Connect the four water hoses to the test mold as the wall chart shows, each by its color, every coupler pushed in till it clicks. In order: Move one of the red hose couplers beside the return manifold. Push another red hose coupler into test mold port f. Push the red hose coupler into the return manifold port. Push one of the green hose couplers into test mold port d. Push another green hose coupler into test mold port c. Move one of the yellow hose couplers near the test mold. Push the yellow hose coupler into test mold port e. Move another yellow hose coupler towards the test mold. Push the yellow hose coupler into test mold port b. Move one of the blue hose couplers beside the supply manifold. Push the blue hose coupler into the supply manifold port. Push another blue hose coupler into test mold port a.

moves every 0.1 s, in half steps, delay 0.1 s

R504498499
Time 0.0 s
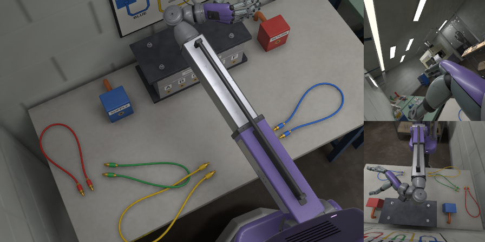C567 R536778474577503564561470427093t515490622i521603619m504605623r487605619l472601598e494793440

Rm500499500
Ri498500500m500485501r500493502l500498501
Ri496500500m500461494r500464501l501481507
Ri495500500m501442477r501442485l504457503
Rm502449466r503439464l509440482
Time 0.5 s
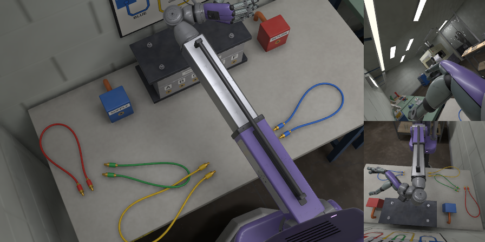C567 R536778474577502564561470427091t515490622i519603619m504588623r487594622l472597601e494793440

Rm502470470r504461462l509452467
Rr503484472l507474470
Rm501497493r501497489l503492483
R503498497m500499498r500499495l502498495
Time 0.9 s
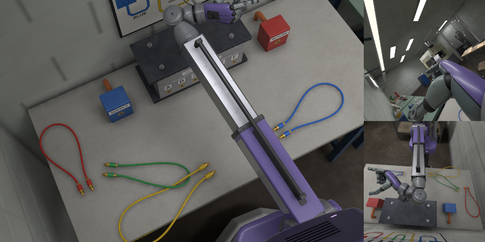C567 R536778474577502564561470427065t515490622i516603619m506537588r491532582l481534574e494793440

R498502490500498500500t500504500i499497501r500499497l501499498
R487508483500496500500t500508500i499494502
R468522465490490501500t500510500i499491503
R449536445476482504500t500511500i500490503
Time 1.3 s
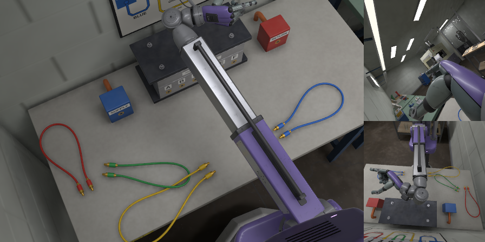C567 R534779472576503565563469428057t515496622i515599620m506536587r491531579l482532571e493794438

R429548423460472506500t500511500i500490502
R417554412446464506500t500511500i500489502
R415556410435458504500t500510500i500489501
R418552416431454503500t500507500i500490501
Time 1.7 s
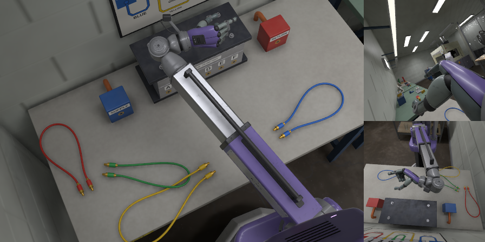C567 R521788459564522574574456449040t515507622i515588622m506536587r491531579l482532571e485798416

R423550418430452499500t500506500i500490500
R427548424433450495500t500504500i500490500
R428548430434448492500t500505500
R431546433435448490500t500506500i500493500
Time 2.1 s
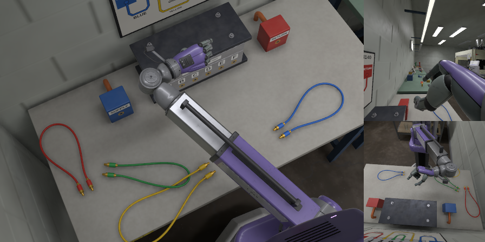C567 R502802442537560571581442506024t515516622i515573623m506536587r491531579l482532571e481796389

R432544435438446485500t500508500i500494500
R432546437442442482500t500508500i500494500
R435544438446440481500t500508500i500496500
R435544440449438480500t500505500i500497500
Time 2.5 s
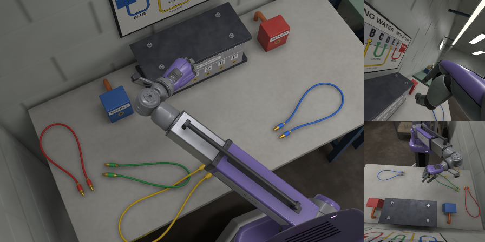C567 R487812428523582552562447558012t515525622i515566623m506536587r491531579l482532571e481793371

R433546439451434477500t500505500
R433546441455434477500t500504498i500495499m500500499r500500498
R433546439459432476500t501512496i502488497m500499496r500499496l501500497
R433546439463430476500t500501500i500501500m500501500r500500499l500501500
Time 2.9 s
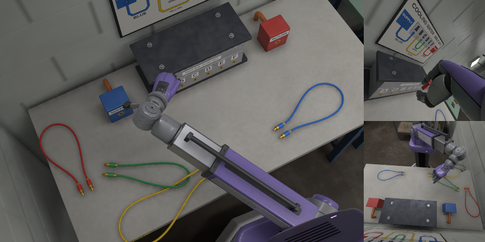C567 R473822415519593532520464591003t515531621i516562622m506536586r491531578l482532570e482792361

R433546439467426477500m500500501
R431548439469424477500
R430548437474424478500m500500501
R427550434478422479500
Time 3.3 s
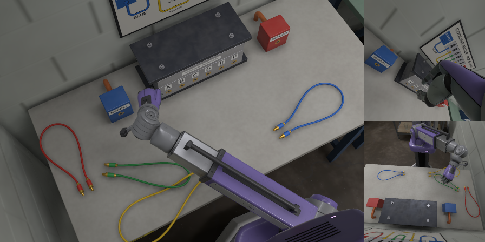C567 R459832402523595522468486594004t515532622i516564622m506536587r491532578l482533570e482794355

R427552432481420482500
R426554430484420486500
R423558427487418489500
R420560423492418492500
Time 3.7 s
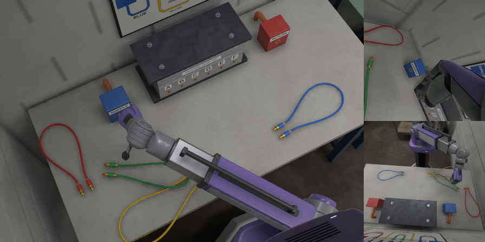C567 R444843388523594524423503563004t515531622i516564622m506536587r491532578l482533570e479798351

R416564420495418495500
R410568416495416497500
R407572412498418500500
R405574413499422504500
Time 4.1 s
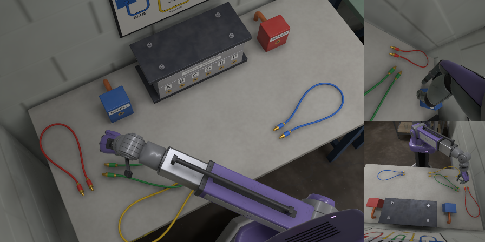C567 R429854374514594531402509519004t515531622i516564622m506536587r491532578l482533570e472807347

R406578415500430508500
R406582417500438508500
R411588426502448508500
R420590444500458506500
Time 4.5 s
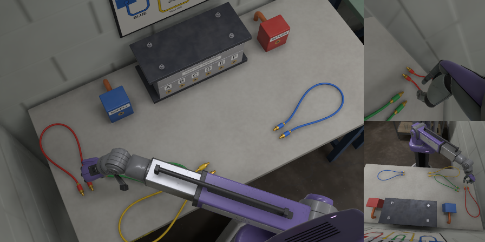C567 R406871354494594534406506466004t515531622i516564622m506536587r491532578l482533570e461820343

R441582470499472502500
R468560496
R488536509498496499500
hold
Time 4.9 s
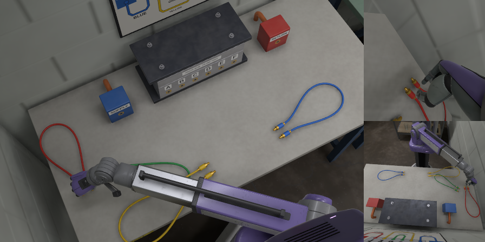C567 R396886349487594533413505451004t515531622i516564622m506536587r491532578l482533570e449834341

R501502504
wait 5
R504496501
hold
hold
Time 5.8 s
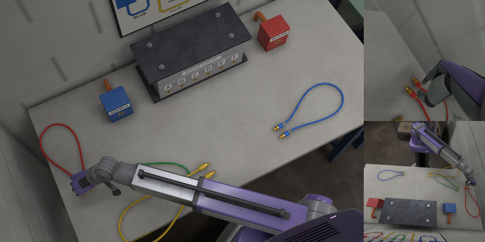C567 R396887350487594532413505451004t515531622i516564622m506536587r491532578l482533570e449835343

hold
R500504508
R497512519502502501500
R492524533505504503500
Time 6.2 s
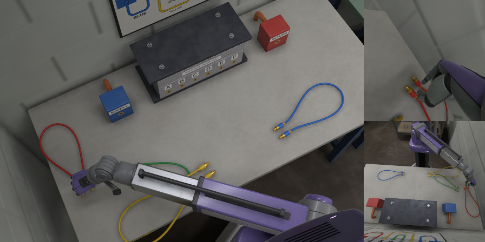C567 R396887351487594532413505451004t515531622i516564622m506536587r491532578l482533570e449836343

R490532540507506504500
R491536537509506504500
R493536529507504504500
R496532517505502503500
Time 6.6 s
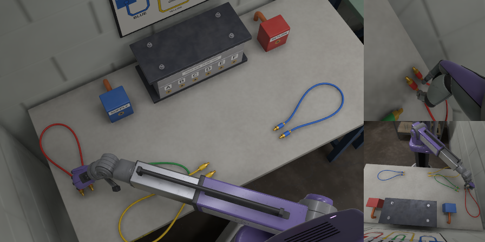C567 R393894358486592537411505454004t515531622i516564622m506536587r491532578l482533570e447841347

R499526511
R501518504
R502512501
R502504500
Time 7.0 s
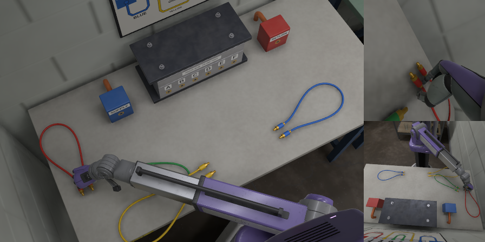C567 R393899360486591538411505455004t515531622i516564622m506536587r491532578l482533570e447847348

hold
hold
R502498500
R502500500
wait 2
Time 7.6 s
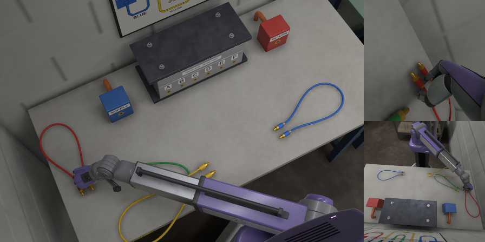C567 R393900360486591538411505455004t515531622i516564622m506536587r491532578l482533570e447848348

Rt500503500i500503501
Rt500506500i500501500
Ri500499500
Rt500505500
Rt500504500i500499500
Rt500504500i500497500
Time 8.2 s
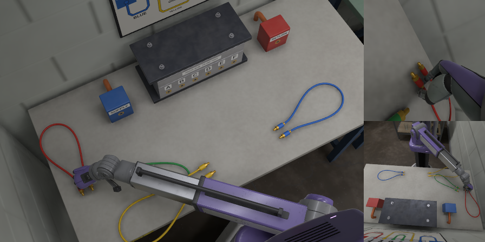C567 R393900360486591538411505455000t515537622i515564622m506536587r491532578l482533570e447848348

Rt500504500i501496499
Rt500505500i500495499
Rt500502499i500499500
Rt501507497i501495499m500499498r500499498l501500499
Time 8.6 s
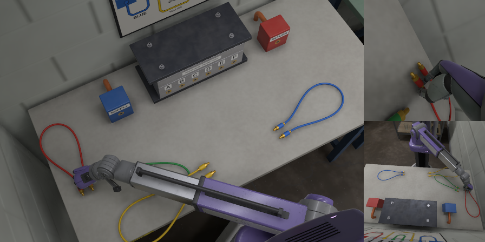C567 R393900360486591538411505455000t515539623i516562622m506537587r491532578l482533570e447848348

Rt502511495i502490498m500498496r500499496l501499496
Rm500498496l502499496
Rt501509496i501492498m500498496r500499496l502499496
Rm501498496r500499496l502500496
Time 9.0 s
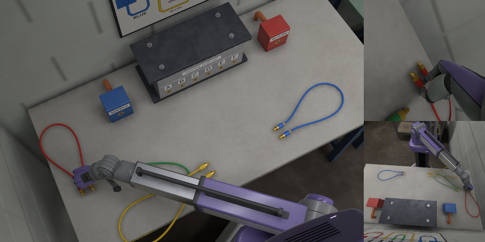C567 R393900360486591538411505455000t515539622i517560622m506536585r491531575l482532567e447848348

Rt501509497i501494498m501498496r500499496l501499496
Rt500507498i500496499m500498496r500499496
R502494501m500499496r500499496l500500499
R502486501m500499496r500500497
R503472497t501507498l500500501
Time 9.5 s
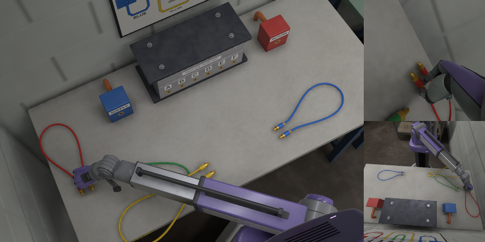C567 R393900360486591538411505455000t515538622i516560622m506534581r492529571l483531562e447847348

R506456490
R517450471498500499500
R531458443496502499500
R546476414495500497500
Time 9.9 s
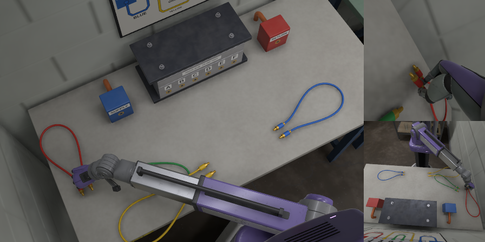C567 R394893358486591538411505455000t515539622i516561622m506534579r492529570l483531562e448841346

R555492393493500496500
R553510400493500496500t501508498i501494499
R540530424493500498500t501509497i501493499m500499497r500500498
R525542454t501510496i501492498m500499496r500500497l501500499
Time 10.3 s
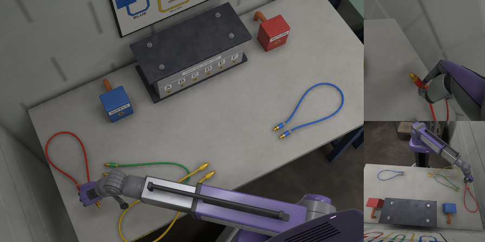C567 R403891339488593534411505455000t515539622i516561622m506534579r492529570l483531562e457839332

R513538480t501511496i501491498m500499496r500499496l501500498
R505524495t501510496i501492498m500499496
Rt501506498i501495499m500500498r500500497
Rm500500501r500501499l500501502
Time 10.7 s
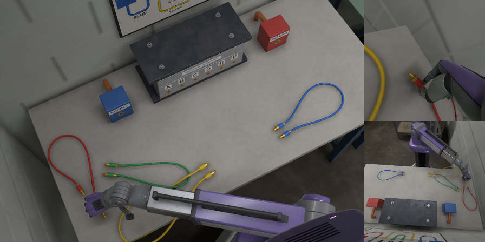C567 R407898333489594533411505455000t515539622i516561622m506533575r492529567l483530559e460845327

Rr500501501l500501503
Rm500500503
hold
R500496502t500503498i500497499m500501503r499500502l500500502
R500494502t500497499i499501500m500500506r499500503l500501504
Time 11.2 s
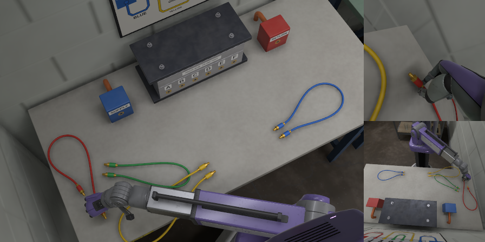C567 R406899333489594533411505455000t515539622i516561622m506533576r492530569l483531561e460845327

R502492500t500493500i499503501m500500507r499502505l500501508
R502488500t500492500m500501506r500502505l500501505
R500480502t500495500r500501503
R500472506495500497500m500503504r500500502l500501502
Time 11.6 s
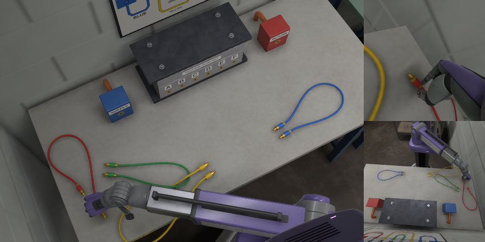C567 R406898333489594533411505455000t515533622i516564622m506533583r491531575l482532567e460844327

R497474513477502489500
R494480518457504478500r500500502
R489484521441504470500l500500501
R489486521431504466500
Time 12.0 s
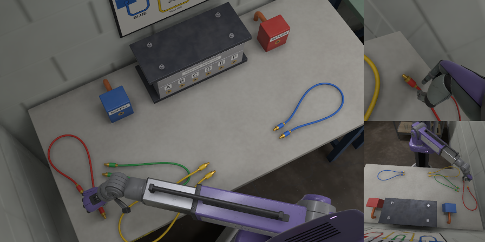C567 R406893335496598519411505455004t515531622i515564623m506536587r491531577l482533569e456840334

R489488523427504465500l500500502
R490490525427504463500
R490492525429504465500
R489492523436504469500
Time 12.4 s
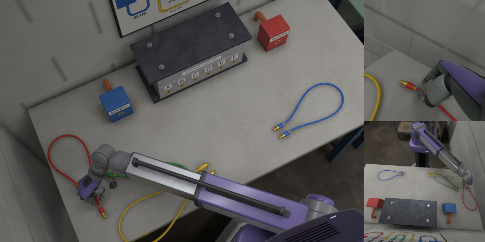C567 R404891337519594473411505455004t515531622i515564623m506536587r491532578l482532570e442841357

R491488523455502478500
R491486523477500489500
R495488514
hold
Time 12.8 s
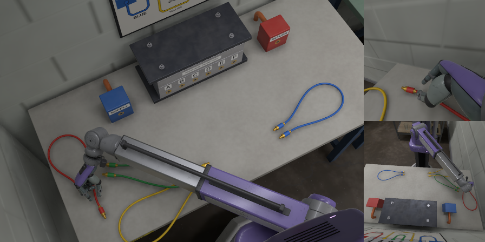C567 R403889341532577445411505455004t515531622i515564623m506536587r491532578l482532570e433848373

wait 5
R501498498
hold
hold
hold
R507504494
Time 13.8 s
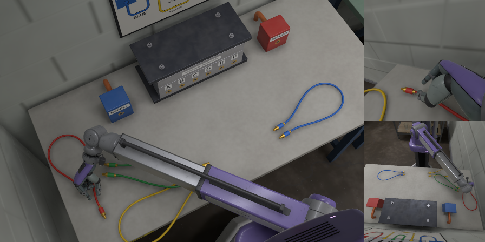C567 R402888341532577445411505455004t515531622i515564623m506536587r491532578l482532570e432848373

R509510485
R514520474500496500500
R516526467500494500500
R515530471500494500500
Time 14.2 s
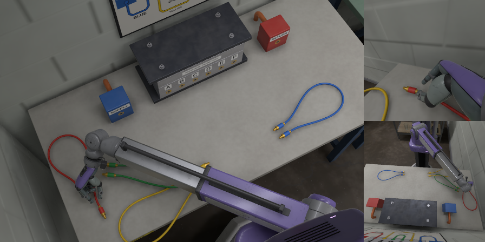C567 R404891338533577445412505453004t515531622i515564623m506536587r491532578l482532570e433850371

R512530481500496500500
R508528490
R507524494
R503516497
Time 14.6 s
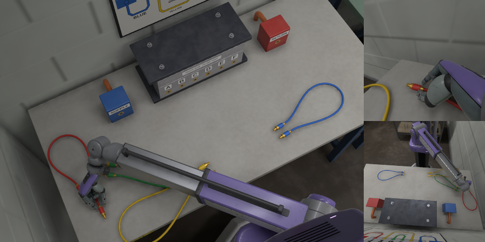C567 R406898334535576446413505451004t515531622i515564623m506536587r491532578l482532570e434855367

R503508497
R502502500
hold
hold
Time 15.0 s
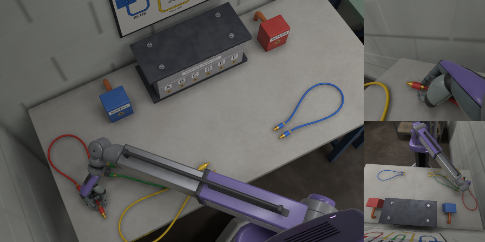C567 R406900334535577446413505451004t515531622i515564623m506536587r491532578l482532570e434857367

hold
R502498500
hold
R502500500
hold
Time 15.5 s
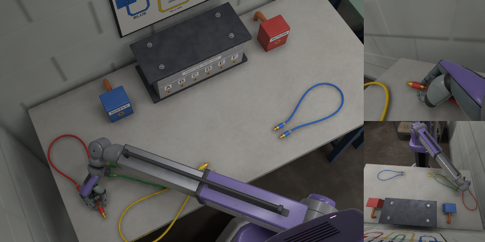C567 R406900334535577446413505451004t515531622i515564623m506536587r491532578l482532570e434857367

hold
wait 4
R502500500
hold
hold
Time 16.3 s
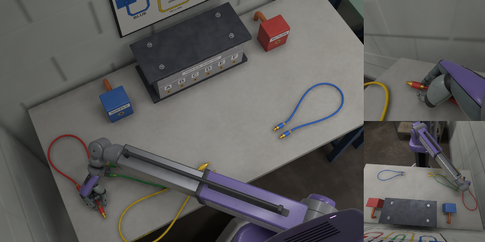C567 R406900334535577446413505451004t515531622i515564623m506536587r491532578l482532570e434858367

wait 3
R502500500
hold
hold
Rt500501500i500498500
Rt500504500i501495499
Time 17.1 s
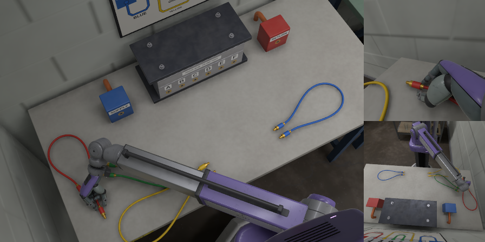C567 R406900334535577446413505451004t515531622i515564622m506536587r491532578l482532570e434858367

R502498501
Rt500504500
Rt499504500i499503500
Ri499504501
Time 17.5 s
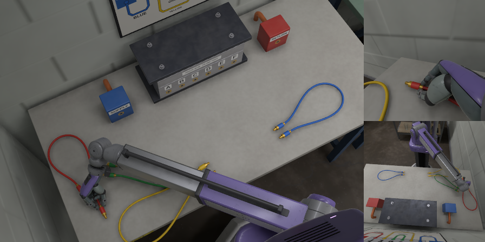C567 R406900334535577446413505451000t516535622i516560622m506536587r491532578l482532570e434858367

Rt499499500i499504501
hold
Ri500498500
Ri501496499
Ri501495499
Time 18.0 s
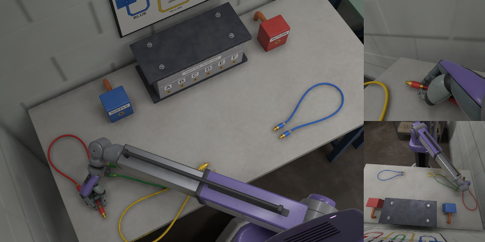C567 R406900334535577446413505451000t515535622i515564622m506536587r491532578l482532570e434858367

hold
Ri499503501
Ri499508501
Rt500505498i499502500m500499498r500499498l501500499
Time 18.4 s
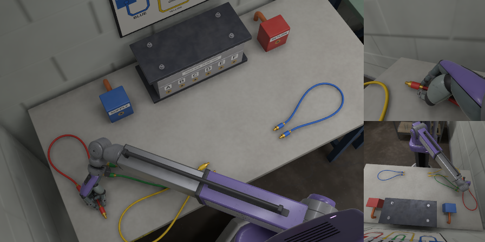C567 R406900334535577446413505451000t515535622i516561622m506536587r491532578l482532570e434858367

Rt501508498i501496499m500498496r500499496l501499496
Rt500505499i500497500m500498496l502499496
Rm500498496r500499496l501499496
Rm500499496r500499496l501500497
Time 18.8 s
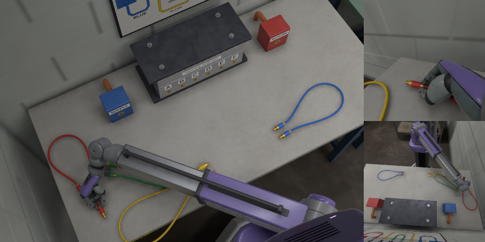C567 R406900334535577446413505451000t515539621i516563622m506535584r491531576l482532567e434858367

Rt500503500i500498500m500499496r500499496
Rt500504499i500496499r500499496
Rt500505499m500500497l501500499
R502496500r500500497
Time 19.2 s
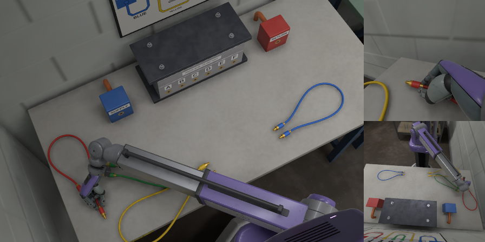C567 R406900334535577446413505451000t515539621i516562622m506534580r492530572l483531564e434858367

R502492500m500499497r500500497
R502484500
R502476500
R504460501
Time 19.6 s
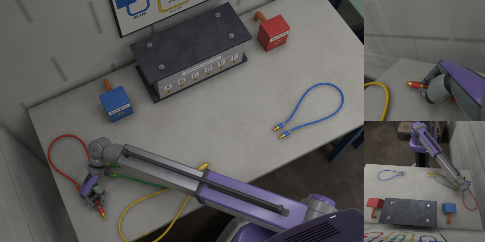C567 R406899334535577446413505451000t515540621i516562622m506534577r492530570l483531562e434857367

R510444506500504500500m501500500
R529434524500512500500
R553436546500520500500
R581448568500530500500
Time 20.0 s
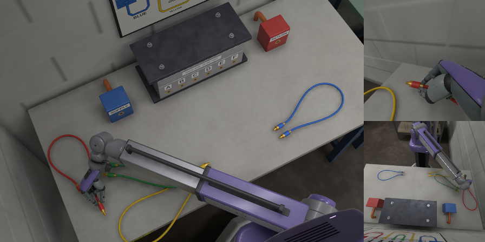C567 R408890336533577445411505454000t515540621i516562622m507533577r492529570l483531562e438849368

R598464582500536500500m499500500r500500499
R608474590500542500500t501505498i501495499r500500498
R611482593500548498500t501507498i501494499m500500498r500500497l500500499
R613488593500552498500i501493499m500499496r500500496l501500498
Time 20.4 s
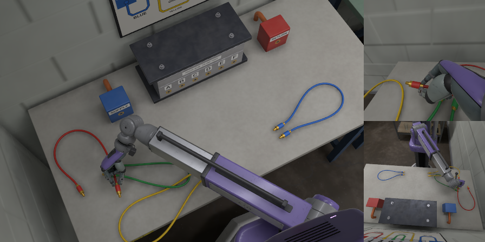C567 R427882353516577438402505480000t515540621i516562622m506534577r492530570l483531562e463842377

R610490592500554500500t501508497i501492498m500499496r500499496l501500497
R610492592500554500500t501510496i501490498m500499496r500499496l501500497
R612494591500556500500t501511496i501490498m500499496r500500496
R612494591500558498500
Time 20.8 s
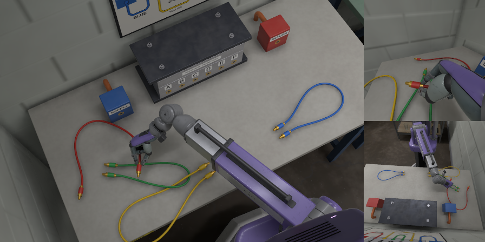C567 R448880372492576436402505518000t515540622i516562622m507533573r492529566l483531558e494840384

R610494590501556498500r499500497l500500499
R610496590502556500500i501490498
R610496592502554500500
R609496594500552498500
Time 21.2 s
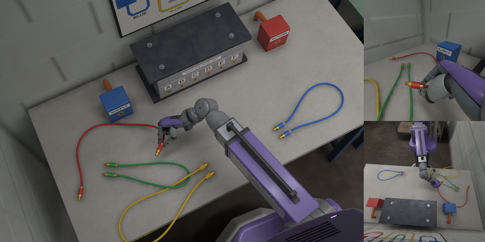C567 R469879390468576443416505554000t515540622i516561622m507532571r492529564l483531557e521839385

R605496595500548498500
R604496593502542500500
R604496591502538500500
R594496575501530498500
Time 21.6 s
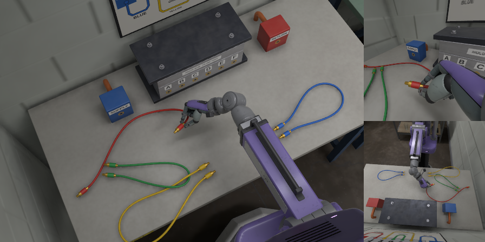C567 R489878409452576456437505577000t515540622i516561622m507532571r492528564l483531557e541838388

R577496559501522498500
R556498541501512498500
R534498526
R516500513500502500500
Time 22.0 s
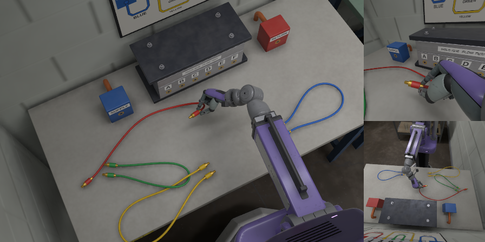C567 R503878420448576462447506585000t515540622i516561622m507532571r492528564l483531557e553837392

hold
hold
R502498500
Rt501508497i501493498
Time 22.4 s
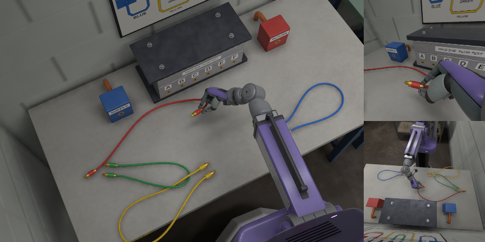C567 R504878421447576463448506585000t515540622i516561622m507532571r492528564l483531557e554838393

Rt501505498i501496499m500501502r500501500l501500503
Rm500501504r500501502l501500504 B499500500
Rm500501505r500501503l501500505 B492504500
Rr500500503l501500504 B480511500
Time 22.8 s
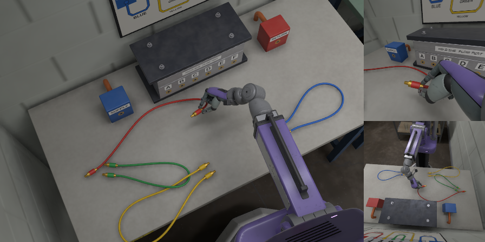C567 R504878421447576463448506585000t515540622i516562622m507533573r492529566l483531559e554838393

B466517501
Rt501507498i500495499m500500502 B456522501
Rm500500501 B452524500
Rr499500498 B453524500
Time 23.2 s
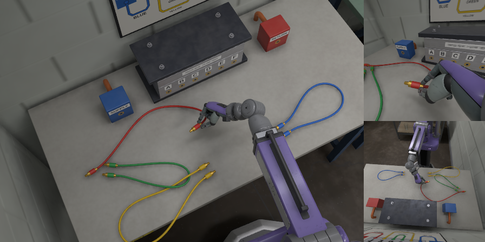C567 R502877403447576463448505585000t515540622i516562622m507533576r492529569l483531561e553837378

Ri501494499 B458522501
Rm500500499l501500500 B469516501
B482509500
hold
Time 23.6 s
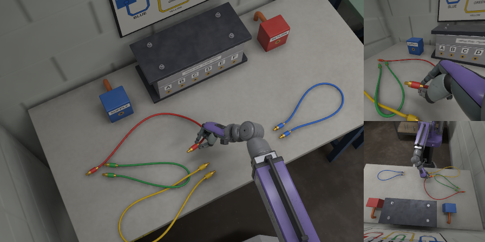C567 R500877384447577463448505585000t515540622i516561622m507533575r492529569l483531561e551838358

hold
hold
hold
hold
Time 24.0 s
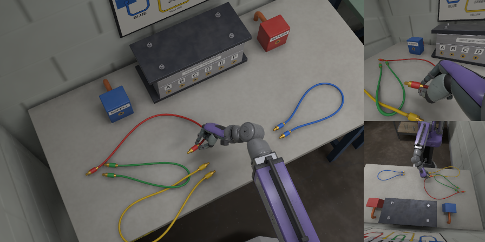C567 R500878384447576463448506585000t515540622i516561622m507533575r492529569l483531561e551838357

hold
R508498506
R516498513
R531500525500502500500
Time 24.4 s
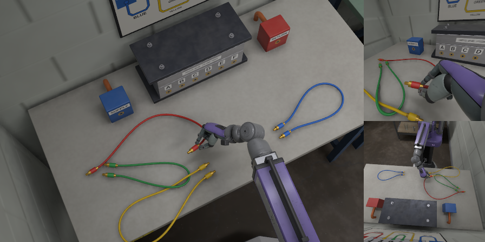C567 R501878385447576463448506585000t515540622i516561622m507533575r492529569l483531561e551838357

R544500536500504500500
R562502550500512500500
R576502563500520500500
R592504576500530500500
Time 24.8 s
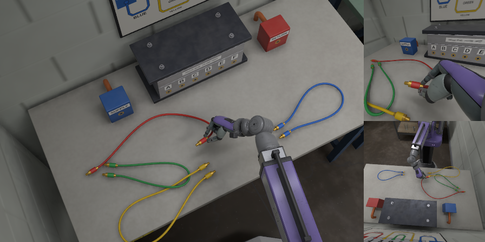C567 R510878393445576465452506588000t515540622i516561622m507533575r492529569l483531561e557838362

R600504584500538500500t501509497i501493498m500499499r500500497l501500500
R605504587500544500500t501510496i501492498m500499498l501500499
R607502588500548500500t501511496i501490498m500499497r500500496l501500498
R605502587502552500500i501489498m500500496
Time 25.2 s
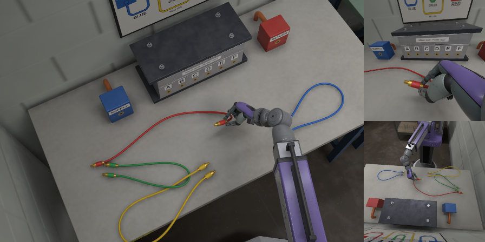C567 R529879411438576480476506597000t515540622i516562622m507533574r492529567l483531560e570839369

R605504587502556500500t502511496r500500496l500500498
R603504587502558500500
R605504587502560500500
R600504586502560500500
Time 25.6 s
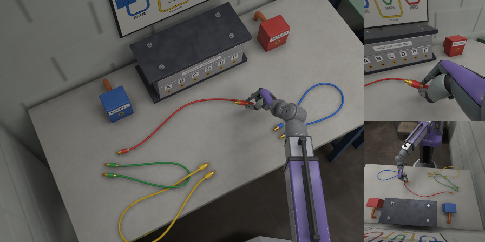C567 R550880429434575504513506599000t514540622i516561622m507533571r492529564l482531557e580840373

R601504588502560500500
R599504590502558500500
R599504590502556500500
R596506591501554498500
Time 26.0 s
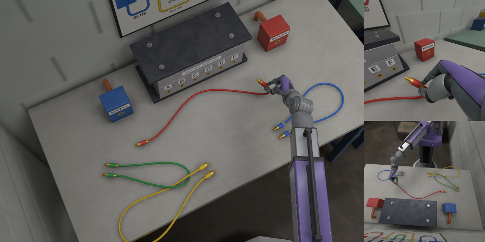C567 R570881447440575529550506587000t515540622i516561622m507533571r492529564l482531557e586841381

R594508594501552498500
R590512601502546500500
R578516602502540500500
R549524593501532498500
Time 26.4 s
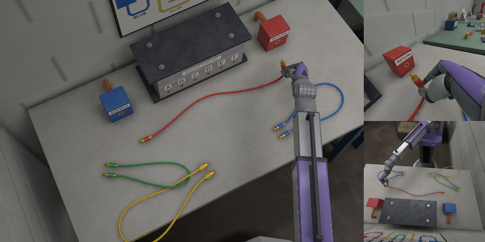C567 R589884467452575546574506567000t515540622i516561622m507533571r492529564l482531557e591843396

R518530578501524498500
R495526555501514498500
R490518534
R491508513
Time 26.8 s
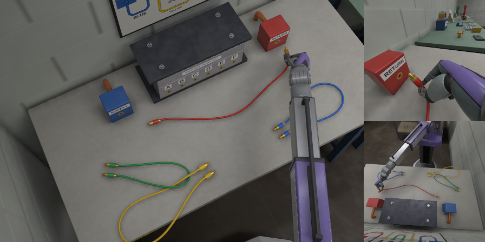C567 R593889482460575552583506556000t515540622i516561622m507533571r492529564l482531557e590848412

R497502503
hold
hold
hold
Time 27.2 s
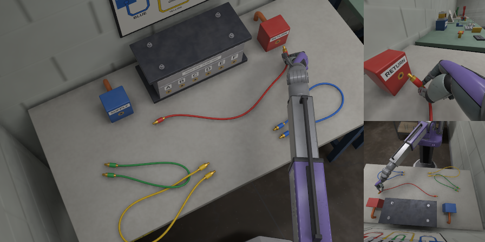C567 R592890483460575553583505555000t515540622i516561622m507533571r492529564l482531557e589850414

R500496498
R498496499
hold
hold
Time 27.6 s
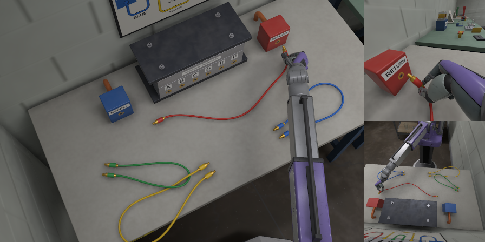C567 R592890483460575553583505555000t515540622i516561622m507533571r492529564l482531557e588850414

hold
R502504493
R503512487
R507528478498500499500
R508540473495500497500
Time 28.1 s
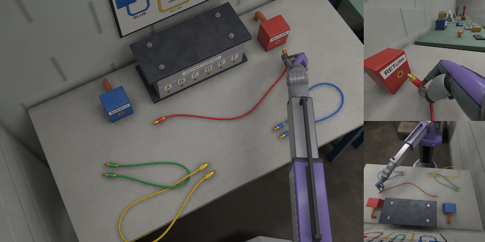C567 R592892481460575553583505555000t515540622i516561622m507533571r492529564l482531557e588851413

R507540480
R504530491
R501516496
R501506498t501511496i501491498m500499499
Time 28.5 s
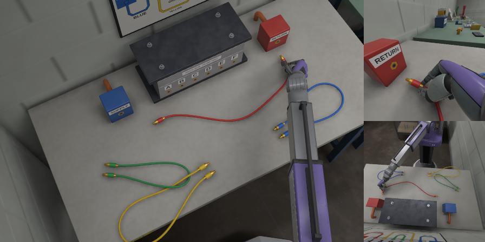C567 R593899478461577551583505555000t515540622i516561622m507533571r492529564l482531557e589856410

Rt501508498i501495499m500500501l501500501
Rt501506498i501496499m500500503r500501501l501500503
Rm500500505r500501503l501501505
R500496498t500505498
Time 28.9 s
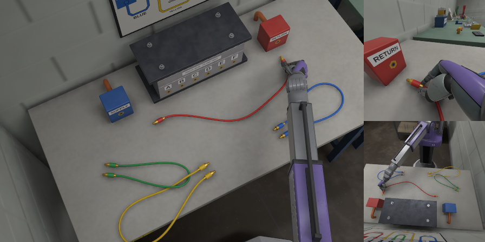C567 R593900478461577551583505555000t515540622i516562622m507533572r492529565l483530558e589857410

Rt500499499i500498500m500501507r499500505l500501506
R500492498t500493499i500501500r499500506l500499507
R500490498t499491500i499503501r499500506l500501508
R501486498t499492500m500503508r500500505l500501506
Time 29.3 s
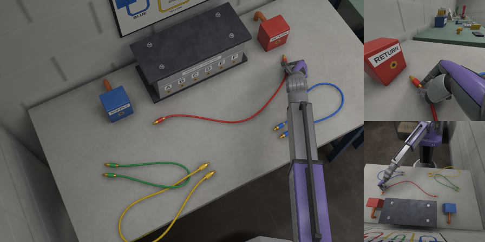C567 R593899478461577551583505555000t516536622i516562622m507534579r492530573l482530565e589857410

R501480498m500503507r500501503l500502504
R507470488t500499500r500501502
R519458470l500501502
R524458463r500501501
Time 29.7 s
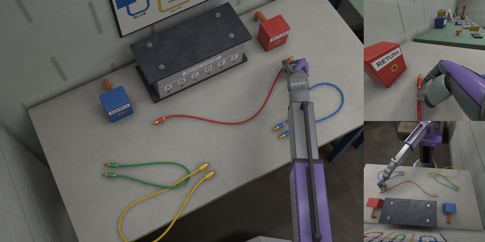C567 R594895477461577551583505555005t515531622i515564622m507536586r492531577l482532569e589854409

R521466468
R513482480
hold
R501496498
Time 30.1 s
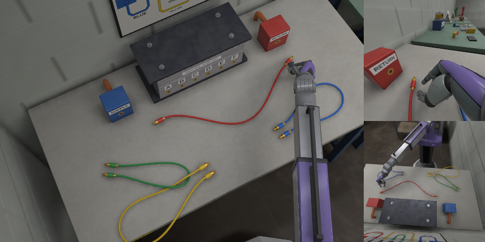C567 R597889471461577551583505555005t515531622i515564622m507537586r492532578l482532570e593848403

hold
hold
R500484500
R495468497
R474450488500494500500
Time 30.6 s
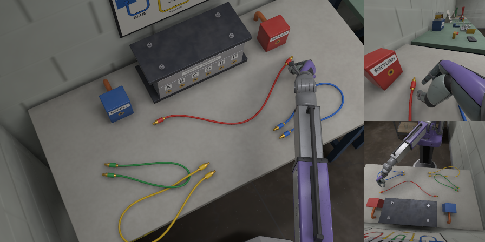C567 R597888472461577551583505555005t515531622i515564622m507537586r492532578l482532570e593847403

R445442479500486500500
R411450467500476500500
R384468459500468502500
R368482453500462502500
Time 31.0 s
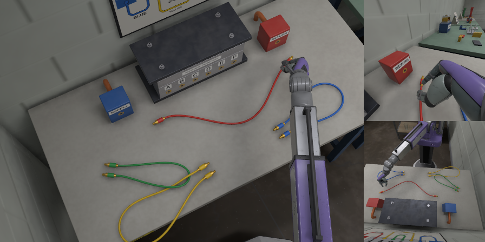C567 R584878467456577546577505564005t515531622i515564622m507537586r492532579l482532570e587839399

R364488454500456502500
R366492454500450502500
R366494454500448502500
R366496454500446502500
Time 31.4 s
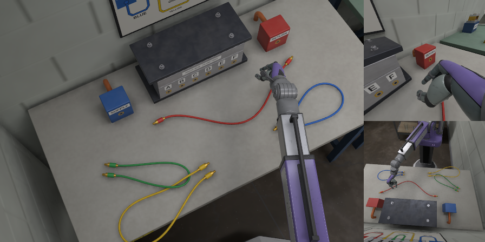C567 R557876457444577531554505584005t515531622i515564622m507537586r492532579l482532570e575837392

R365496456500444502500
R365498456500442502500
R362498455500440502500
R362500455500442502500
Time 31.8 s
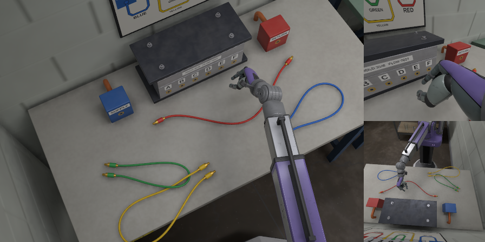C567 R530876448436577509520505598005t515531622i515564622m507537586r492532579l482532570e564836390

R362502455499444504500
R365506456499446504500
R365508456499448502500
R362512455499452502500
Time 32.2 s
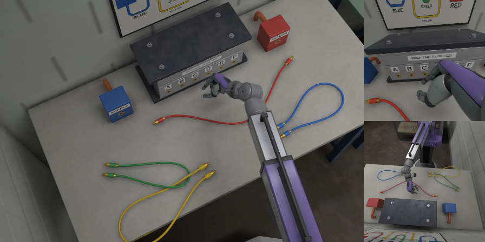C567 R503877438437576485483505598005t515531622i515564622m507537586r492532579l482532570e550837393

R369520455499458502500
R384538458500466502500
R406556464500474502500
R443556478500484502500
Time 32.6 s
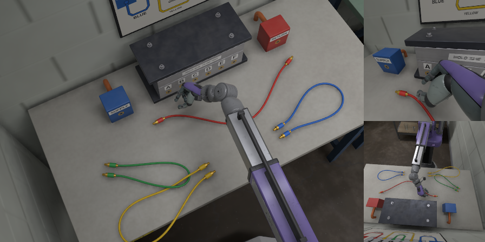C567 R480881430442576470459505591005t515531622i515564622m507537586r492532579l482532570e532841397

R472544489
R493524496500498500500
hold
hold
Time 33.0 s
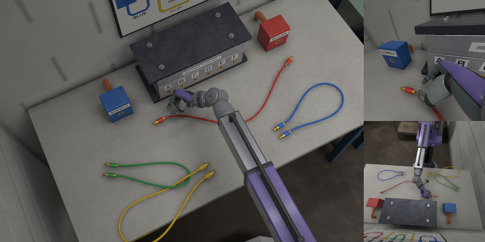C567 R472890427444576466452505588005t515531622i515564622m507537586r492532579l482532570e525849397

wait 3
R504498499
hold
R504498499
hold
hold
R497502495
R489506488
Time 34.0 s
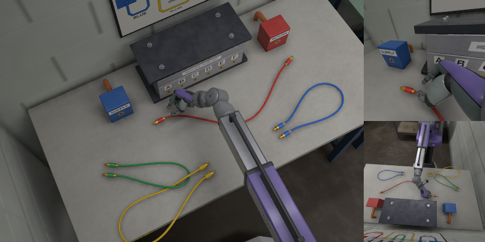C567 R473890427444576466453505588005t515531622i515564622m507537586r492532579l482532570e526850397

R479514481
R474522478498500500500
R476528479
R484528486
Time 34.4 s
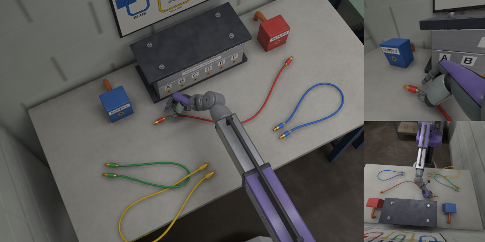C567 R469893424444575465453505588005t515531622i515564622m507537586r492532579l482532570e522852395

R492524492
R497520497
R500514498
R501508498
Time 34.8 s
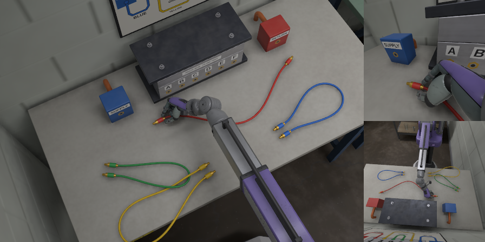C567 R466899422444575465452506588005t515531622i515564622m507537586r492532579l482532570e520857394

hold
hold
R502498500
hold
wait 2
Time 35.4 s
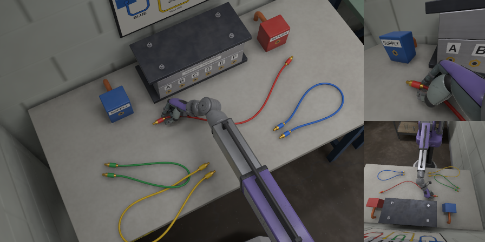C567 R466900422444575465452506588005t515531622i515564622m507537586r492532579l482532570e520858394

R502500500
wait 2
Rt500502500i500498500
R501498498t500505500i501495499
hold
Rt500505500
R502498500t499504500i499503501
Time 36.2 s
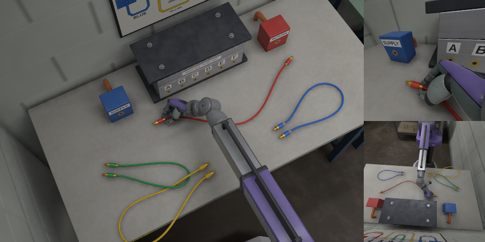C567 R466900422444575465452506588000t515534622i516560622m507537586r492532579l482532570e520858393

Rt500501499i499507501
Rt500505498i500502500m500499499r500499498l501500499
Rt500511496i501491498m500498496r500499496l501499496
Ri501491498l502499496
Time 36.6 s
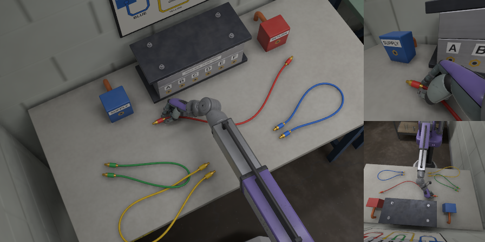C567 R466900422444575465452506588000t516537621i516564622m507536586r492531578l482532570e520858394

Rt500505499i500496499m500498496r500499496l502499496
Rt500503500i500498500m500498496r500499496l501499496
Rm500498496r500499496
Rt500503499m500499496r500499496l500500498
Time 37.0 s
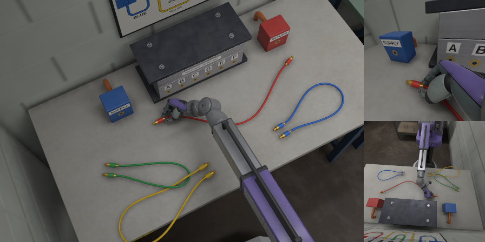C567 R466900422444575465452506588000t515540621i516562622m506535582r492530574l483531565e520858394

Rt500504498i501496499m500499496r500500497
hold
hold
R502494500
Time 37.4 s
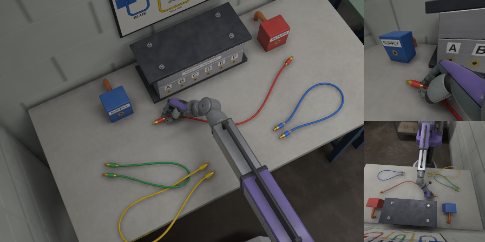C567 R466900422444575465452506588000t516540621i516562622m506534578r492530571l483531562e520858394

R502492500
R502486500
R502478500
R504460499
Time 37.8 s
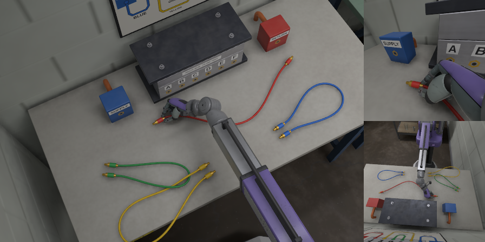C567 R466900422444575465452506588000t515540621i516562622m506533578r492530570l483531562e520857394

R510446499500504502500
R531436507500514502500
R556436517500524500500
R585450526500538500500
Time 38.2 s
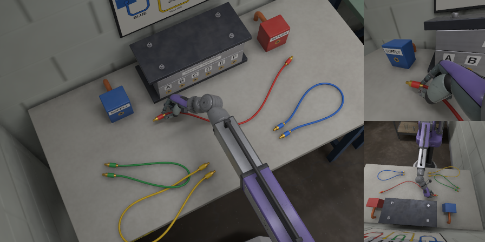C567 R468890422443575467456505590000t515540621i516562622m506533578r492530570l483531562e522850392

R605466533500548502500t500505499i500496499
R614480535500554502500t500507498i500494499m500500499r500500498
R612488533500556500500i501493499m500500497r500500496l501500499
R607492532500558500500t501508497i501492498m500499496r500499496l501500498
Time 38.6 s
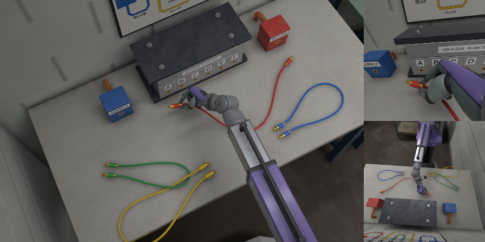C567 R487883429435574485484505599000t515540621i516562622m506534578r492530570l483531562e535843386

R603496531500558500500t501510497i501491498m500499496r500499496l501500497
R601498532500558500500t501511496i501490498m500499496r500499496
R599500532502560500500m500500496r500500496l500500498
R599500532502560500500t501511496
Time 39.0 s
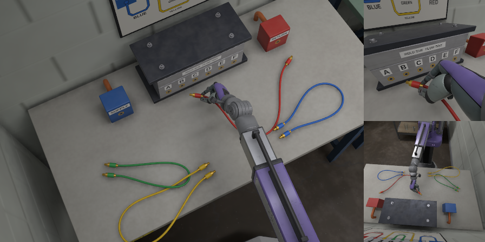C567 R507882437434574511523506597000t515540622i516562622m506533574r492529567l483531559e544842380

R600500534502560500500r499500497
R601502538502558500500
R604506544502558500500
R607512553500556500500
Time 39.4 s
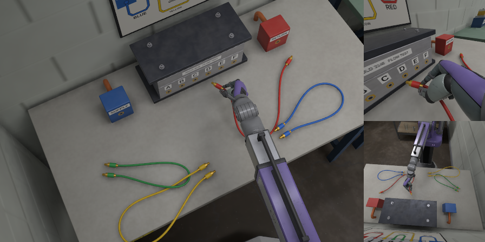C567 R527882445443574536558506581000t515540622i516561622m506533571r492529564l483531557e548843378

R598516562500552500500
R562526567501542498500
R524532562501530498500
R497528546
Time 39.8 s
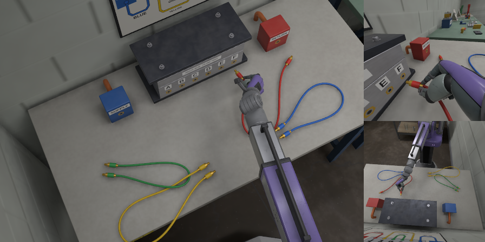C567 R545885457458573553582506557000t515540622i516561622m506533571r492529564l482531557e551846388

R491520529
R495510514500502500500t501510497i501491498m500499499l501500500
Rt501506498i501495499m501500500l501500501
Ri501496499m500500503r500501501l501500503
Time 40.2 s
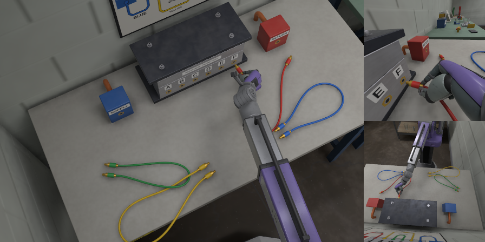C567 R544890464462573556586505551000t515540622i516561622m507533571r492529564l483531557e547850395

Rm500500505r500501503l501500505
Rm500500505r500501503
R500498500t500506498m500501504r500500502l501500504
R498498500500502500500
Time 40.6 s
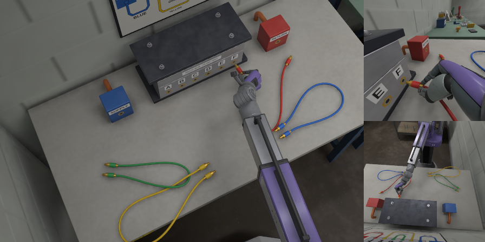C567 R545890464462573556586506551000t515540622i516562622m507533574r492529568l483531560e547850395

R495498503502506500500
R493496506502508501500
R494496508502508501500
R495496505
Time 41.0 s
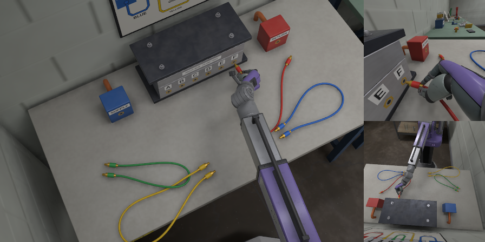C567 R544890465464573558587505548000t515540622i516562622m507534576r492529569l483530562e545850396

R499498502
hold
hold
R502498500
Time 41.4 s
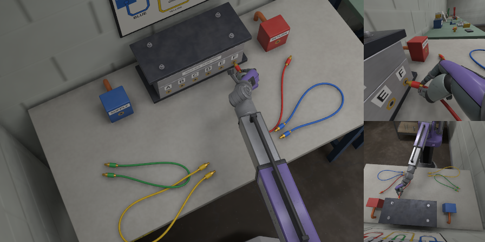C567 R543890466465572559588505546000t515540622i516562622m507534576r492529569l483530562e544850397

R502498501
R501498504
R499496504
R498496507
R498498507
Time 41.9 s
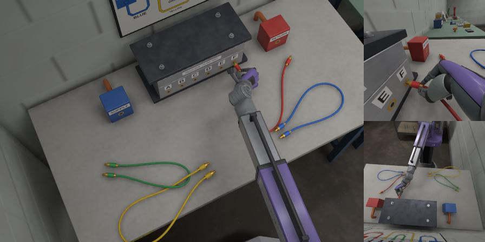C567 R543890467465572559588505547000t515540622i516562622m507534576r492529569l483530562e543850398

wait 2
Rt501507498i500494499
Rt501508497i500493498m500499500l501501500
Rt501509496i501492498m500499499r500500497l501501499
R500498502t502514494i502486496m500499498
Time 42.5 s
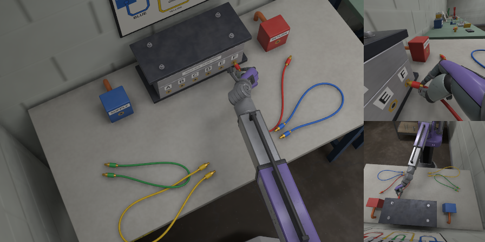C567 R542890468465572559588505546000t514540622i516562622m507534576r492529569l483531562e543850399

R497498505t503516493i503484495m500499497r500500496l500500498
R494498508t502514494i502486496m500499496r500500496l500500498
R492498510t503516493i503484495r499500496
R491500513t503518493i503482495m500500497l501500499
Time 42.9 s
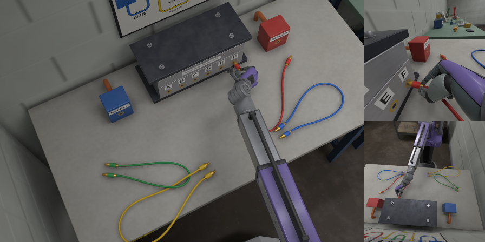C567 R542890469465572559588505546000t514541622i516562622m507533573r492529566l483531559e543850400

R491500513t503520491i503480494l501500499
R487500514r500500498
R486500516
R484502517
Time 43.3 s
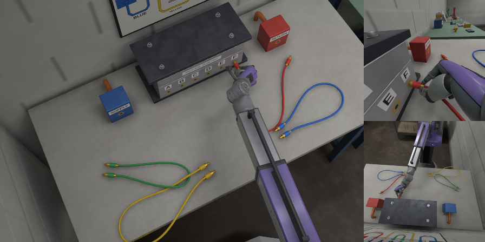C567 R541889470465573559589505546000t513542621i516562622m507533571r492529564l483531557e542850401

R484502519
R486502516
hold
R490502511t505513495i503486496l501500501
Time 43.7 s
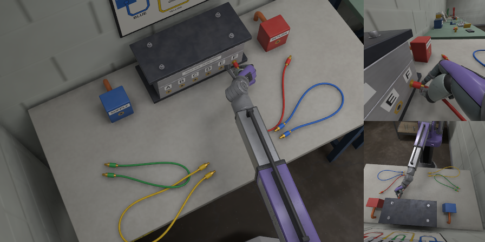C567 R540889471466573559589505545000t512542621i516562622m507533571r492529564l483531557e540850403

R499502502t504507497i501492498m500500502r499500501l501500503
R503502495m500500505r499500503l501500505
R508500490m500500506r499501504l501500506
R508500490t503508497i502490498r500501503
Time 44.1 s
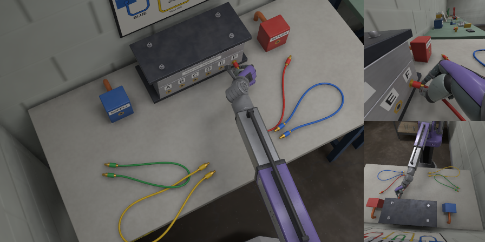C567 R541890470465572559589505546000t513541621i516563622m507533573r492529566l483531559e541850402

R506498492t502510497i502489498
Rt501511496i502488497r500500499
Rt501513495i501487497m500500501r500500498l501500500
Rt501514494i502486496m501500500r500500497
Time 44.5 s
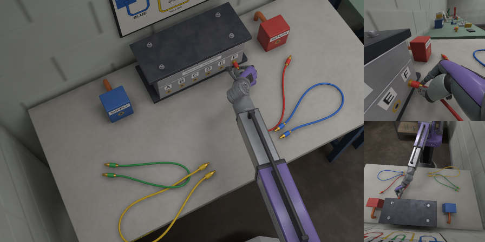C567 R541890470464572559588505547000t516541622i516562622m507533576r492530570l483531562e542850401

Rm500500499l500500499
R504498493t500509496i501490498m500500503r499500500l500501502
Rt499498498i499497499m500500506r499500503l500501505
R506496490t499491500i499502500m500501505
R507492488t499490500i499503500m500500507r500501503
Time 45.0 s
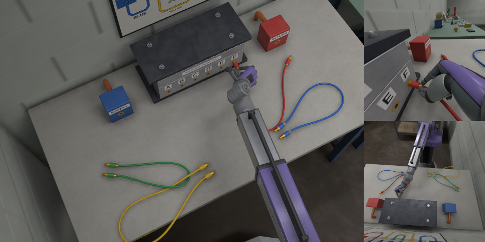C567 R541890469464572559588505547000t516540621i516561622m507533578r491530572l482531564e542850400

R509484485i499504501m500501505r500501503l500501502
R512474481500502500500m499503506r500501503l500501502
R521454470500508500500t500499500i500501500r500501503l500501502
R535436460500520500500l500501502
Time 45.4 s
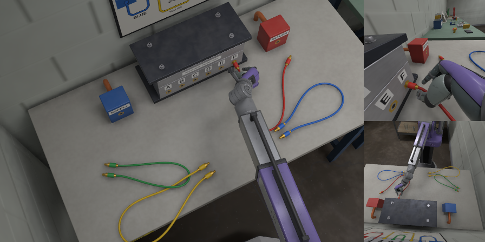C567 R543886466465572559589505546004t515531622i515565623m506535585r491531575l482532567e543848398

R569436470498538500500r500500502l500500504
R596452490498554499500
R615474512498566499500l500500502
R616492524498572499500
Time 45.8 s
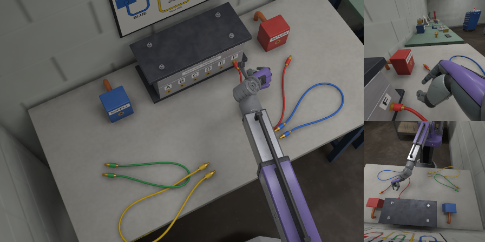C567 R558876462482573566598506520005t515531622i516564622m506537586r492531578l482532570e546838395

R616508534498574499500
R612524542498572499500
R590550543498562499500
R563568537498548500500
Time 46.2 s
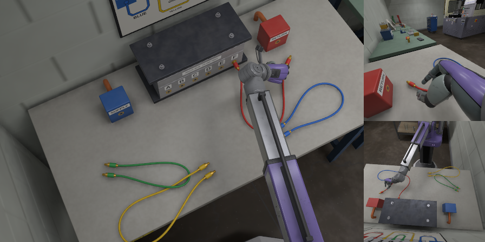C567 R581878469514574565596506473005t515531622i516565622m506537586r492531578l482532570e550839413

R536564528498530500500
R519546516
R506522507
hold
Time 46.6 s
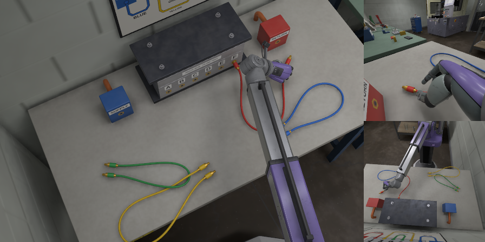C567 R588890474525575561590506456005t515531622i516565622m506537586r492531578l482532570e553849428

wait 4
R500498498
hold
hold
hold
R505502503
R509508510
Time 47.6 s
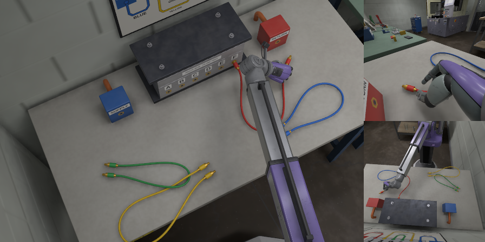C567 R588890474525575561590505456005t515531622i516565622m506537586r492531578l482532570e553850428

R514516521502502500500
R515522527
R514528523
R510528516
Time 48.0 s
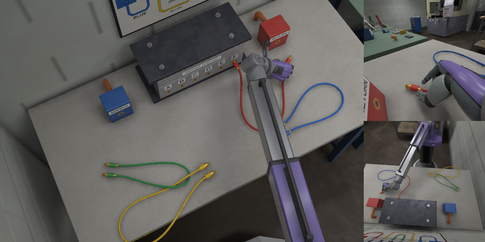C567 R590894479526575561589505456005t515531622i516565622m506537586r492531578l482532570e554853432

R506526507500500500500
R505520503
R502514500
R502508500
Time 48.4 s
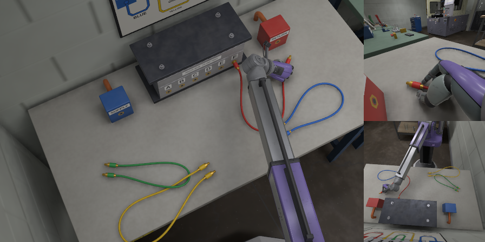C567 R591899480526575561589505456005t515531622i516565622m506537586r492531578l482532570e555858435

hold
hold
hold
Rl501500501
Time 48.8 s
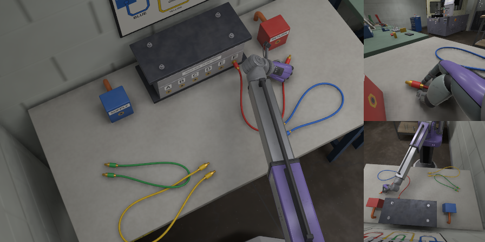C567 R591900480526575561589505456005t515531622i516565622m506537586r492531578l482532570e555859435

hold
hold
Rl500501501
R500500498
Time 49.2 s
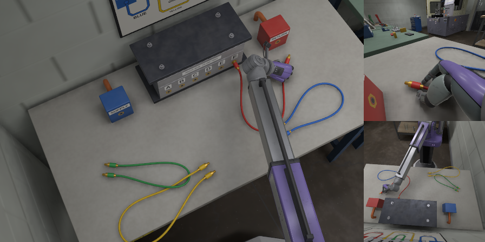C567 R591900480526575561589505456005t515531622i516565622m506537586r492531579l482532571e556859435

hold
hold
hold
Rt500501500i500503500
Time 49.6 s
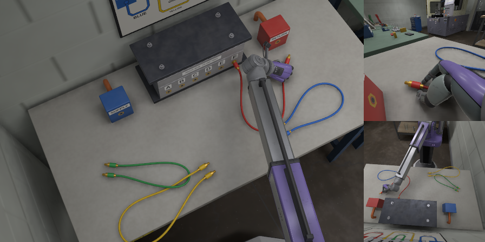C567 R591900480526575561590505456005t515531622i516565622m506537586r492532579l482532571e555859435

Rt500505500i500499500
Ri499500500
Rt500504500
Rt500504500i500498500
hold
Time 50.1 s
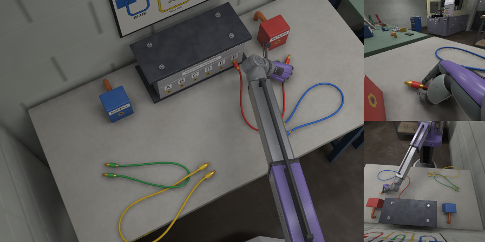C567 R591900480526575561590505456000t515536622i515565623m506537586r492532579l482532571e555859435

Rt499503500
Rt500503500i501497499
Rt500504500i501495499
Rt500500499i500502500
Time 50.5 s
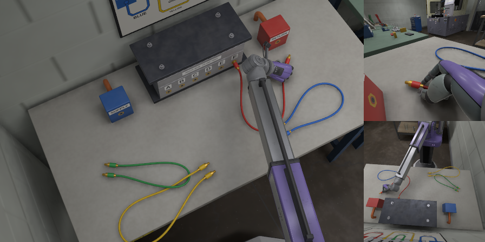C567 R591900480526575561590505456000t515538622i516562622m506537587r492532579l482532571e555859435

Rt500503498i500498500m500499499r500499498l500500499
Rt501507497i501493499m501498496r500499496l500499497
Rt501509497i501490498l501499496
R502498500t501509497i501490498m501498496r500499496l501499496
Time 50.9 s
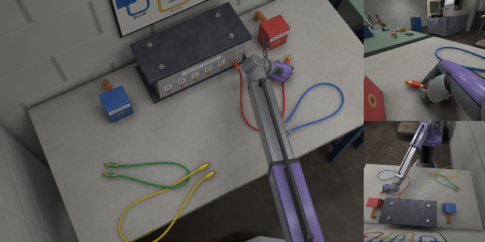C567 R591900480526575561589505456000t515540621i516562622m506536585r492531577l482532568e555859435

Rt501510497i501490498m500498496r500499496l502499496
Rm500498496r500499496l501499496
Rt501508498i501494499m500498496r500499496l501499496
Rt500505498i500496499m500499496r500499496
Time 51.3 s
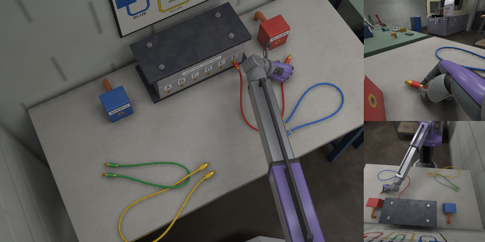C567 R591900480526575561589505456000t515539622i516560622m506534582r492530572l484531563e555859435

Rm500499496r500499496l500501499
Rt500506498m500499496r500500497l500501501
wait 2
R501496498
R501490498
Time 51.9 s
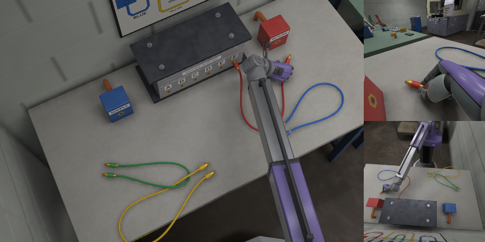C567 R591900480526575561589505456000t515539622i516561622m506533577r492529569l483531561e555859435

R501482498m500500501r500501500l500500502
R502476500500498500500
R502470500500490500500
R504468501502480500500
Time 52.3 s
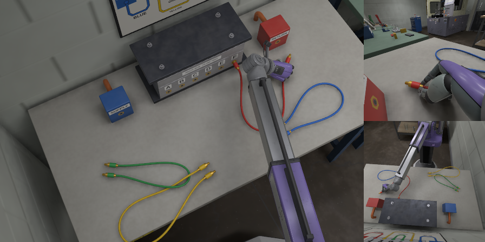C567 R591898480526575561590505456000t515539622i516561622m506533578r492530570l483531562e556857435

R506472500502466500500
R506478500502456500500
R507482502502448500500i501495499
R510482506502442500500t501507498i501494499m500500499r499500498
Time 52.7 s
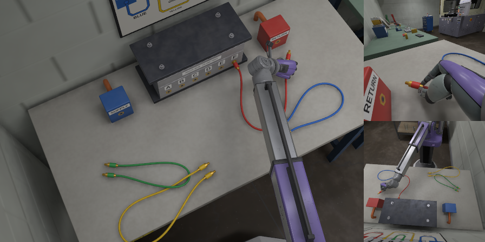C567 R592893481513574566597505475000t515539622i516561622m506533578r492530570l483531562e560853428

R512482507502440500500t501508497i501493498m500500497r499499497l501500499
R510482508504440501500t501509497i501492498m500499496r500499496l501500498
R511484510504440501500t501510497i501491498m500499496l501500497
R507486513504444501500t501511496i502489497m500499496r500500496l501500497
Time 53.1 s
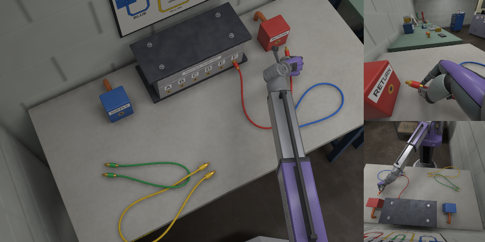C567 R592890483487574566599505514000t515540622i516561622m506533576r492529569l483531561e573850418

R504492515502452501500m501500496r500500496
R499498519502468501500r500500496
R497506519502484501500m500500498l500500499
R493508514
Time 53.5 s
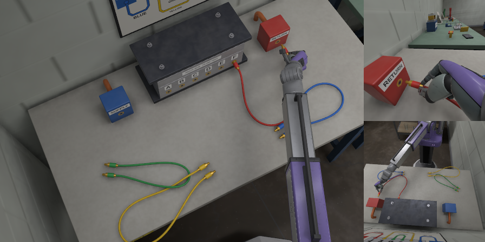C567 R592889486466573560589505544000t515541622i516561622m507533571r492529565l483531558e585850416

R496504507
hold
hold
hold
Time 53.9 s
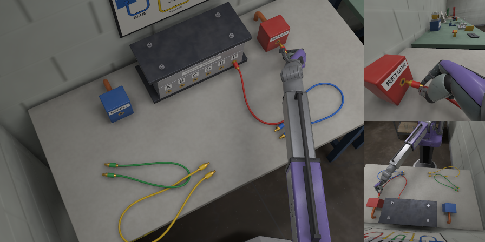C567 R591890488465572559589505546000t515541622i516561622m507533571r492529564l483531557e585851418

R498496500498500499500
R496494501495500495500
R495494503490502494500
R493494506488502495500
R493494506491502496500
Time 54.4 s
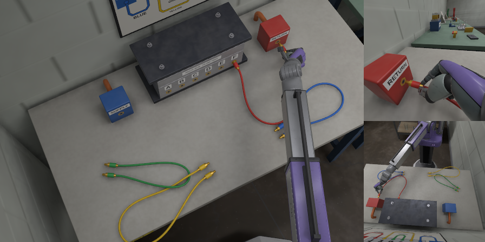C567 R591890489467575557589505546000t515541622i516561622m507533571r492529564l483531557e583850420

R497494503
R500496500498500499500
hold
hold
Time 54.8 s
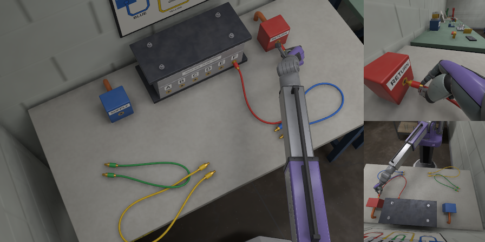C567 R590889490469578554589505545000t515541622i516561622m507533571r492529564l483531557e582848423

R500500500
R500500502
R499500504
R499498504
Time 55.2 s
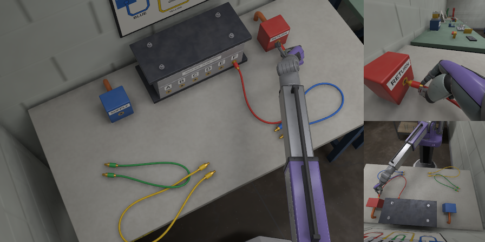C567 R590890490469579553589505545000t515541622i516561622m507533571r492529564l483531557e581848423

R497498505
R497496505
hold
R499496502
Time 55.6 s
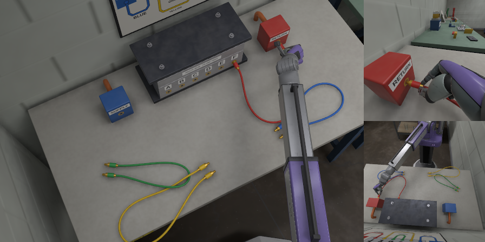C567 R589890491469579553589505545000t515541622i516561622m507533571r492529564l483531557e581848424

hold
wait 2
R497498503t502515493i502484495l501500501
R493498506t503519492i503481494
R490498509t503519491i503480494
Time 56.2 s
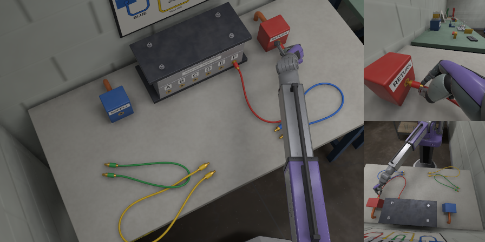C567 R589890492469579553589505545000t515541622i516561622m507533571r492529564l483531557e581848425

R488498511l501500500
R488498511
R486498512t503520491i503481493m500500499
R485500514
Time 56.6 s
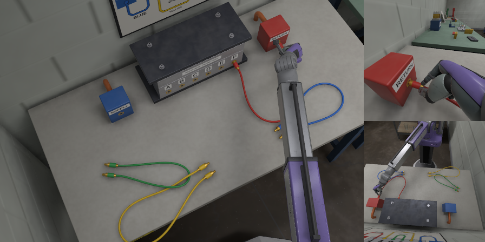C567 R588889493469579553589505544000t514541622i516560622m507533571r492529564l483531557e580848426

R484500517
R482500519
R482500519
R486502516
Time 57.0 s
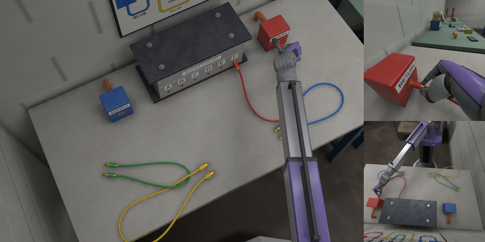C567 R587889494469579553590505544000t512542621i516561622m507533570r492529564l483531557e579848428

R486502512
R493502504t505514495i503485496m500499500l501500501
R500502498t504508497i502490498m500500502r499501500l501500503
R504502493t504510496i502488497m500500504r499501502l501500504
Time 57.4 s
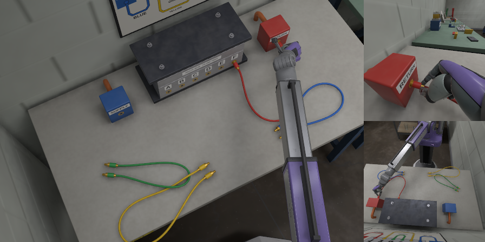C567 R587889494470579553590505544000t512542621i516561622m507533570r492529564l483531557e579847428

R505500488t503509496m500500504
R504500491t502507497i501491498m500500505r499500503l500500504
Rm500501505r500500503l500501504
Rm500501505l500501504
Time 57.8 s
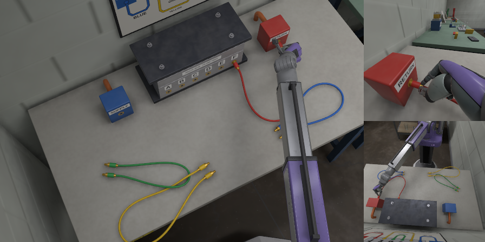C567 R588889493469578554589505545000t516542622i516561622m507533573r492530567l483531560e580848426

hold
hold
R502498493t500506498i501494499m500501503r499500501l501500502
R504498491t499500499i500498500m500501505r499501503l500501502
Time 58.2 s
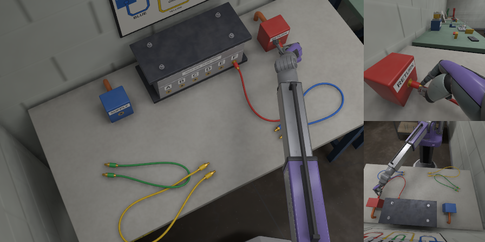C567 R588889493469578554589505545000t516541622i517560622m507534577r492530570l482531563e580848426

R503498489t499493500i499503500m500501506r499502504l500500502
R505494488t498490500i498505501m500502507r500501503l500500502
R507484486t499491501i499506501m500501505r500501503l500501502
R507470478m500501504l500501502
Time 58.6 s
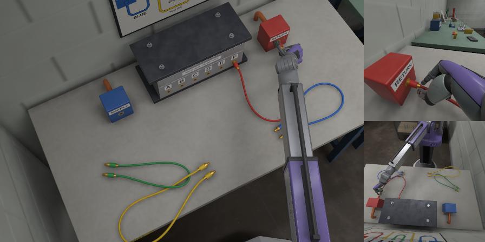C567 R589889491469578553589505545000t515534622i516562622m507535584r491531575l482531565e581847425

R499452455500498500500t500498500i500501500r500500503l500501505
R483438432500494500500
R447444413500490500500l500500502
R412462405500486500500l500500501
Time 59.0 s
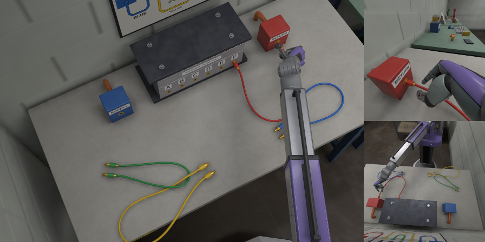C567 R587880482468579553588505547004t515531622i516564622m507536587r491531578l482532570e581840416

R388478403500482502500
R381486405500480502500
R377492408500478502500
R375494408500478500500
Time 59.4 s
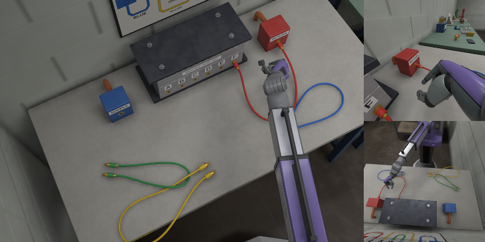C567 R566875463462578549582505557004t515531622i516564622m507536587r491531578l482532570e568836397

R375496408500476502500
R374496411500474502500
R374498412500472502500
R374500412500472502500
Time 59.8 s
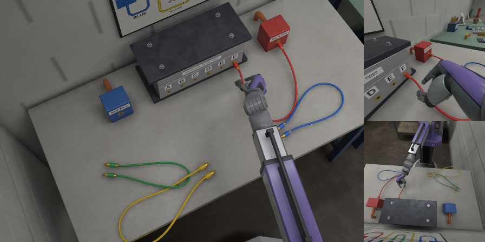C567 R541874445454578543572504569004t515531622i516564622m507536587r491531578l482532570e553835379

R374500411500472502500
R372500413499472502500
R372500413499470502500
R372500413499470502500
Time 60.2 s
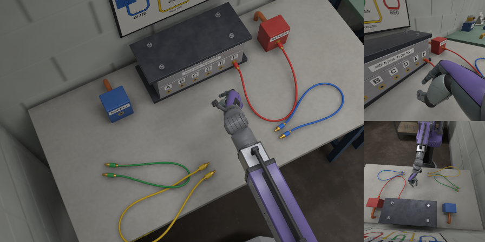C567 R516875428447577534559505581004t515531622i516564622m507536587r491531578l482532570e540835364

R372502413500470502500
R373502415501472504500
R373502415501472504500
R373502415499472502500
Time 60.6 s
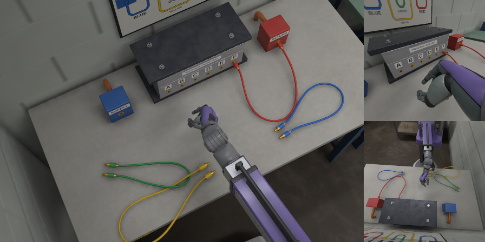C567 R491875410441577525543504590004t515531622i516564622m507536587r491531578l482532570e526836352

R370504413499472502500
R370506413499474502500
R371508415500476502500
R371508417499478502500
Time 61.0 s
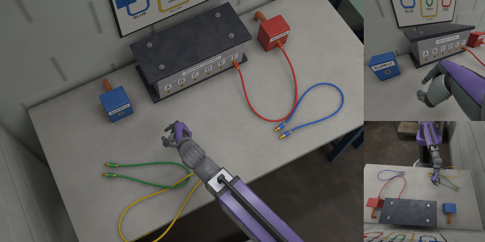C567 R468876395437576515529505596004t515531622i516564622m507536587r491531578l482532570e511837341

R371514417499478502500
R374520419499480502500
R385538430500484502500
R404552448499486502500
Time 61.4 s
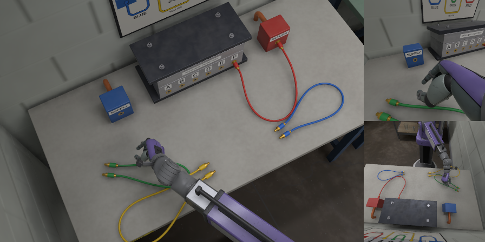C567 R440880377435576506514505599004t515531622i516564622m507536587r491531578l482532570e494839332

R437554471
R466544490
R489526499500498502500
hold
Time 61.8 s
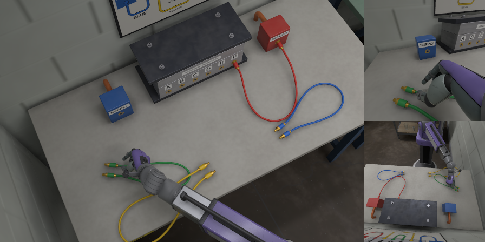C567 R429890372435576502509505599004t515531622i516564622m507536587r491531578l482532570e483847329

R502500500
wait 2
R494502500
R485506500
R475516500500502500500
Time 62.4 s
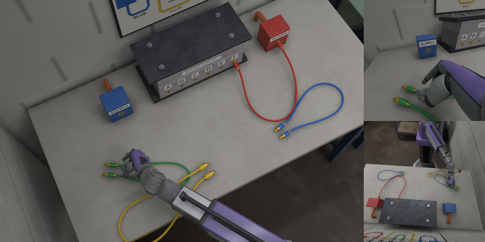C567 R428890371434575502509505599004t515531622i516564622m507536587r491531578l482532570e482849329

R469524502
R473528501500504500500
R481528499
R491524498
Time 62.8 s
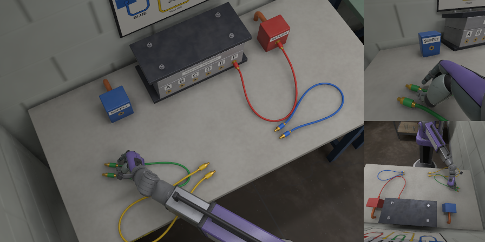C567 R423895372434575503510505599004t515531622i516564622m507536587r491531578l482532570e477853329

R498520500
R500514500
R500508500
R502502500
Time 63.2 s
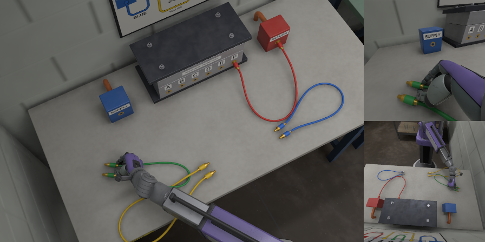C567 R421900372434575503511505599004t515531622i516564622m507536587r491531578l482532570e475857329

hold
hold
Rl501500501
hold
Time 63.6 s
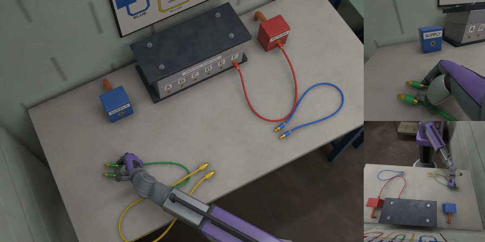C567 R421900372434575503511505599004t515531622i516564622m507536587r491531578l482532570e475857329

R502498501
Rl500501501
hold
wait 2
R502500500
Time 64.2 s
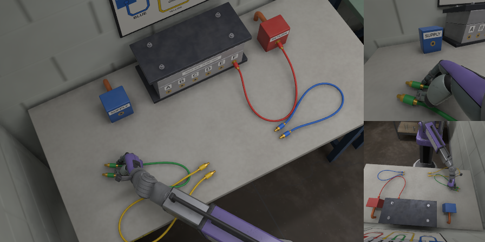C567 R421900372434575503511505599004t515531622i516564622m507536587r491531579l482533571e475857329

hold
hold
Rl500500501
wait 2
R502500501l500501501
hold
R502500500
R502500500
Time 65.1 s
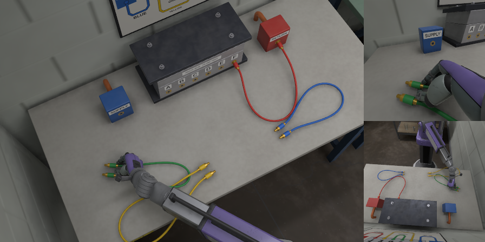C567 R421900372434575503511505599004t515531622i516564622m507536587r491531579l482532571e475858329

hold
R502500500498500500500l500500502
Rt500501500i500503501m500500499r500500498l501500500
Rm500500498l500499499
Rr500499497l500500498
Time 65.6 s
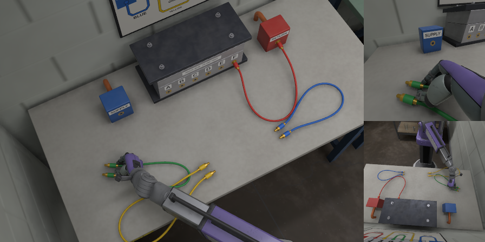C567 R421900372435576503511505599004t515531622i516564622m507536587r491532579l482532571e475857329

Rt500502500i499501500
Rt500498500i500499500m500500502r500500501l500500501
Rt500501500r500500501
Rt500504500i500496499
R502498500i500495499
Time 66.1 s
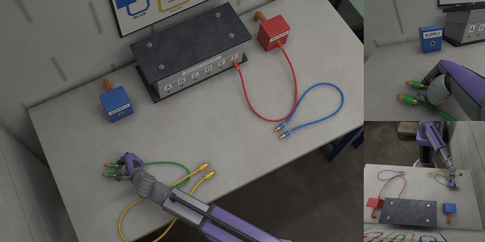C567 R421900372435576503511505599004t515532622i516565623m507536587r492531578l482532570e475857329

Rt500504500i500497499
Rt500503500i500502500
Rt499504500i499507501
Ri499508501
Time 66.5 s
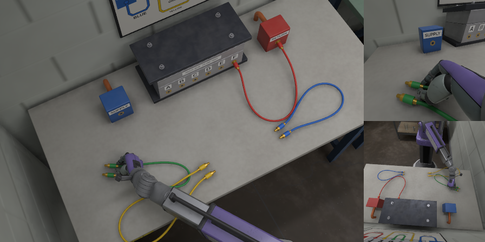C567 R421900372435576503511506599000t516536622i516562622m507536587r492531578l482532570e475857329

Rt499504500
Rt500505500
hold
Rt500505499
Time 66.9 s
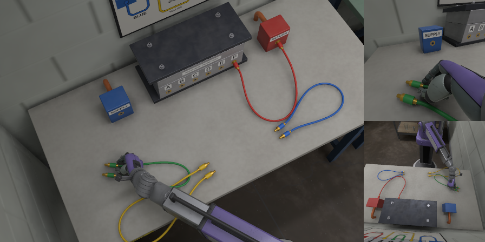C567 R421900372434575503511506599000t515539623i515568623m506536588r492531578l482532570e475857329

Rt500506499i500502500
hold
hold
Rt499506499i500503500
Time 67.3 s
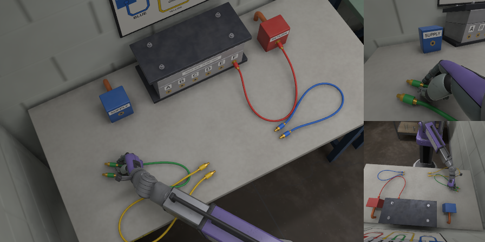C567 R421900372434575503511506599000t516540623i515569623m506537588r492531578l482532570e475857329

hold
hold
Rt499507498i500503500
Rt499506497i500499500m500498498r500500499
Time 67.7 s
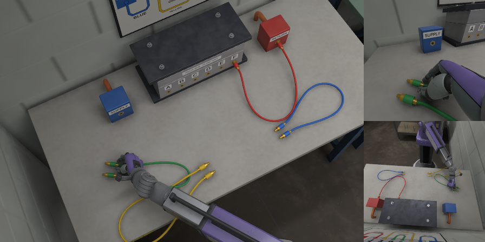C567 R421900372434575503511506599000t516541624i515572623m506538588r492531578l482532570e475857329

Rt500511495i501494500m500498496r500499496l501500498
Rt500513494i501491499l502499496
Rm500498496r500499496
Rt499507497i500498499m500498496r500499496l501499496
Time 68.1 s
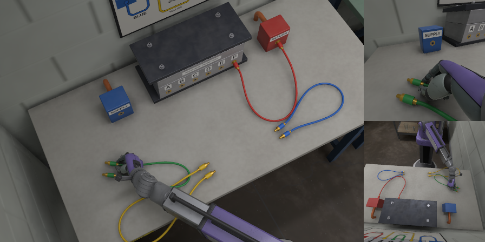C567 R421900372434575503511506599000t517545622i516569623m506538587r492531576l483532568e475857329

Rt498504499i499501500m500498496r500499496l501499496
Rm500498496r500499496l501500497
Rm500498496r500499496l500501498
Rr500500497l500501500
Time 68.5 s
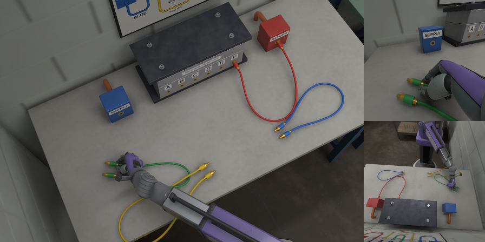C567 R421900372434575503511506599000t517545622i516569622m506538585r492529572l483530563e475857329

Rt499506498i500499500m501498496r500500497
Rt499507497i500497500m501498496r500500497l500500499
Rt499508497i500496500r500500496l501500498
Rt499509496i500495499m500498496l501500497
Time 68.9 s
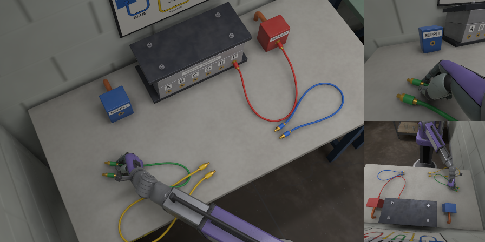C567 R421900372434575503511506599000t517545622i516569623m506537584r492529570l483531562e475857329

Rt500510496i501493499r500500496
Rt500511496m500498496r500500496l500500498
hold
Rt499509496m500498496r499500497
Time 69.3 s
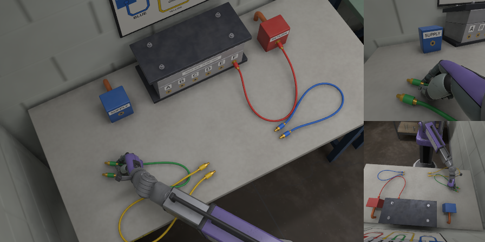C567 R421900372434575503511506599000t517546621i516568623m506537583r492529565l483531558e475857329

R500496502t499507497i500496499
R500492502m501499496
R502484500t499504499i500499500m501499496r500501500l501500502
R504474499r500501502l501500504
R504456501m500498498r500501503l501500505
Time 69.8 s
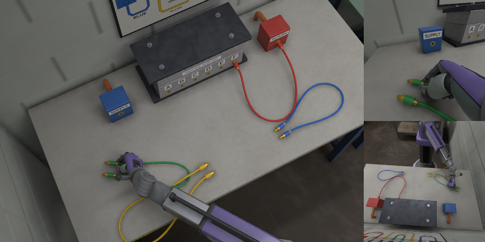C567 R421899372434575503511506599000t517547621i515569623m506537581r492529565l483531557e475856329

R512444507500504500500i500498499
R537438522500508500500t498505498i500497499
R500506498500498500500t498499500i499500500m500499505r499502510l499502510
Rt498496501i499502501
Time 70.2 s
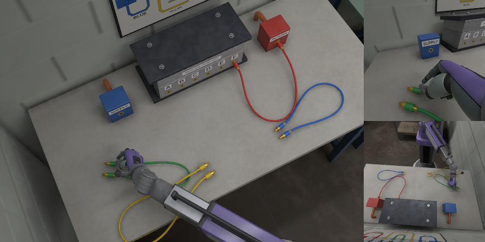C567 R424890374435576504514506599000t517548621i516566622m506537582r492530569l483531561e477848330

hold
Rt498499500i500498500
Ri501495499
Ri501494499
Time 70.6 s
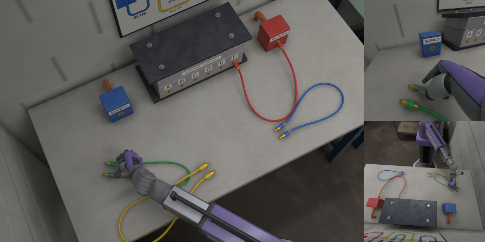C567 R422894372435576503511506599000t517543623i515568623m506536585r491532579l482533570e475851330

Ri500497499
Ri500502500
hold
Ri500503501
Ri499503501
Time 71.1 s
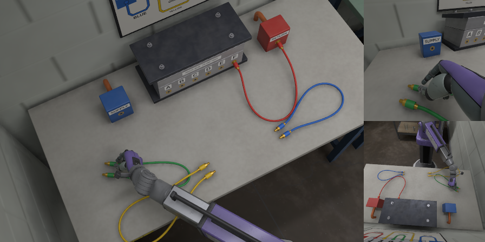C567 R422894372435576503511506599000t517543623i516564622m506536585r491532579l482533570e475851330

Ri499501500
Ri500497499
hold
Ri500500501
Ri500503501
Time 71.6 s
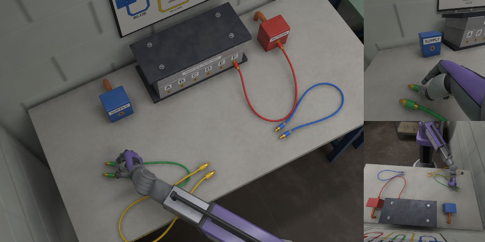C567 R422894372435576503511506599000t517543623i516563622m506536585r491532579l482533570e475851330

Ri500502500
Ri500497500
Ri500497500
Ri499500500
Ri500499500
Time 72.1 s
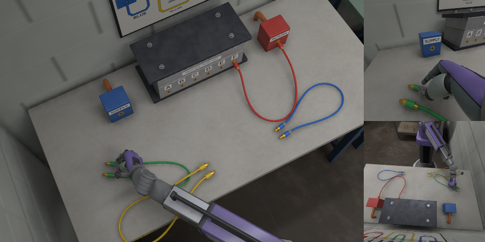C567 R422894372435576503511506599000t517543623i516564622m506536585r491532579l482533570e475851330

Ri501496499
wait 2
Ri499504501
Ri499505501
hold
Ri500499500
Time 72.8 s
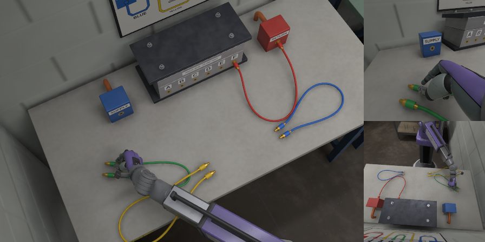C567 R422894372435576503511506599000t517543623i516563622m506536586r491532579l482533570e475851330

Ri500496499
Ri501495499
Rt498495499
R502506501t498490499i500502500
R503516503t498489500i499505501
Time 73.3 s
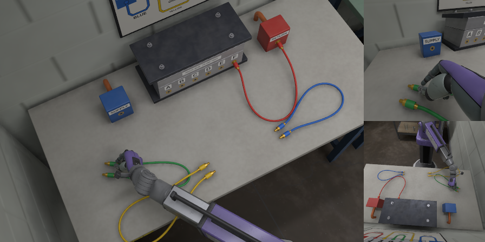C567 R422894372435576503511506599000t517542623i516560622m506536586r491532579l482533570e475851330

R501524504t499492500i499504501
R501526504502498501500
R500522502
R500514500
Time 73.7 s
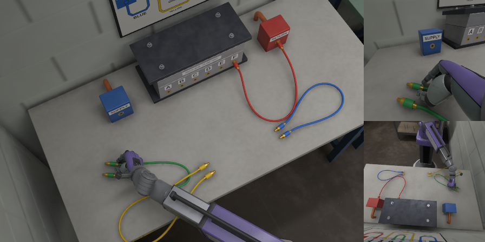C567 R422898373434575503511505599004t515531622i515564622m506536587r491532579l482533570e475855330

R500506500
hold
hold
Rl501500501
R502500500
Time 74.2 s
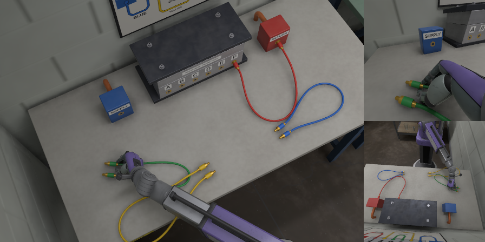C567 R421900373434575503510505599005t515531622i515564622m506536587r491532579l482533570e475857330

hold
hold
hold
Rt500504500i501497499
R500498500t500505500i501495499
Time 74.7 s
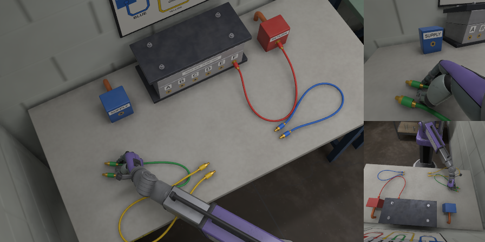C567 R421900373434575503510505599005t515531622i516564622m506536587r491532579l482532571e475858330

Rt500505500i500498500
Rt499504500i499503501
Rt500504500
Rt500504500i500499500
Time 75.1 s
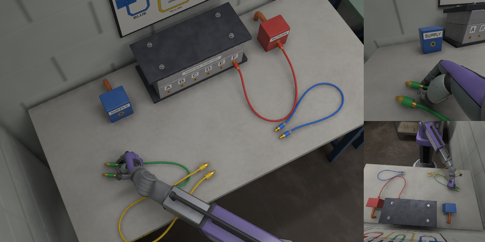C567 R421900373434575503510505599000t515536622i516563622m506536587r491532579l482532571e475858330

Rt500505500i501496499
Rt500505500i501495499
Rt500503499i500498500r500499499
Rt500507497i501494499m500499497r500499496l500500498
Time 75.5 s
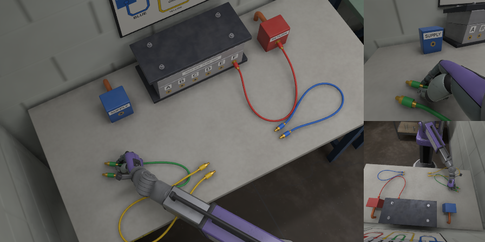C567 R421900373434575503510505599000t516539623i516562622m506537587r491532579l482532571e475857330

Rt501510495i502489498m500498496l501499496
Ri501490498m500498496r500499496
Rt500507498i501494499m501498496r500499496l502499496
Rt499506498i500496499m501498496r500499496l501499496
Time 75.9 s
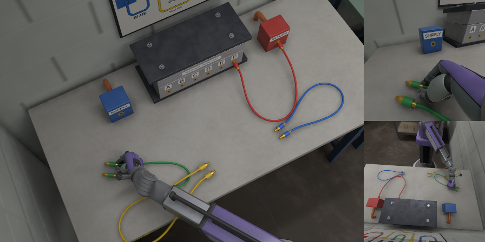C567 R421900373434575503510505599000t516539622i516560622m506535584r491531575l482531567e475858330

R502496500m500498496r500499496
R502492500m500499496r500499496
R502486500r500500496
R502476500
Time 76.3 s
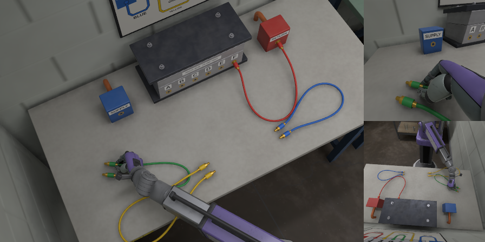C567 R421900373434575503510505599000t516538622i516561622m506534580r491530571l483530563e475857330

R504460501
R511444503500502500500
R534438518500508500500
R561440536500512500500
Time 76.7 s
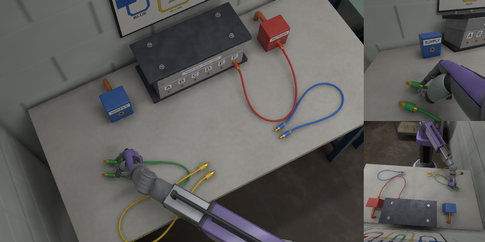C567 R422891374434575504511505599000t515538622i516561622m507534579r492530570l483530562e476851330

R589452556500518500500
R606468566500522500500
R615480572500528502500t500507498i501494499m500500498
R618488573500530502500t500509497i501493498m500499497r500500497l501501500
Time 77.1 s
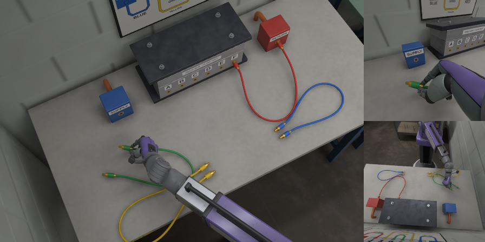C567 R440883385435575512523505597000t515538622i516561622m507534579r492530570l483530562e486843335

R620492574500532500500i501492498m500499496r500500496l501501499
R618494573500534500500t501510496i502491498m500499496l501500498
R618496573500536500500t501511496i502489498m500499496r500499496l501500497
R618498573502536500500m500499496r500500496
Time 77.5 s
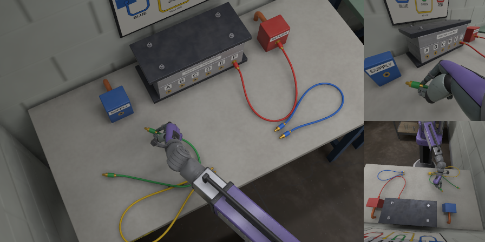C567 R463882400439575525544506590000t516539622i516561622m507533575r492530568l483531560e500842343

R618500575501536498500t500512495i501489497m500500496r500500496l500500498
R618500575501536498500r500500496
R616500575500536500500
R615502578500534500500
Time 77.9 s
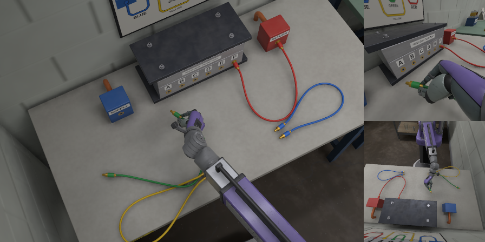C567 R486882415446575539563505577000t515539622i516561622m507533571r492529564l483531557e511842351

R615504580500532500500
R612506583501530498500
R607510586502528500500
R598516591502526500500
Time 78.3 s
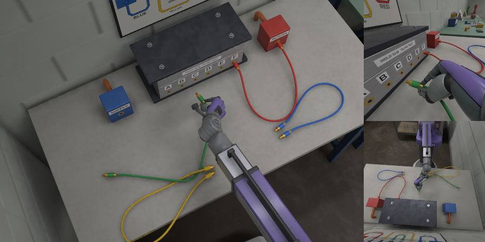C567 R508883432455575549578506563000t515539622i516561622m507533570r492529564l483531557e522842364

R566524586500520500500
R530530577500514498500
R502528555
R494520533502504500500
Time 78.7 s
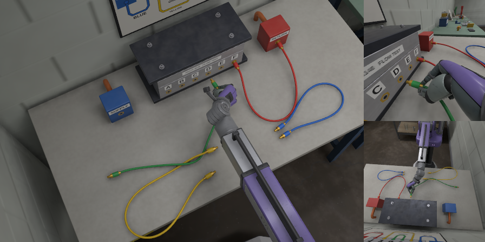C567 R519888448461575553585506553000t515539622i516561622m507533570r492529564l483531557e527846380

R495508514
Rt500509497i501492498
Rt500506498i501495499m500500502r499500500l501500503
Rm500500504r500500502l501500504
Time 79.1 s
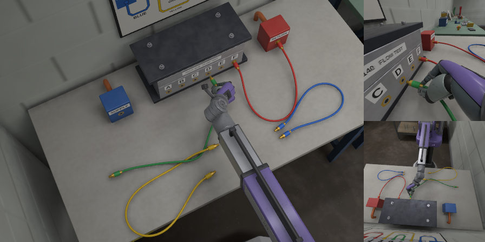C567 R518890451462575554585505552000t515539622i516561622m507533570r492529564l483531557e525849384

Rm500500505r500500503l501500505
R500498502m500500505r500500503
R498496507
R494496510
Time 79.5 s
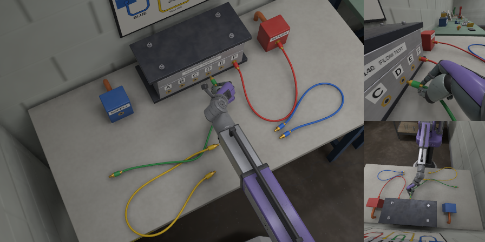C567 R518890451462575554585505552000t515539622i516561622m507533576r492529569l483530561e525849384

R492496510m500501502l501501502
R494498510
R496498509
R498498509
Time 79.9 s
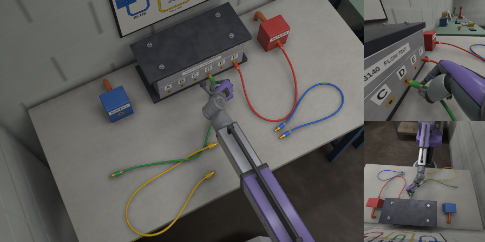C567 R516890454462575554585505552000t516539622i516561622m506533577r492529570l483531562e523849386

R498496509
R500496506
hold
Rt501507498i501493499
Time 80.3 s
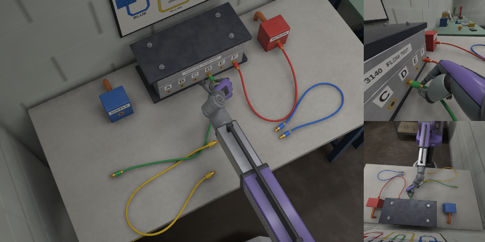C567 R516889455462575554585505552000t515539622i516561622m506534577r492529570l483531562e523849388

Rt501508497i501492498m500500499r500500498
Rt501510497i501491498m500499497r500500497l501500499
Rt501513495i502488497l501500498
R497500505t502518492i503482495m500499497r499500496
R496502507t502521491i503480494m500500496r499500496l500500498
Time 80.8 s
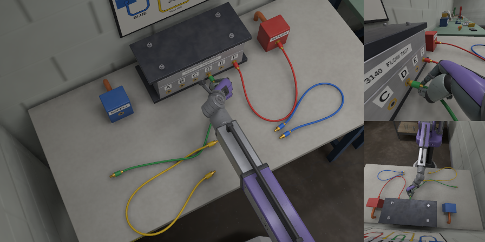C567 R516889455462575554585505552000t515539622i516561622m506533575r492529568l483531561e523849388

R492502508r500500496l500500498
R490502509i503480493m501500497r500500496
R490502511t503521490l501500499
R491500513
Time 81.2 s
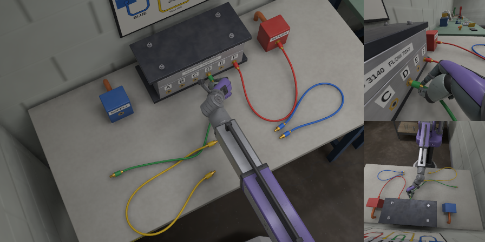C567 R515890456462575554585505552000t515539622i516560622m507533571r492529565l483531558e522849389

R489500513
R486500516
R484502519
R486502518
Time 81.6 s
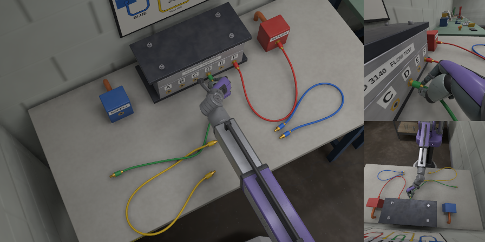C567 R514890457463575554586505551000t514540622i516560622m507533571r492529564l483531557e521849391

R487502514
hold
R495502505
R501502498
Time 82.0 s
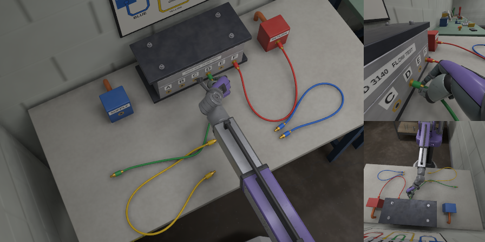C567 R514890458463575555586505551000t514540622i516561622m507533571r492529564l483531557e520849391

R506502492
R507500488
R507500488
hold
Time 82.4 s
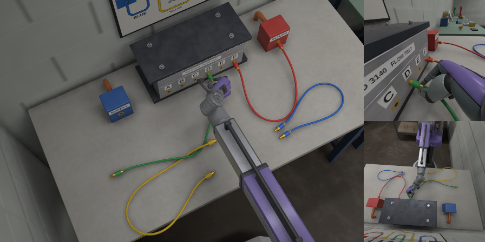C567 R514890457462575555585505552000t515540622i516560622m507533571r492529564l483531557e521849390

hold
hold
R506496490
R508496490t501514494i503486496m499500503r499500502l500500502
R509496487t500501498i501496499m499501506r499501506l500501509
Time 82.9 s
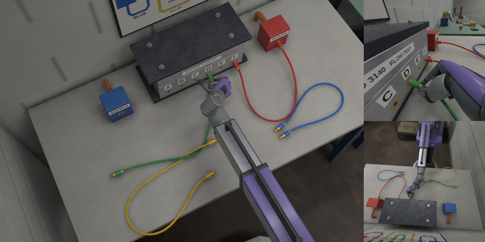C567 R514890457462575555585505552000t516540622i516560622m507533571r492529564l483531557e522850389

R511492485t498492500i499503501m499503513r500500509
R512482481t497491500i498504501m500502509r500502510l500501511
R511472477t498491500i499506501m500503508r500502507l500501507
R506454459500494500500t499496500i499503500m500501505r499501503
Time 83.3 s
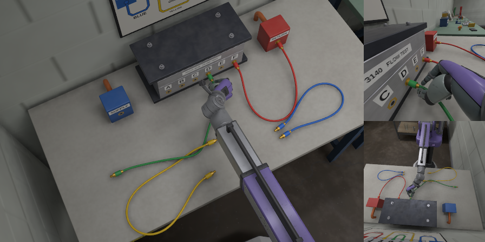C567 R516889454462575554585505552000t515534622i516562622m506535582r492530574l482531566e523848387

R496438437500486500500t500499500i500501500r499501501l500501502
R467440413500474500500
R435458401500464500500
R411474395500454500500
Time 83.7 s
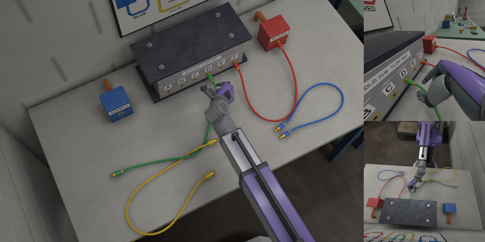C567 R514879443458575551580505559005t515530622i515565622m506536587r491532578l482532570e526840376

R401486397500450500500
R399492402498444500500
R395494405498440500500
R396496407500438500500
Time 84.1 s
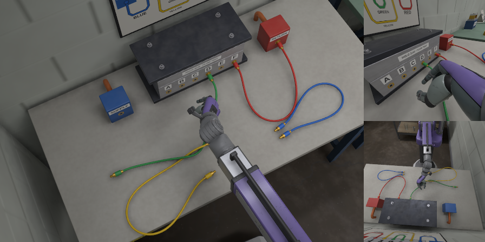C567 R495876422444575534557505582005t515530622i516565622m506536587r491532578l482532570e522837359

R394498408500438500500
R392500408498436500500
R389502407498436500500
R390504408499438502500
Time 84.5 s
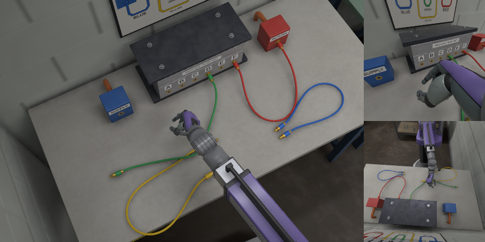C567 R473875403436576509519505598005t515531622i516565622m506536587r491532578l482532570e518836350

R390506408499442502500
R390512408499446502500
R392522410498452500500
R404542423498460500500
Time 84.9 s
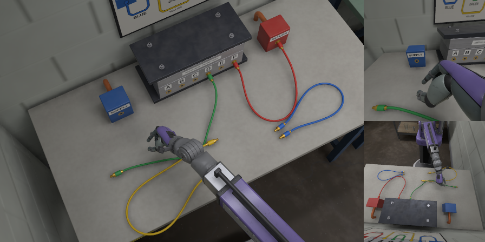C567 R451877383437576484481505598005t515531622i516565622m506536587r491532578l482532570e508838346

R423558441500468502500
R450556467500480502500
R475544484498490500500
R493526496
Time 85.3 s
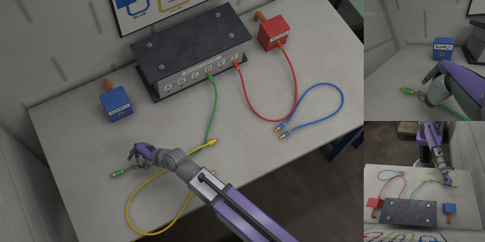C567 R435887371442576471460504591005t515531622i516565622m506536587r491532578l482532570e496846344

hold
hold
hold
R495502497
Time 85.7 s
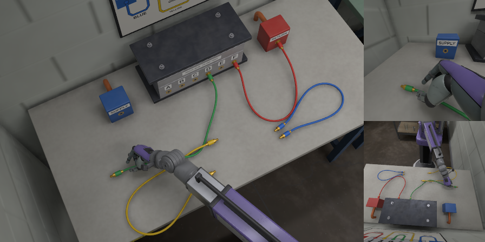C567 R434890370443576469458506591005t515531622i516565622m506536587r491532578l482532570e495848344

R486508493
R474516488
R467522486
R472526487500500502500
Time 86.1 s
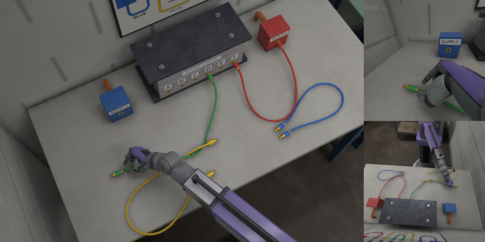C567 R430893368443576469458506591005t515531622i516565622m506536587r491532578l482532570e493850343

R481528490
R492526494
R497522497
R500516498
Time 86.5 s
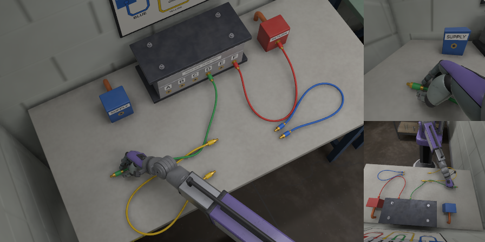C567 R427898367442576469458505591005t515531622i516565622m506536587r491532578l482532570e489855342

R500508500
hold
hold
hold
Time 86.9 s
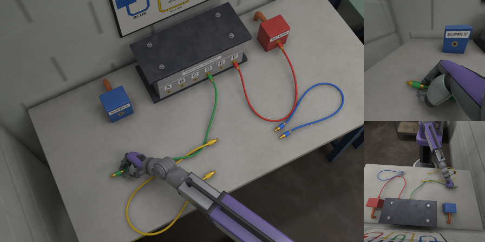C567 R426900367442576469458505591005t515531622i516565622m506536587r491532578l482532570e488857342

hold
R502500500
hold
hold
Rt500502499i500503500r500499499
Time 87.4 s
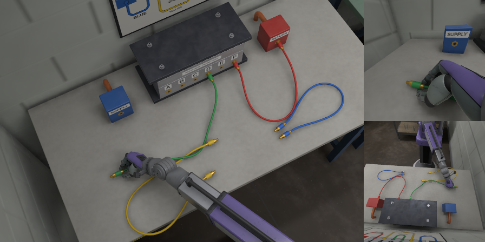C567 R426900367442576469458505591005t515531622i516565622m506536587r491532578l482532570e488857342

Rt500504499i500501500m500500499r500499498l501500500
Rt501508498i501496500m500499496r500499496l501499497
R502498500t501510497i501493499m500498496r500499496l502499496
Ri501493499m500498496r500499496
Rt500504499i500496499m500498496r500499496l502500496
Rt500504499i500495499m500498496r500499496l501499496
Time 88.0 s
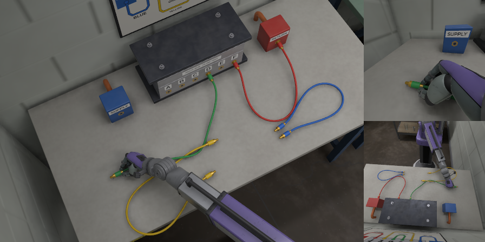C567 R426901367442576469458505591000t516538620i516561622m506534583r491530575l483531566e488857342

Rt500505499i500494499m500499496r500499496l501499496
Rm500499496r500499496l501499496
Rt500509498i501492498m500499496r500499496
Rt500505499i500496499m500499496r500499496
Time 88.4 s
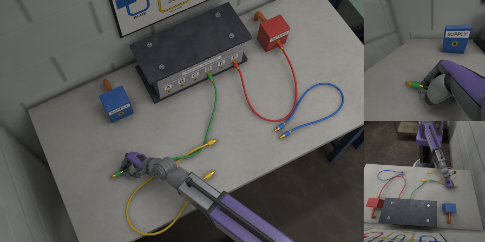C567 R426900367442576469458505591000t515538620i516561622m506533578r491529571l483530561e488857342

Rt500503500i500497499m500500497l500501500
Rm500501500r500501498l500501502
Rm500501502r500501499l500501503
Rr500501500l500501503
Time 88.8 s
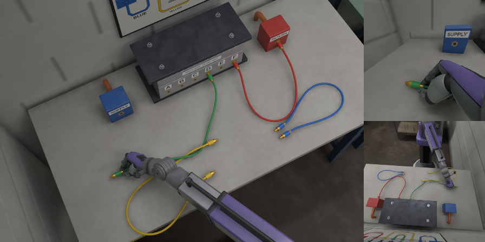C567 R426900367442576469458505591000t515539621i516561622m507532574r492529568l483530559e488857342

hold
hold
R502496500
R502492500
R502486500m500500501r500500499l501500502
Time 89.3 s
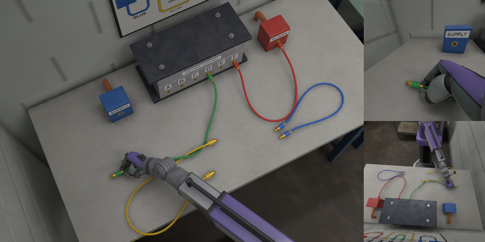C567 R426900367442576469458505591000t515539621i516561622m507533576r492530569l483531561e488857342

R502478501
R504460501500502500500
R510444506500506500500
R530436521500514500500
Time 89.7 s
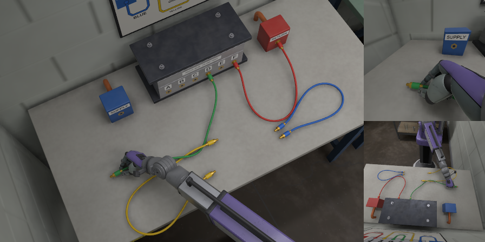C567 R427896367442576469459505591000t515539621i516561622m507533577r492530570l483531562e489854342

R556438539500522502500
R583452559500532502500
R601468571500542502500t501505498i501496499
R609482579500550500500t501506498i501495499m500500499r500500498l501500500
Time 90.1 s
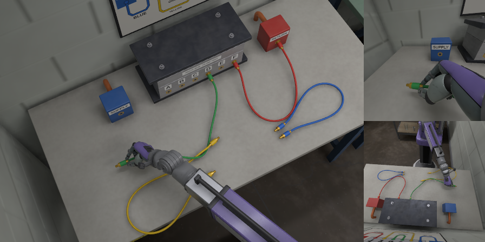C567 R436885374438575478472505596000t515539621i516561622m507533577r492530570l483531562e496844342

R612488583500556500500t501507498i501493499m500500498r500500496l501500499
R610494581500560500500t501508497i501492498m500500496l501500498
R609496579500564502500t501509497i501491498m500499496r500499496l500500497
R607498580502564500500t501510496m500500496r500500496
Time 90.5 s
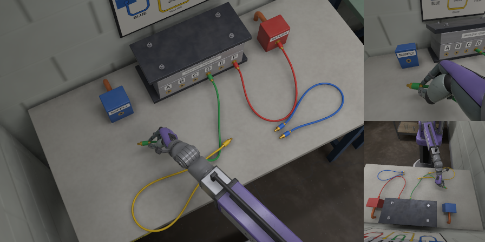C567 R457882391434575501507506600000t515539622i516560622m507533575r492530568l483531560e508842344

R607498580502564500500i501491498r500500496
R606500582502564500500t501511496i502490497m500500498l501500499
R604502583502564500500
R605504589502562500500
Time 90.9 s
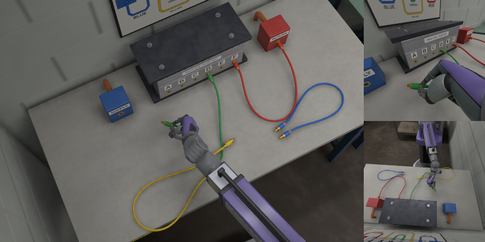C567 R478882408439574528548506588000t515539622i516560622m507533571r492529565l483531557e513842348

R601504590502558500500
R595510595502552500500
R585516598502548500500
R554524591500536500500
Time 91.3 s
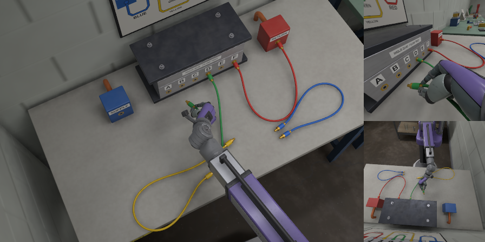C567 R498883427454574549577506563000t515540621i517561622m507533571r492529564l483531557e515844361

R520530577500526498500
R498528556
R492520533
R495510514500502500500
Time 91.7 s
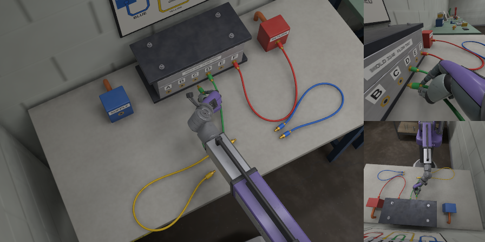C567 R505889443465574557588505547000t515540621i517561622m507533571r492529564l483531557e512848377

Rt500507498i500492499
Rt500504499i500495499m500500502r499500500l501500502
Rm500500504r499500502l500500504
Rm500501505r499500503l500500505
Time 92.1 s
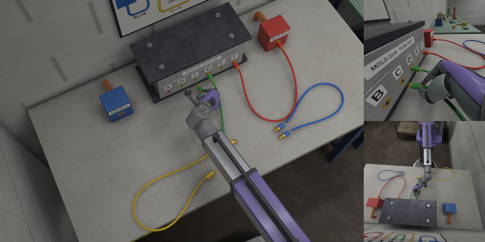C567 R504890445465574557588505547000t515539622i516561622m507533571r492529564l483531557e511850379

Rm500501504
R502498500502500501500
R502498500507500502500m500500502r500500501l501500503
R502498500512500505500
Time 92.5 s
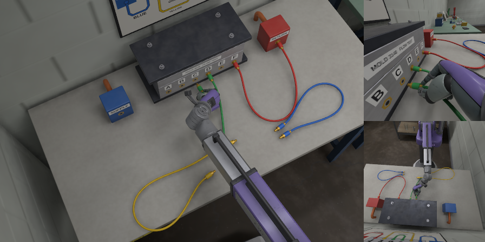C567 R504890445465574558588505547000t515539622i516561622m507533576r492529569l482531561e511850379

R500498500517498508500
R502498500519498510500
R502500500521498511500
R502500501521500511500
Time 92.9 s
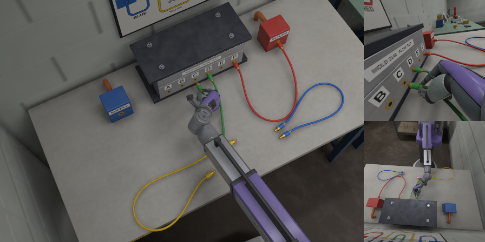C567 R504890445461565565588505548000t515539622i516560622m507533576r492529570l483530562e512853376

R500500502521500511500
R500500502518500508500
R500500502512498505500
R502498501507500504500
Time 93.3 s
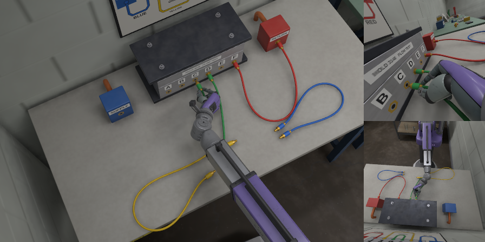C567 R503890446457554572587504549000t515539622i516560622m507533576r492529570l483530562e514859373

R502498500
hold
hold
hold
hold
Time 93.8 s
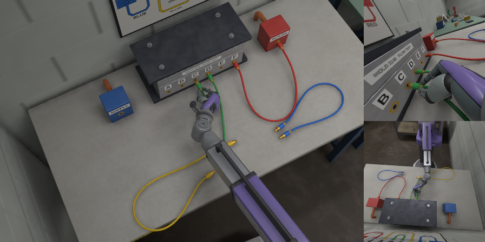C567 R503890446456551574587504549000t515539622i516560622m507533576r492529570l483530562e514860373

R502498500
R502498501
R501498504
R499498504
R498498507
R498496507
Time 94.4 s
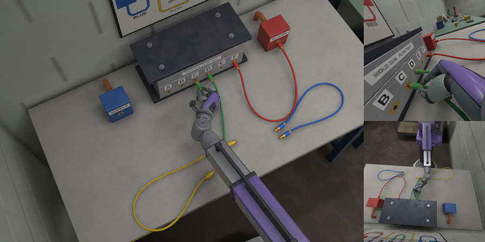C567 R503890447456551574587504549000t515539622i516560622m507533576r492529570l483530562e514860374

hold
R500498502t501506498i501495499m500500501
Rt501507498i501494499r500500498l501501500
Rt501508497i501493498m500500499r500500497l501501499
Rt501509497i501491498m500500497r500500496l501501498
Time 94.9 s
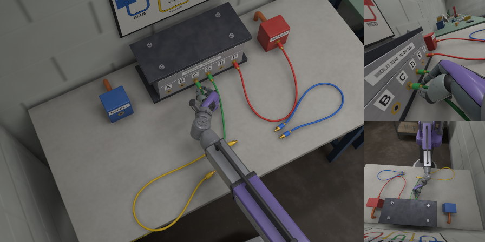C567 R502890448456551574587504549000t515539622i516560622m507533577r492529570l483530562e513860374

R499498504t502514494i502486496
R498498507t503519492i504480494m500499497r500500496l501500498
R494500510t503520491m500499497r500500496
R493500512m500499497r500500496l500500498
R491502513t504522491i500482493
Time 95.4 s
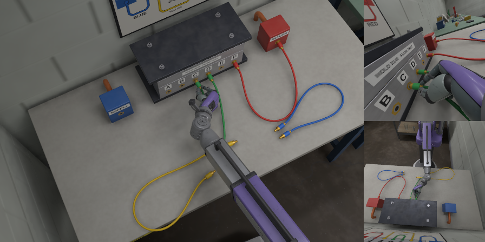C567 R502890449456551574587504549000t514540622i520557621m507533573r492529566l483531559e513860375

R489500513500498500500t504521492i499485494
R485502514t504515495i498491496m501500500l501500501
R484502517t505511497i499494498m500500503r499500501l501500504
R484504519m500501505r499500503l501500505
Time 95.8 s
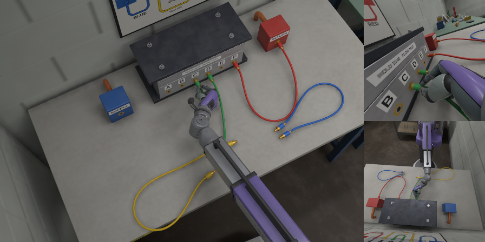C567 R501889450457551574587503548000t513542622i517556621m507533571r492529564l483531557e512860377

R483506523m500501506r499500504l501500506
R483508523
Rt505508497i501490497r500500501
R493510514t506509497i501488496
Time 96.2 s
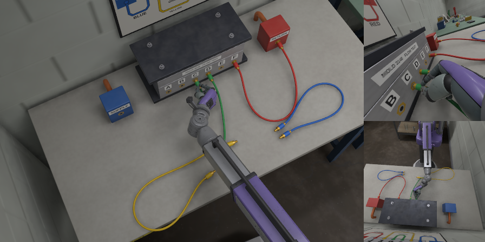C567 R500889450457551574587503549000t510545620i517558622m507534573r492529570l483531562e511860378

R500510506
R506510499t507511497i502486496m500499503r500500497l501500500
R509508494t507513495i503485495l501500499
R507506494t505515494i502485495m500499501r500500496l501500498
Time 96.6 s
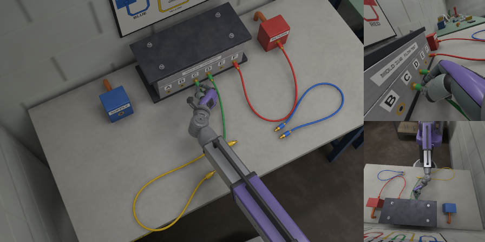C567 R501889450456551574587503549000t511544621i516557621m507534573r492529570l483531563e512860377

R503504497t503512495i502490496
Rt501508497i500495498m500500503r500500498l501501501
Rm500500504r500500501l500501503
Rm500500505
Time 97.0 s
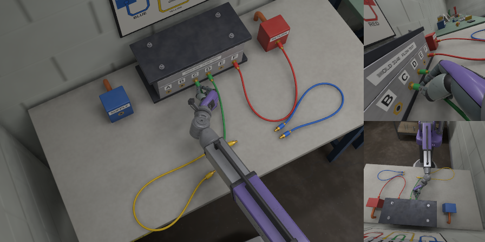C567 R501890449456551574587503549000t515544622i517554620m507534573r492529568l483531560e513860376

Rm500501503r499500502
Rt500503499i500498500r499500502l501500504
R502502500t500494500i499505501m500500507r500500504l500500504
R503502497t500488500i499509502m500501507r500502507l500501504
Ri499510502m500502507r500502504l500502504
Ri499509501m500502507r499501504l500501505
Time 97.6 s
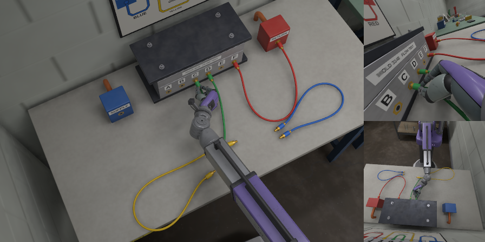C567 R502890449456551574587504549000t516538622i516558621m507534579r492530574l482531566e513860376

Ri499503500m500501506
Rr500500501l500500502
Ri500499500
Ri500499500
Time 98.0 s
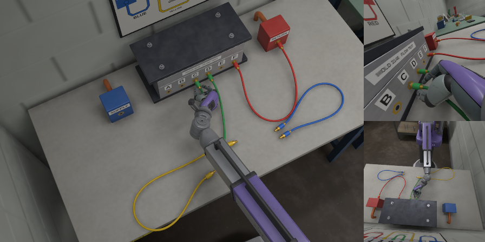C567 R502890449456551574587504549004t515532622i515565622m507536586r491531579l482532570e513860375

R502500500
R500502498l500500501
R500504498
hold
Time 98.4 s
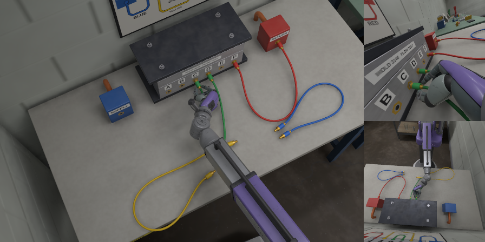C567 R501891449456551574587504549004t515531622i515564622m507536587r491531579l482532570e513861375

hold
hold
Rt500503500i500501500
Rt500504500i500499500
Rt500504500i500499500
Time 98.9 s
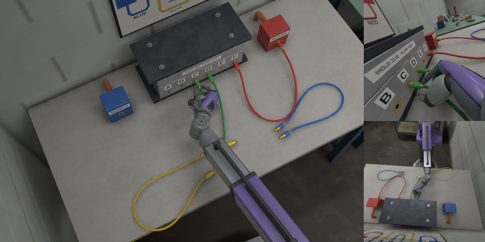C567 R501891449456551574587504549003t515533622i515564622m507536587r492531579l482532571e513861375

Rt500504500
Ri500498499
Rt500503500i501495499
Rt500503500i500501500
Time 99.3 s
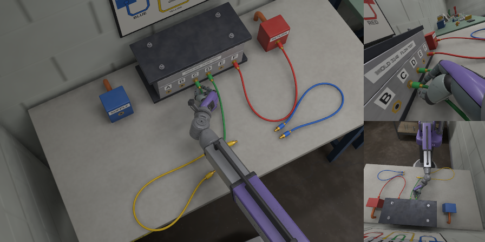C567 R501891449456551574587504549000t516537622i516563622m507536587r492531579l482532571e513861375

Rt499503500i499507501
Rt499504500
hold
Rt500505500
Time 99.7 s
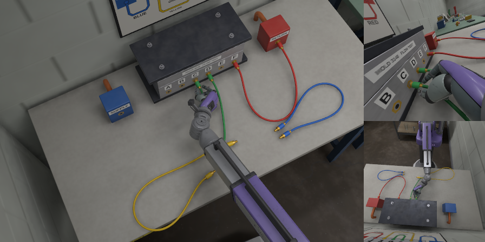C567 R501891449456551574587504549000t515539622i515569623m507537587r492531579l482532571e513861375

hold
Rt500502499i500497500
Rt500507497i501491499m500499498r500500498l501500499
Rt501512495i502487498m500498496r500499496l501499496
Rt501512495i502489498m500498496l502499496
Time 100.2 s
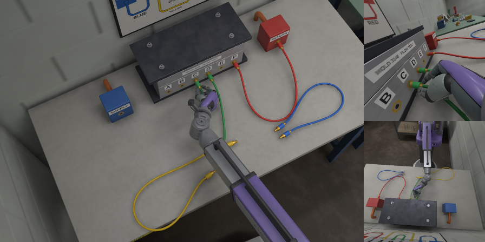C567 R501891449456551574587504549000t516540622i515564622m507537587r492531578l482532570e513861375

Rt501512495i502491498m500498496r500499496l502499496
Ri501491498m500498496r500499496l502500496
Rm500498496r500499496l501499496
Rt500514494i501489497m500498496r500499496l501499496
R501498504t502520491i503483495m500498496r500499496l500499496
R498496507i503482495m500498496r500499496
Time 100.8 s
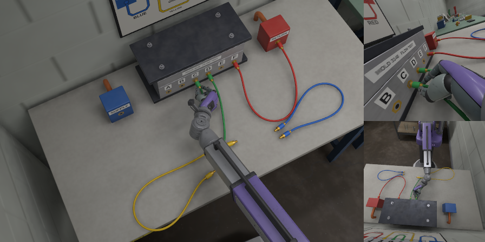C567 R501891449456551574587504549000t516541622i516563622m506536584r492529571l484530562e513861375

R496496509t502520491m500498496r500499496
R492496510m501498496r500499496l501501498
R491498513m501499496r500500496
R487500516r500500496l500501499
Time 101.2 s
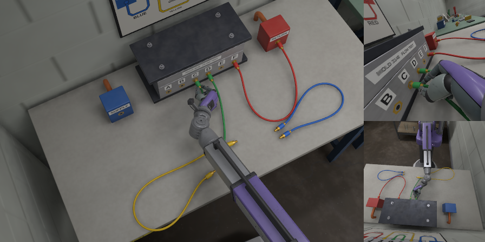C567 R501890449457551574587504549000t515542622i516563622m506535582r492528568l484530558e512861376

R486500518
R485502520m500499496r500500497
R487502520
R487502520
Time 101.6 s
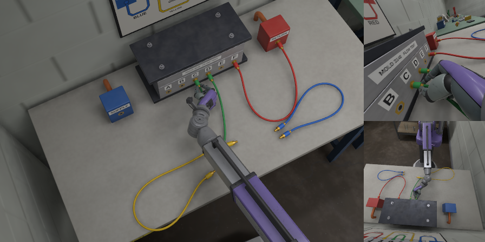C567 R500890450457551574588503548000t514542621i516563622m506536581r492528565l483531557e511861377

R487502522t503518492i503482495m500499496l501500500
R488502519t503513495i502488497m500499496l501500501
R494502510t502508498i501493499r499501500l501500503
R500502502m500498499r499501503l500500505
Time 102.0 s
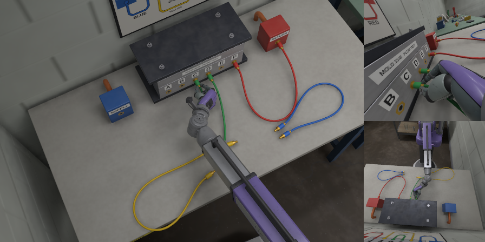C567 R500890451457551574588504548000t513542621i515564622m506536577r492529565l483531557e510861378

R507502496r499501504l500500506
R508502492t502508497m500498501r500501503l500501505
R508500492t501510496i501491498
Rt501512495i501490498r500500499
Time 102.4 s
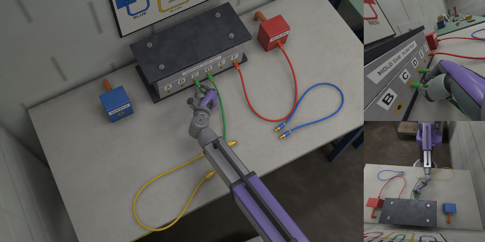C567 R501890450456551574587504549000t516541622i516563622m506534578r492530570l483531562e512861376

R505498497t501514495i502489498m501499499l501500500
Rt501515494i502488497m501499498r500499497
Rt501517493i502487497m500499497l501500499
Rt500514494i501489497m500499499r500500498l501500500
R505498495t499503497i500495499m500500502r500501503l500500504
R506496492t499490499i499503500m500501507r499501507l500500506
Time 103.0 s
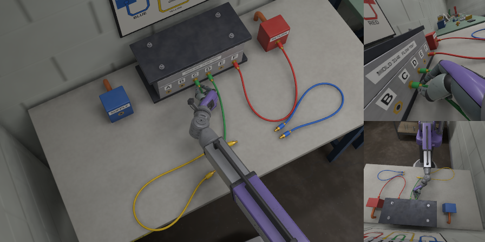C567 R501891450456551574587504549000t516541623i516562622m507534577r492529569l483531561e512861376

R507494488t499487500i499506501m500502506r499501507l500500504
R509488485t499486500i499507501m500503505l500500502
R508480483t499492500m500502504r500501503l500501502
R514462474t500498500i500501500l499502505
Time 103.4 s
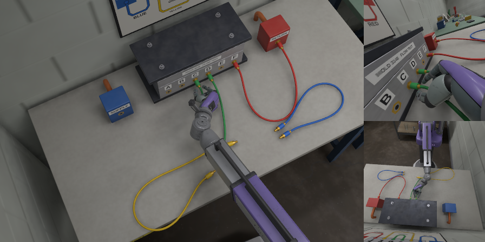C567 R502889448456551574587504549010t515528622i515568623m507536584r491531577l483531566e513860375

R522438457
R525432452l500501503
R521448462
R512468476
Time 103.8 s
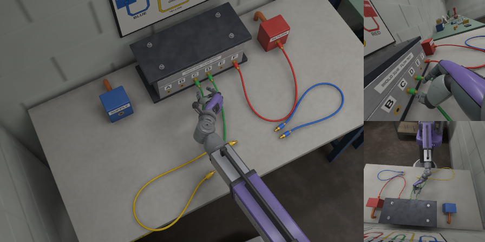C567 R506879440456551574587504549010t515527622i515568623m507537586r491531579l482533570e517852367

R508486490
hold
hold
hold
B500501500
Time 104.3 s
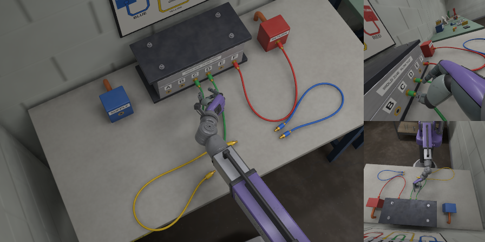C567 R507876438456551574587504549010t515527622i515568623m507537586r491531579l482532570e518848364

B498507500
B494518500
B491530500
B488541501
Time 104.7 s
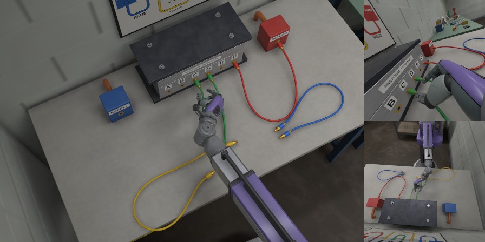C567 R504876436456551574587504549010t515527622i515568623m507537586r491531579l482532570e516848362

B485549501
B484553501
B483556500
B483555500
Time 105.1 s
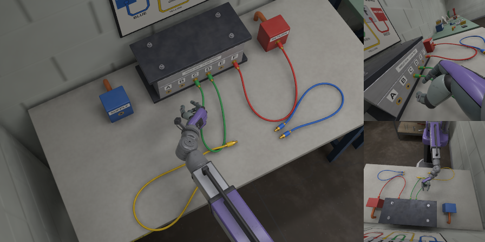C567 R487876422456551574587504549010t515527622i515568623m507537586r491531579l482532570e499848349

B485549501
B488542501
B491532500
B494519500
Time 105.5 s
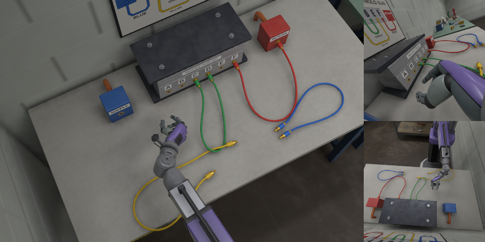C567 R469876408456551574587503549010t515527622i515568623m507537586r491531579l482532570e481848335

hold
hold
hold
hold
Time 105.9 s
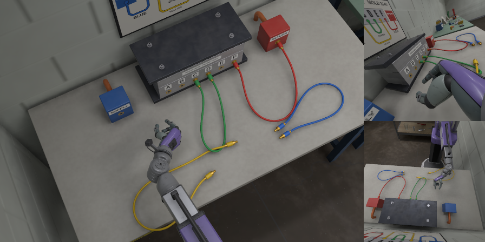C567 R466876405456551574587504549010t515527622i515568623m507537586r491531579l482532570e478848332

hold
hold
R517498494500502500500
R534498487499502496500
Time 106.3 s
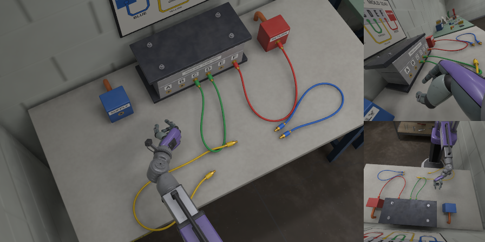C567 R465876405456551574587504550010t515527622i515568623m507537586r491531579l482532570e477848331

R557496479494498483500
R572494475489490466500
R578492474482480447500
R573492477479472433500
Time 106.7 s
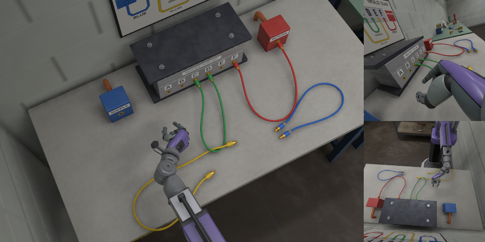C567 R475876402461559571586496551010t515527622i515568623m507537586r491531579l482532570e484847328

R565494481475468426500
R560496483475466426500
R556496484475464428500
R553496482473462428500
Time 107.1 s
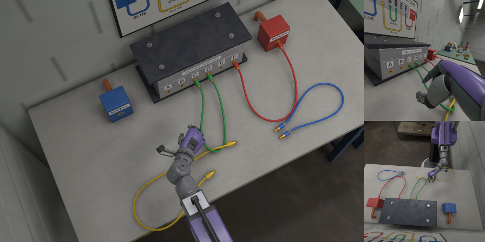C567 R489876397482583553564469570010t515527622i515568623m507537586r491531579l482532570e494842326

R551498483471462429500
R549500483471462429500
R549502483472460431500
R551506483470460433500
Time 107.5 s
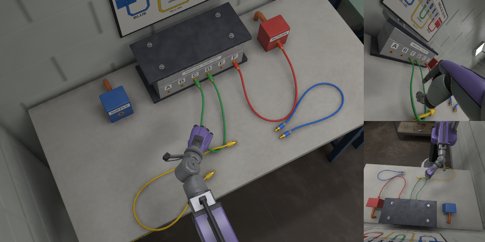C567 R499876394509592538530461587010t515527622i515568623m507537586r491531579l482532570e500838326

R556510484469458434500
R558518485467460436500
R555532490466462441500
R546546494468466446500
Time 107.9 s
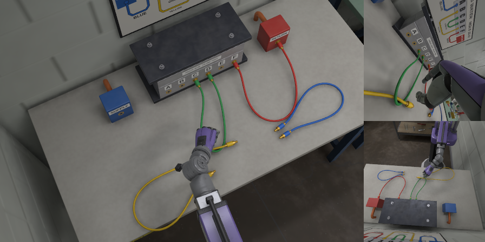C567 R512878390546585526484479597010t515527622i515568623m507537586r491531579l482532570e505837326

R535546499475476465500
R521538503485490481500
R511522503492498494500
R504508501
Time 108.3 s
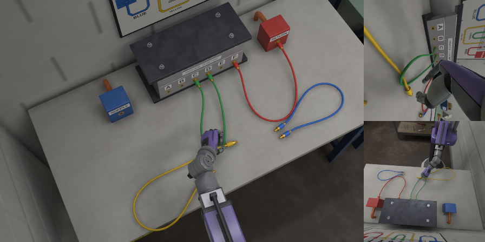C567 R520886389563574522466502594010t515527622i515568623m507537586r491531579l482532570e508842330

hold
hold
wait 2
R511504503
R522510507
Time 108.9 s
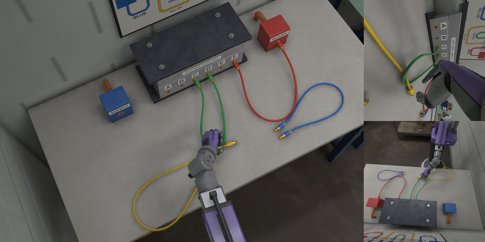C567 R520888389564574520466504594010t515527622i515568623m507537586r491531579l482532570e508843330

R535520509500498500500
R542530512500496502500
R540536512500496502500
R529536509
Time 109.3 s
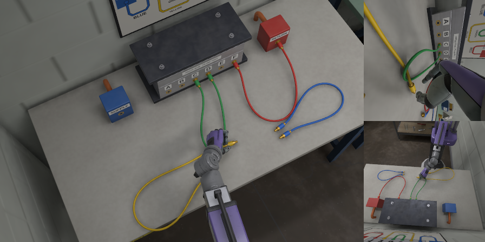C567 R526892391563574521465504593010t515527622i515568623m507537586r491531579l482532570e513846332

R517534504502498500500
R509528502
R504520499
R502512500
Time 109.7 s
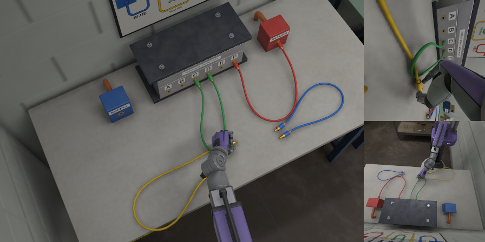C567 R530899393563574523463503593010t515527622i515568623m507537586r491531579l482532570e517852333

hold
hold
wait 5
Rt500504500i500498500
Rt500506500i500497500
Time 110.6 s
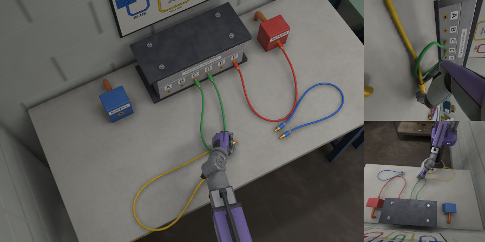C567 R530900393563574523463503593010t515527622i515568623m507537586r491531579l482532570e517854333

Ri500496500
Rt500505500i501496500
Rt500505500i501495500
Rt500500499i500499500
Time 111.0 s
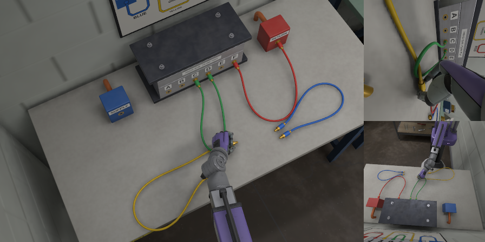C567 R530900393563574523463503593003t515533622i515564623m507537586r491531579l482532570e517854333

Rt500504498i500495499m500499499r500500498l500500499
Rt501509496i501491498m500498496r500499496l501499496
Rt501511496i501489498
Rm500498496r500499496l502499496
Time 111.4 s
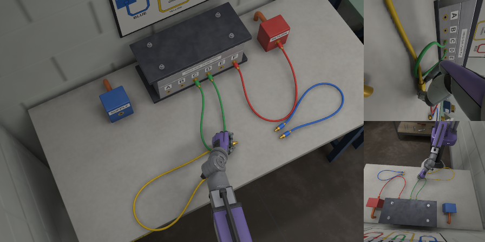C567 R530900393563574523463503593001t515534622i516563622m507536585r491531577l482532569e517854333

Rm500498496r500499496l502500496
Rm500498496r500499496l501500496
Rm500499496r500499496l501499496
Ri501491498m500499496r500499496l500499496
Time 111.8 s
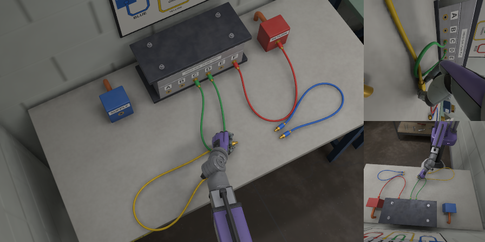C567 R530900393563574523463503593000t515534622i516562622m507533579r492530572l484531563e517854333

Rm500499496r500499496l500500496
Rm500499496r500499496l500500497
Rm500499496r500499496l500500498
Rm500500496r500500496
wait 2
Rm500500498r500500497
R500494500
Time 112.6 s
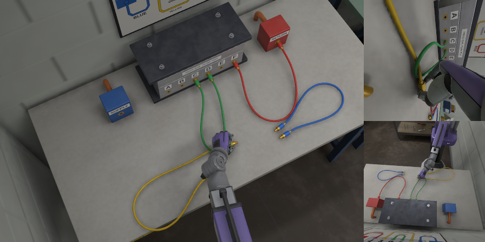C567 R530900393563574523463503593000t515534622i516562622m507532571r492529566l483531557e517854333

R502492500
R506488500
R520480505
R531472509500498500500
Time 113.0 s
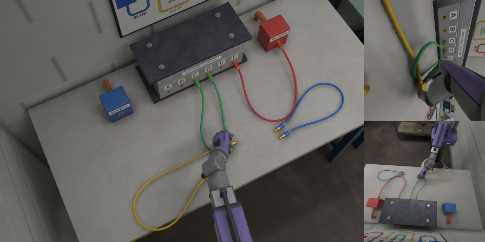C567 R531899393563574523463503593000t515534622i516562622m507532570r492528564l483531557e517853333

R551476512498486500500
R568484514498474500500
R576490516500468500500
R572494517502464500500
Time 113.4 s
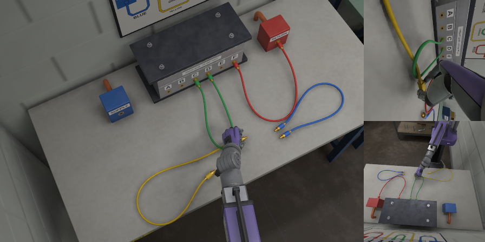C567 R541895396560575529453504588000t515534622i516562622m507532570r492528564l483531557e527849334

R564496517502464500500
R557496521502464500500
R545498532500462500500
R536498544500456500500
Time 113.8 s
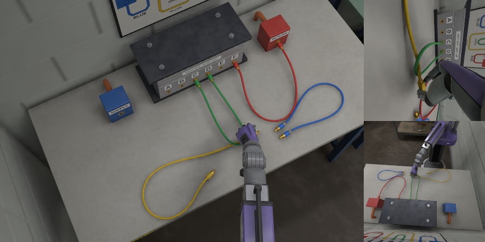C567 R553894401551574543433504574000t516534622i516562622m507532570r492528564l483531557e544849335

R517498558500452500500
R500498564500450500500
R481500565500448500500
R471498565500446502500
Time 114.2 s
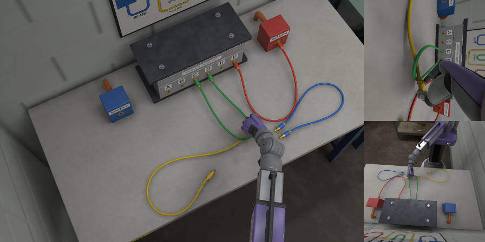C567 R555894412536574556413504549000t516534622i516562622m507532570r492528564l483531557e557849347

R465498565500446502500
R461500566500446502500
R458506571500448500500
R457510573500452500500
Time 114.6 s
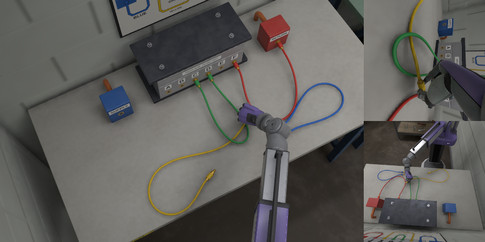C567 R548894426513574566401504515000t516534622i516562622m507532570r492528564l483531557e564849364

R463518563500464500500
R471522549500476502500
R483520529500488500500
R489514515
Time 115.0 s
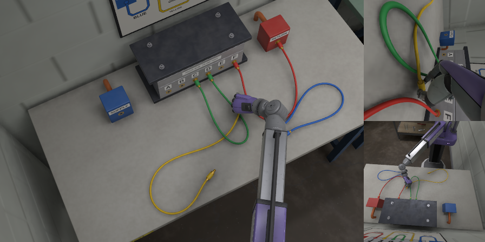C567 R540898438498574567400504493000t516534622i516562622m507532570r492528564l483531557e565853383

R495506505
hold
R500498500500500502500
hold
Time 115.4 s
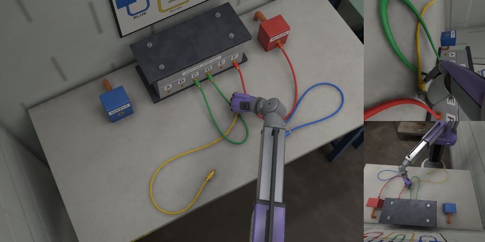C567 R539900439498574567400504492000t516534622i516562622m507532570r492528564l483531557e564855386

hold
hold
R499496504
R497494513
R491492531
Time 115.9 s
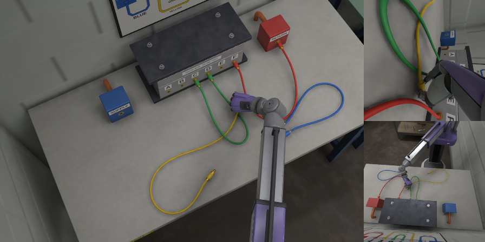C567 R539900440497574567400503492000t516534622i516562622m507532570r492528564l483531557e564855387

R486492543
R485498547
R488504542
R491504531
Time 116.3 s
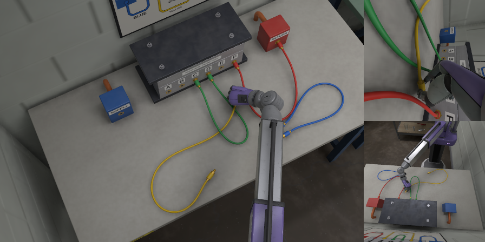C567 R537899448497574567400503492000t516534622i516562622m507532570r492528564l483531557e562854394

R495502520
Rt501511497i502489498
hold
hold
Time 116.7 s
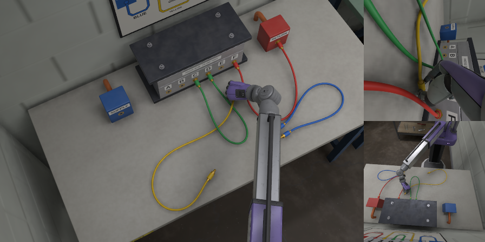C567 R536900453497574567400503492000t516534622i516562622m507532570r492528564l483531557e561855399

Rt500513496
hold
Rt501512497i501491498m500500501r500501500l500500501
Rt501505498i500496499m500501508r500501505l500500502
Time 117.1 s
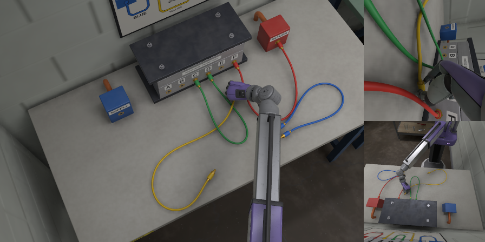C567 R536900452497574567400503492000t515533622i517561622m507532570r492528564l483531557e561855399

R500494498t500498499i499503500m500502512r499503508l500501508
R500490498t500496500i499505501m500502512r499502510l500502512
R501482498i499505501m499503509r499502509
R503472495502500500500m499503506l500501506
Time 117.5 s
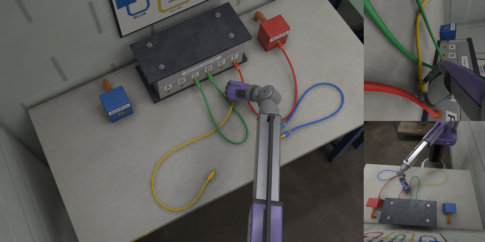C567 R536900452497574567400503492002t515532622i516563622m507533579r492530571l483531562e561855399

R502464491496506501500t500499500i500501500l500501504
R501460489485518504500l500500502
R500464492469534508500
R499472494457548509500
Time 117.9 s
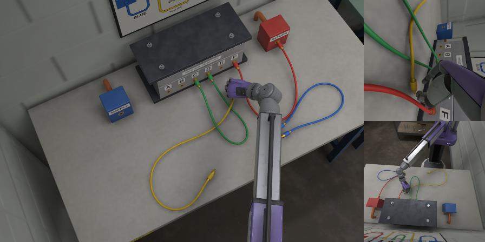C567 R536894451500577564400502497007t515529622i515566623m506536587r491532578l482532570e560849398

R495478497451556510500
R495482497452562512500
R497486497455566511500
R497486497459568510500
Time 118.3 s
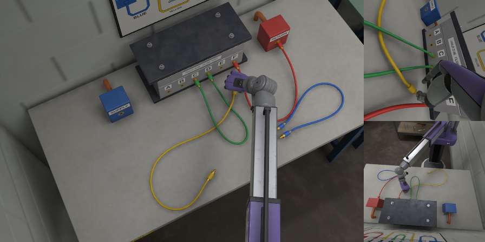C567 R536890450512593535406500533007t515529622i515566623m506537587r491532579l482532570e555840401

R497488497463570509500
R499490496467572508500
R501492496473574509500
R501492496477576508500
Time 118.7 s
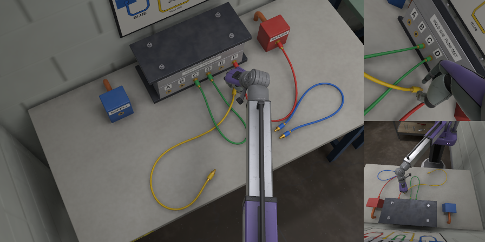C567 R536889448514599502431508572007t515529622i515566623m506537587r491532579l482532570e549835404

R500492494481576507500
R500492494483578506500
R502492491489580507500
R501492489494580508500
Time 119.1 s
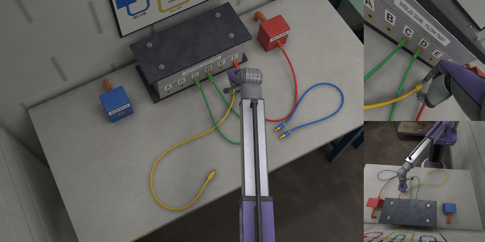C567 R536888447504598483476518595007t515529622i515566623m506537587r491532579l482532570e543832404

R501494489500580506500
R501494487503578505500
R501494487509578504500
R500492485514578505500
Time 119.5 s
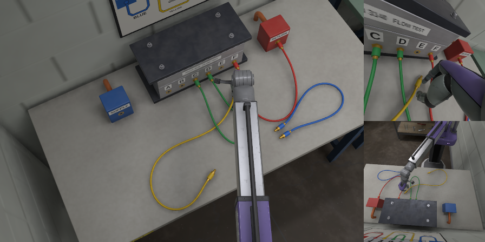C567 R536887445489598483528520594007t515529622i515566623m506537587r491532579l482532570e537832401

R500494484518578506500
R497494482522578507500
R497496482526576506500
R497496480531574507500
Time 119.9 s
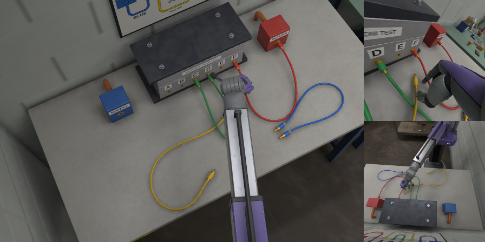C567 R535886443481598503572512568008t515529622i515566623m506537587r491532579l482532570e529833395

R496498478534572506500
R496498476541568506500
R495502479543564506500
R495506479543560506500
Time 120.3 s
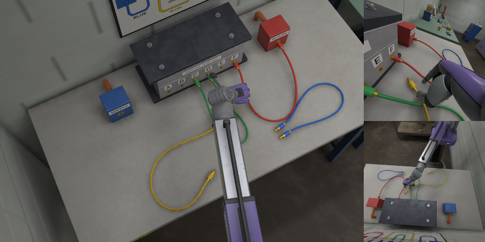C567 R535885440485593534596505528008t515529622i515566623m506537587r491532579l482532570e519837387

R494514485534546506500
R498522490519526503500
R499524496506510500500
R501512498
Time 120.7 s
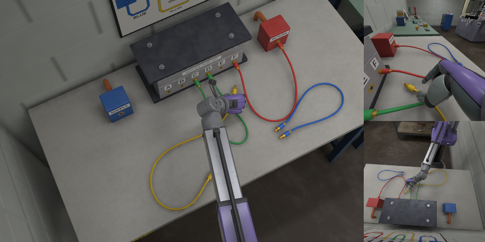C567 R534887438496582557600506498008t515529622i515566623m506537587r491532579l482532570e512844382

hold
hold
hold
R501504506498502500500t500502500i500501500
R503510512496506501500i500498500
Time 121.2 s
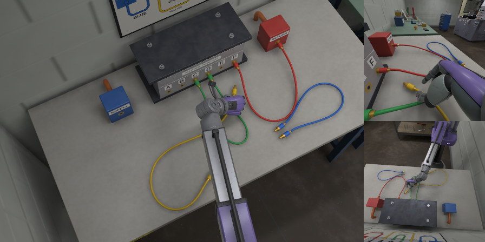C567 R534889438497582558600505497008t515529622i515566623m506537587r491532579l482532570e512846382

R504520524494514501500i500501500m500499499r500499498
R504528530492522500500i500502500m501500500r500500499
R503532526490522501500i500499500
R501532518492516502500t500502500r500500499
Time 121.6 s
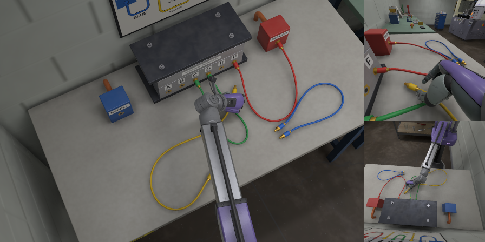C567 R535893442502584555599505489006t515531622i515567623m506536586r491532578l482532570e510848391

R502526508496510501500m500499499r500499498l501500500
R503520503498504500500t500499500i500498500m499500500r500499500l500501501
R502512500t500499500i500499500
R500508500
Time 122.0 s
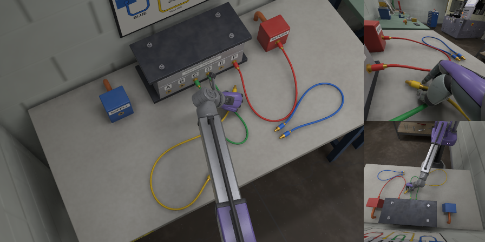C567 R535899445506586551598505480003t515532622i516565623m506536586r491531578l482532570e508853397

Rr500500499
hold
hold
hold
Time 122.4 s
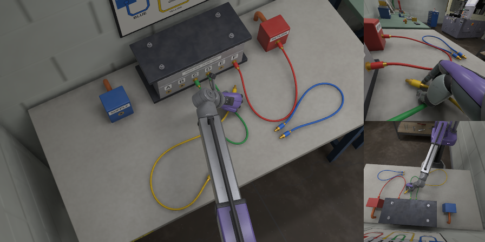C567 R535900445505586551598505480004t515532622i516564623m506536587r491531579l482533570e508854397

Rt499503500i500497500
Rt500505500i501495499
hold
Rt499505500i500496500
Rt499505500i499503501
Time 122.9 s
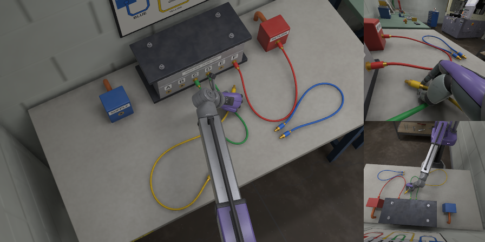C567 R535900445505586551598505480000t516535622i516560622m506536587r491531579l482533570e508853397

Rt499502499i499505501
Rt500506497i500499500m501499498r500499497l501499498
Rt501513495i502490497m501498496r500499496l501499496
Rt500511497i501490498m500498496r500499496l502499496
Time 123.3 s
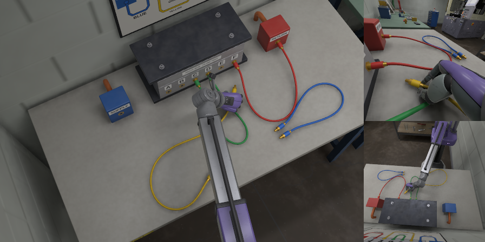C567 R535900445505586551598505480000t516539621i516563622m506536586r491531578l482532570e508854397

Rt500506499i501495499m500498496r500499496l502499496
Rt499504499i500497499m500498496r500499496l501499496
Rt500504499m500498496r500499496
Rm500498496r500499496
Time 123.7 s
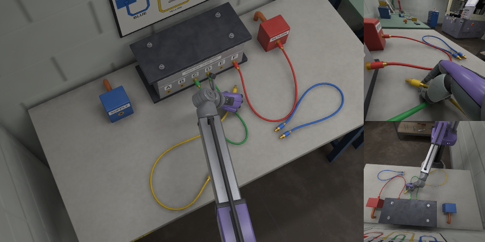C567 R535900445505586551598505480000t516540621i516562622m506535583r491530574l483531564e508854397

Rm500499496r500500497
R502496500
R502494500
R501486498
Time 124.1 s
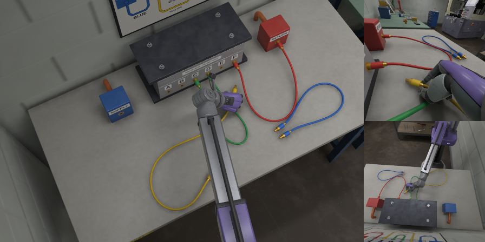C567 R535900445505586551598505480000t516540622i516562622m506534580r492529571l483530562e508853397

R501480498
R500468502502494500500
R500462508502488500500
R499466513504474499500
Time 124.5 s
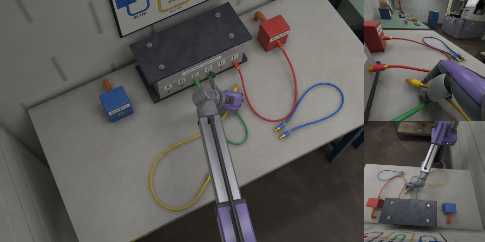C567 R535897445505586551598505482000t516540622i516562622m506534579r492529571l483530562e509851397

R500474515506462499500
R500480516510450499500t500506498i501495499m501499498
R499482519511444501500t500507498i501494499m501499497r500500497
R497484521511442501500t500508497i501493498m500499496l501501499
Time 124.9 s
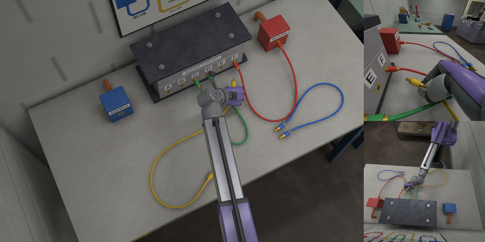C567 R534891449493584554600505505000t516540622i516562622m506534579r492529571l483530562e514847392

R498486525511442501500t500509497i501492498m500499496r500500496l501501498
R496492526509448504500t500510496i501491498m500499496r500499496l501500498
R496498524509460504500t501510496i502490498m500499496r500500496l500500498
R491504523507476502500m500499496r500500496l500500498
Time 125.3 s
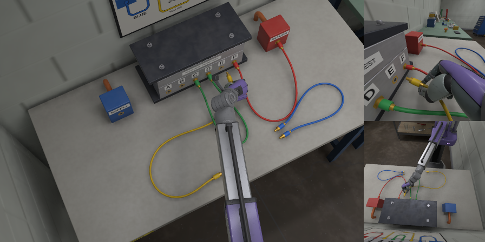C567 R532889454472581552591505542000t516541622i516562622m507533576r492529568l483531560e525847388

R492510518m500499496r500500496
R495508512t500510497i501491498m500500497l501500499
Rt499506498i500495499m500500499l501500501
Ri500496499m500500503r500501501l501500503
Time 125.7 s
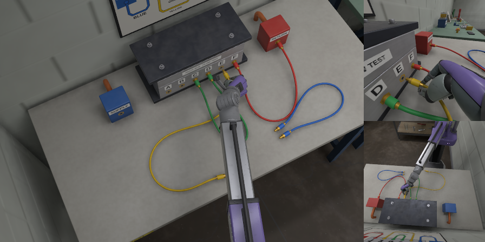C567 R531891458466579551586504551000t516541622i516561622m507532571r492529565l483531557e527849390

Rm500500504r500501502l501500505
Rm500501505r500501503
R498498499l500500504
R494498501
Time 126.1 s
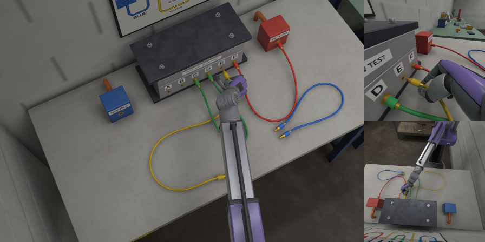C567 R531891458466579551586504551000t516540622i516562622m507533574r492530568l483531560e527849391

R493498506
R496498507
R496498507
R496498507
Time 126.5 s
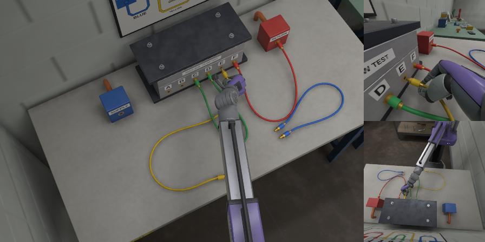C567 R529891459466579551586504551000t516540622i516562622m507533576r492530569l483531562e526849392

R496498507
R498496507
R499496504
hold
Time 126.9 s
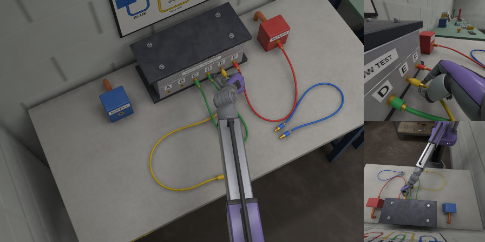C567 R528891461466579551586504551000t516540622i516562622m507533576r492530569l483531562e525849394

R500498500i501495499m500500502r499500500
Rt500508498i501493499m500500501r499500499
Rt500509497i501492498m500499500r500500498l501500500
Rt501511495i502489497m500499498r500500496l501500499
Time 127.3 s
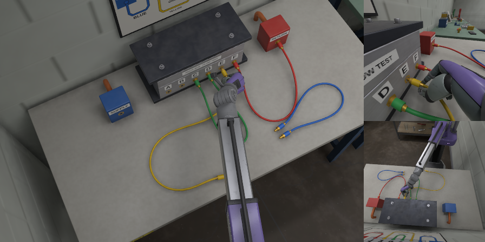C567 R528891461466579551586504551000t515541622i516562622m506533576r492530570l483531562e525849394

R497496505t502517492i503483495l501500498
R496496507t502520491i503480494m500500497r500499496l501500497
R494496510m500500496r500499496
R492496510l501500498
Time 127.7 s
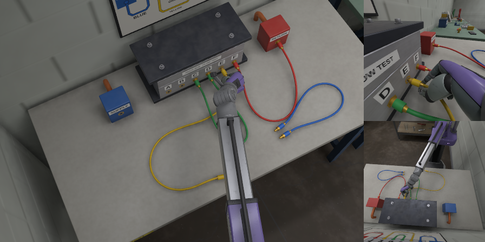C567 R528891462466579551586504551000t516542622i516561622m506533574r492529566l483531559e525849395

R491498513r500500497
R489498513
R487500514
R485500514
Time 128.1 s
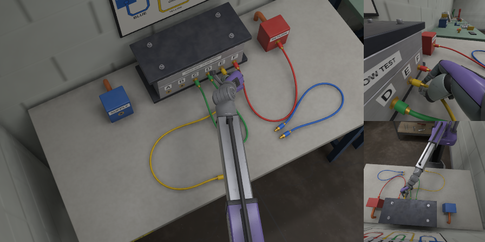C567 R528891463466579551586504551000t514542622i516562622m506533571r493529564l483531557e524849396

R482500519
R484500519
R486498516
R487500514
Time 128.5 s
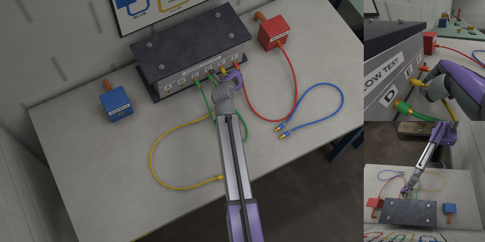C567 R527891464467579551586504550000t514542622i516562622m506533571r493529564l483531557e523849397

R493500506
R500498498
R504498493
R507498488
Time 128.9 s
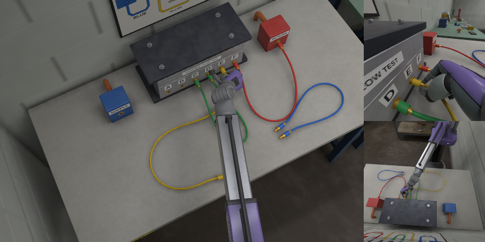C567 R527891464466579551586504551000t514543622i516562622m506533571r493529564l483531557e523849397

hold
hold
hold
R506496490t501516492i503481494r499500500l500500501
Rt500505496i502489497m500501503r499500504l501499504
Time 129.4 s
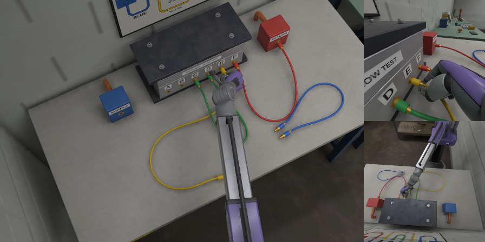C567 R527891463466579551586504551000t516543622i516562622m506533571r493529564l483531557e524849396

R507494488t499493500i500499500m500501507r499501509l500501508
R509492485t498489500i500503500m500502510r499501507l500502512
R510482481t498489501
R511472479i499503501m500501505r500501503
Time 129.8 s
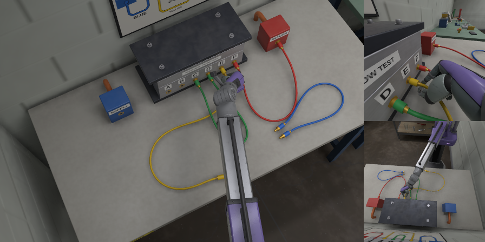C567 R528890462466579551586504551000t516537621i516562622m506534578r492530572l482531564e525849394

R518448464t500498500m500501503r500501503
R525430452m500501503r500501503
R522434455i500499500m500501504l500501502
R514456467r500500501
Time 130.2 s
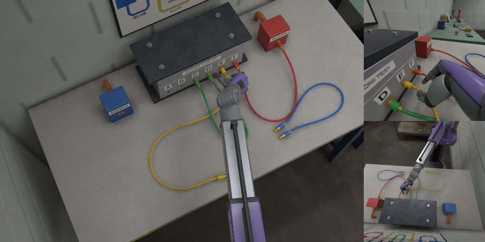C567 R532882455466579551586504551005t515531622i515565623m506536583r492531577l482532569e528841388

R506478484
R504492493
hold
hold
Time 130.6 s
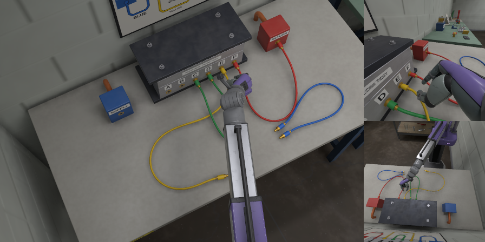C567 R534876451466579551586504551005t515531622i515564622m506536586r492531578l481532570e530836384

hold
B499496500
B495485500
B489471500
B485459499
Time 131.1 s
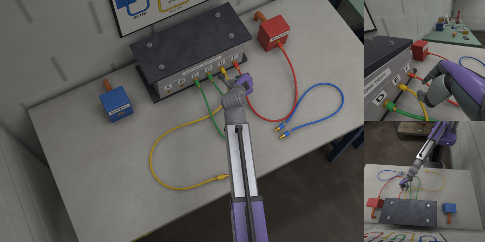C567 R536876451466579551586504551005t515531622i515564622m506536586r492531578l481532570e533836384

B484453499
B484452499
B486458500
B490470500
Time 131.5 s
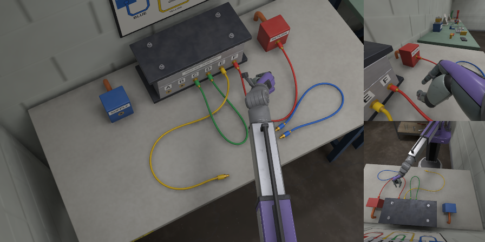C567 R558876452466579551586504551005t515531622i515564622m506536586r492531578l481532570e553836385

B495485500
hold
hold
hold
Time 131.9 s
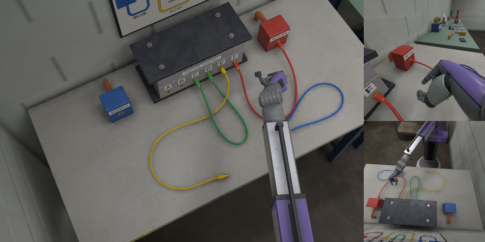C567 R566876453466579551586504551005t515531622i515564622m506536586r492531578l481532570e561836385

hold
hold
hold
R492498485
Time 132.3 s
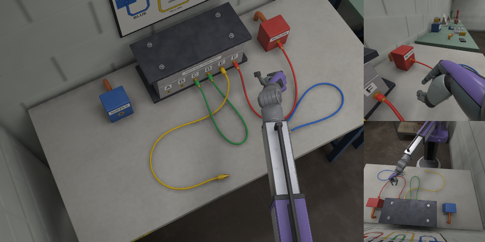C567 R566876453466579551586504551005t515531622i515564622m506536586r492531578l481532570e562836385

R482498470500496498500
R462496442496490493500
R446496417492484484500
R430494394486476470500
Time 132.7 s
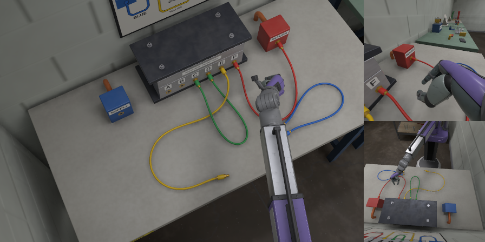C567 R562876447466580549584503553005t515531622i515564622m506536586r492531578l481532570e559836380

R418494381481468459500
R412494376479462450500
R410496374475458442500
R411496378474456439500
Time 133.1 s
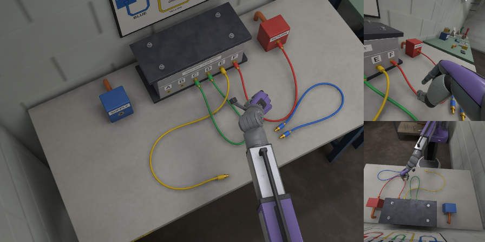C567 R549876428477590537574492567005t515531622i515564622m506536586r492531578l481532570e545833361

R411498380473454435500
R413500380473454435500
R413502380473454435500
R413504380473454435500
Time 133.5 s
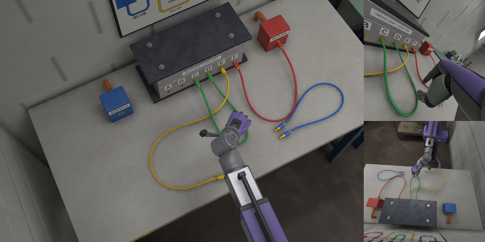C567 R531876400514597517540478589005t515531622i515564622m506536586r492531578l481532570e526832342

R412506376473454435500
R411510372475456436500
R415518371478456438500
R431536385478462446500
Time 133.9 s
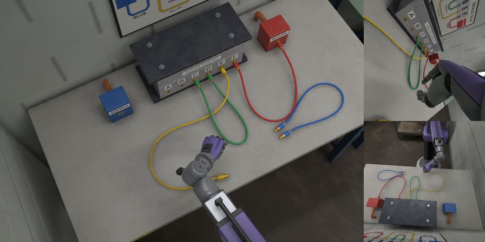C567 R517876379547587512506483598005t515531622i515564622m506536586r492531578l481532570e507835321

R453550405480470454500
R482552445484484469500
R501544479487494483500
R508528498
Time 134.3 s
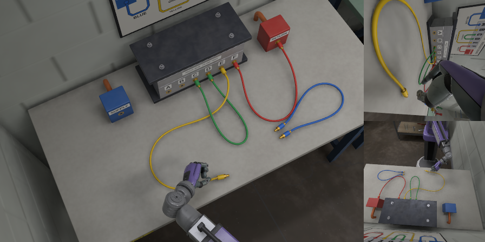C567 R506884357573566517478499598004t515531622i515564622m506536586r492531578l481532570e496844305

hold
hold
R502498501500500500500
hold
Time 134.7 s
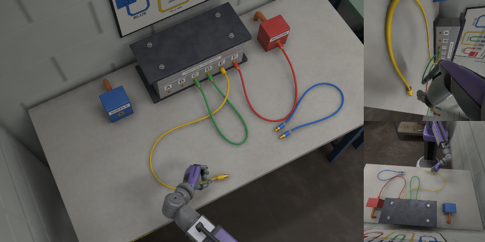C567 R506888357575564515478503597004t515531622i515564622m506536586r492531578l481532570e495847305

hold
R510506499
R517514502
R528526503
R534534506
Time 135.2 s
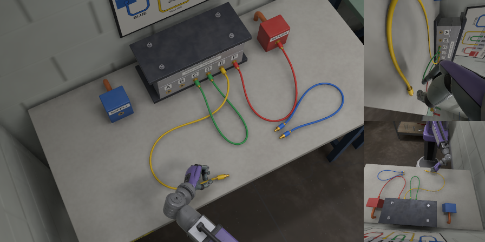C567 R507889357575564515478503597004t515531622i515564622m506536586r492531578l481532570e497848306

R532538504500500500500
R526536504
R515530502
R508526500
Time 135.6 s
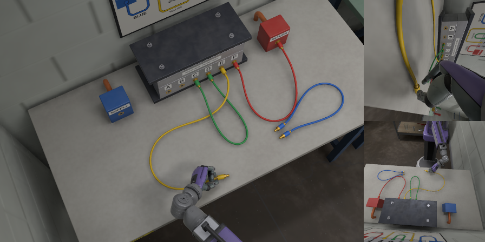C567 R514897358575564515478503597004t515531622i515564622m506536586r492531578l481532570e501854306

R504518501
R504510501
R502504500
hold
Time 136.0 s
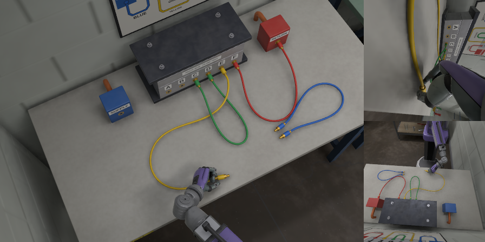C567 R515901358575564515478503597005t515531622i515564622m506536586r492531578l481532570e502857307

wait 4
R504500501t500500501
hold
hold
hold
Rt501503500i500498500
Rt501506499i501495499
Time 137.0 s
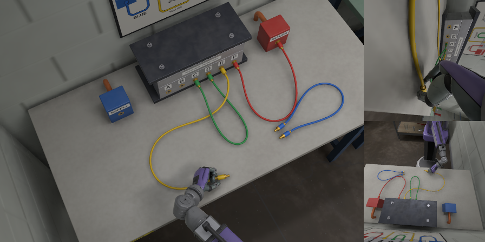C567 R515901358575564515478503597004t514531622i515564622m506536586r492531578l481532570e502858307

Rt501506499
Rt501506499
Ri500502500
Rt500504500
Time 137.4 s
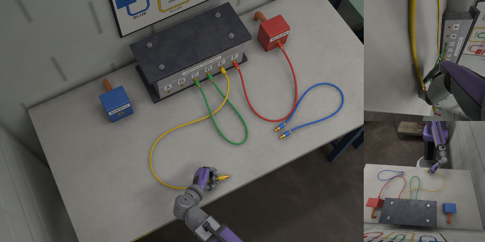C567 R515901358575564515478503597000t515536622i516561622m506536586r492531578l481532570e502858307

Rt501501499i500504501l501500500
Rt501506497i500499500m500499498r500499497l501499498
Rt502509496i501494499m500498496r500499496l502499496
Rm500498496r500499496
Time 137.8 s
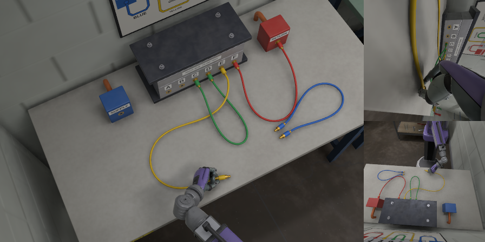C567 R515901358575564515478503597000t515539621i516563622m506536586r492531578l482532570e502858307

Rm500498496r500499496l502500496
Rm500498496r500499496l502499496
Rm500498496r500499496l501499496
Rm500499496r500499496l501499496
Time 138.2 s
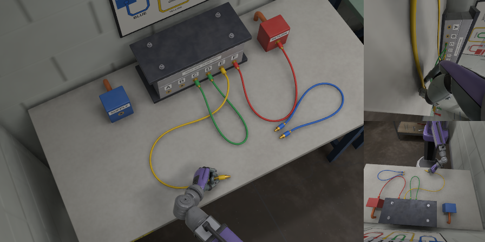C567 R515901358575564515478503597000t515540620i516562622m506534582r492530573l483531564e502858307

R502494500m500499496r500499496l501500496
R502486500m500499496r500499496
R500476508500498500500t500505498i500496499m500499496r500499496l500500498
R497466521500494500500t500502500i500499500m501499496r500500496l500501499
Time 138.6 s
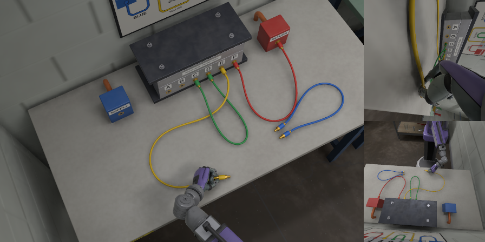C567 R515899358575564515478503597000t516540620i516562622m506533578r492528568l484530559e502857307

R492466535500484500500t500501500i500501500r500501498l500501501
R487474547500468500500m500500499r499501500l500501503
R486488551500454500500t500503499i500497499m500500501r499501501l500500504
R487494553500444500500t500503499i500497499
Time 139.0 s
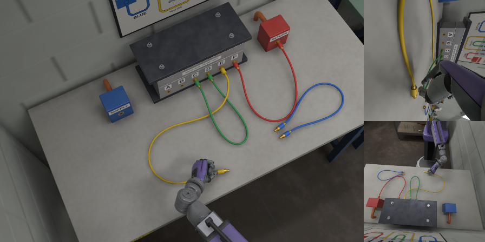C567 R513894365573564523468504594000t516541621i516563622m507533575r492529567l483531559e504852310

R489496552500438502500t500504499i500496500m500500499r500500499l501500501
R505500486500514500500t499498502i499505501m499503511r500502509l499502510
R512500466t499500502i499505501
Ri500501500
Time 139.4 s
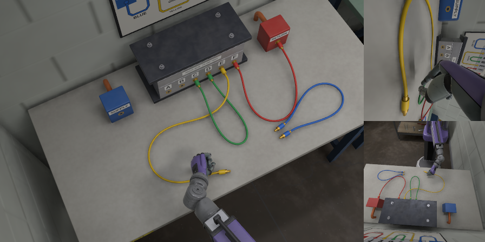C567 R511894370569564533453505588000t515541621i516562622m506534579r492530573l482531565e510851311

Rt500504500i501496499
Ri500498500
Ri499502500m500501503
Rt499503499i499503501
Ri500499500
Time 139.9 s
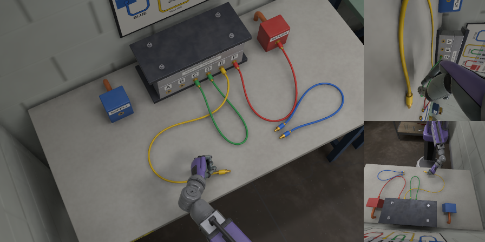C567 R512894369570564531457505590000t516542623i516563622m506536585r492531578l481533570e506852311

Ri501496499
Ri501495499
R501496498t499492499i500501500
R500492492t499488499i499506501
R499488488500506502500t499486499i499509501
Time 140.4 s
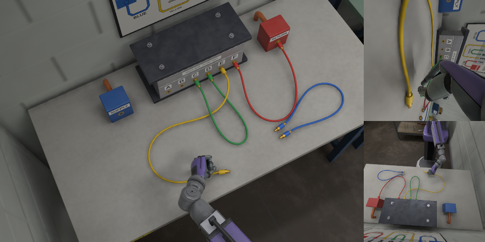C567 R512894369570564531457505590000t516541622i516559622m506536585r492531578l481533570e506851310

R499488490499518504500t499491500i499506501
R500488492500528506500
R501490496498530507500
R501490496500530506500t500499500
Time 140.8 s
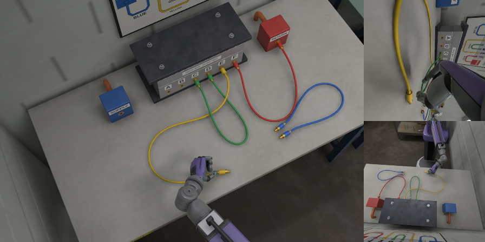C567 R511892366572566523466504594010t515528622i515568623m506536587r492531578l481533570e503849311

R500490494500532506500
R500490492499526504500
R499488490499516502500
R502490491
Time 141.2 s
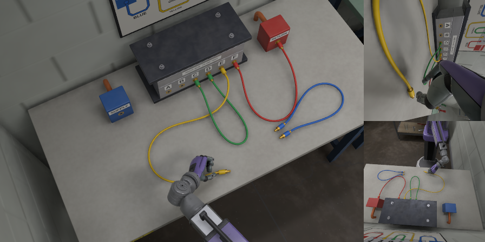C567 R511890365572569509485503599010t515527622i515568623m506536587r492531578l481533570e498847315

hold
hold
hold
R511502501
R521508503
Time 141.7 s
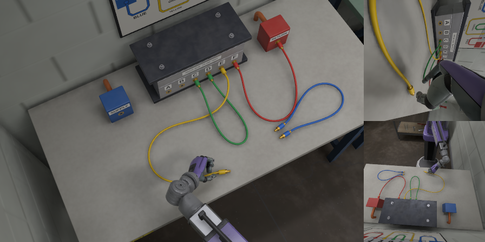C567 R511889363572569506488504599010t515527622i515568623m506536587r492531578l481533570e498846315

R536518503
R547526505
R545532505500500502500
R532532502
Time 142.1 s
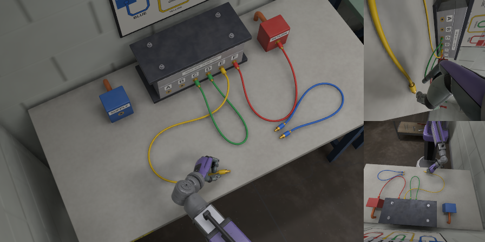C567 R517893364572569506488504599010t515527622i515568623m506536587r492531578l481533570e503849315

R517532502
R508528500
R504518501
R504510499
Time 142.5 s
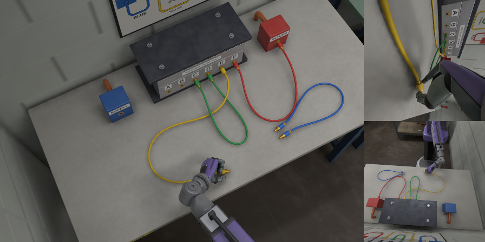C567 R521899365571570507488503599010t515527622i515568623m506536587r492531578l481533570e506854315

R502504500
hold
hold
hold
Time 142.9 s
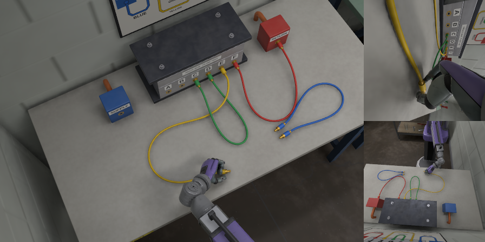C567 R521901365571570507488503599010t515527622i515568623m506536587r492531578l481533570e506855315

Rt500503500i500495499
Rt500505500i501494499
hold
Rt500504500i500501500
Rt500504500
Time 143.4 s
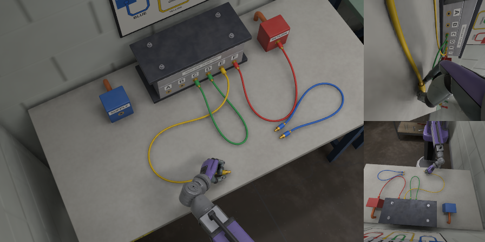C567 R521901365571570507488503599004t515531622i516563622m506536587r492531578l481533570e506855315

Rt500499500
Rt501502499i500502500l501500500
Rt501507498i501496500m500499497r500499497l501499498
Rt501510497i501493499m500498496r500499496l502499496
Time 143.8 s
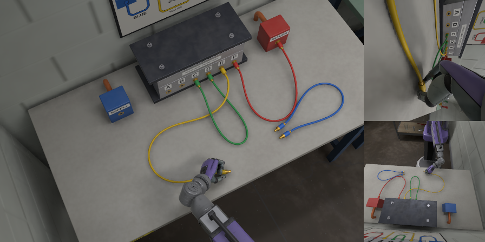C567 R521901365571570507488503599003t515533621i516565622m506537587r492531578l482533570e506855315

Rm500498496r500499496
Rt501508497i501492498m501498496r500499496l502499496
Rm501498496r500499496l501499496
Rm500499496r500499496l501499496
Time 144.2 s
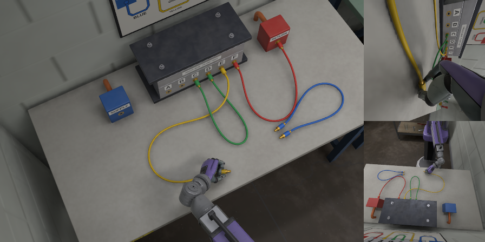C567 R521901365571570507488503599000t515536621i516564622m507534582r492530574l483531565e506855315

Rm500499496r500499496l501499496
Rt501507498m500499496r500499496l501500496
Rm500499496r500499496
Rm500499496r500499496
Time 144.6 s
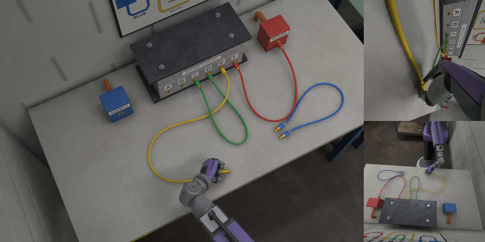C567 R521901365571570507488503599000t515536621i516564622m507533577r492529570l484530560e506855315

Rm500499496r500500496l500500498
R502498500
R502494500m500500497r500500497
R504492501
R509490502m500501498r500500497l500501500
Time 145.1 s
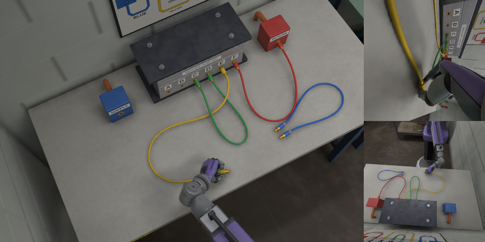C567 R521900365571570507488503599000t515536621i516564622m507532572r492528565l483530557e506855315

R513486511
R518480520500496500500
R518482537500484500500
R519488549500470500500
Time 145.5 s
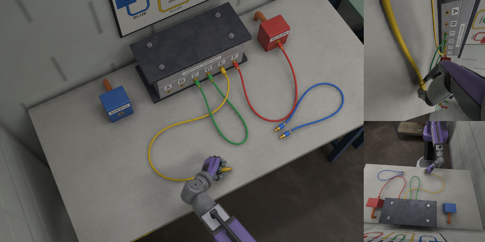C567 R523898367571570507487504599000t515536621i516564622m507533570r492528564l483531556e508853317

R511494553502458500500
R507496550502450500500
R497498544502446500500
R490498540500446502500
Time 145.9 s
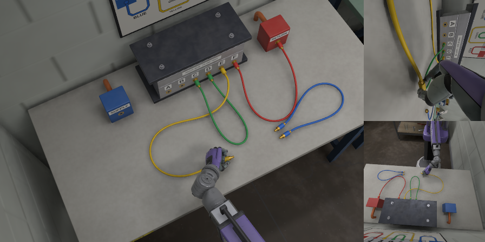C567 R525896377568569524463504593000t515536621i516564622m507533570r492528564l483531556e517852320

R484500535500448502500
R483500531500448502500
R480498528500448502500
R480498526500448502500
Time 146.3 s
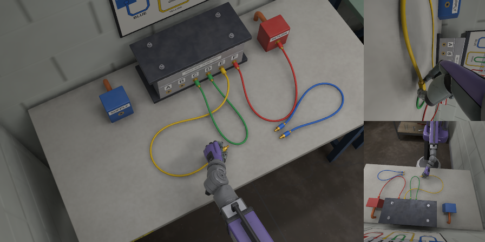C567 R521897385555570546433504574000t516536621i516564622m507533570r492528564l483531556e525852322

R480498526500452502500
R481498523502456501500
R481498521502460501500
R481498521500460502500
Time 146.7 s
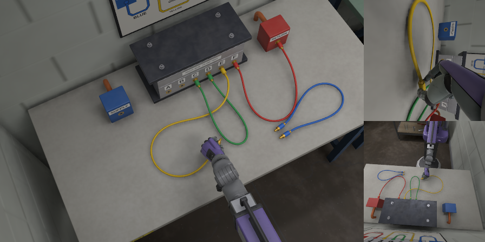C567 R516897391537570561413504548000t516536621i516564622m507533570r492528564l483531556e532852326

R477498522500456502500
R474498527500454502500
R469500533500450502500
R464504536500450502500
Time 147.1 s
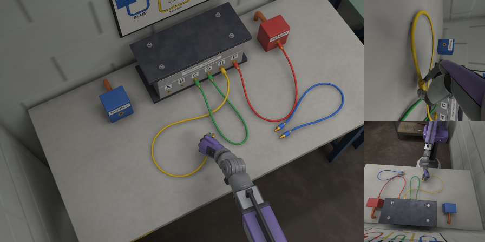C567 R511897396519569570403504522000t516536621i516564622m507533570r492528564l483531556e537852334

R466508536500460502500
R469514533500470502500
R479514522
R487510514
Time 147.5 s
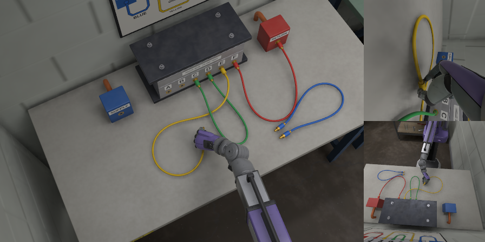C567 R504898403499569572400504495000t516536621i516564622m507533570r492528564l483531556e538854347

R493504506498498500500
hold
hold
hold
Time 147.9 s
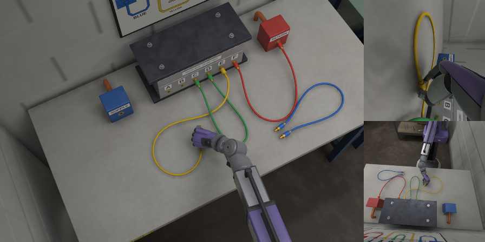C567 R502900405497570572400504492000t516536621i516564622m507533570r492528564l483531556e537856350

hold
hold
hold
R501496498
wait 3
Rt500504499i500496500
R502496500t500501500i500501500r500500499
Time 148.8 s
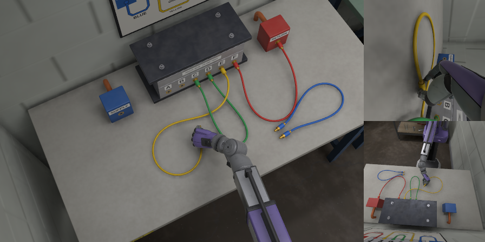C567 R502900405497570572400504492000t516536621i516564622m507533570r492528564l483531556e537856350

R502492500t500501500i500499500r500500499
R502488500t500501500i500500499r499500500
R501478498502500501500t500501500i500500499r499500500
R501468498503502503500i500498500r500500499
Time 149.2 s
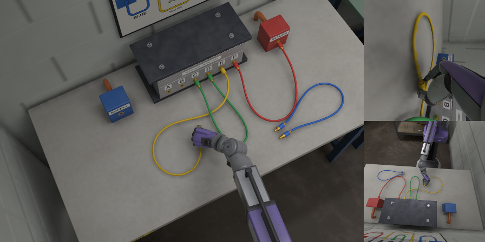C567 R502899405497570572400503492000t516535622i516566623m507533570r492528564l483531556e537855350

R500458498491512506500r501500500
R500456500474522513500t500502499i500503500m499503516r499503513l499501514
R500460500457536519500t500502498i500497499m500502513r499502510l500500511
R500468500448546522500t499493500i499501500m500503513r499503511l499501512
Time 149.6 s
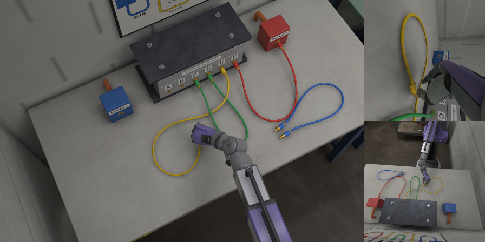C567 R502893405498572569400500497000t516536622i516565623m507533571r493528564l483531557e537848350

R498476499443554521500t499492501m500501504r500501503l500501504
R498480499445560518500m500501503r500501502
R500482498448564515500r500500501l500501501
R499486496450566515500
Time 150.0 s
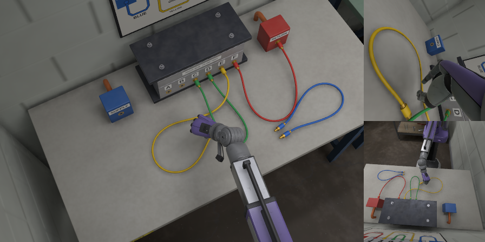C567 R501888403505594535407492536006t515530622i515566623m507535586r492531577l482532569e533839355

R501486496454568514500
R501488496460572512500
R500490494465576509500
R500492492469576508500
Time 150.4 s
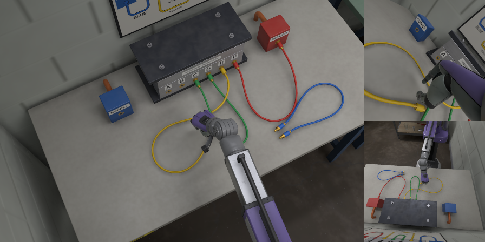C567 R501886402504600501434502575007t515529622i515566623m507536587r492531578l481532570e529834359

R502492491473578509500
R504494491479580507500
R503494489485582506500
R503494489489582505500
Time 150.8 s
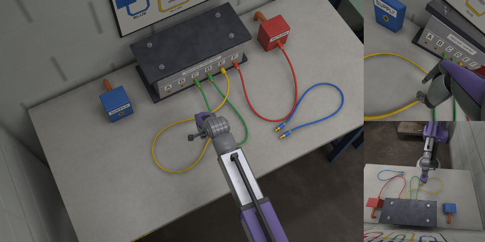C567 R501885400493598483481516597007t515529622i515566623m507536587r492531578l481532570e522831358

R501494487495582505500
R502494485501582504500
R502494483507580504500
R501496481512582505500
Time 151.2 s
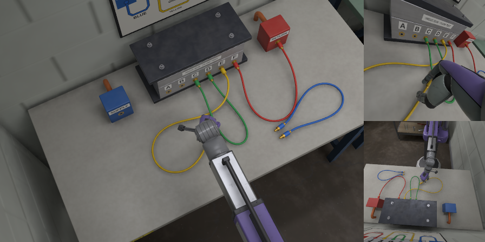C567 R501884397480597486535521592007t515529622i515566623m507536587r492531578l481532570e515830355

R499498480518582506500
R499498480524580504500
R498498478528576503500
R496502476534574504500
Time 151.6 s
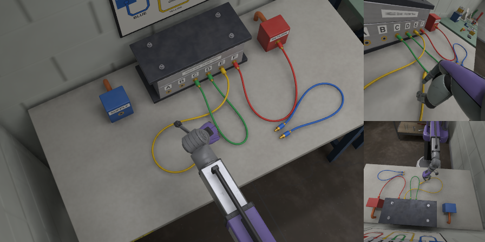C567 R501883395475596510578514561007t515529622i515566623m507536587r492531578l481532570e506831348

R496508476540572504500
R496512478545570505500
R496516483545562505500
R497520486542554504500
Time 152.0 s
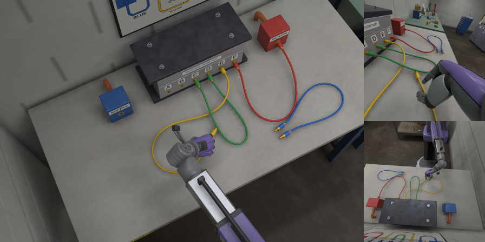C567 R500884392485588545598506519007t515529622i515566623m507536587r492531578l481532570e495838340

R498526492529536501500
R501528498514518498500
R502520500
hold
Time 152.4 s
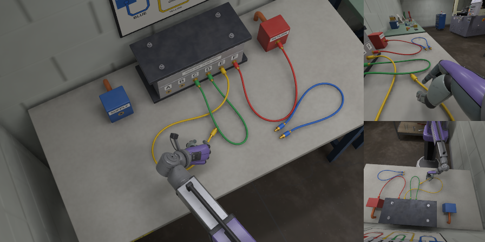C567 R500889391499576565600506494007t515529622i515566623m507536587r492531578l481532570e488847338

hold
R501498498
hold
R502492500t500502500i500498500
R502482500t501505499i501496499m500500499r500500499l501500500
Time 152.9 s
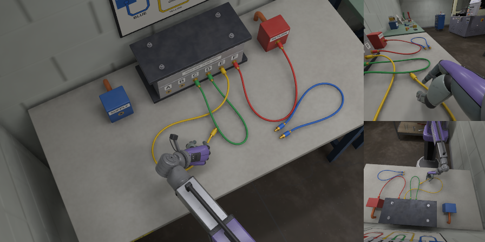C567 R500890391500576565600505494007t515529622i515566623m507536587r492531578l481532570e488848338

R506476500498508500500t500501500i500499500m500501500l501500501
R512474505496522501500t500501500
R515480511492538502500t500504499i500496500m500500499r500499498l501500499
R518492512490550502500t501509497i501490498m500498496r500499496l501499496
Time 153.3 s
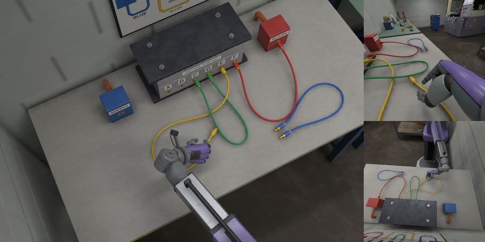C567 R501885391505577563599506484005t515531622i515565623m507537586r492532578l482532570e487845340

R516504513490556502500t500499500i500499500m500500501r499500500l500500501
R516510513492554502500i500504501r500500501
R513518511494542501500t499494502i499506501l500501502
R511522510l500501501
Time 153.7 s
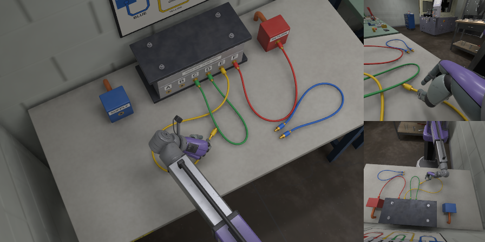C567 R505887394525581553587505451002t515533621i516562622m507536587r491531578l482532570e482844356

R508520506498508500500
R505510503
hold
hold
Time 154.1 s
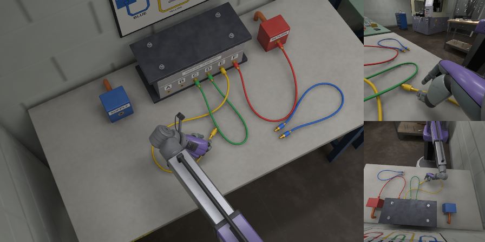C567 R506890395528582550583505445005t515531622i516564622m507536587r492531578l482533570e481847362

hold
R507502504
R512506514
R519516524
R520522530
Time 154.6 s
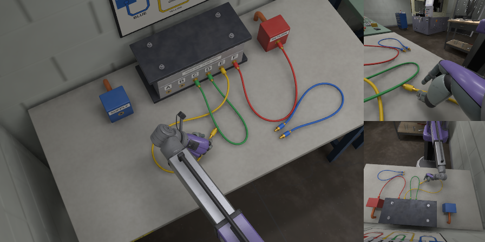C567 R507891397528582550583505445005t515531622i516564622m507536587r492531578l482533570e482847363

R519528526500500502500
R515528517
R508526508
R505522503
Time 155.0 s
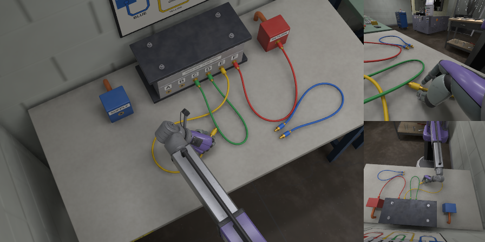C567 R510897401528582550583505445005t515531622i516564622m507536587r492531578l482533570e484852368

R504514501
R504508499
R502502500
hold
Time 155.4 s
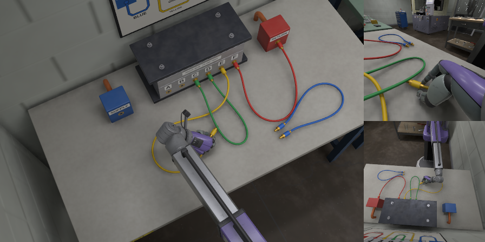C567 R510900402528582550583506445005t515531622i516564622m507536587r492531578l482533570e485855368

hold
Rt500504500i500497499
Rt500505500i501495499
Rt500505500i500498500
Rt500505500i500503501
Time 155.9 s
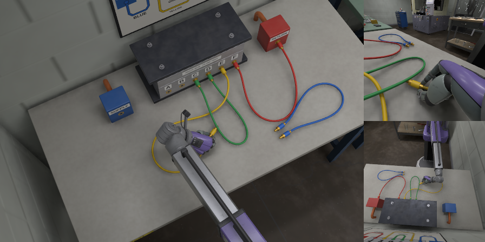C567 R510900402528582550583506445000t515534622i516561622m507536587r492531578l482533570e485855368

Ri500503501
Rt499504500i500499500
Rt499504500i500496499
Rt499504500i500495499
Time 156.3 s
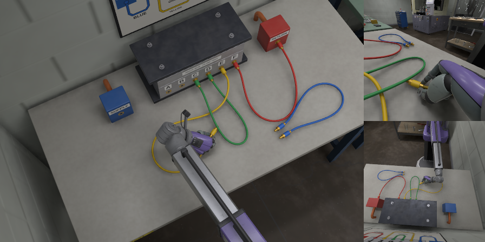C567 R510900402528582550583506445000t516538622i516563622m507537587r492531578l482533570e485855368

Rt499502499i500499500
Rt500507497i501495499m500499498r500500498l501500499
Rt501511495i502490498m500498496r500499496l502499496
Rt500507497i501493499m500498496
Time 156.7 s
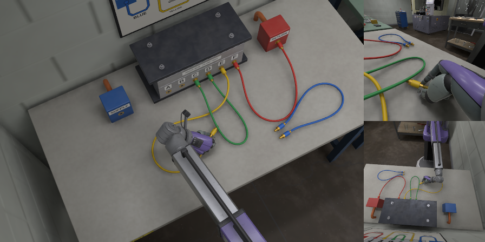C567 R510900402528582550583506445000t516539622i516561622m507536587r492531577l482532570e485855368

Rt499504498i500496499m500498496r500499496l501499496
Rt499506498i500496499m500498496r500499496l501499496
Rm500498496r500499496
R502496500m500499496r500499496
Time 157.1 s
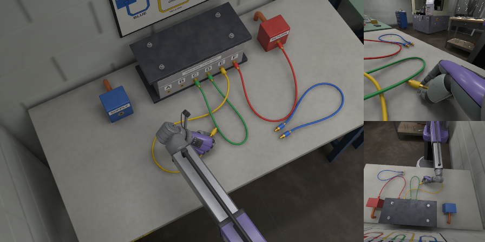C567 R510900402528582550583506445000t516538622i516561622m507534582r492530573l483531564e485855368

R501492498
R501486498
R501478498
R502464500500498500500
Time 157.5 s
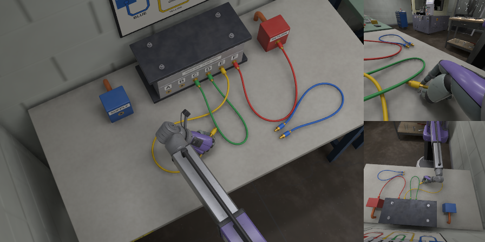C567 R510899402528582550583506445000t516539622i516561622m506534580r492529571l483531563e485854368

R502448501500494500500
R499436511500480500500
R491432521502466500500
R481446538502454500500t500506498i501494499m500499498
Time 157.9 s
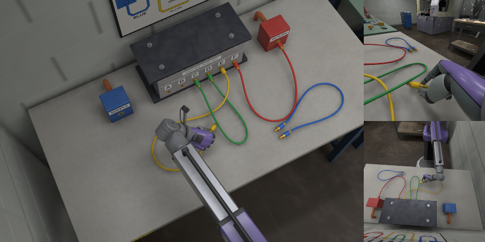C567 R509889403523582552588505453000t516539622i516561622m507534580r492529571l483531563e485846367

R474464552502448500500t500507498i501493499m500499497r500500498
R472482559504444499500t500508497i501492498m500499496r500500497l500500499
R472490559504442499500t500509497i501491498m500499496r500500496l501500498
R472496559504442501500t501510496i502490498m500499496r500499496l501500497
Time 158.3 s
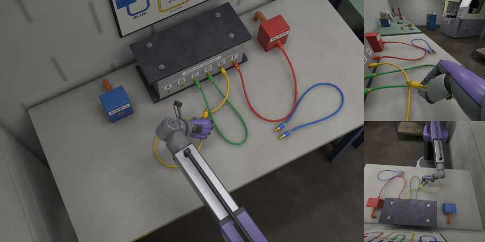C567 R503883414504581558599505486000t516539622i516561622m506533577r492529570l483531562e486840364

R472502561504444501500t501511496i502489497m500499496r500499496l501500497
R471510563504444501500m500500496r500500496
R470516568502444501500l500501498
R471524565502450501500m500500497r499500497
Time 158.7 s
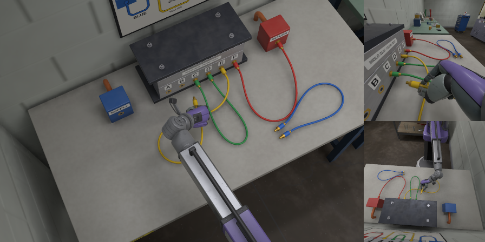C567 R497883424485581557598505519000t516540622i516561622m507532573r492528566l483530558e491841366

R478528557502462501500
R484526541
R490518527500492502500
R495508512
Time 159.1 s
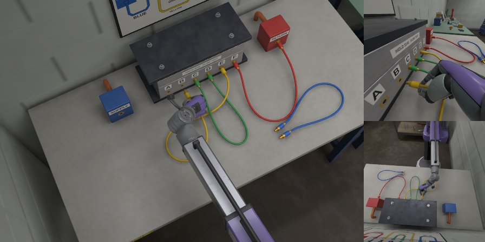C567 R491889437470580551589505544000t516540622i516561622m507533570r492528564l483531557e494846373

R501502504t500508497i501492498r500501499
Rt499505498i500495499m500500503r500501500l501500503
Rm500500505r500501502l501500504
Rt500505498m500501506r500501503l501500505
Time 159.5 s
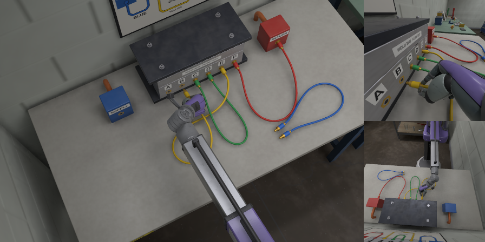C567 R490890438469580551589505545000t515540622i516562622m507532571r492529565l483531558e494847375

R502498500502500501500r500500503l501500504
R500498500507500502500
R500498500512500505500
R500500502517500508500
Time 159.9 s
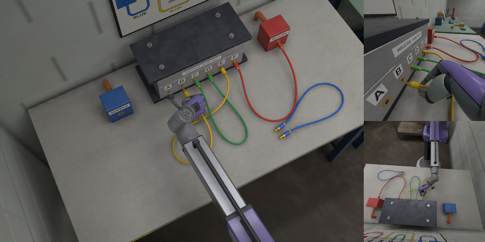C567 R490890438468578553589505545000t515539622i516561622m507533576r492529569l483531561e494848374

R500502502519500510500
R500500502519500510500m500500502l500500502
R500498502517500510500
R500498502512500507500
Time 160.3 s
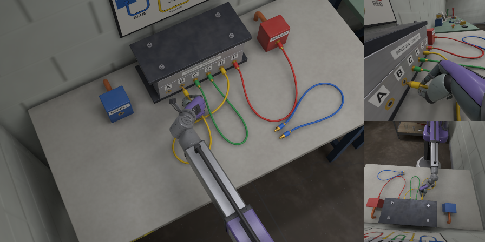C567 R490890439464569562589505546000t515539622i516561622m507533577r492529569l483531562e496852371

R500500502
hold
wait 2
R502496501
hold
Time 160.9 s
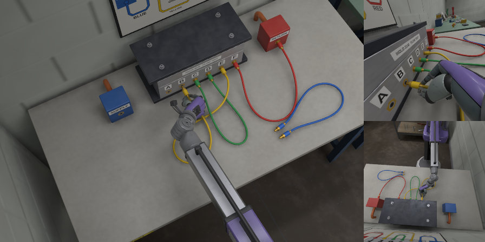C567 R489890440462566565589505546000t515539622i516561622m507533577r492529569l482531562e496854370

R501496504
R499496504
R500496506
R500498506
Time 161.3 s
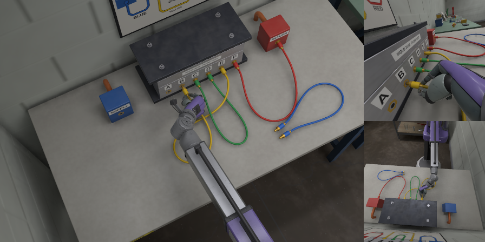C567 R489890440462566565589505546000t515539622i516561622m507533577r492529569l482531562e496854371

hold
R500498502i501494499
Rt501507498i501493499m500500499l501500500
Rt501508497i501492498m500500498r499500498l501500499
Rt501509497i501491498m500499497r500500497l501500498
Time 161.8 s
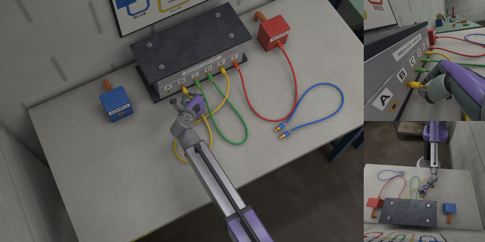C567 R489890441462566565589505546000t515539622i516561622m507533576r492529569l483531562e496854372

R499498502t501514494i502485496m500499497
R498498507t502519492i503480494m500499497r500500496l501500498
R496500509t502520491m500500497l501500498
R495500512t503520491m500500497r499500496l501500498
R493502512i504481493
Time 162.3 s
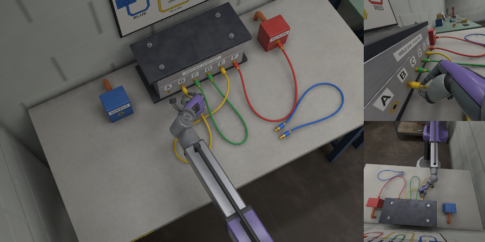C567 R488890442462566565589505546000t515540622i516560622m507533573r492529566l483531559e495854373

R491500513m500500498
R489500513
R486500516t503518492i500481493l501500500
R482502519t502512495i498487496m500500501l501500501
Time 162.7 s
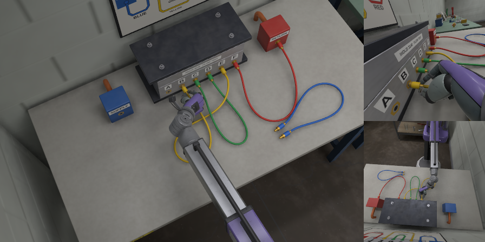C567 R488890443463566565589505545000t515541621i520560622m507533570r492529564l483531557e495854374

R484502519t502507498i499492498m500500504r500501501l501500503
R487502516t504508498i502491498m500500505r500501503l501500504
Rt504507498m500501506r500501504l501501505
R492506510m500501506r499500503l501501505
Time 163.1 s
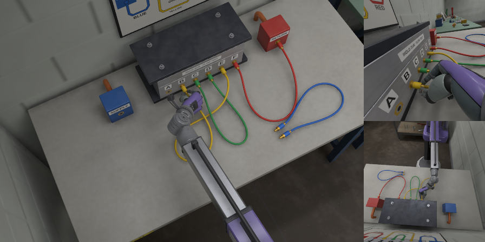C567 R487890444463566565589505545000t512541621i516562622m507533573r492529566l483530559e493854375

R499504502r499500502
R503504497
R508504492m500500504
R508502490
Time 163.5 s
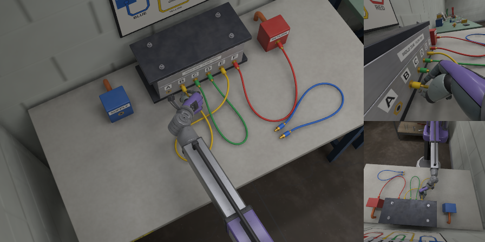C567 R487890444463566565589505545000t514540622i516562622m507534576r492530571l483531563e494854375

R506500492t501509496i500490497m500500502
Rt500511495i501489497
R505498495t500512495i501488497m500500499r500500498l501500500
Rt500514495i502487497m500500498r500500497l501500499
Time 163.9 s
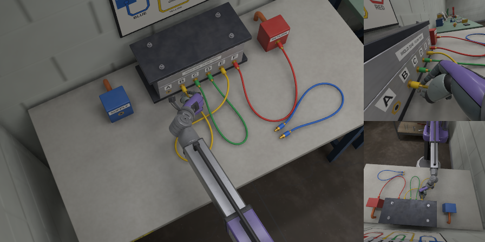C567 R488891443462566565589505546000t516539622i516560622m507533578r492530571l483531563e495854374

hold
R504498493t500509496i501491498m500500501r499500500l501500502
R506498492t499499498i500499499m500501503r500501503l500501506
R508496490t498493499i499504500m500502509r499502505l500501505
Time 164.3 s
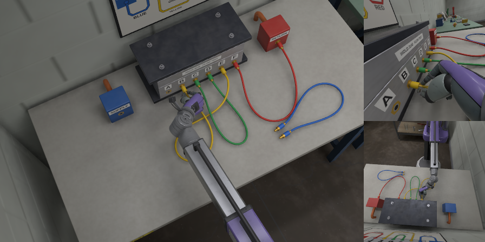C567 R488891443462566565589505546000t517539623i516560622m506534577r492530570l483531563e495854373

R507494488t498492500i499505501m500503508r500502504
R509484485i499505501m500502506r500501503l500501502
R512474481t500497500i500502500r500500502l500501502
R525452467500494500500l500501502
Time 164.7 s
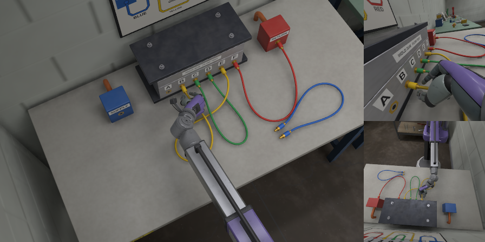C567 R489889441462566565589505546005t514531622i515565623m507536586r492532576l482532567e496853371

R544438456500486500500r500500501l500501502
R580440451500472500500r500500501
R608454456500460500500r500500501
R619472465500456500500
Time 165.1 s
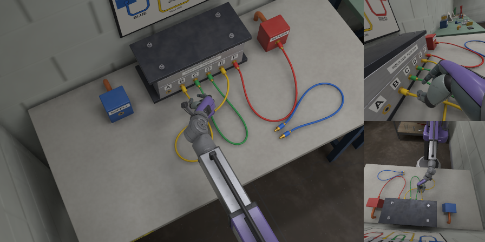C567 R500879432454566559582505557005t515531622i516564622m507536586r491532577l482533569e508844363

R611484474500458502500
R598492481500462502500
R585494484502464500500
R581496487502466500500
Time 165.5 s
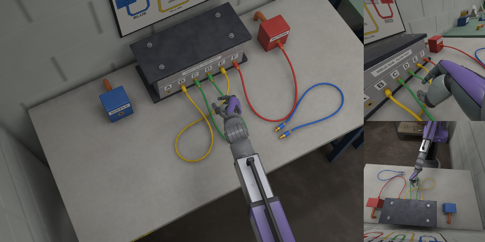C567 R520876427439566545563506577005t515531622i516564622m507536586r491532578l482533569e537841357

R581498485500468500500
R589500485500466500500
R599500483500462500500
R607498483500464500500
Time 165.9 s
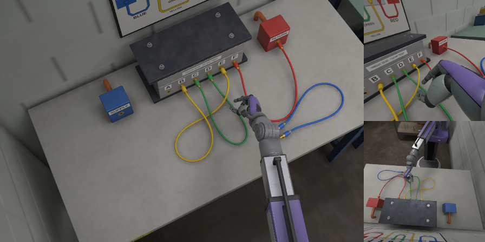C567 R536876424431566530544505590005t515531622i516564622m507536586r491532578l482533569e559841357

R607496483500468500500
R587498484500480500500
R557498489500490500500
R527500493
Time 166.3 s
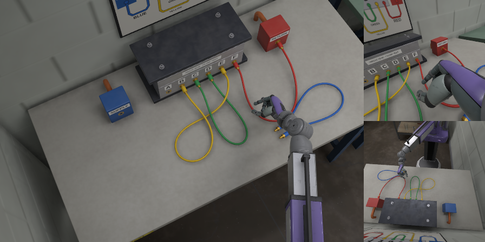C567 R554876421427566518528505596005t515531622i516564622m507536586r491532578l482533569e582841359

hold
hold
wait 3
R498498499
hold
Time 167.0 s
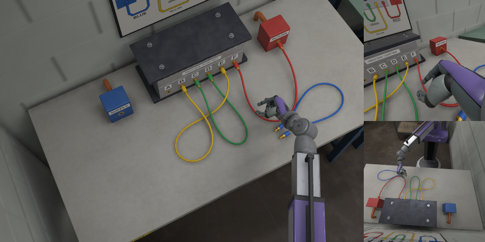C567 R557876420427566517527506596005t515531622i516564622m507536586r491532578l482533569e586841359

hold
hold
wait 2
B503504500
B510513500
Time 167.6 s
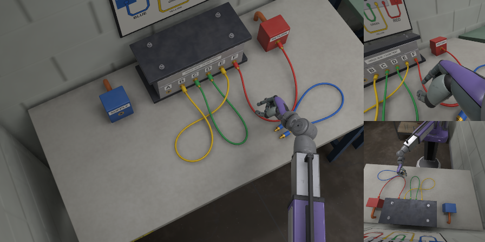C567 R557876420427566517527506596005t515531622i516564622m507536586r491532578l482533569e585841359

B519525500
B524532500
B524531500
B518523500
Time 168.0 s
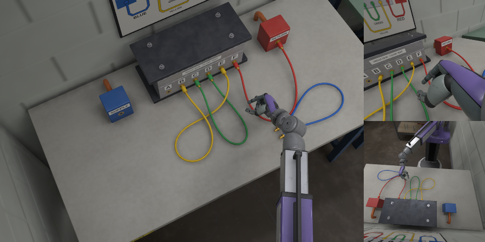C567 R545876423427566517527506596005t515531622i516564622m507536586r491532578l482533569e574841362

B508511500
hold
hold
hold
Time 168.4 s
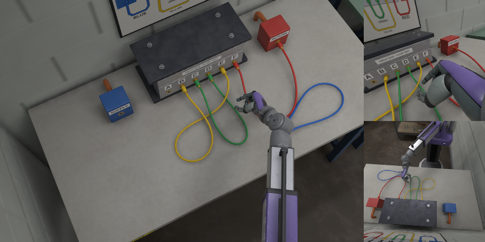C567 R538876425427566517527505596005t515531622i516564622m507536586r491532578l482533569e567841364

hold
hold
hold
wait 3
R514498497
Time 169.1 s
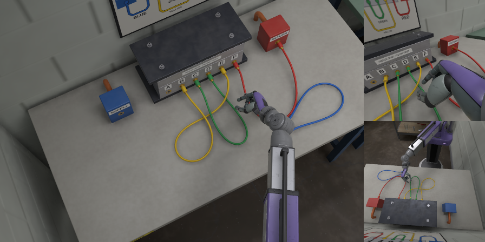C567 R538876425427566517527506596005t515531622i516564622m507536586r491532578l482533569e567841364

R531498492500498500500
R562498486500492498500
R593498482499484496500
R619498480500468494500
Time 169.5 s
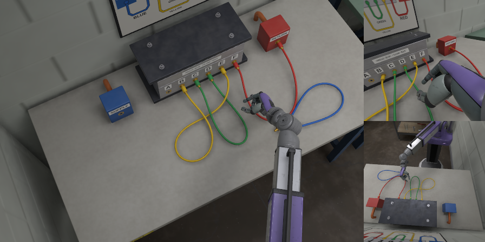C567 R546876423427567514524506597005t515531622i516564622m507536586r491532578l482533569e572841364

R633498478500452492500
R641500476499440488500
R639502477501436487500
R638506475501436487500
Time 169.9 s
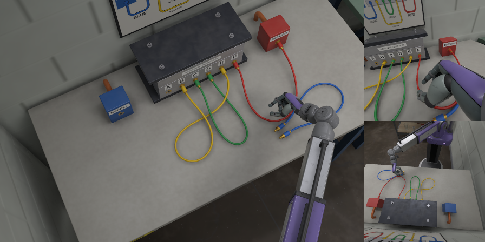C567 R572876418431572491492505600005t515531622i516564622m507536586r491532578l482533569e599840370

R631514473503438489500
R600540472503446489500
R563564473502458491500
R524564479501474496500
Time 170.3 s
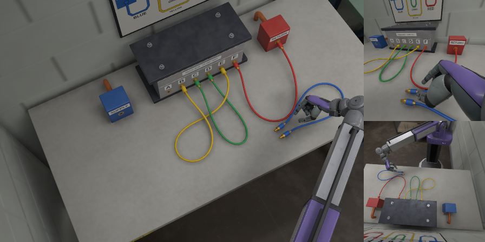C567 R596882412444577468455504589005t515531622i516564622m507536586r491532578l482533569e625841382

R503548487500488498500
R494524493
hold
hold
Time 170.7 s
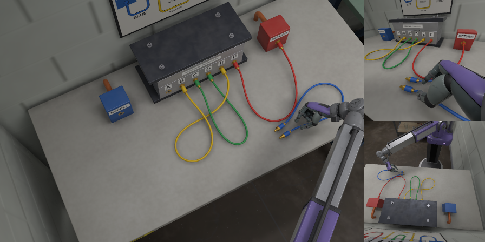C567 R597891410448577464448505585005t515531622i516564622m507536586r491532578l482533569e629849384

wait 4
R492502494
R487508489
R477516481
R472520478
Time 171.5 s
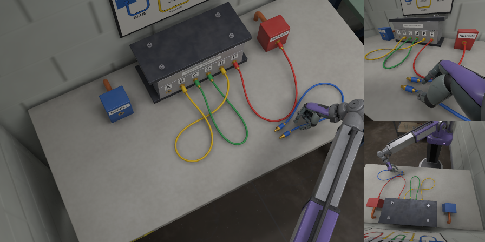C567 R596891409448577464448505585005t515531622i516564622m507536586r491532578l482533569e627850383

R472526480
R480528487
R490528492
R495522495
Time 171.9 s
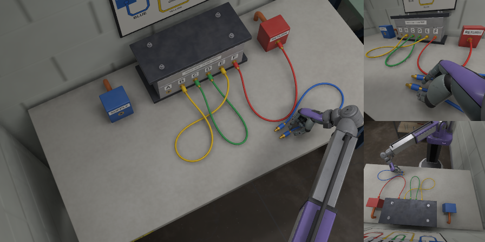C567 R591897406448577464448505585005t515531622i516564622m507536586r491532578l482533569e623854379

R497514497
R498508499
hold
hold
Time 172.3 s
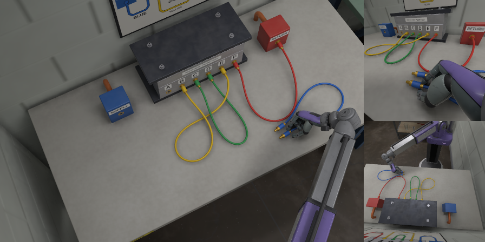C567 R591900405448577464448505585005t515531622i516564622m507536586r491532578l482533569e622858379

hold
Rt501503499i500502500l501499501
R500500498t501507498i500498500m500499497r500499497l501499498
Rt501510497i501495499m500498496r500499496l501499496
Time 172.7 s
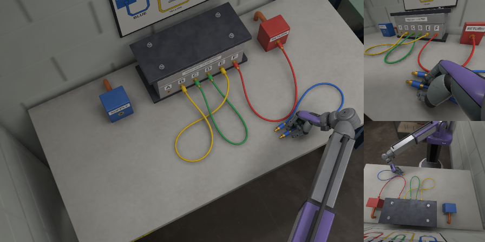C567 R591900405448577464448505585005t515531621i516565622m507536586r491532578l482533569e622858379

Ri501494499m500498496r500499496l502499496
R500498498t500505499i500494499m500498496r500499496l502500496
Ri500496499m500498496r500499496l501500496
Rt500504499m500499496r500499496l501499496
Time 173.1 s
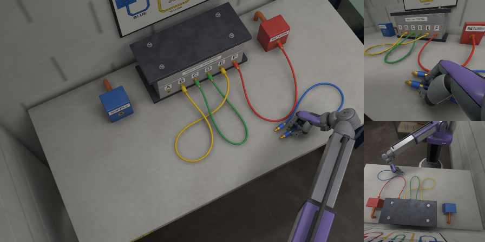C567 R591901405448577464448505585000t516539619i516562622m507534582r492531574l483531565e622858379

Rt501506499i501494499m500499496r500499496l500499496
Rm500499496r500499496l500500496
Rt500502500i500497500m500499496r500499496
Rt500505499i501494499m500499496r500499496
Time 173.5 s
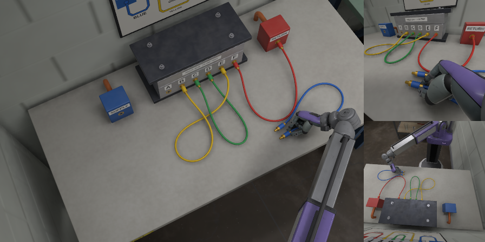C567 R591900405448577464448505585000t516539620i516561622m507533577r492529569l483531560e622858379

Rt500506499i501494499m500500497r500500496
Rt500507499i501493499m500500497
Rt500507498
Rt500507498i501492498r500501498
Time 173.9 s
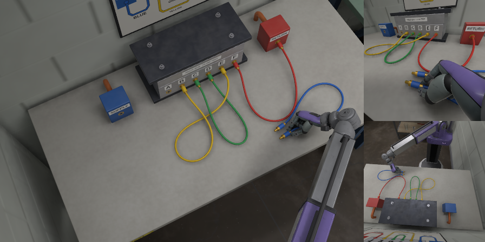C567 R591900405448577464448505585000t516540621i516561622m507532573r492529566l483531558e622858379

Rt500508497i501491498
Rm500500499r500500498l501500500
R498498500
R498496500t501509497m500500498r500500498
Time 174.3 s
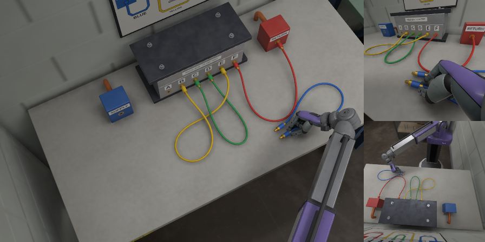C567 R591900405448577464448505585000t515540621i516561622m507532572r492529565l483531557e622858379

R500490498
R500482498i502490498
R498466499
R494450500500502500500t501510497
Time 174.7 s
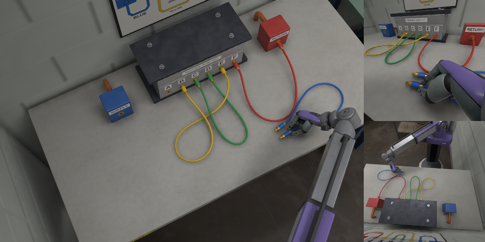C567 R591899405448577464448505585000t515540621i516561622m507532570r492529565l483531557e622856379

R474442496500508500500
R445442494500514500500
R411452492500522502500i501489497
R388464490500528502500
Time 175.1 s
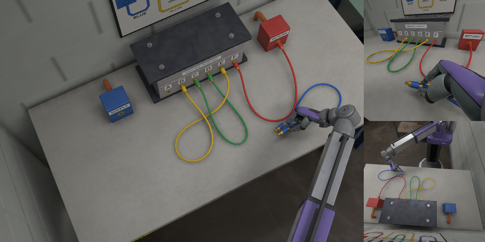C567 R586889405447578466452505588000t515540622i517561622m507532570r492529565l483531557e617847376

R375478489500532502500i501490497
R371484488500536502500
R369488488499540502500
R370492486499542502500
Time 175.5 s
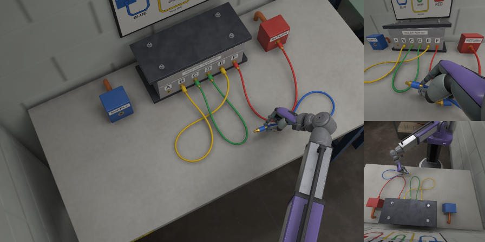C567 R562884404440577478471505596000t515541622i516561622m507532570r492529565l483531557e594843365

R373494487500544502500
R371496488502548501500
R371496488500550502500
R368498486500550502500
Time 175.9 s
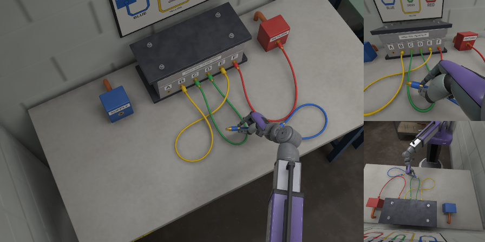C567 R536882402436576497501506600000t515541622i516561622m507532570r492529565l483531557e567842351

R375498487500546502500
R381498487502544501500
R396498489502540501500
R403498492502538501500
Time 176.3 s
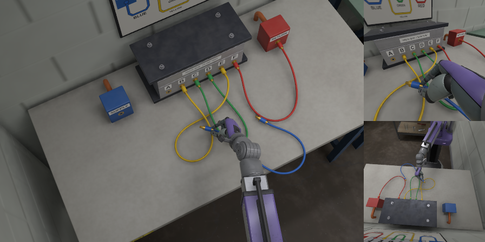C567 R511882400437576517533506594000t515541622i516561622m507532570r492529565l483531557e539842340

R407500493500536502500
R403500494500536502500
R395498494500538502500
R383498493502542501500
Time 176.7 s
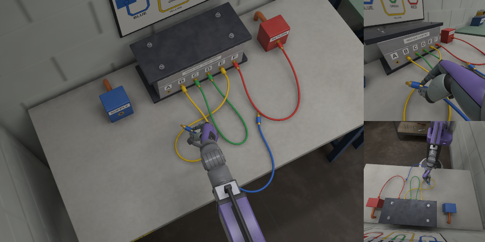C567 R492883399443575533555506583000t515541622i516561622m507532570r492529565l483531557e516842335

R372500493502544501500
R369500494502544501500
R369502496500542502500
R370504498500540502500
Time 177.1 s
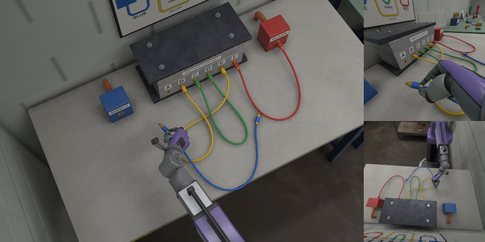C567 R467883399454575548577505564000t515541622i516561622m507532570r492529565l483531557e485843334

R367508505500536502500
R369512513500532502500
R392520523500524500500
R422526534500518500500
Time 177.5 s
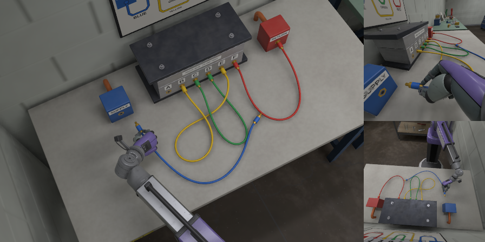C567 R442884400467574559590506543000t515541622i516561622m507532570r492529565l483531557e452845338

R456524536500510500500
R478518528500504502500t501506498i501493499m500500501
R494508516t501504498i501495499m500500503r499500500l500500503
R500502506m500501505r499500502l500500504
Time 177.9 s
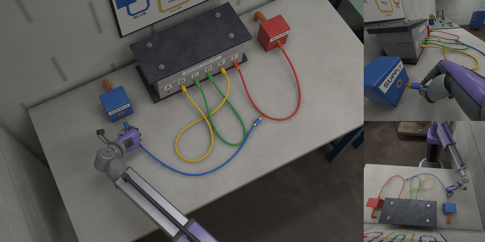C567 R430890406473574562594505534000t515541622i516561622m507532570r492529565l483531557e437850346

Ri500495499m500501506r499500503l500500505
hold
hold
hold
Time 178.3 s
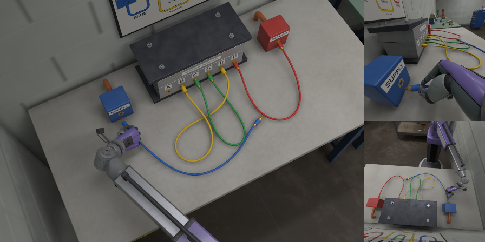C567 R429890407473574562594506535000t515540622i516560622m507533575r492529568l483531561e436850347

Rm500500502r500501500l501500502
R504496499
R506496499
hold
R504496499
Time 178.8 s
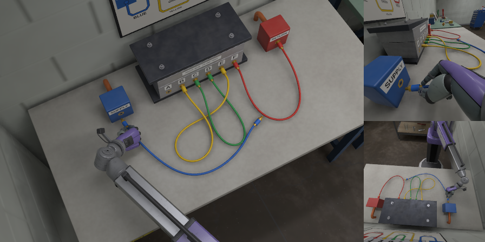C567 R430890407473574562594506535000t514539622i516560622m507533577r492530570l483531562e437850347

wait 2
R502496500502502501500
R500496502507506504500
R500498502510508506500
R500498502513510509500
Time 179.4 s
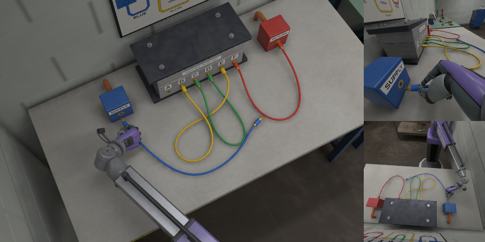C567 R430890408473572564594506533000t514539622i516560622m507533577r492530570l483531562e437851347

R500498502515510509500
R500498502517510508500
R500498502517510508500
R500498502515510509500
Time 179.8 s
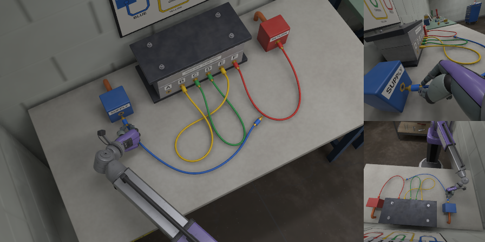C567 R430890409473564572596508528000t514540622i516560622m507533577r492530570l483531562e435854346

R499498502512508507500
hold
R500498502502502501500
hold
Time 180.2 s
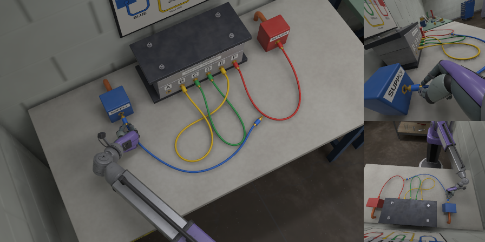C567 R429890409475557578597511524000t514540622i516560622m507533577r492530570l483531562e434856345

hold
hold
R504496499496500499500
R502496501491498496500
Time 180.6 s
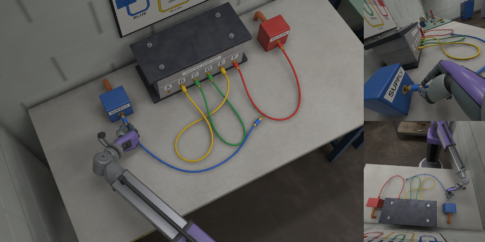C567 R429890410475557578597511523000t514540622i516560622m507533577r492530570l483531562e433856345

R501496504
R499498504
R500498506
R500498506
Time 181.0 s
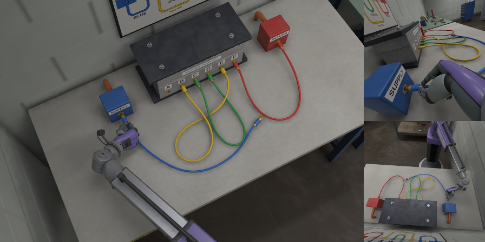C567 R429890410475561576597510524000t514540622i516560622m507533577r492530570l483531562e433855347

R499496504
R500496502
Rt502506498i501495499
Rt502507498i501494499m500500499r500500498l501500500
Rt502508497i501493498m500500498r500499496l501500499
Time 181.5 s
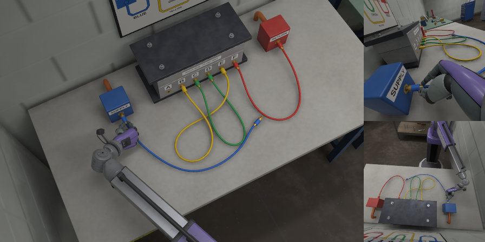C567 R428890411475561576597510524000t514540621i516560622m507533577r492530570l483531562e433855348

R500498502
R498498507
R496496509t502507498r500500498l500500501
R494496510t502507498i501492498
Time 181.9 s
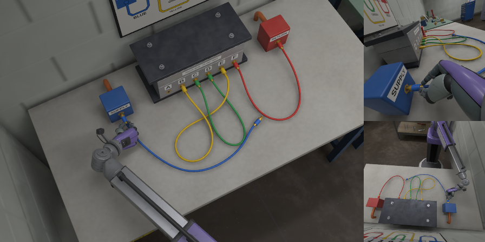C567 R428890412475561576597510524000t513541621i516560622m507533575r492529568l483531560e432855348

R496496509t502505499
Rt501505498i501496499m500499499r500500497l501500500
Rt501504499i501497500r500500498
Rm500499500l501500501
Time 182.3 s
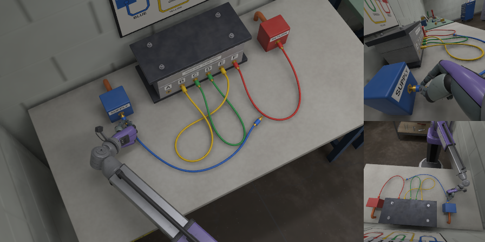C567 R427889413475561576597510524000t515544620i517556621m507534575r492529567l483531560e431855350

Rt500505499i500496499r499500499
Rt501508498i501493498m500499499r499500498l501500501
Rt501510496i501491497m500499498r499500497l501500499
Rt501507498i501495499r500500498l501500500
Rm500499500l500500501
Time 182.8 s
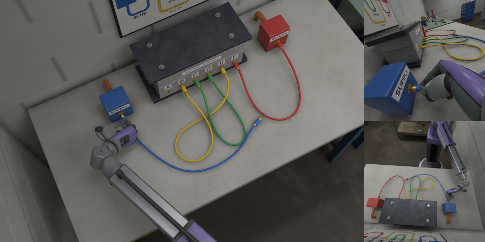C567 R427889413475561576597510524000t515544621i517555621m506533574r492529566l483530559e431855350

Rt500504498i500497499m500500502r500501501l500500502
R503496497t500497499i499501500m500501503r500500504l500500502
R505500497t500491500i499506501m500502509r499502510l500501507
R505504495t500491501i499506501m500501507
Ri499505501m500501505
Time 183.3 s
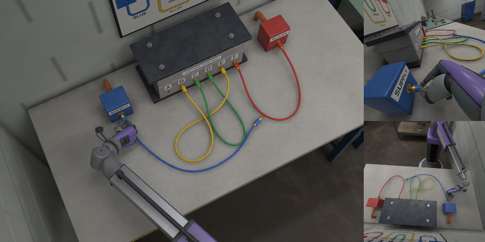C567 R427889413475561576597510524000t516539621i516558622m506535580r492530573l482531564e431855349

Ri499503501m500502505r500501503l500502506
Rl500501505
Rl500501502
Rl500500501
Rt500503500i501498500m500500501
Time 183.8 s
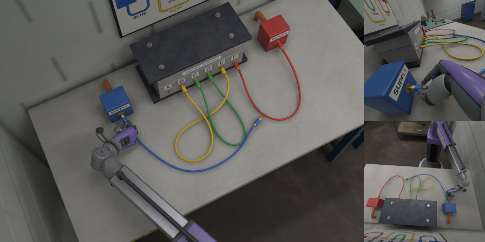C567 R427890413475561576597510524000t515534622i516563622m506537586r491532578l482532569e432855349

Rt500505500i501495499
hold
Rt500505500i499500500
Rt499504500
Rt499504500
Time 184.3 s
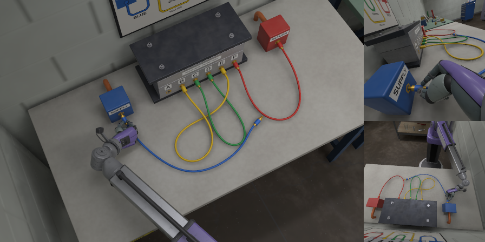C567 R427890413475561576597510524000t515539622i516559622m506537587r491532578l482532570e432855349

Rt500502499i500499500
Rt500507497i501493499m500498497r500499498l500500499
Rt500509496i501491498m500498496r500499496l501499497
Rt500509497i501491498m500498496l501499496
Rt500510497i501492498m500498496r500499496l502499496
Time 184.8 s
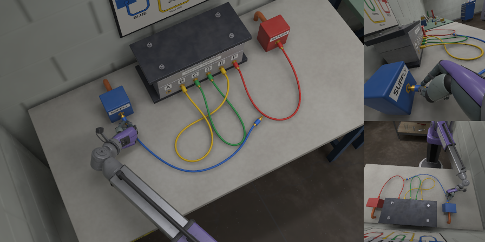C567 R427890413475561576597510524000t516542621i517556621m506537586r491531577l482532569e432855349

Rt500508498i501496499m500498496r500499496l501500496
Rm500498496r500499496l501500497
Rt500506498m500498496r500499496l501500497
Ri500497499m501498496r500499496
R502498500m501498496
Rm501498496r500500498l500500501
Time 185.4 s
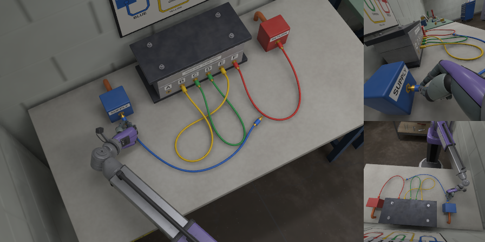C567 R427890413475561576597510524000t516543622i517555621m506536583r492529570l483531561e432855349

Rt500507498i501496499m500498496
Rt500508497i501495498r500500498
Rt500509497m500499497l500501500
R502496500t499506498i500496499r500500499l500500501
R503494497t499497500i499502501m500499501r500501503l500501505
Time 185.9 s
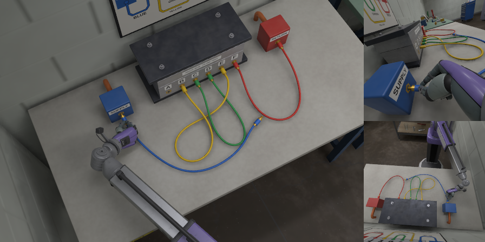C567 R427890413475561576597510524000t516544622i517555621m506536582r492529569l483531561e432855349

R505494497500492500500t499489500i499507501m500500502r499502505l500501505
R509496494504482499500t499488500i499508501r499502505l500501505
R513498493506476499500i499507501m500500502l500501504
R512498491508474498500m500500503r500501503
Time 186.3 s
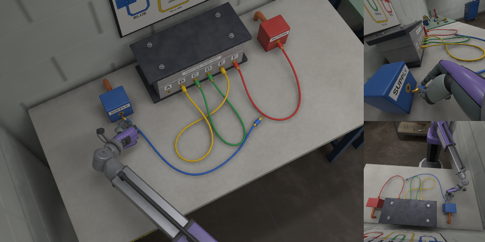C567 R428890412471560575595510529000t515536622i516561622m506536584r491531574l482532566e434855348

R510498491508472498500r500500502l500501502
R511500493508472498500l500501502
R509500496506480499500r500500501
R507498496
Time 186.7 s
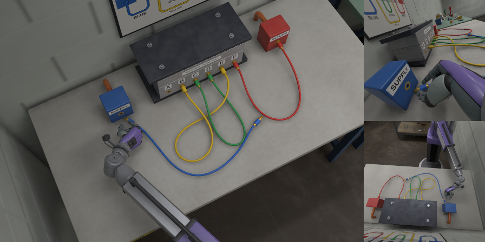C567 R429890411459557571588506546004t515531622i516564622m506536586r491532577l482532569e444857343

Rl500500501
hold
hold
R502484500
R506472500498498500500l501500501
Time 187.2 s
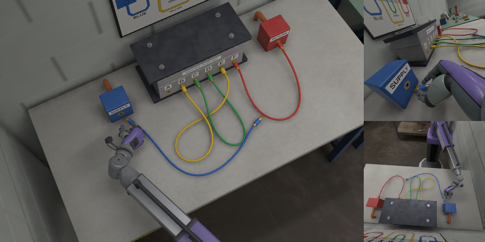C567 R429890410456556570587505550004t515531622i515564622m506536586r491532578l482533570e446858342

R524460498493488498500
R545458497488476493500
R559468495482460486500l500500501
R562488499479450481500
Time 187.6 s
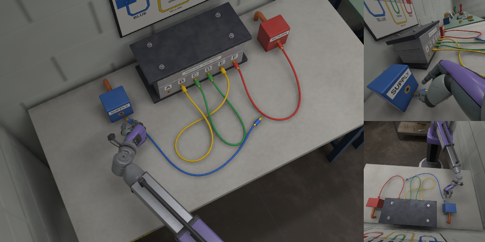C567 R433884410453560564583506556004t515531622i515564622m506536586r491532578l482532570e452851342

R550512502480450480500
R534528506483454482500
R516536506488470486500
R501532506494486493500
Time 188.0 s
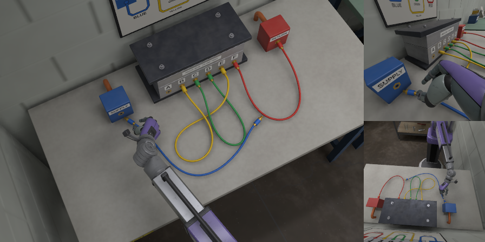C567 R442886409445574538561505579005t515531622i515564622m506536586r491532579l482532570e470846346

R497518503
hold
hold
hold
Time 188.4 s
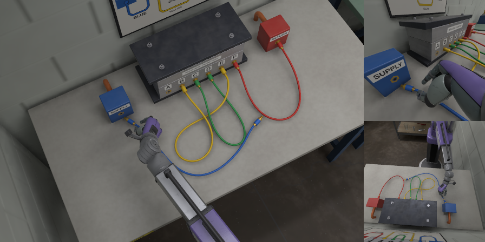C567 R442890410445577533556505582005t515531622i515564622m506536586r491532579l482532570e471849349

R497502503
R490508509
R479516516
R472522520
R476526519
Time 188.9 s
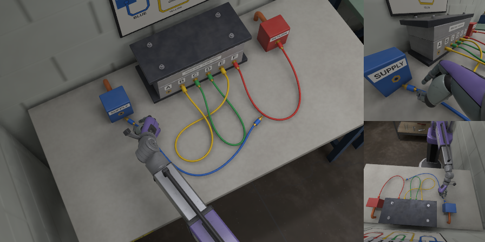C567 R440892412445577533556506582005t515531622i515564622m506536586r491532579l482532570e469850351

R485528512502500501500
R493524506
R499522502
R500514502
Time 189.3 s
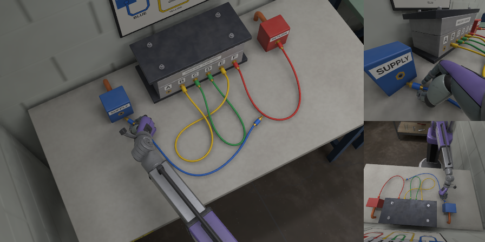C567 R436898415444576533556505582005t515531622i515564622m506536586r491532579l482532570e465856353

R502508500
hold
hold
R502498500t500501500i500501500r500499499l501500500
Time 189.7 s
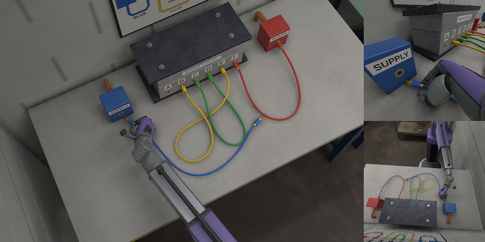C567 R435900415444576533556505582005t515531622i516564623m506536586r491532579l482532570e465858354

Rm500500499r500499498l501500499
Rm500499498r500499497
Rl500500499
Rt500503499i500499500
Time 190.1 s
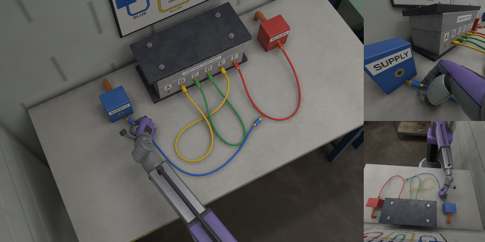C567 R435900415444576533556505582004t515532622i516565622m506536586r491531577l482532569e465858354

Rt500504499i500498500m500499497r500499496l501500498
Rm500499496r500499496l501500497
Rt500503499i500496499m500498496r500499496l501499496
Rt501505499i501494499m501499496r500499496l501499496
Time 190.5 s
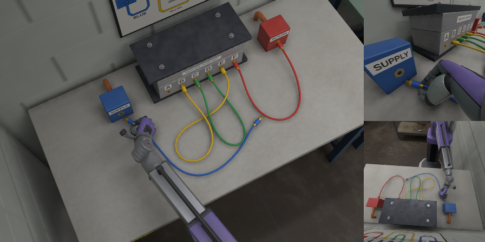C567 R435900415444576533556505582000t515535621i516563622m506535582r492530575l482532567e465858354

Rm501499496r500499496l501500496
Rt500504499m500499496r500499496l501500497
Rt500505499i501495499m500499496r500499496l501500498
Rt500506499i501495499m500500497
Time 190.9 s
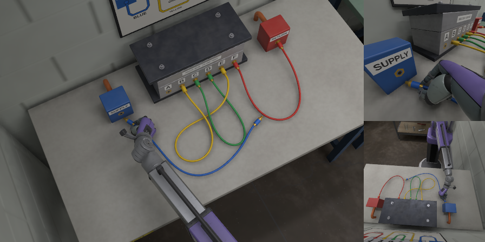C567 R435900415444576533556505582000t516537621i516560622m507533578r492529570l483531562e465858354

Rt500504499i500497499r500500497
Ri500496499m500500501r500501499l501500501
Rt500504499l501500502
Rm500500502
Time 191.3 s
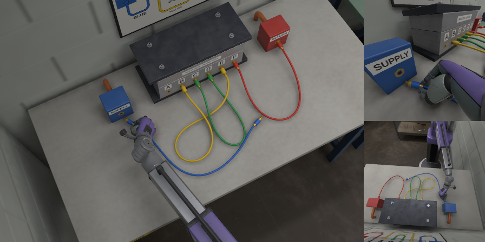C567 R435900415444576533556505582000t515538621i516561622m507533575r492529568l483531560e465858354

Ri501495499
Rt500505499
Ri501494499
Rm500500499
Rr500500498
R504494499t500506498i501493498m500500498l501500500
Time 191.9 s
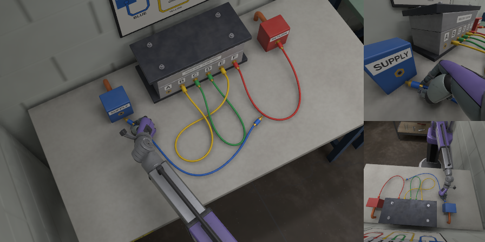C567 R435900415444576533556505582000t515538621i516560622m507533576r492529569l483531561e465858354

R505490495r500500497
R506486492l500500499
R507480486500502500500t501507498m500500499r499500497
R509470477500508500500r499500497
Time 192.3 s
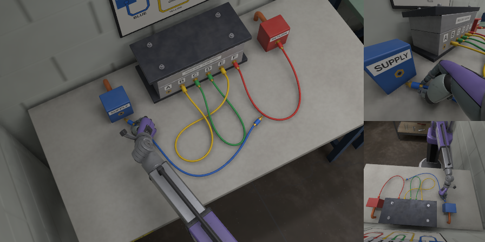C567 R436899414444576533556505582000t515539621i516560622m507533575r492529568l483531560e465857353

R507466471500518500500m500500498
R501468471500532502500i501492498r500500497l501500500
R491470473502546501500t501508497i501491498m500499498l501500499
R483472473502556501500t501509497i501489498m500499498r500500497
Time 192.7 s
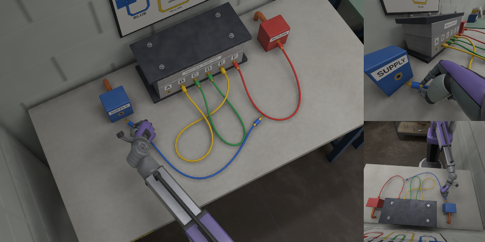C567 R437894410448576539565505575000t515539621i516561622m507533573r492529567l483531559e462852348

R478476477502558501500m500500498r500500497l501500499
R473482484500552502500t501510496m500500498
R474488496500538500500i502489497
R480500509500520500500
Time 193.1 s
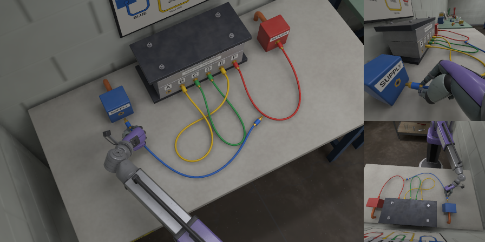C567 R433889406467575558590506544000t515539622i516560622m507533571r492529564l483530557e445849344

R489506513
R496506509
hold
hold
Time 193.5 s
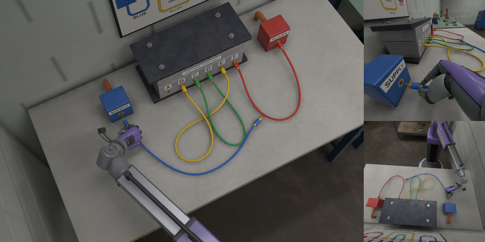C567 R430890408470575559592506539000t515539622i517560622m507533570r492529564l483530557e439850347

R500496500504502501500
R499496502507502502500
R499496504512502505500
R499498504512502507500
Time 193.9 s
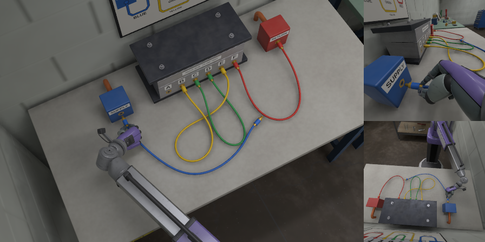C567 R430890408470573562592505538000t515539622i517560622m507533570r492529564l483530557e438850347

R499498504512502507500
R499498504
R500498502
hold
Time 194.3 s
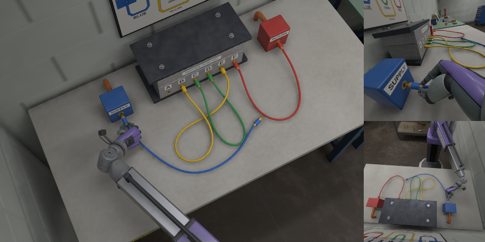C567 R429890410468568567592506538000t515539622i517560622m507533570r492529564l483530557e438853346

hold
R502498500
R500498502
R501498504
R499498504
R500498506
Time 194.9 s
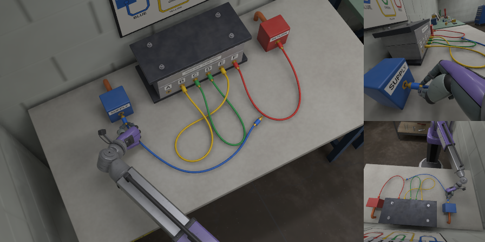C567 R429890410468568567592506538000t515539622i517560622m507533570r492529564l483530557e438853347

R498498507
hold
R500496502
hold
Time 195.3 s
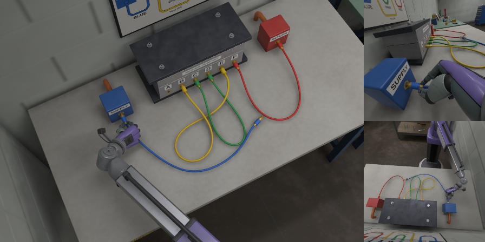C567 R428890411468568567592506538000t515539622i516560622m507533570r492529564l483530557e437853348

hold
hold
R499498504t502516494i502484495
R496498509t503519492i503480493
R495498512
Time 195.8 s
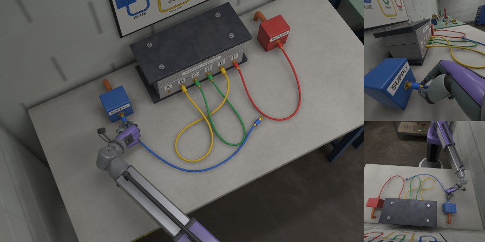C567 R428890411468568567592506538000t515539622i516560622m507533570r492529564l483530557e437853348

R495498512
R493498512
R491498513l501501500
R489500515
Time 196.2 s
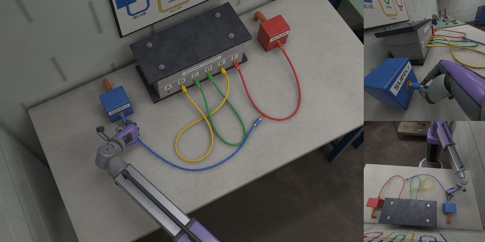C567 R427890413469568567593506537000t513540621i516560622m507533570r492529564l483530557e436853349

R490500517
R488500519
R488502519
R490502517
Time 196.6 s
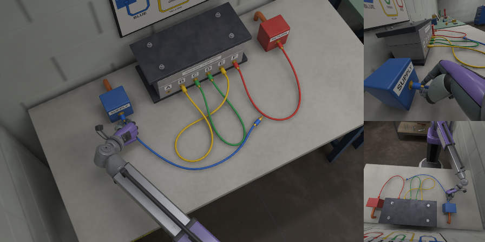C567 R426890414469568567593506537000t512541621i516560622m507533570r492529564l483531557e435853351

R491504515
R498504507t506512495i503483495
R504502499t505506498i502490498m500500502r499500500l501500502
R508502492m500500505r499500503l501500505
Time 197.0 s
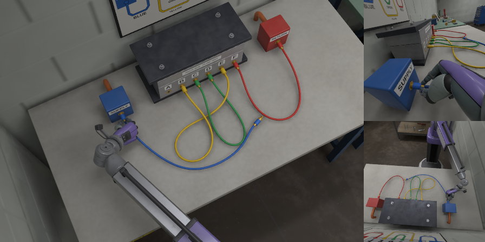C567 R426889414469568567593506537000t511541621i516561622m507533570r492529564l483531557e435853351

R512502489t504508497i501489497m500501505
R510500489t503510496i501488497
Rt502512495i501487496
Rt502514495i502487496
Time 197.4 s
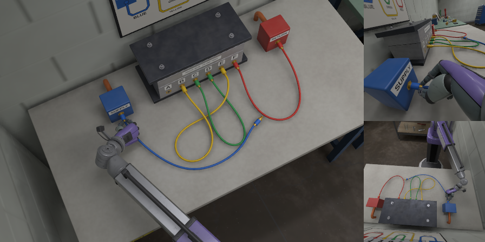C567 R427890413468567567592506538000t515539622i517559622m507533575r492529568l483531560e436853349

Rt502516494i502486496m500499500r500500498l501500500
Rt502517493i502484495m500499499r500500497
Rt502515494i502486496m500499500r500500498l500500501
R504498493t501506497i501494499m500501503r500500503l500501504
R506496490t500496499i499503501m500500507r499501507l500500505
R507494488t500493500i499506501m499503510r499501505l500501509
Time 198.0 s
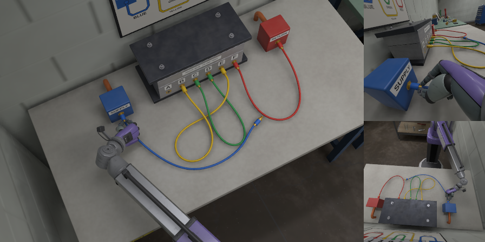C567 R427890413468567567592506538000t515538622i517558621m507533576r492529568l483531561e437853349

R509488485t499492500i498507501m499503509r500501503
R511478485t500495501r500501503l500501506
R523462476500504500500t500498500r500501503l500501502
R542442462500508500500l500501502
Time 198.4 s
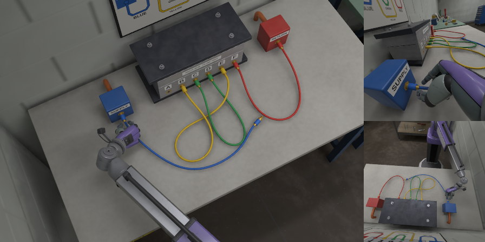C567 R429888411468567567592506538004t515531622i515564623m506536586r492531576l482531569e438851347

R574438458498516499500i500499500
R609448466496524499500
R635466478493532498500
R647480487493536498500
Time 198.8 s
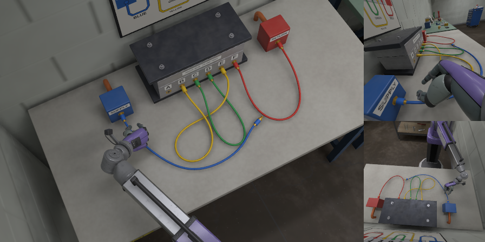C567 R442878404475569568596506529005t515531622i515564622m506536587r491531578l482532570e447842341

R649490493491542498500
R650494499491546498500
R649496501491546498500
R651498502490548501500
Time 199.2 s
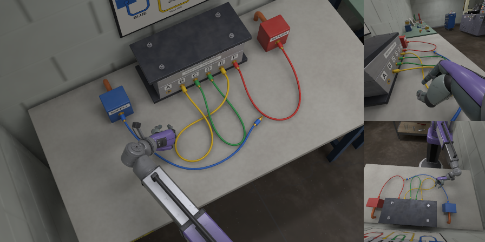C567 R471875402494572569600506503005t515531622i515564622m506536587r491531578l482532570e463838345

R651500502490550501500
R649502503490550501500
R650504505492548500500
R650506507492546502500
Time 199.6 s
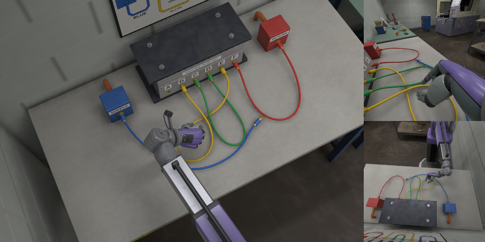C567 R501875402514577563595506471005t515531622i515564622m506536587r491531578l482532570e479836355

R650510507492542502500
R650516507493540504500
R637532510493536504500
R616552516494528501500
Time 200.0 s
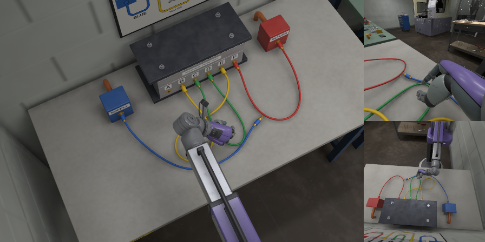C567 R531878403529580552583506444005t515531622i515564622m506536587r491531578l482532570e501836367

R581560518496520501500
R545552515
R517534508500504500500
R507516502
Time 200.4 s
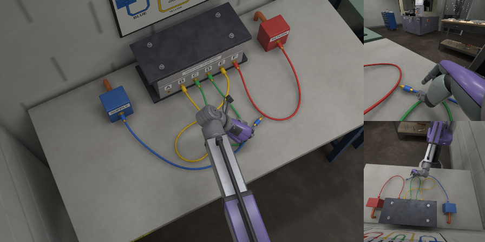C567 R548888406535582545574506433005t515531622i515564622m506536587r491531578l482532570e514845376

hold
hold
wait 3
R500498498
hold
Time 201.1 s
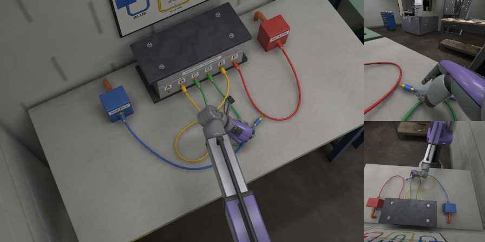C567 R549891407535582545574505432005t515531622i515564622m506536587r491531578l482532570e515847376

hold
hold
R505504505
R511508512
R518516522500502500500
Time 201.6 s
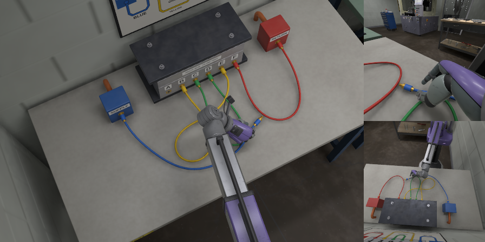C567 R549891407535582545574505432005t515531622i515564622m506536587r491531578l482532570e515847377

R523522527
R521526524
R514528515
R508526506
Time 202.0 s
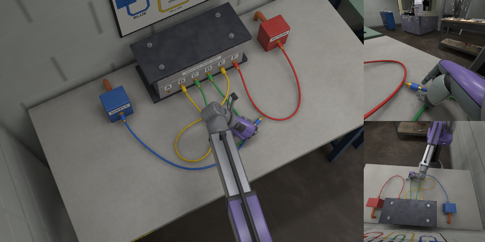C567 R553896412536582545573505432005t515531622i515564622m506536587r491531578l482532570e518851382

R505522503
R502514501
R502508500
hold
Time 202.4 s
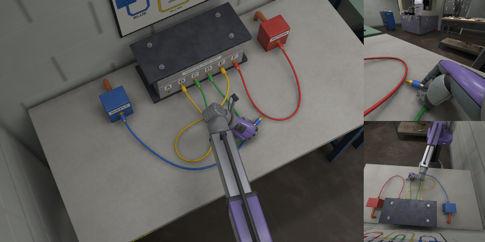C567 R553900413536582545573505432005t515531622i515564622m506536587r491531578l482532570e518855383

hold
hold
Rt500504500i501497500
Rt500505500i501495499
hold
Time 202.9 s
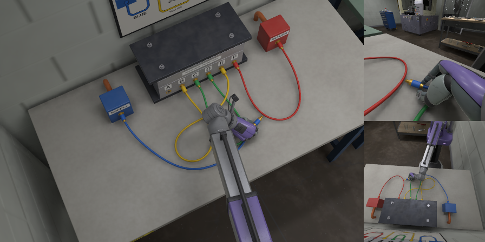C567 R553900413536582545573505432003t516532622i516563622m506536587r491531578l482532570e518855383

Rt499505500i500496499
Rt499505500i499506501
Rt499501499i499508501
Rt500505497i500502500m500500499r500500499l501500500
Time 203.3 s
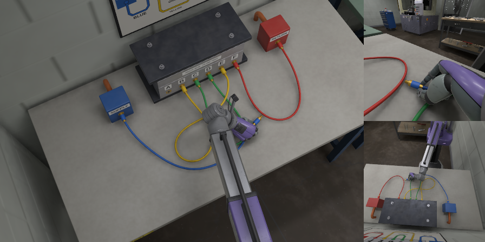C567 R553900413536582545573506432000t516536623i516562622m506536587r491531578l482532570e518855383

Rt500510496i501491498m500498496r500499496l501499497
Rt500511497i501490498l502499496
Rt500507498i501493499m500498496r500499496
Rt500505498i501495499m501498496r500499496l502500496
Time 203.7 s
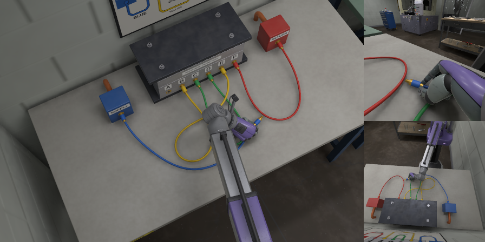C567 R553900413536582545573505432000t516540621i516562622m506535584r492531575l482531568e518855383

Rt500505499m501498496r500499496l501500496
Rm501499496r500499496
Rt499504499i500497499m500499496r500499496l501500498
R502498500t499505499i500496499
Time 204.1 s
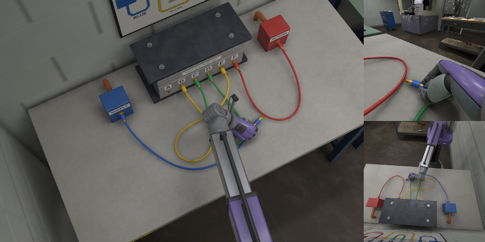C567 R553900413536582545573505432000t516540621i516562622m507534581r492530571l483531562e518855383

R502494500t500506498i501495499m500499496r500500497
R502488500t500505499i501495499
R502478500i501496499m500500498l500500501
R500460498r500500499
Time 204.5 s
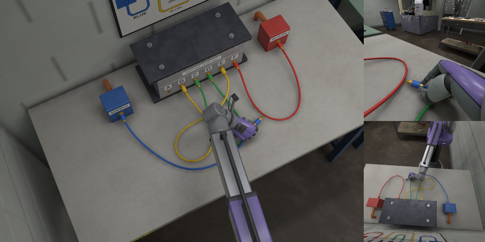C567 R553899413536582545573505432000t516540622i516562622m507533577r492529569l483531561e518854383

R494444500500496500500m500500501l500500502
R469434502501484498500r499500500
R441436503501472498500
R408450505502460500500i500495499
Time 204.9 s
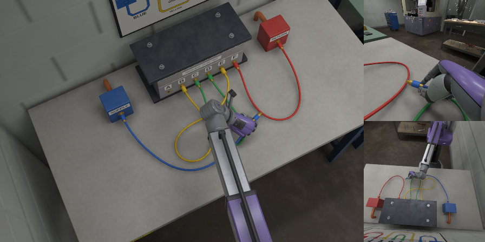C567 R549888414533582547577505437000t516540622i516562622m507534578r492529570l483531562e517846382

R388468508504450499500i500496499r500500499
R378482508504442499500i500495499
R378490508504438499500t500506498i501494499m500500499r500500498l501501500
R383496509504436499500t500507497i501493499m500500498r500500497l501500499
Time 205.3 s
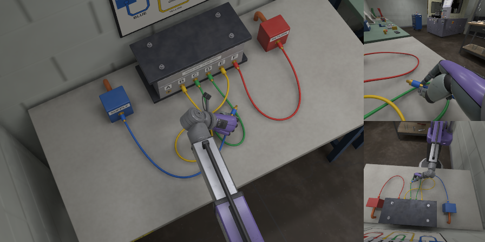C567 R527882416516581557594505467000t515540622i516562622m507534578r492529570l482531562e502841371

R385500511504436501500t500508497i501492499m500499496r500500496l501500498
R386502513504438501500t501510496i502491498m500499496r500500496l501500497
R381504518504438501500t501512496i502490498m500499496r500500496
R379510527505440503500m500500496r500500496l501500498
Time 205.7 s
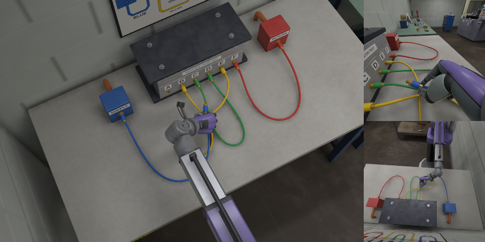C567 R503883418491579560600504508000t516540622i516561622m507533574r492529567l483531559e492841361

R381516535505444503500
R408524544503456503500i501489497l501500499
R438530549502470501500
R466528544500484502500
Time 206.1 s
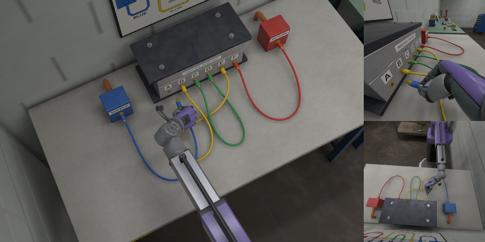C567 R480886426471578555591505541000t516540622i516561622m507533571r492529564l483531557e483844361

R483520531
R496508516500498502500
Rt500510496i501490498m500499499
Rt500507498i501494499m500499500l501500501
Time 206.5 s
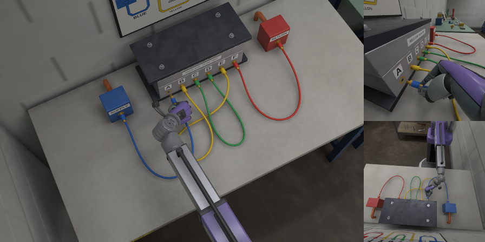C567 R477890431468578554589505545000t515541622i516561622m507533571r492529564l483531557e481848367

Rt500506498i501495499m500500503r499500501l501500503
Rm500501505r499500503l501500505
Rm500501505r499500503
Rm500500504r500501502l501501504
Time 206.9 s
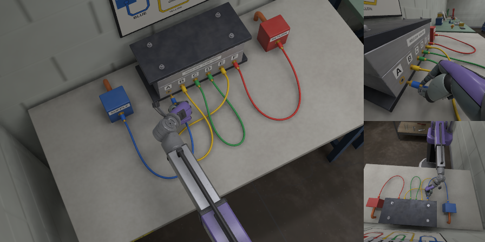C567 R477890431468578554589505545000t515540622i516561622m507533574r492529567l483530560e481848367

R502498500505498503500
R500498502509494504500
R501498504514492507500
R501498506517492508500
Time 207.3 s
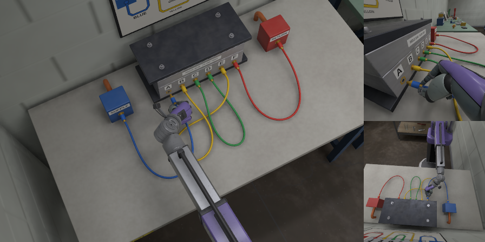C567 R476890432466575556588505548000t515540622i516561622m507533575r492530569l483531562e482849366

R501498506514492507500
R501498504509494504500
R502498501505498503500
hold
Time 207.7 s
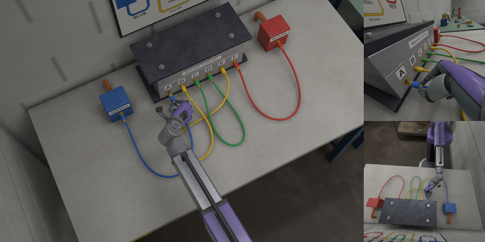C567 R476890433460569560585504552000t515540622i516561622m507533575r492530569l483531562e485852364

R502496500
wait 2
R502496500
R500494500
R499494502
R499496504
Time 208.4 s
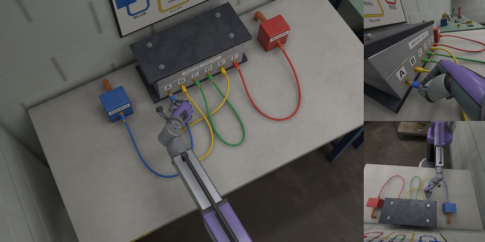C567 R476890433460569561586504552000t515540622i516561622m507533575r492530569l483531562e485852364

R500498506
R500498506
R499496504
Ri501494499m500500502r499500500
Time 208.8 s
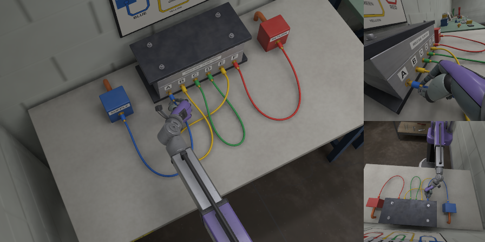C567 R475889434460569561586504552000t515540622i516561622m507533575r492530569l483531562e485852365

Rt501508497i501493498r499500499
Rt501509496i501492498m501500500r500499497l501500500
Rt501510496i501491498m500500498r500499496l501500498
R500500502t502515494i502486496
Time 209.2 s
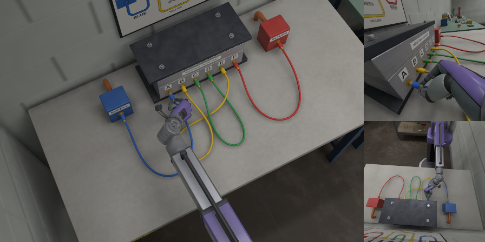C567 R475889435460569561586504552000t515540622i516561622m507533575r492530570l483531562e484852365

R498500507t503520491i503480494m500500498r500500496l501500498
R494500510m500499497r500500496l500500498
R493500512t503520491
R493502512t503521490i503481493
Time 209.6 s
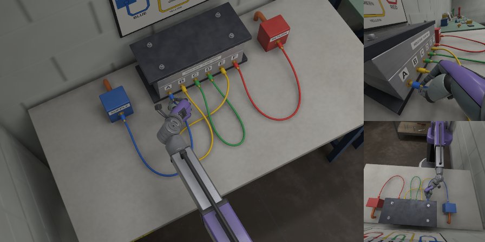C567 R475889435460569561586504552000t514540622i516560622m507533573r492529566l483531559e484852366

R491500513m500500498l501500499
R487500514r500500498
R486502516
R486502518
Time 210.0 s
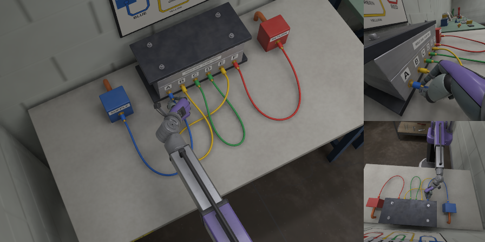C567 R474889436460569561586504551000t513541622i516560622m507533571r492529564l483531557e483852368

R487504520
R486502518
hold
R490504511
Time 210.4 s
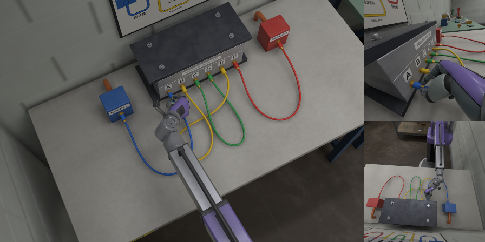C567 R474889438461569561586504551000t512541622i516560622m507533571r493529564l483531557e482852369

R497504503
R503504497
R506502492
R508502490
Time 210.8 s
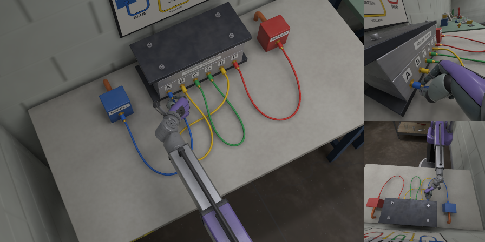C567 R474889437460568561586504551000t512541622i516560622m507533571r493529564l483531557e482852368

hold
Rt504519491i503482494r499500499
Rt503514495i502488497m501500500r499500500l501500501
Rt502509497i501493498m500500503r499500502l501500504
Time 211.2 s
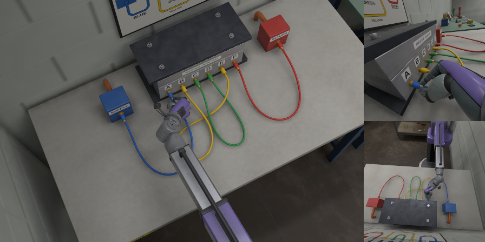C567 R474890437460568561585504552000t514541622i516560622m507533571r492529564l483531557e483852367

Rt502508497r500500503l500501503
R505500495t500502498i500497499m500501503r500500503l500501504
R504500493t499492500i499504501m500502510r500500503l500500504
R506498492t499485500i499510501m500500510r499502509l500500507
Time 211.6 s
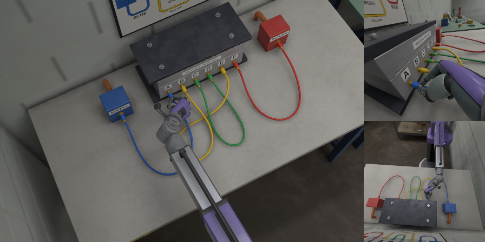C567 R474890436460568561585504552000t516541622i516560622m507533573r492529567l482531559e484852367

R506494490t499484500i499510501m499502510
R509482485t500490500m499502507r499502506l500501503
R511470479m500501503r500501503l500501502
R521448462m500501502r500500502l500501505
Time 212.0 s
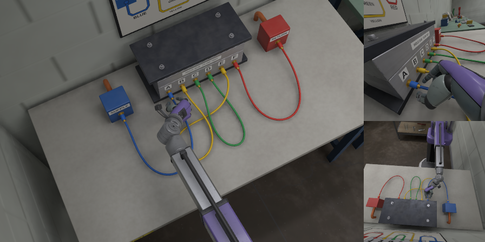C567 R475889434460568561585504552012t515526622i515570623m506535585r491531576l482531566e484851365

R531426443
R540408424r500500501
R545402410
R546404408
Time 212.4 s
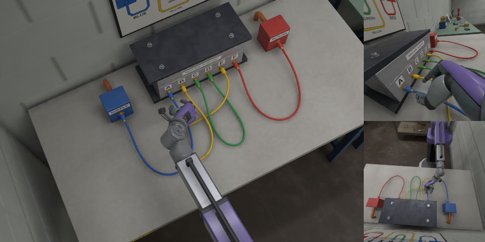C567 R480876424460568561585504552013t515525622i515570623m506536587r491531578l482532570e490840355

R543414417
R534436438
R521460460
R510482481
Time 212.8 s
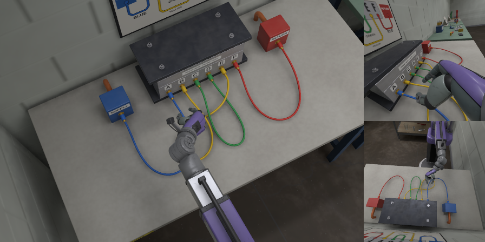C567 R488859408460568561585504552014t515525622i515570623m506536587r491531578l482532570e498826339

R504492493
hold
hold
hold
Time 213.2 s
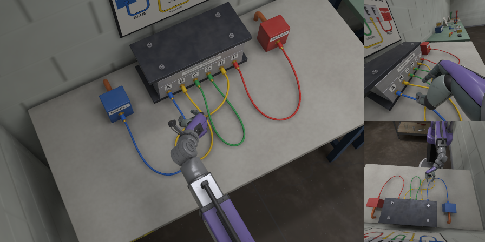C567 R489857406460568561585504552014t515525622i515570623m506536587r491531578l482532570e499824336

hold
hold
hold
hold
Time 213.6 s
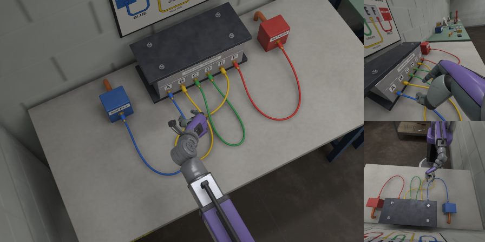C567 R489857406460568561586504552014t515525622i515570623m506536587r491531578l482532570e499825336

hold
hold
hold
hold
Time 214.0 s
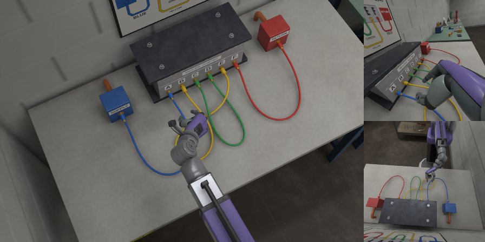C567 R489857406460568561586504552014t515525622i515570623m506536587r491531578l482532570e499825336

done
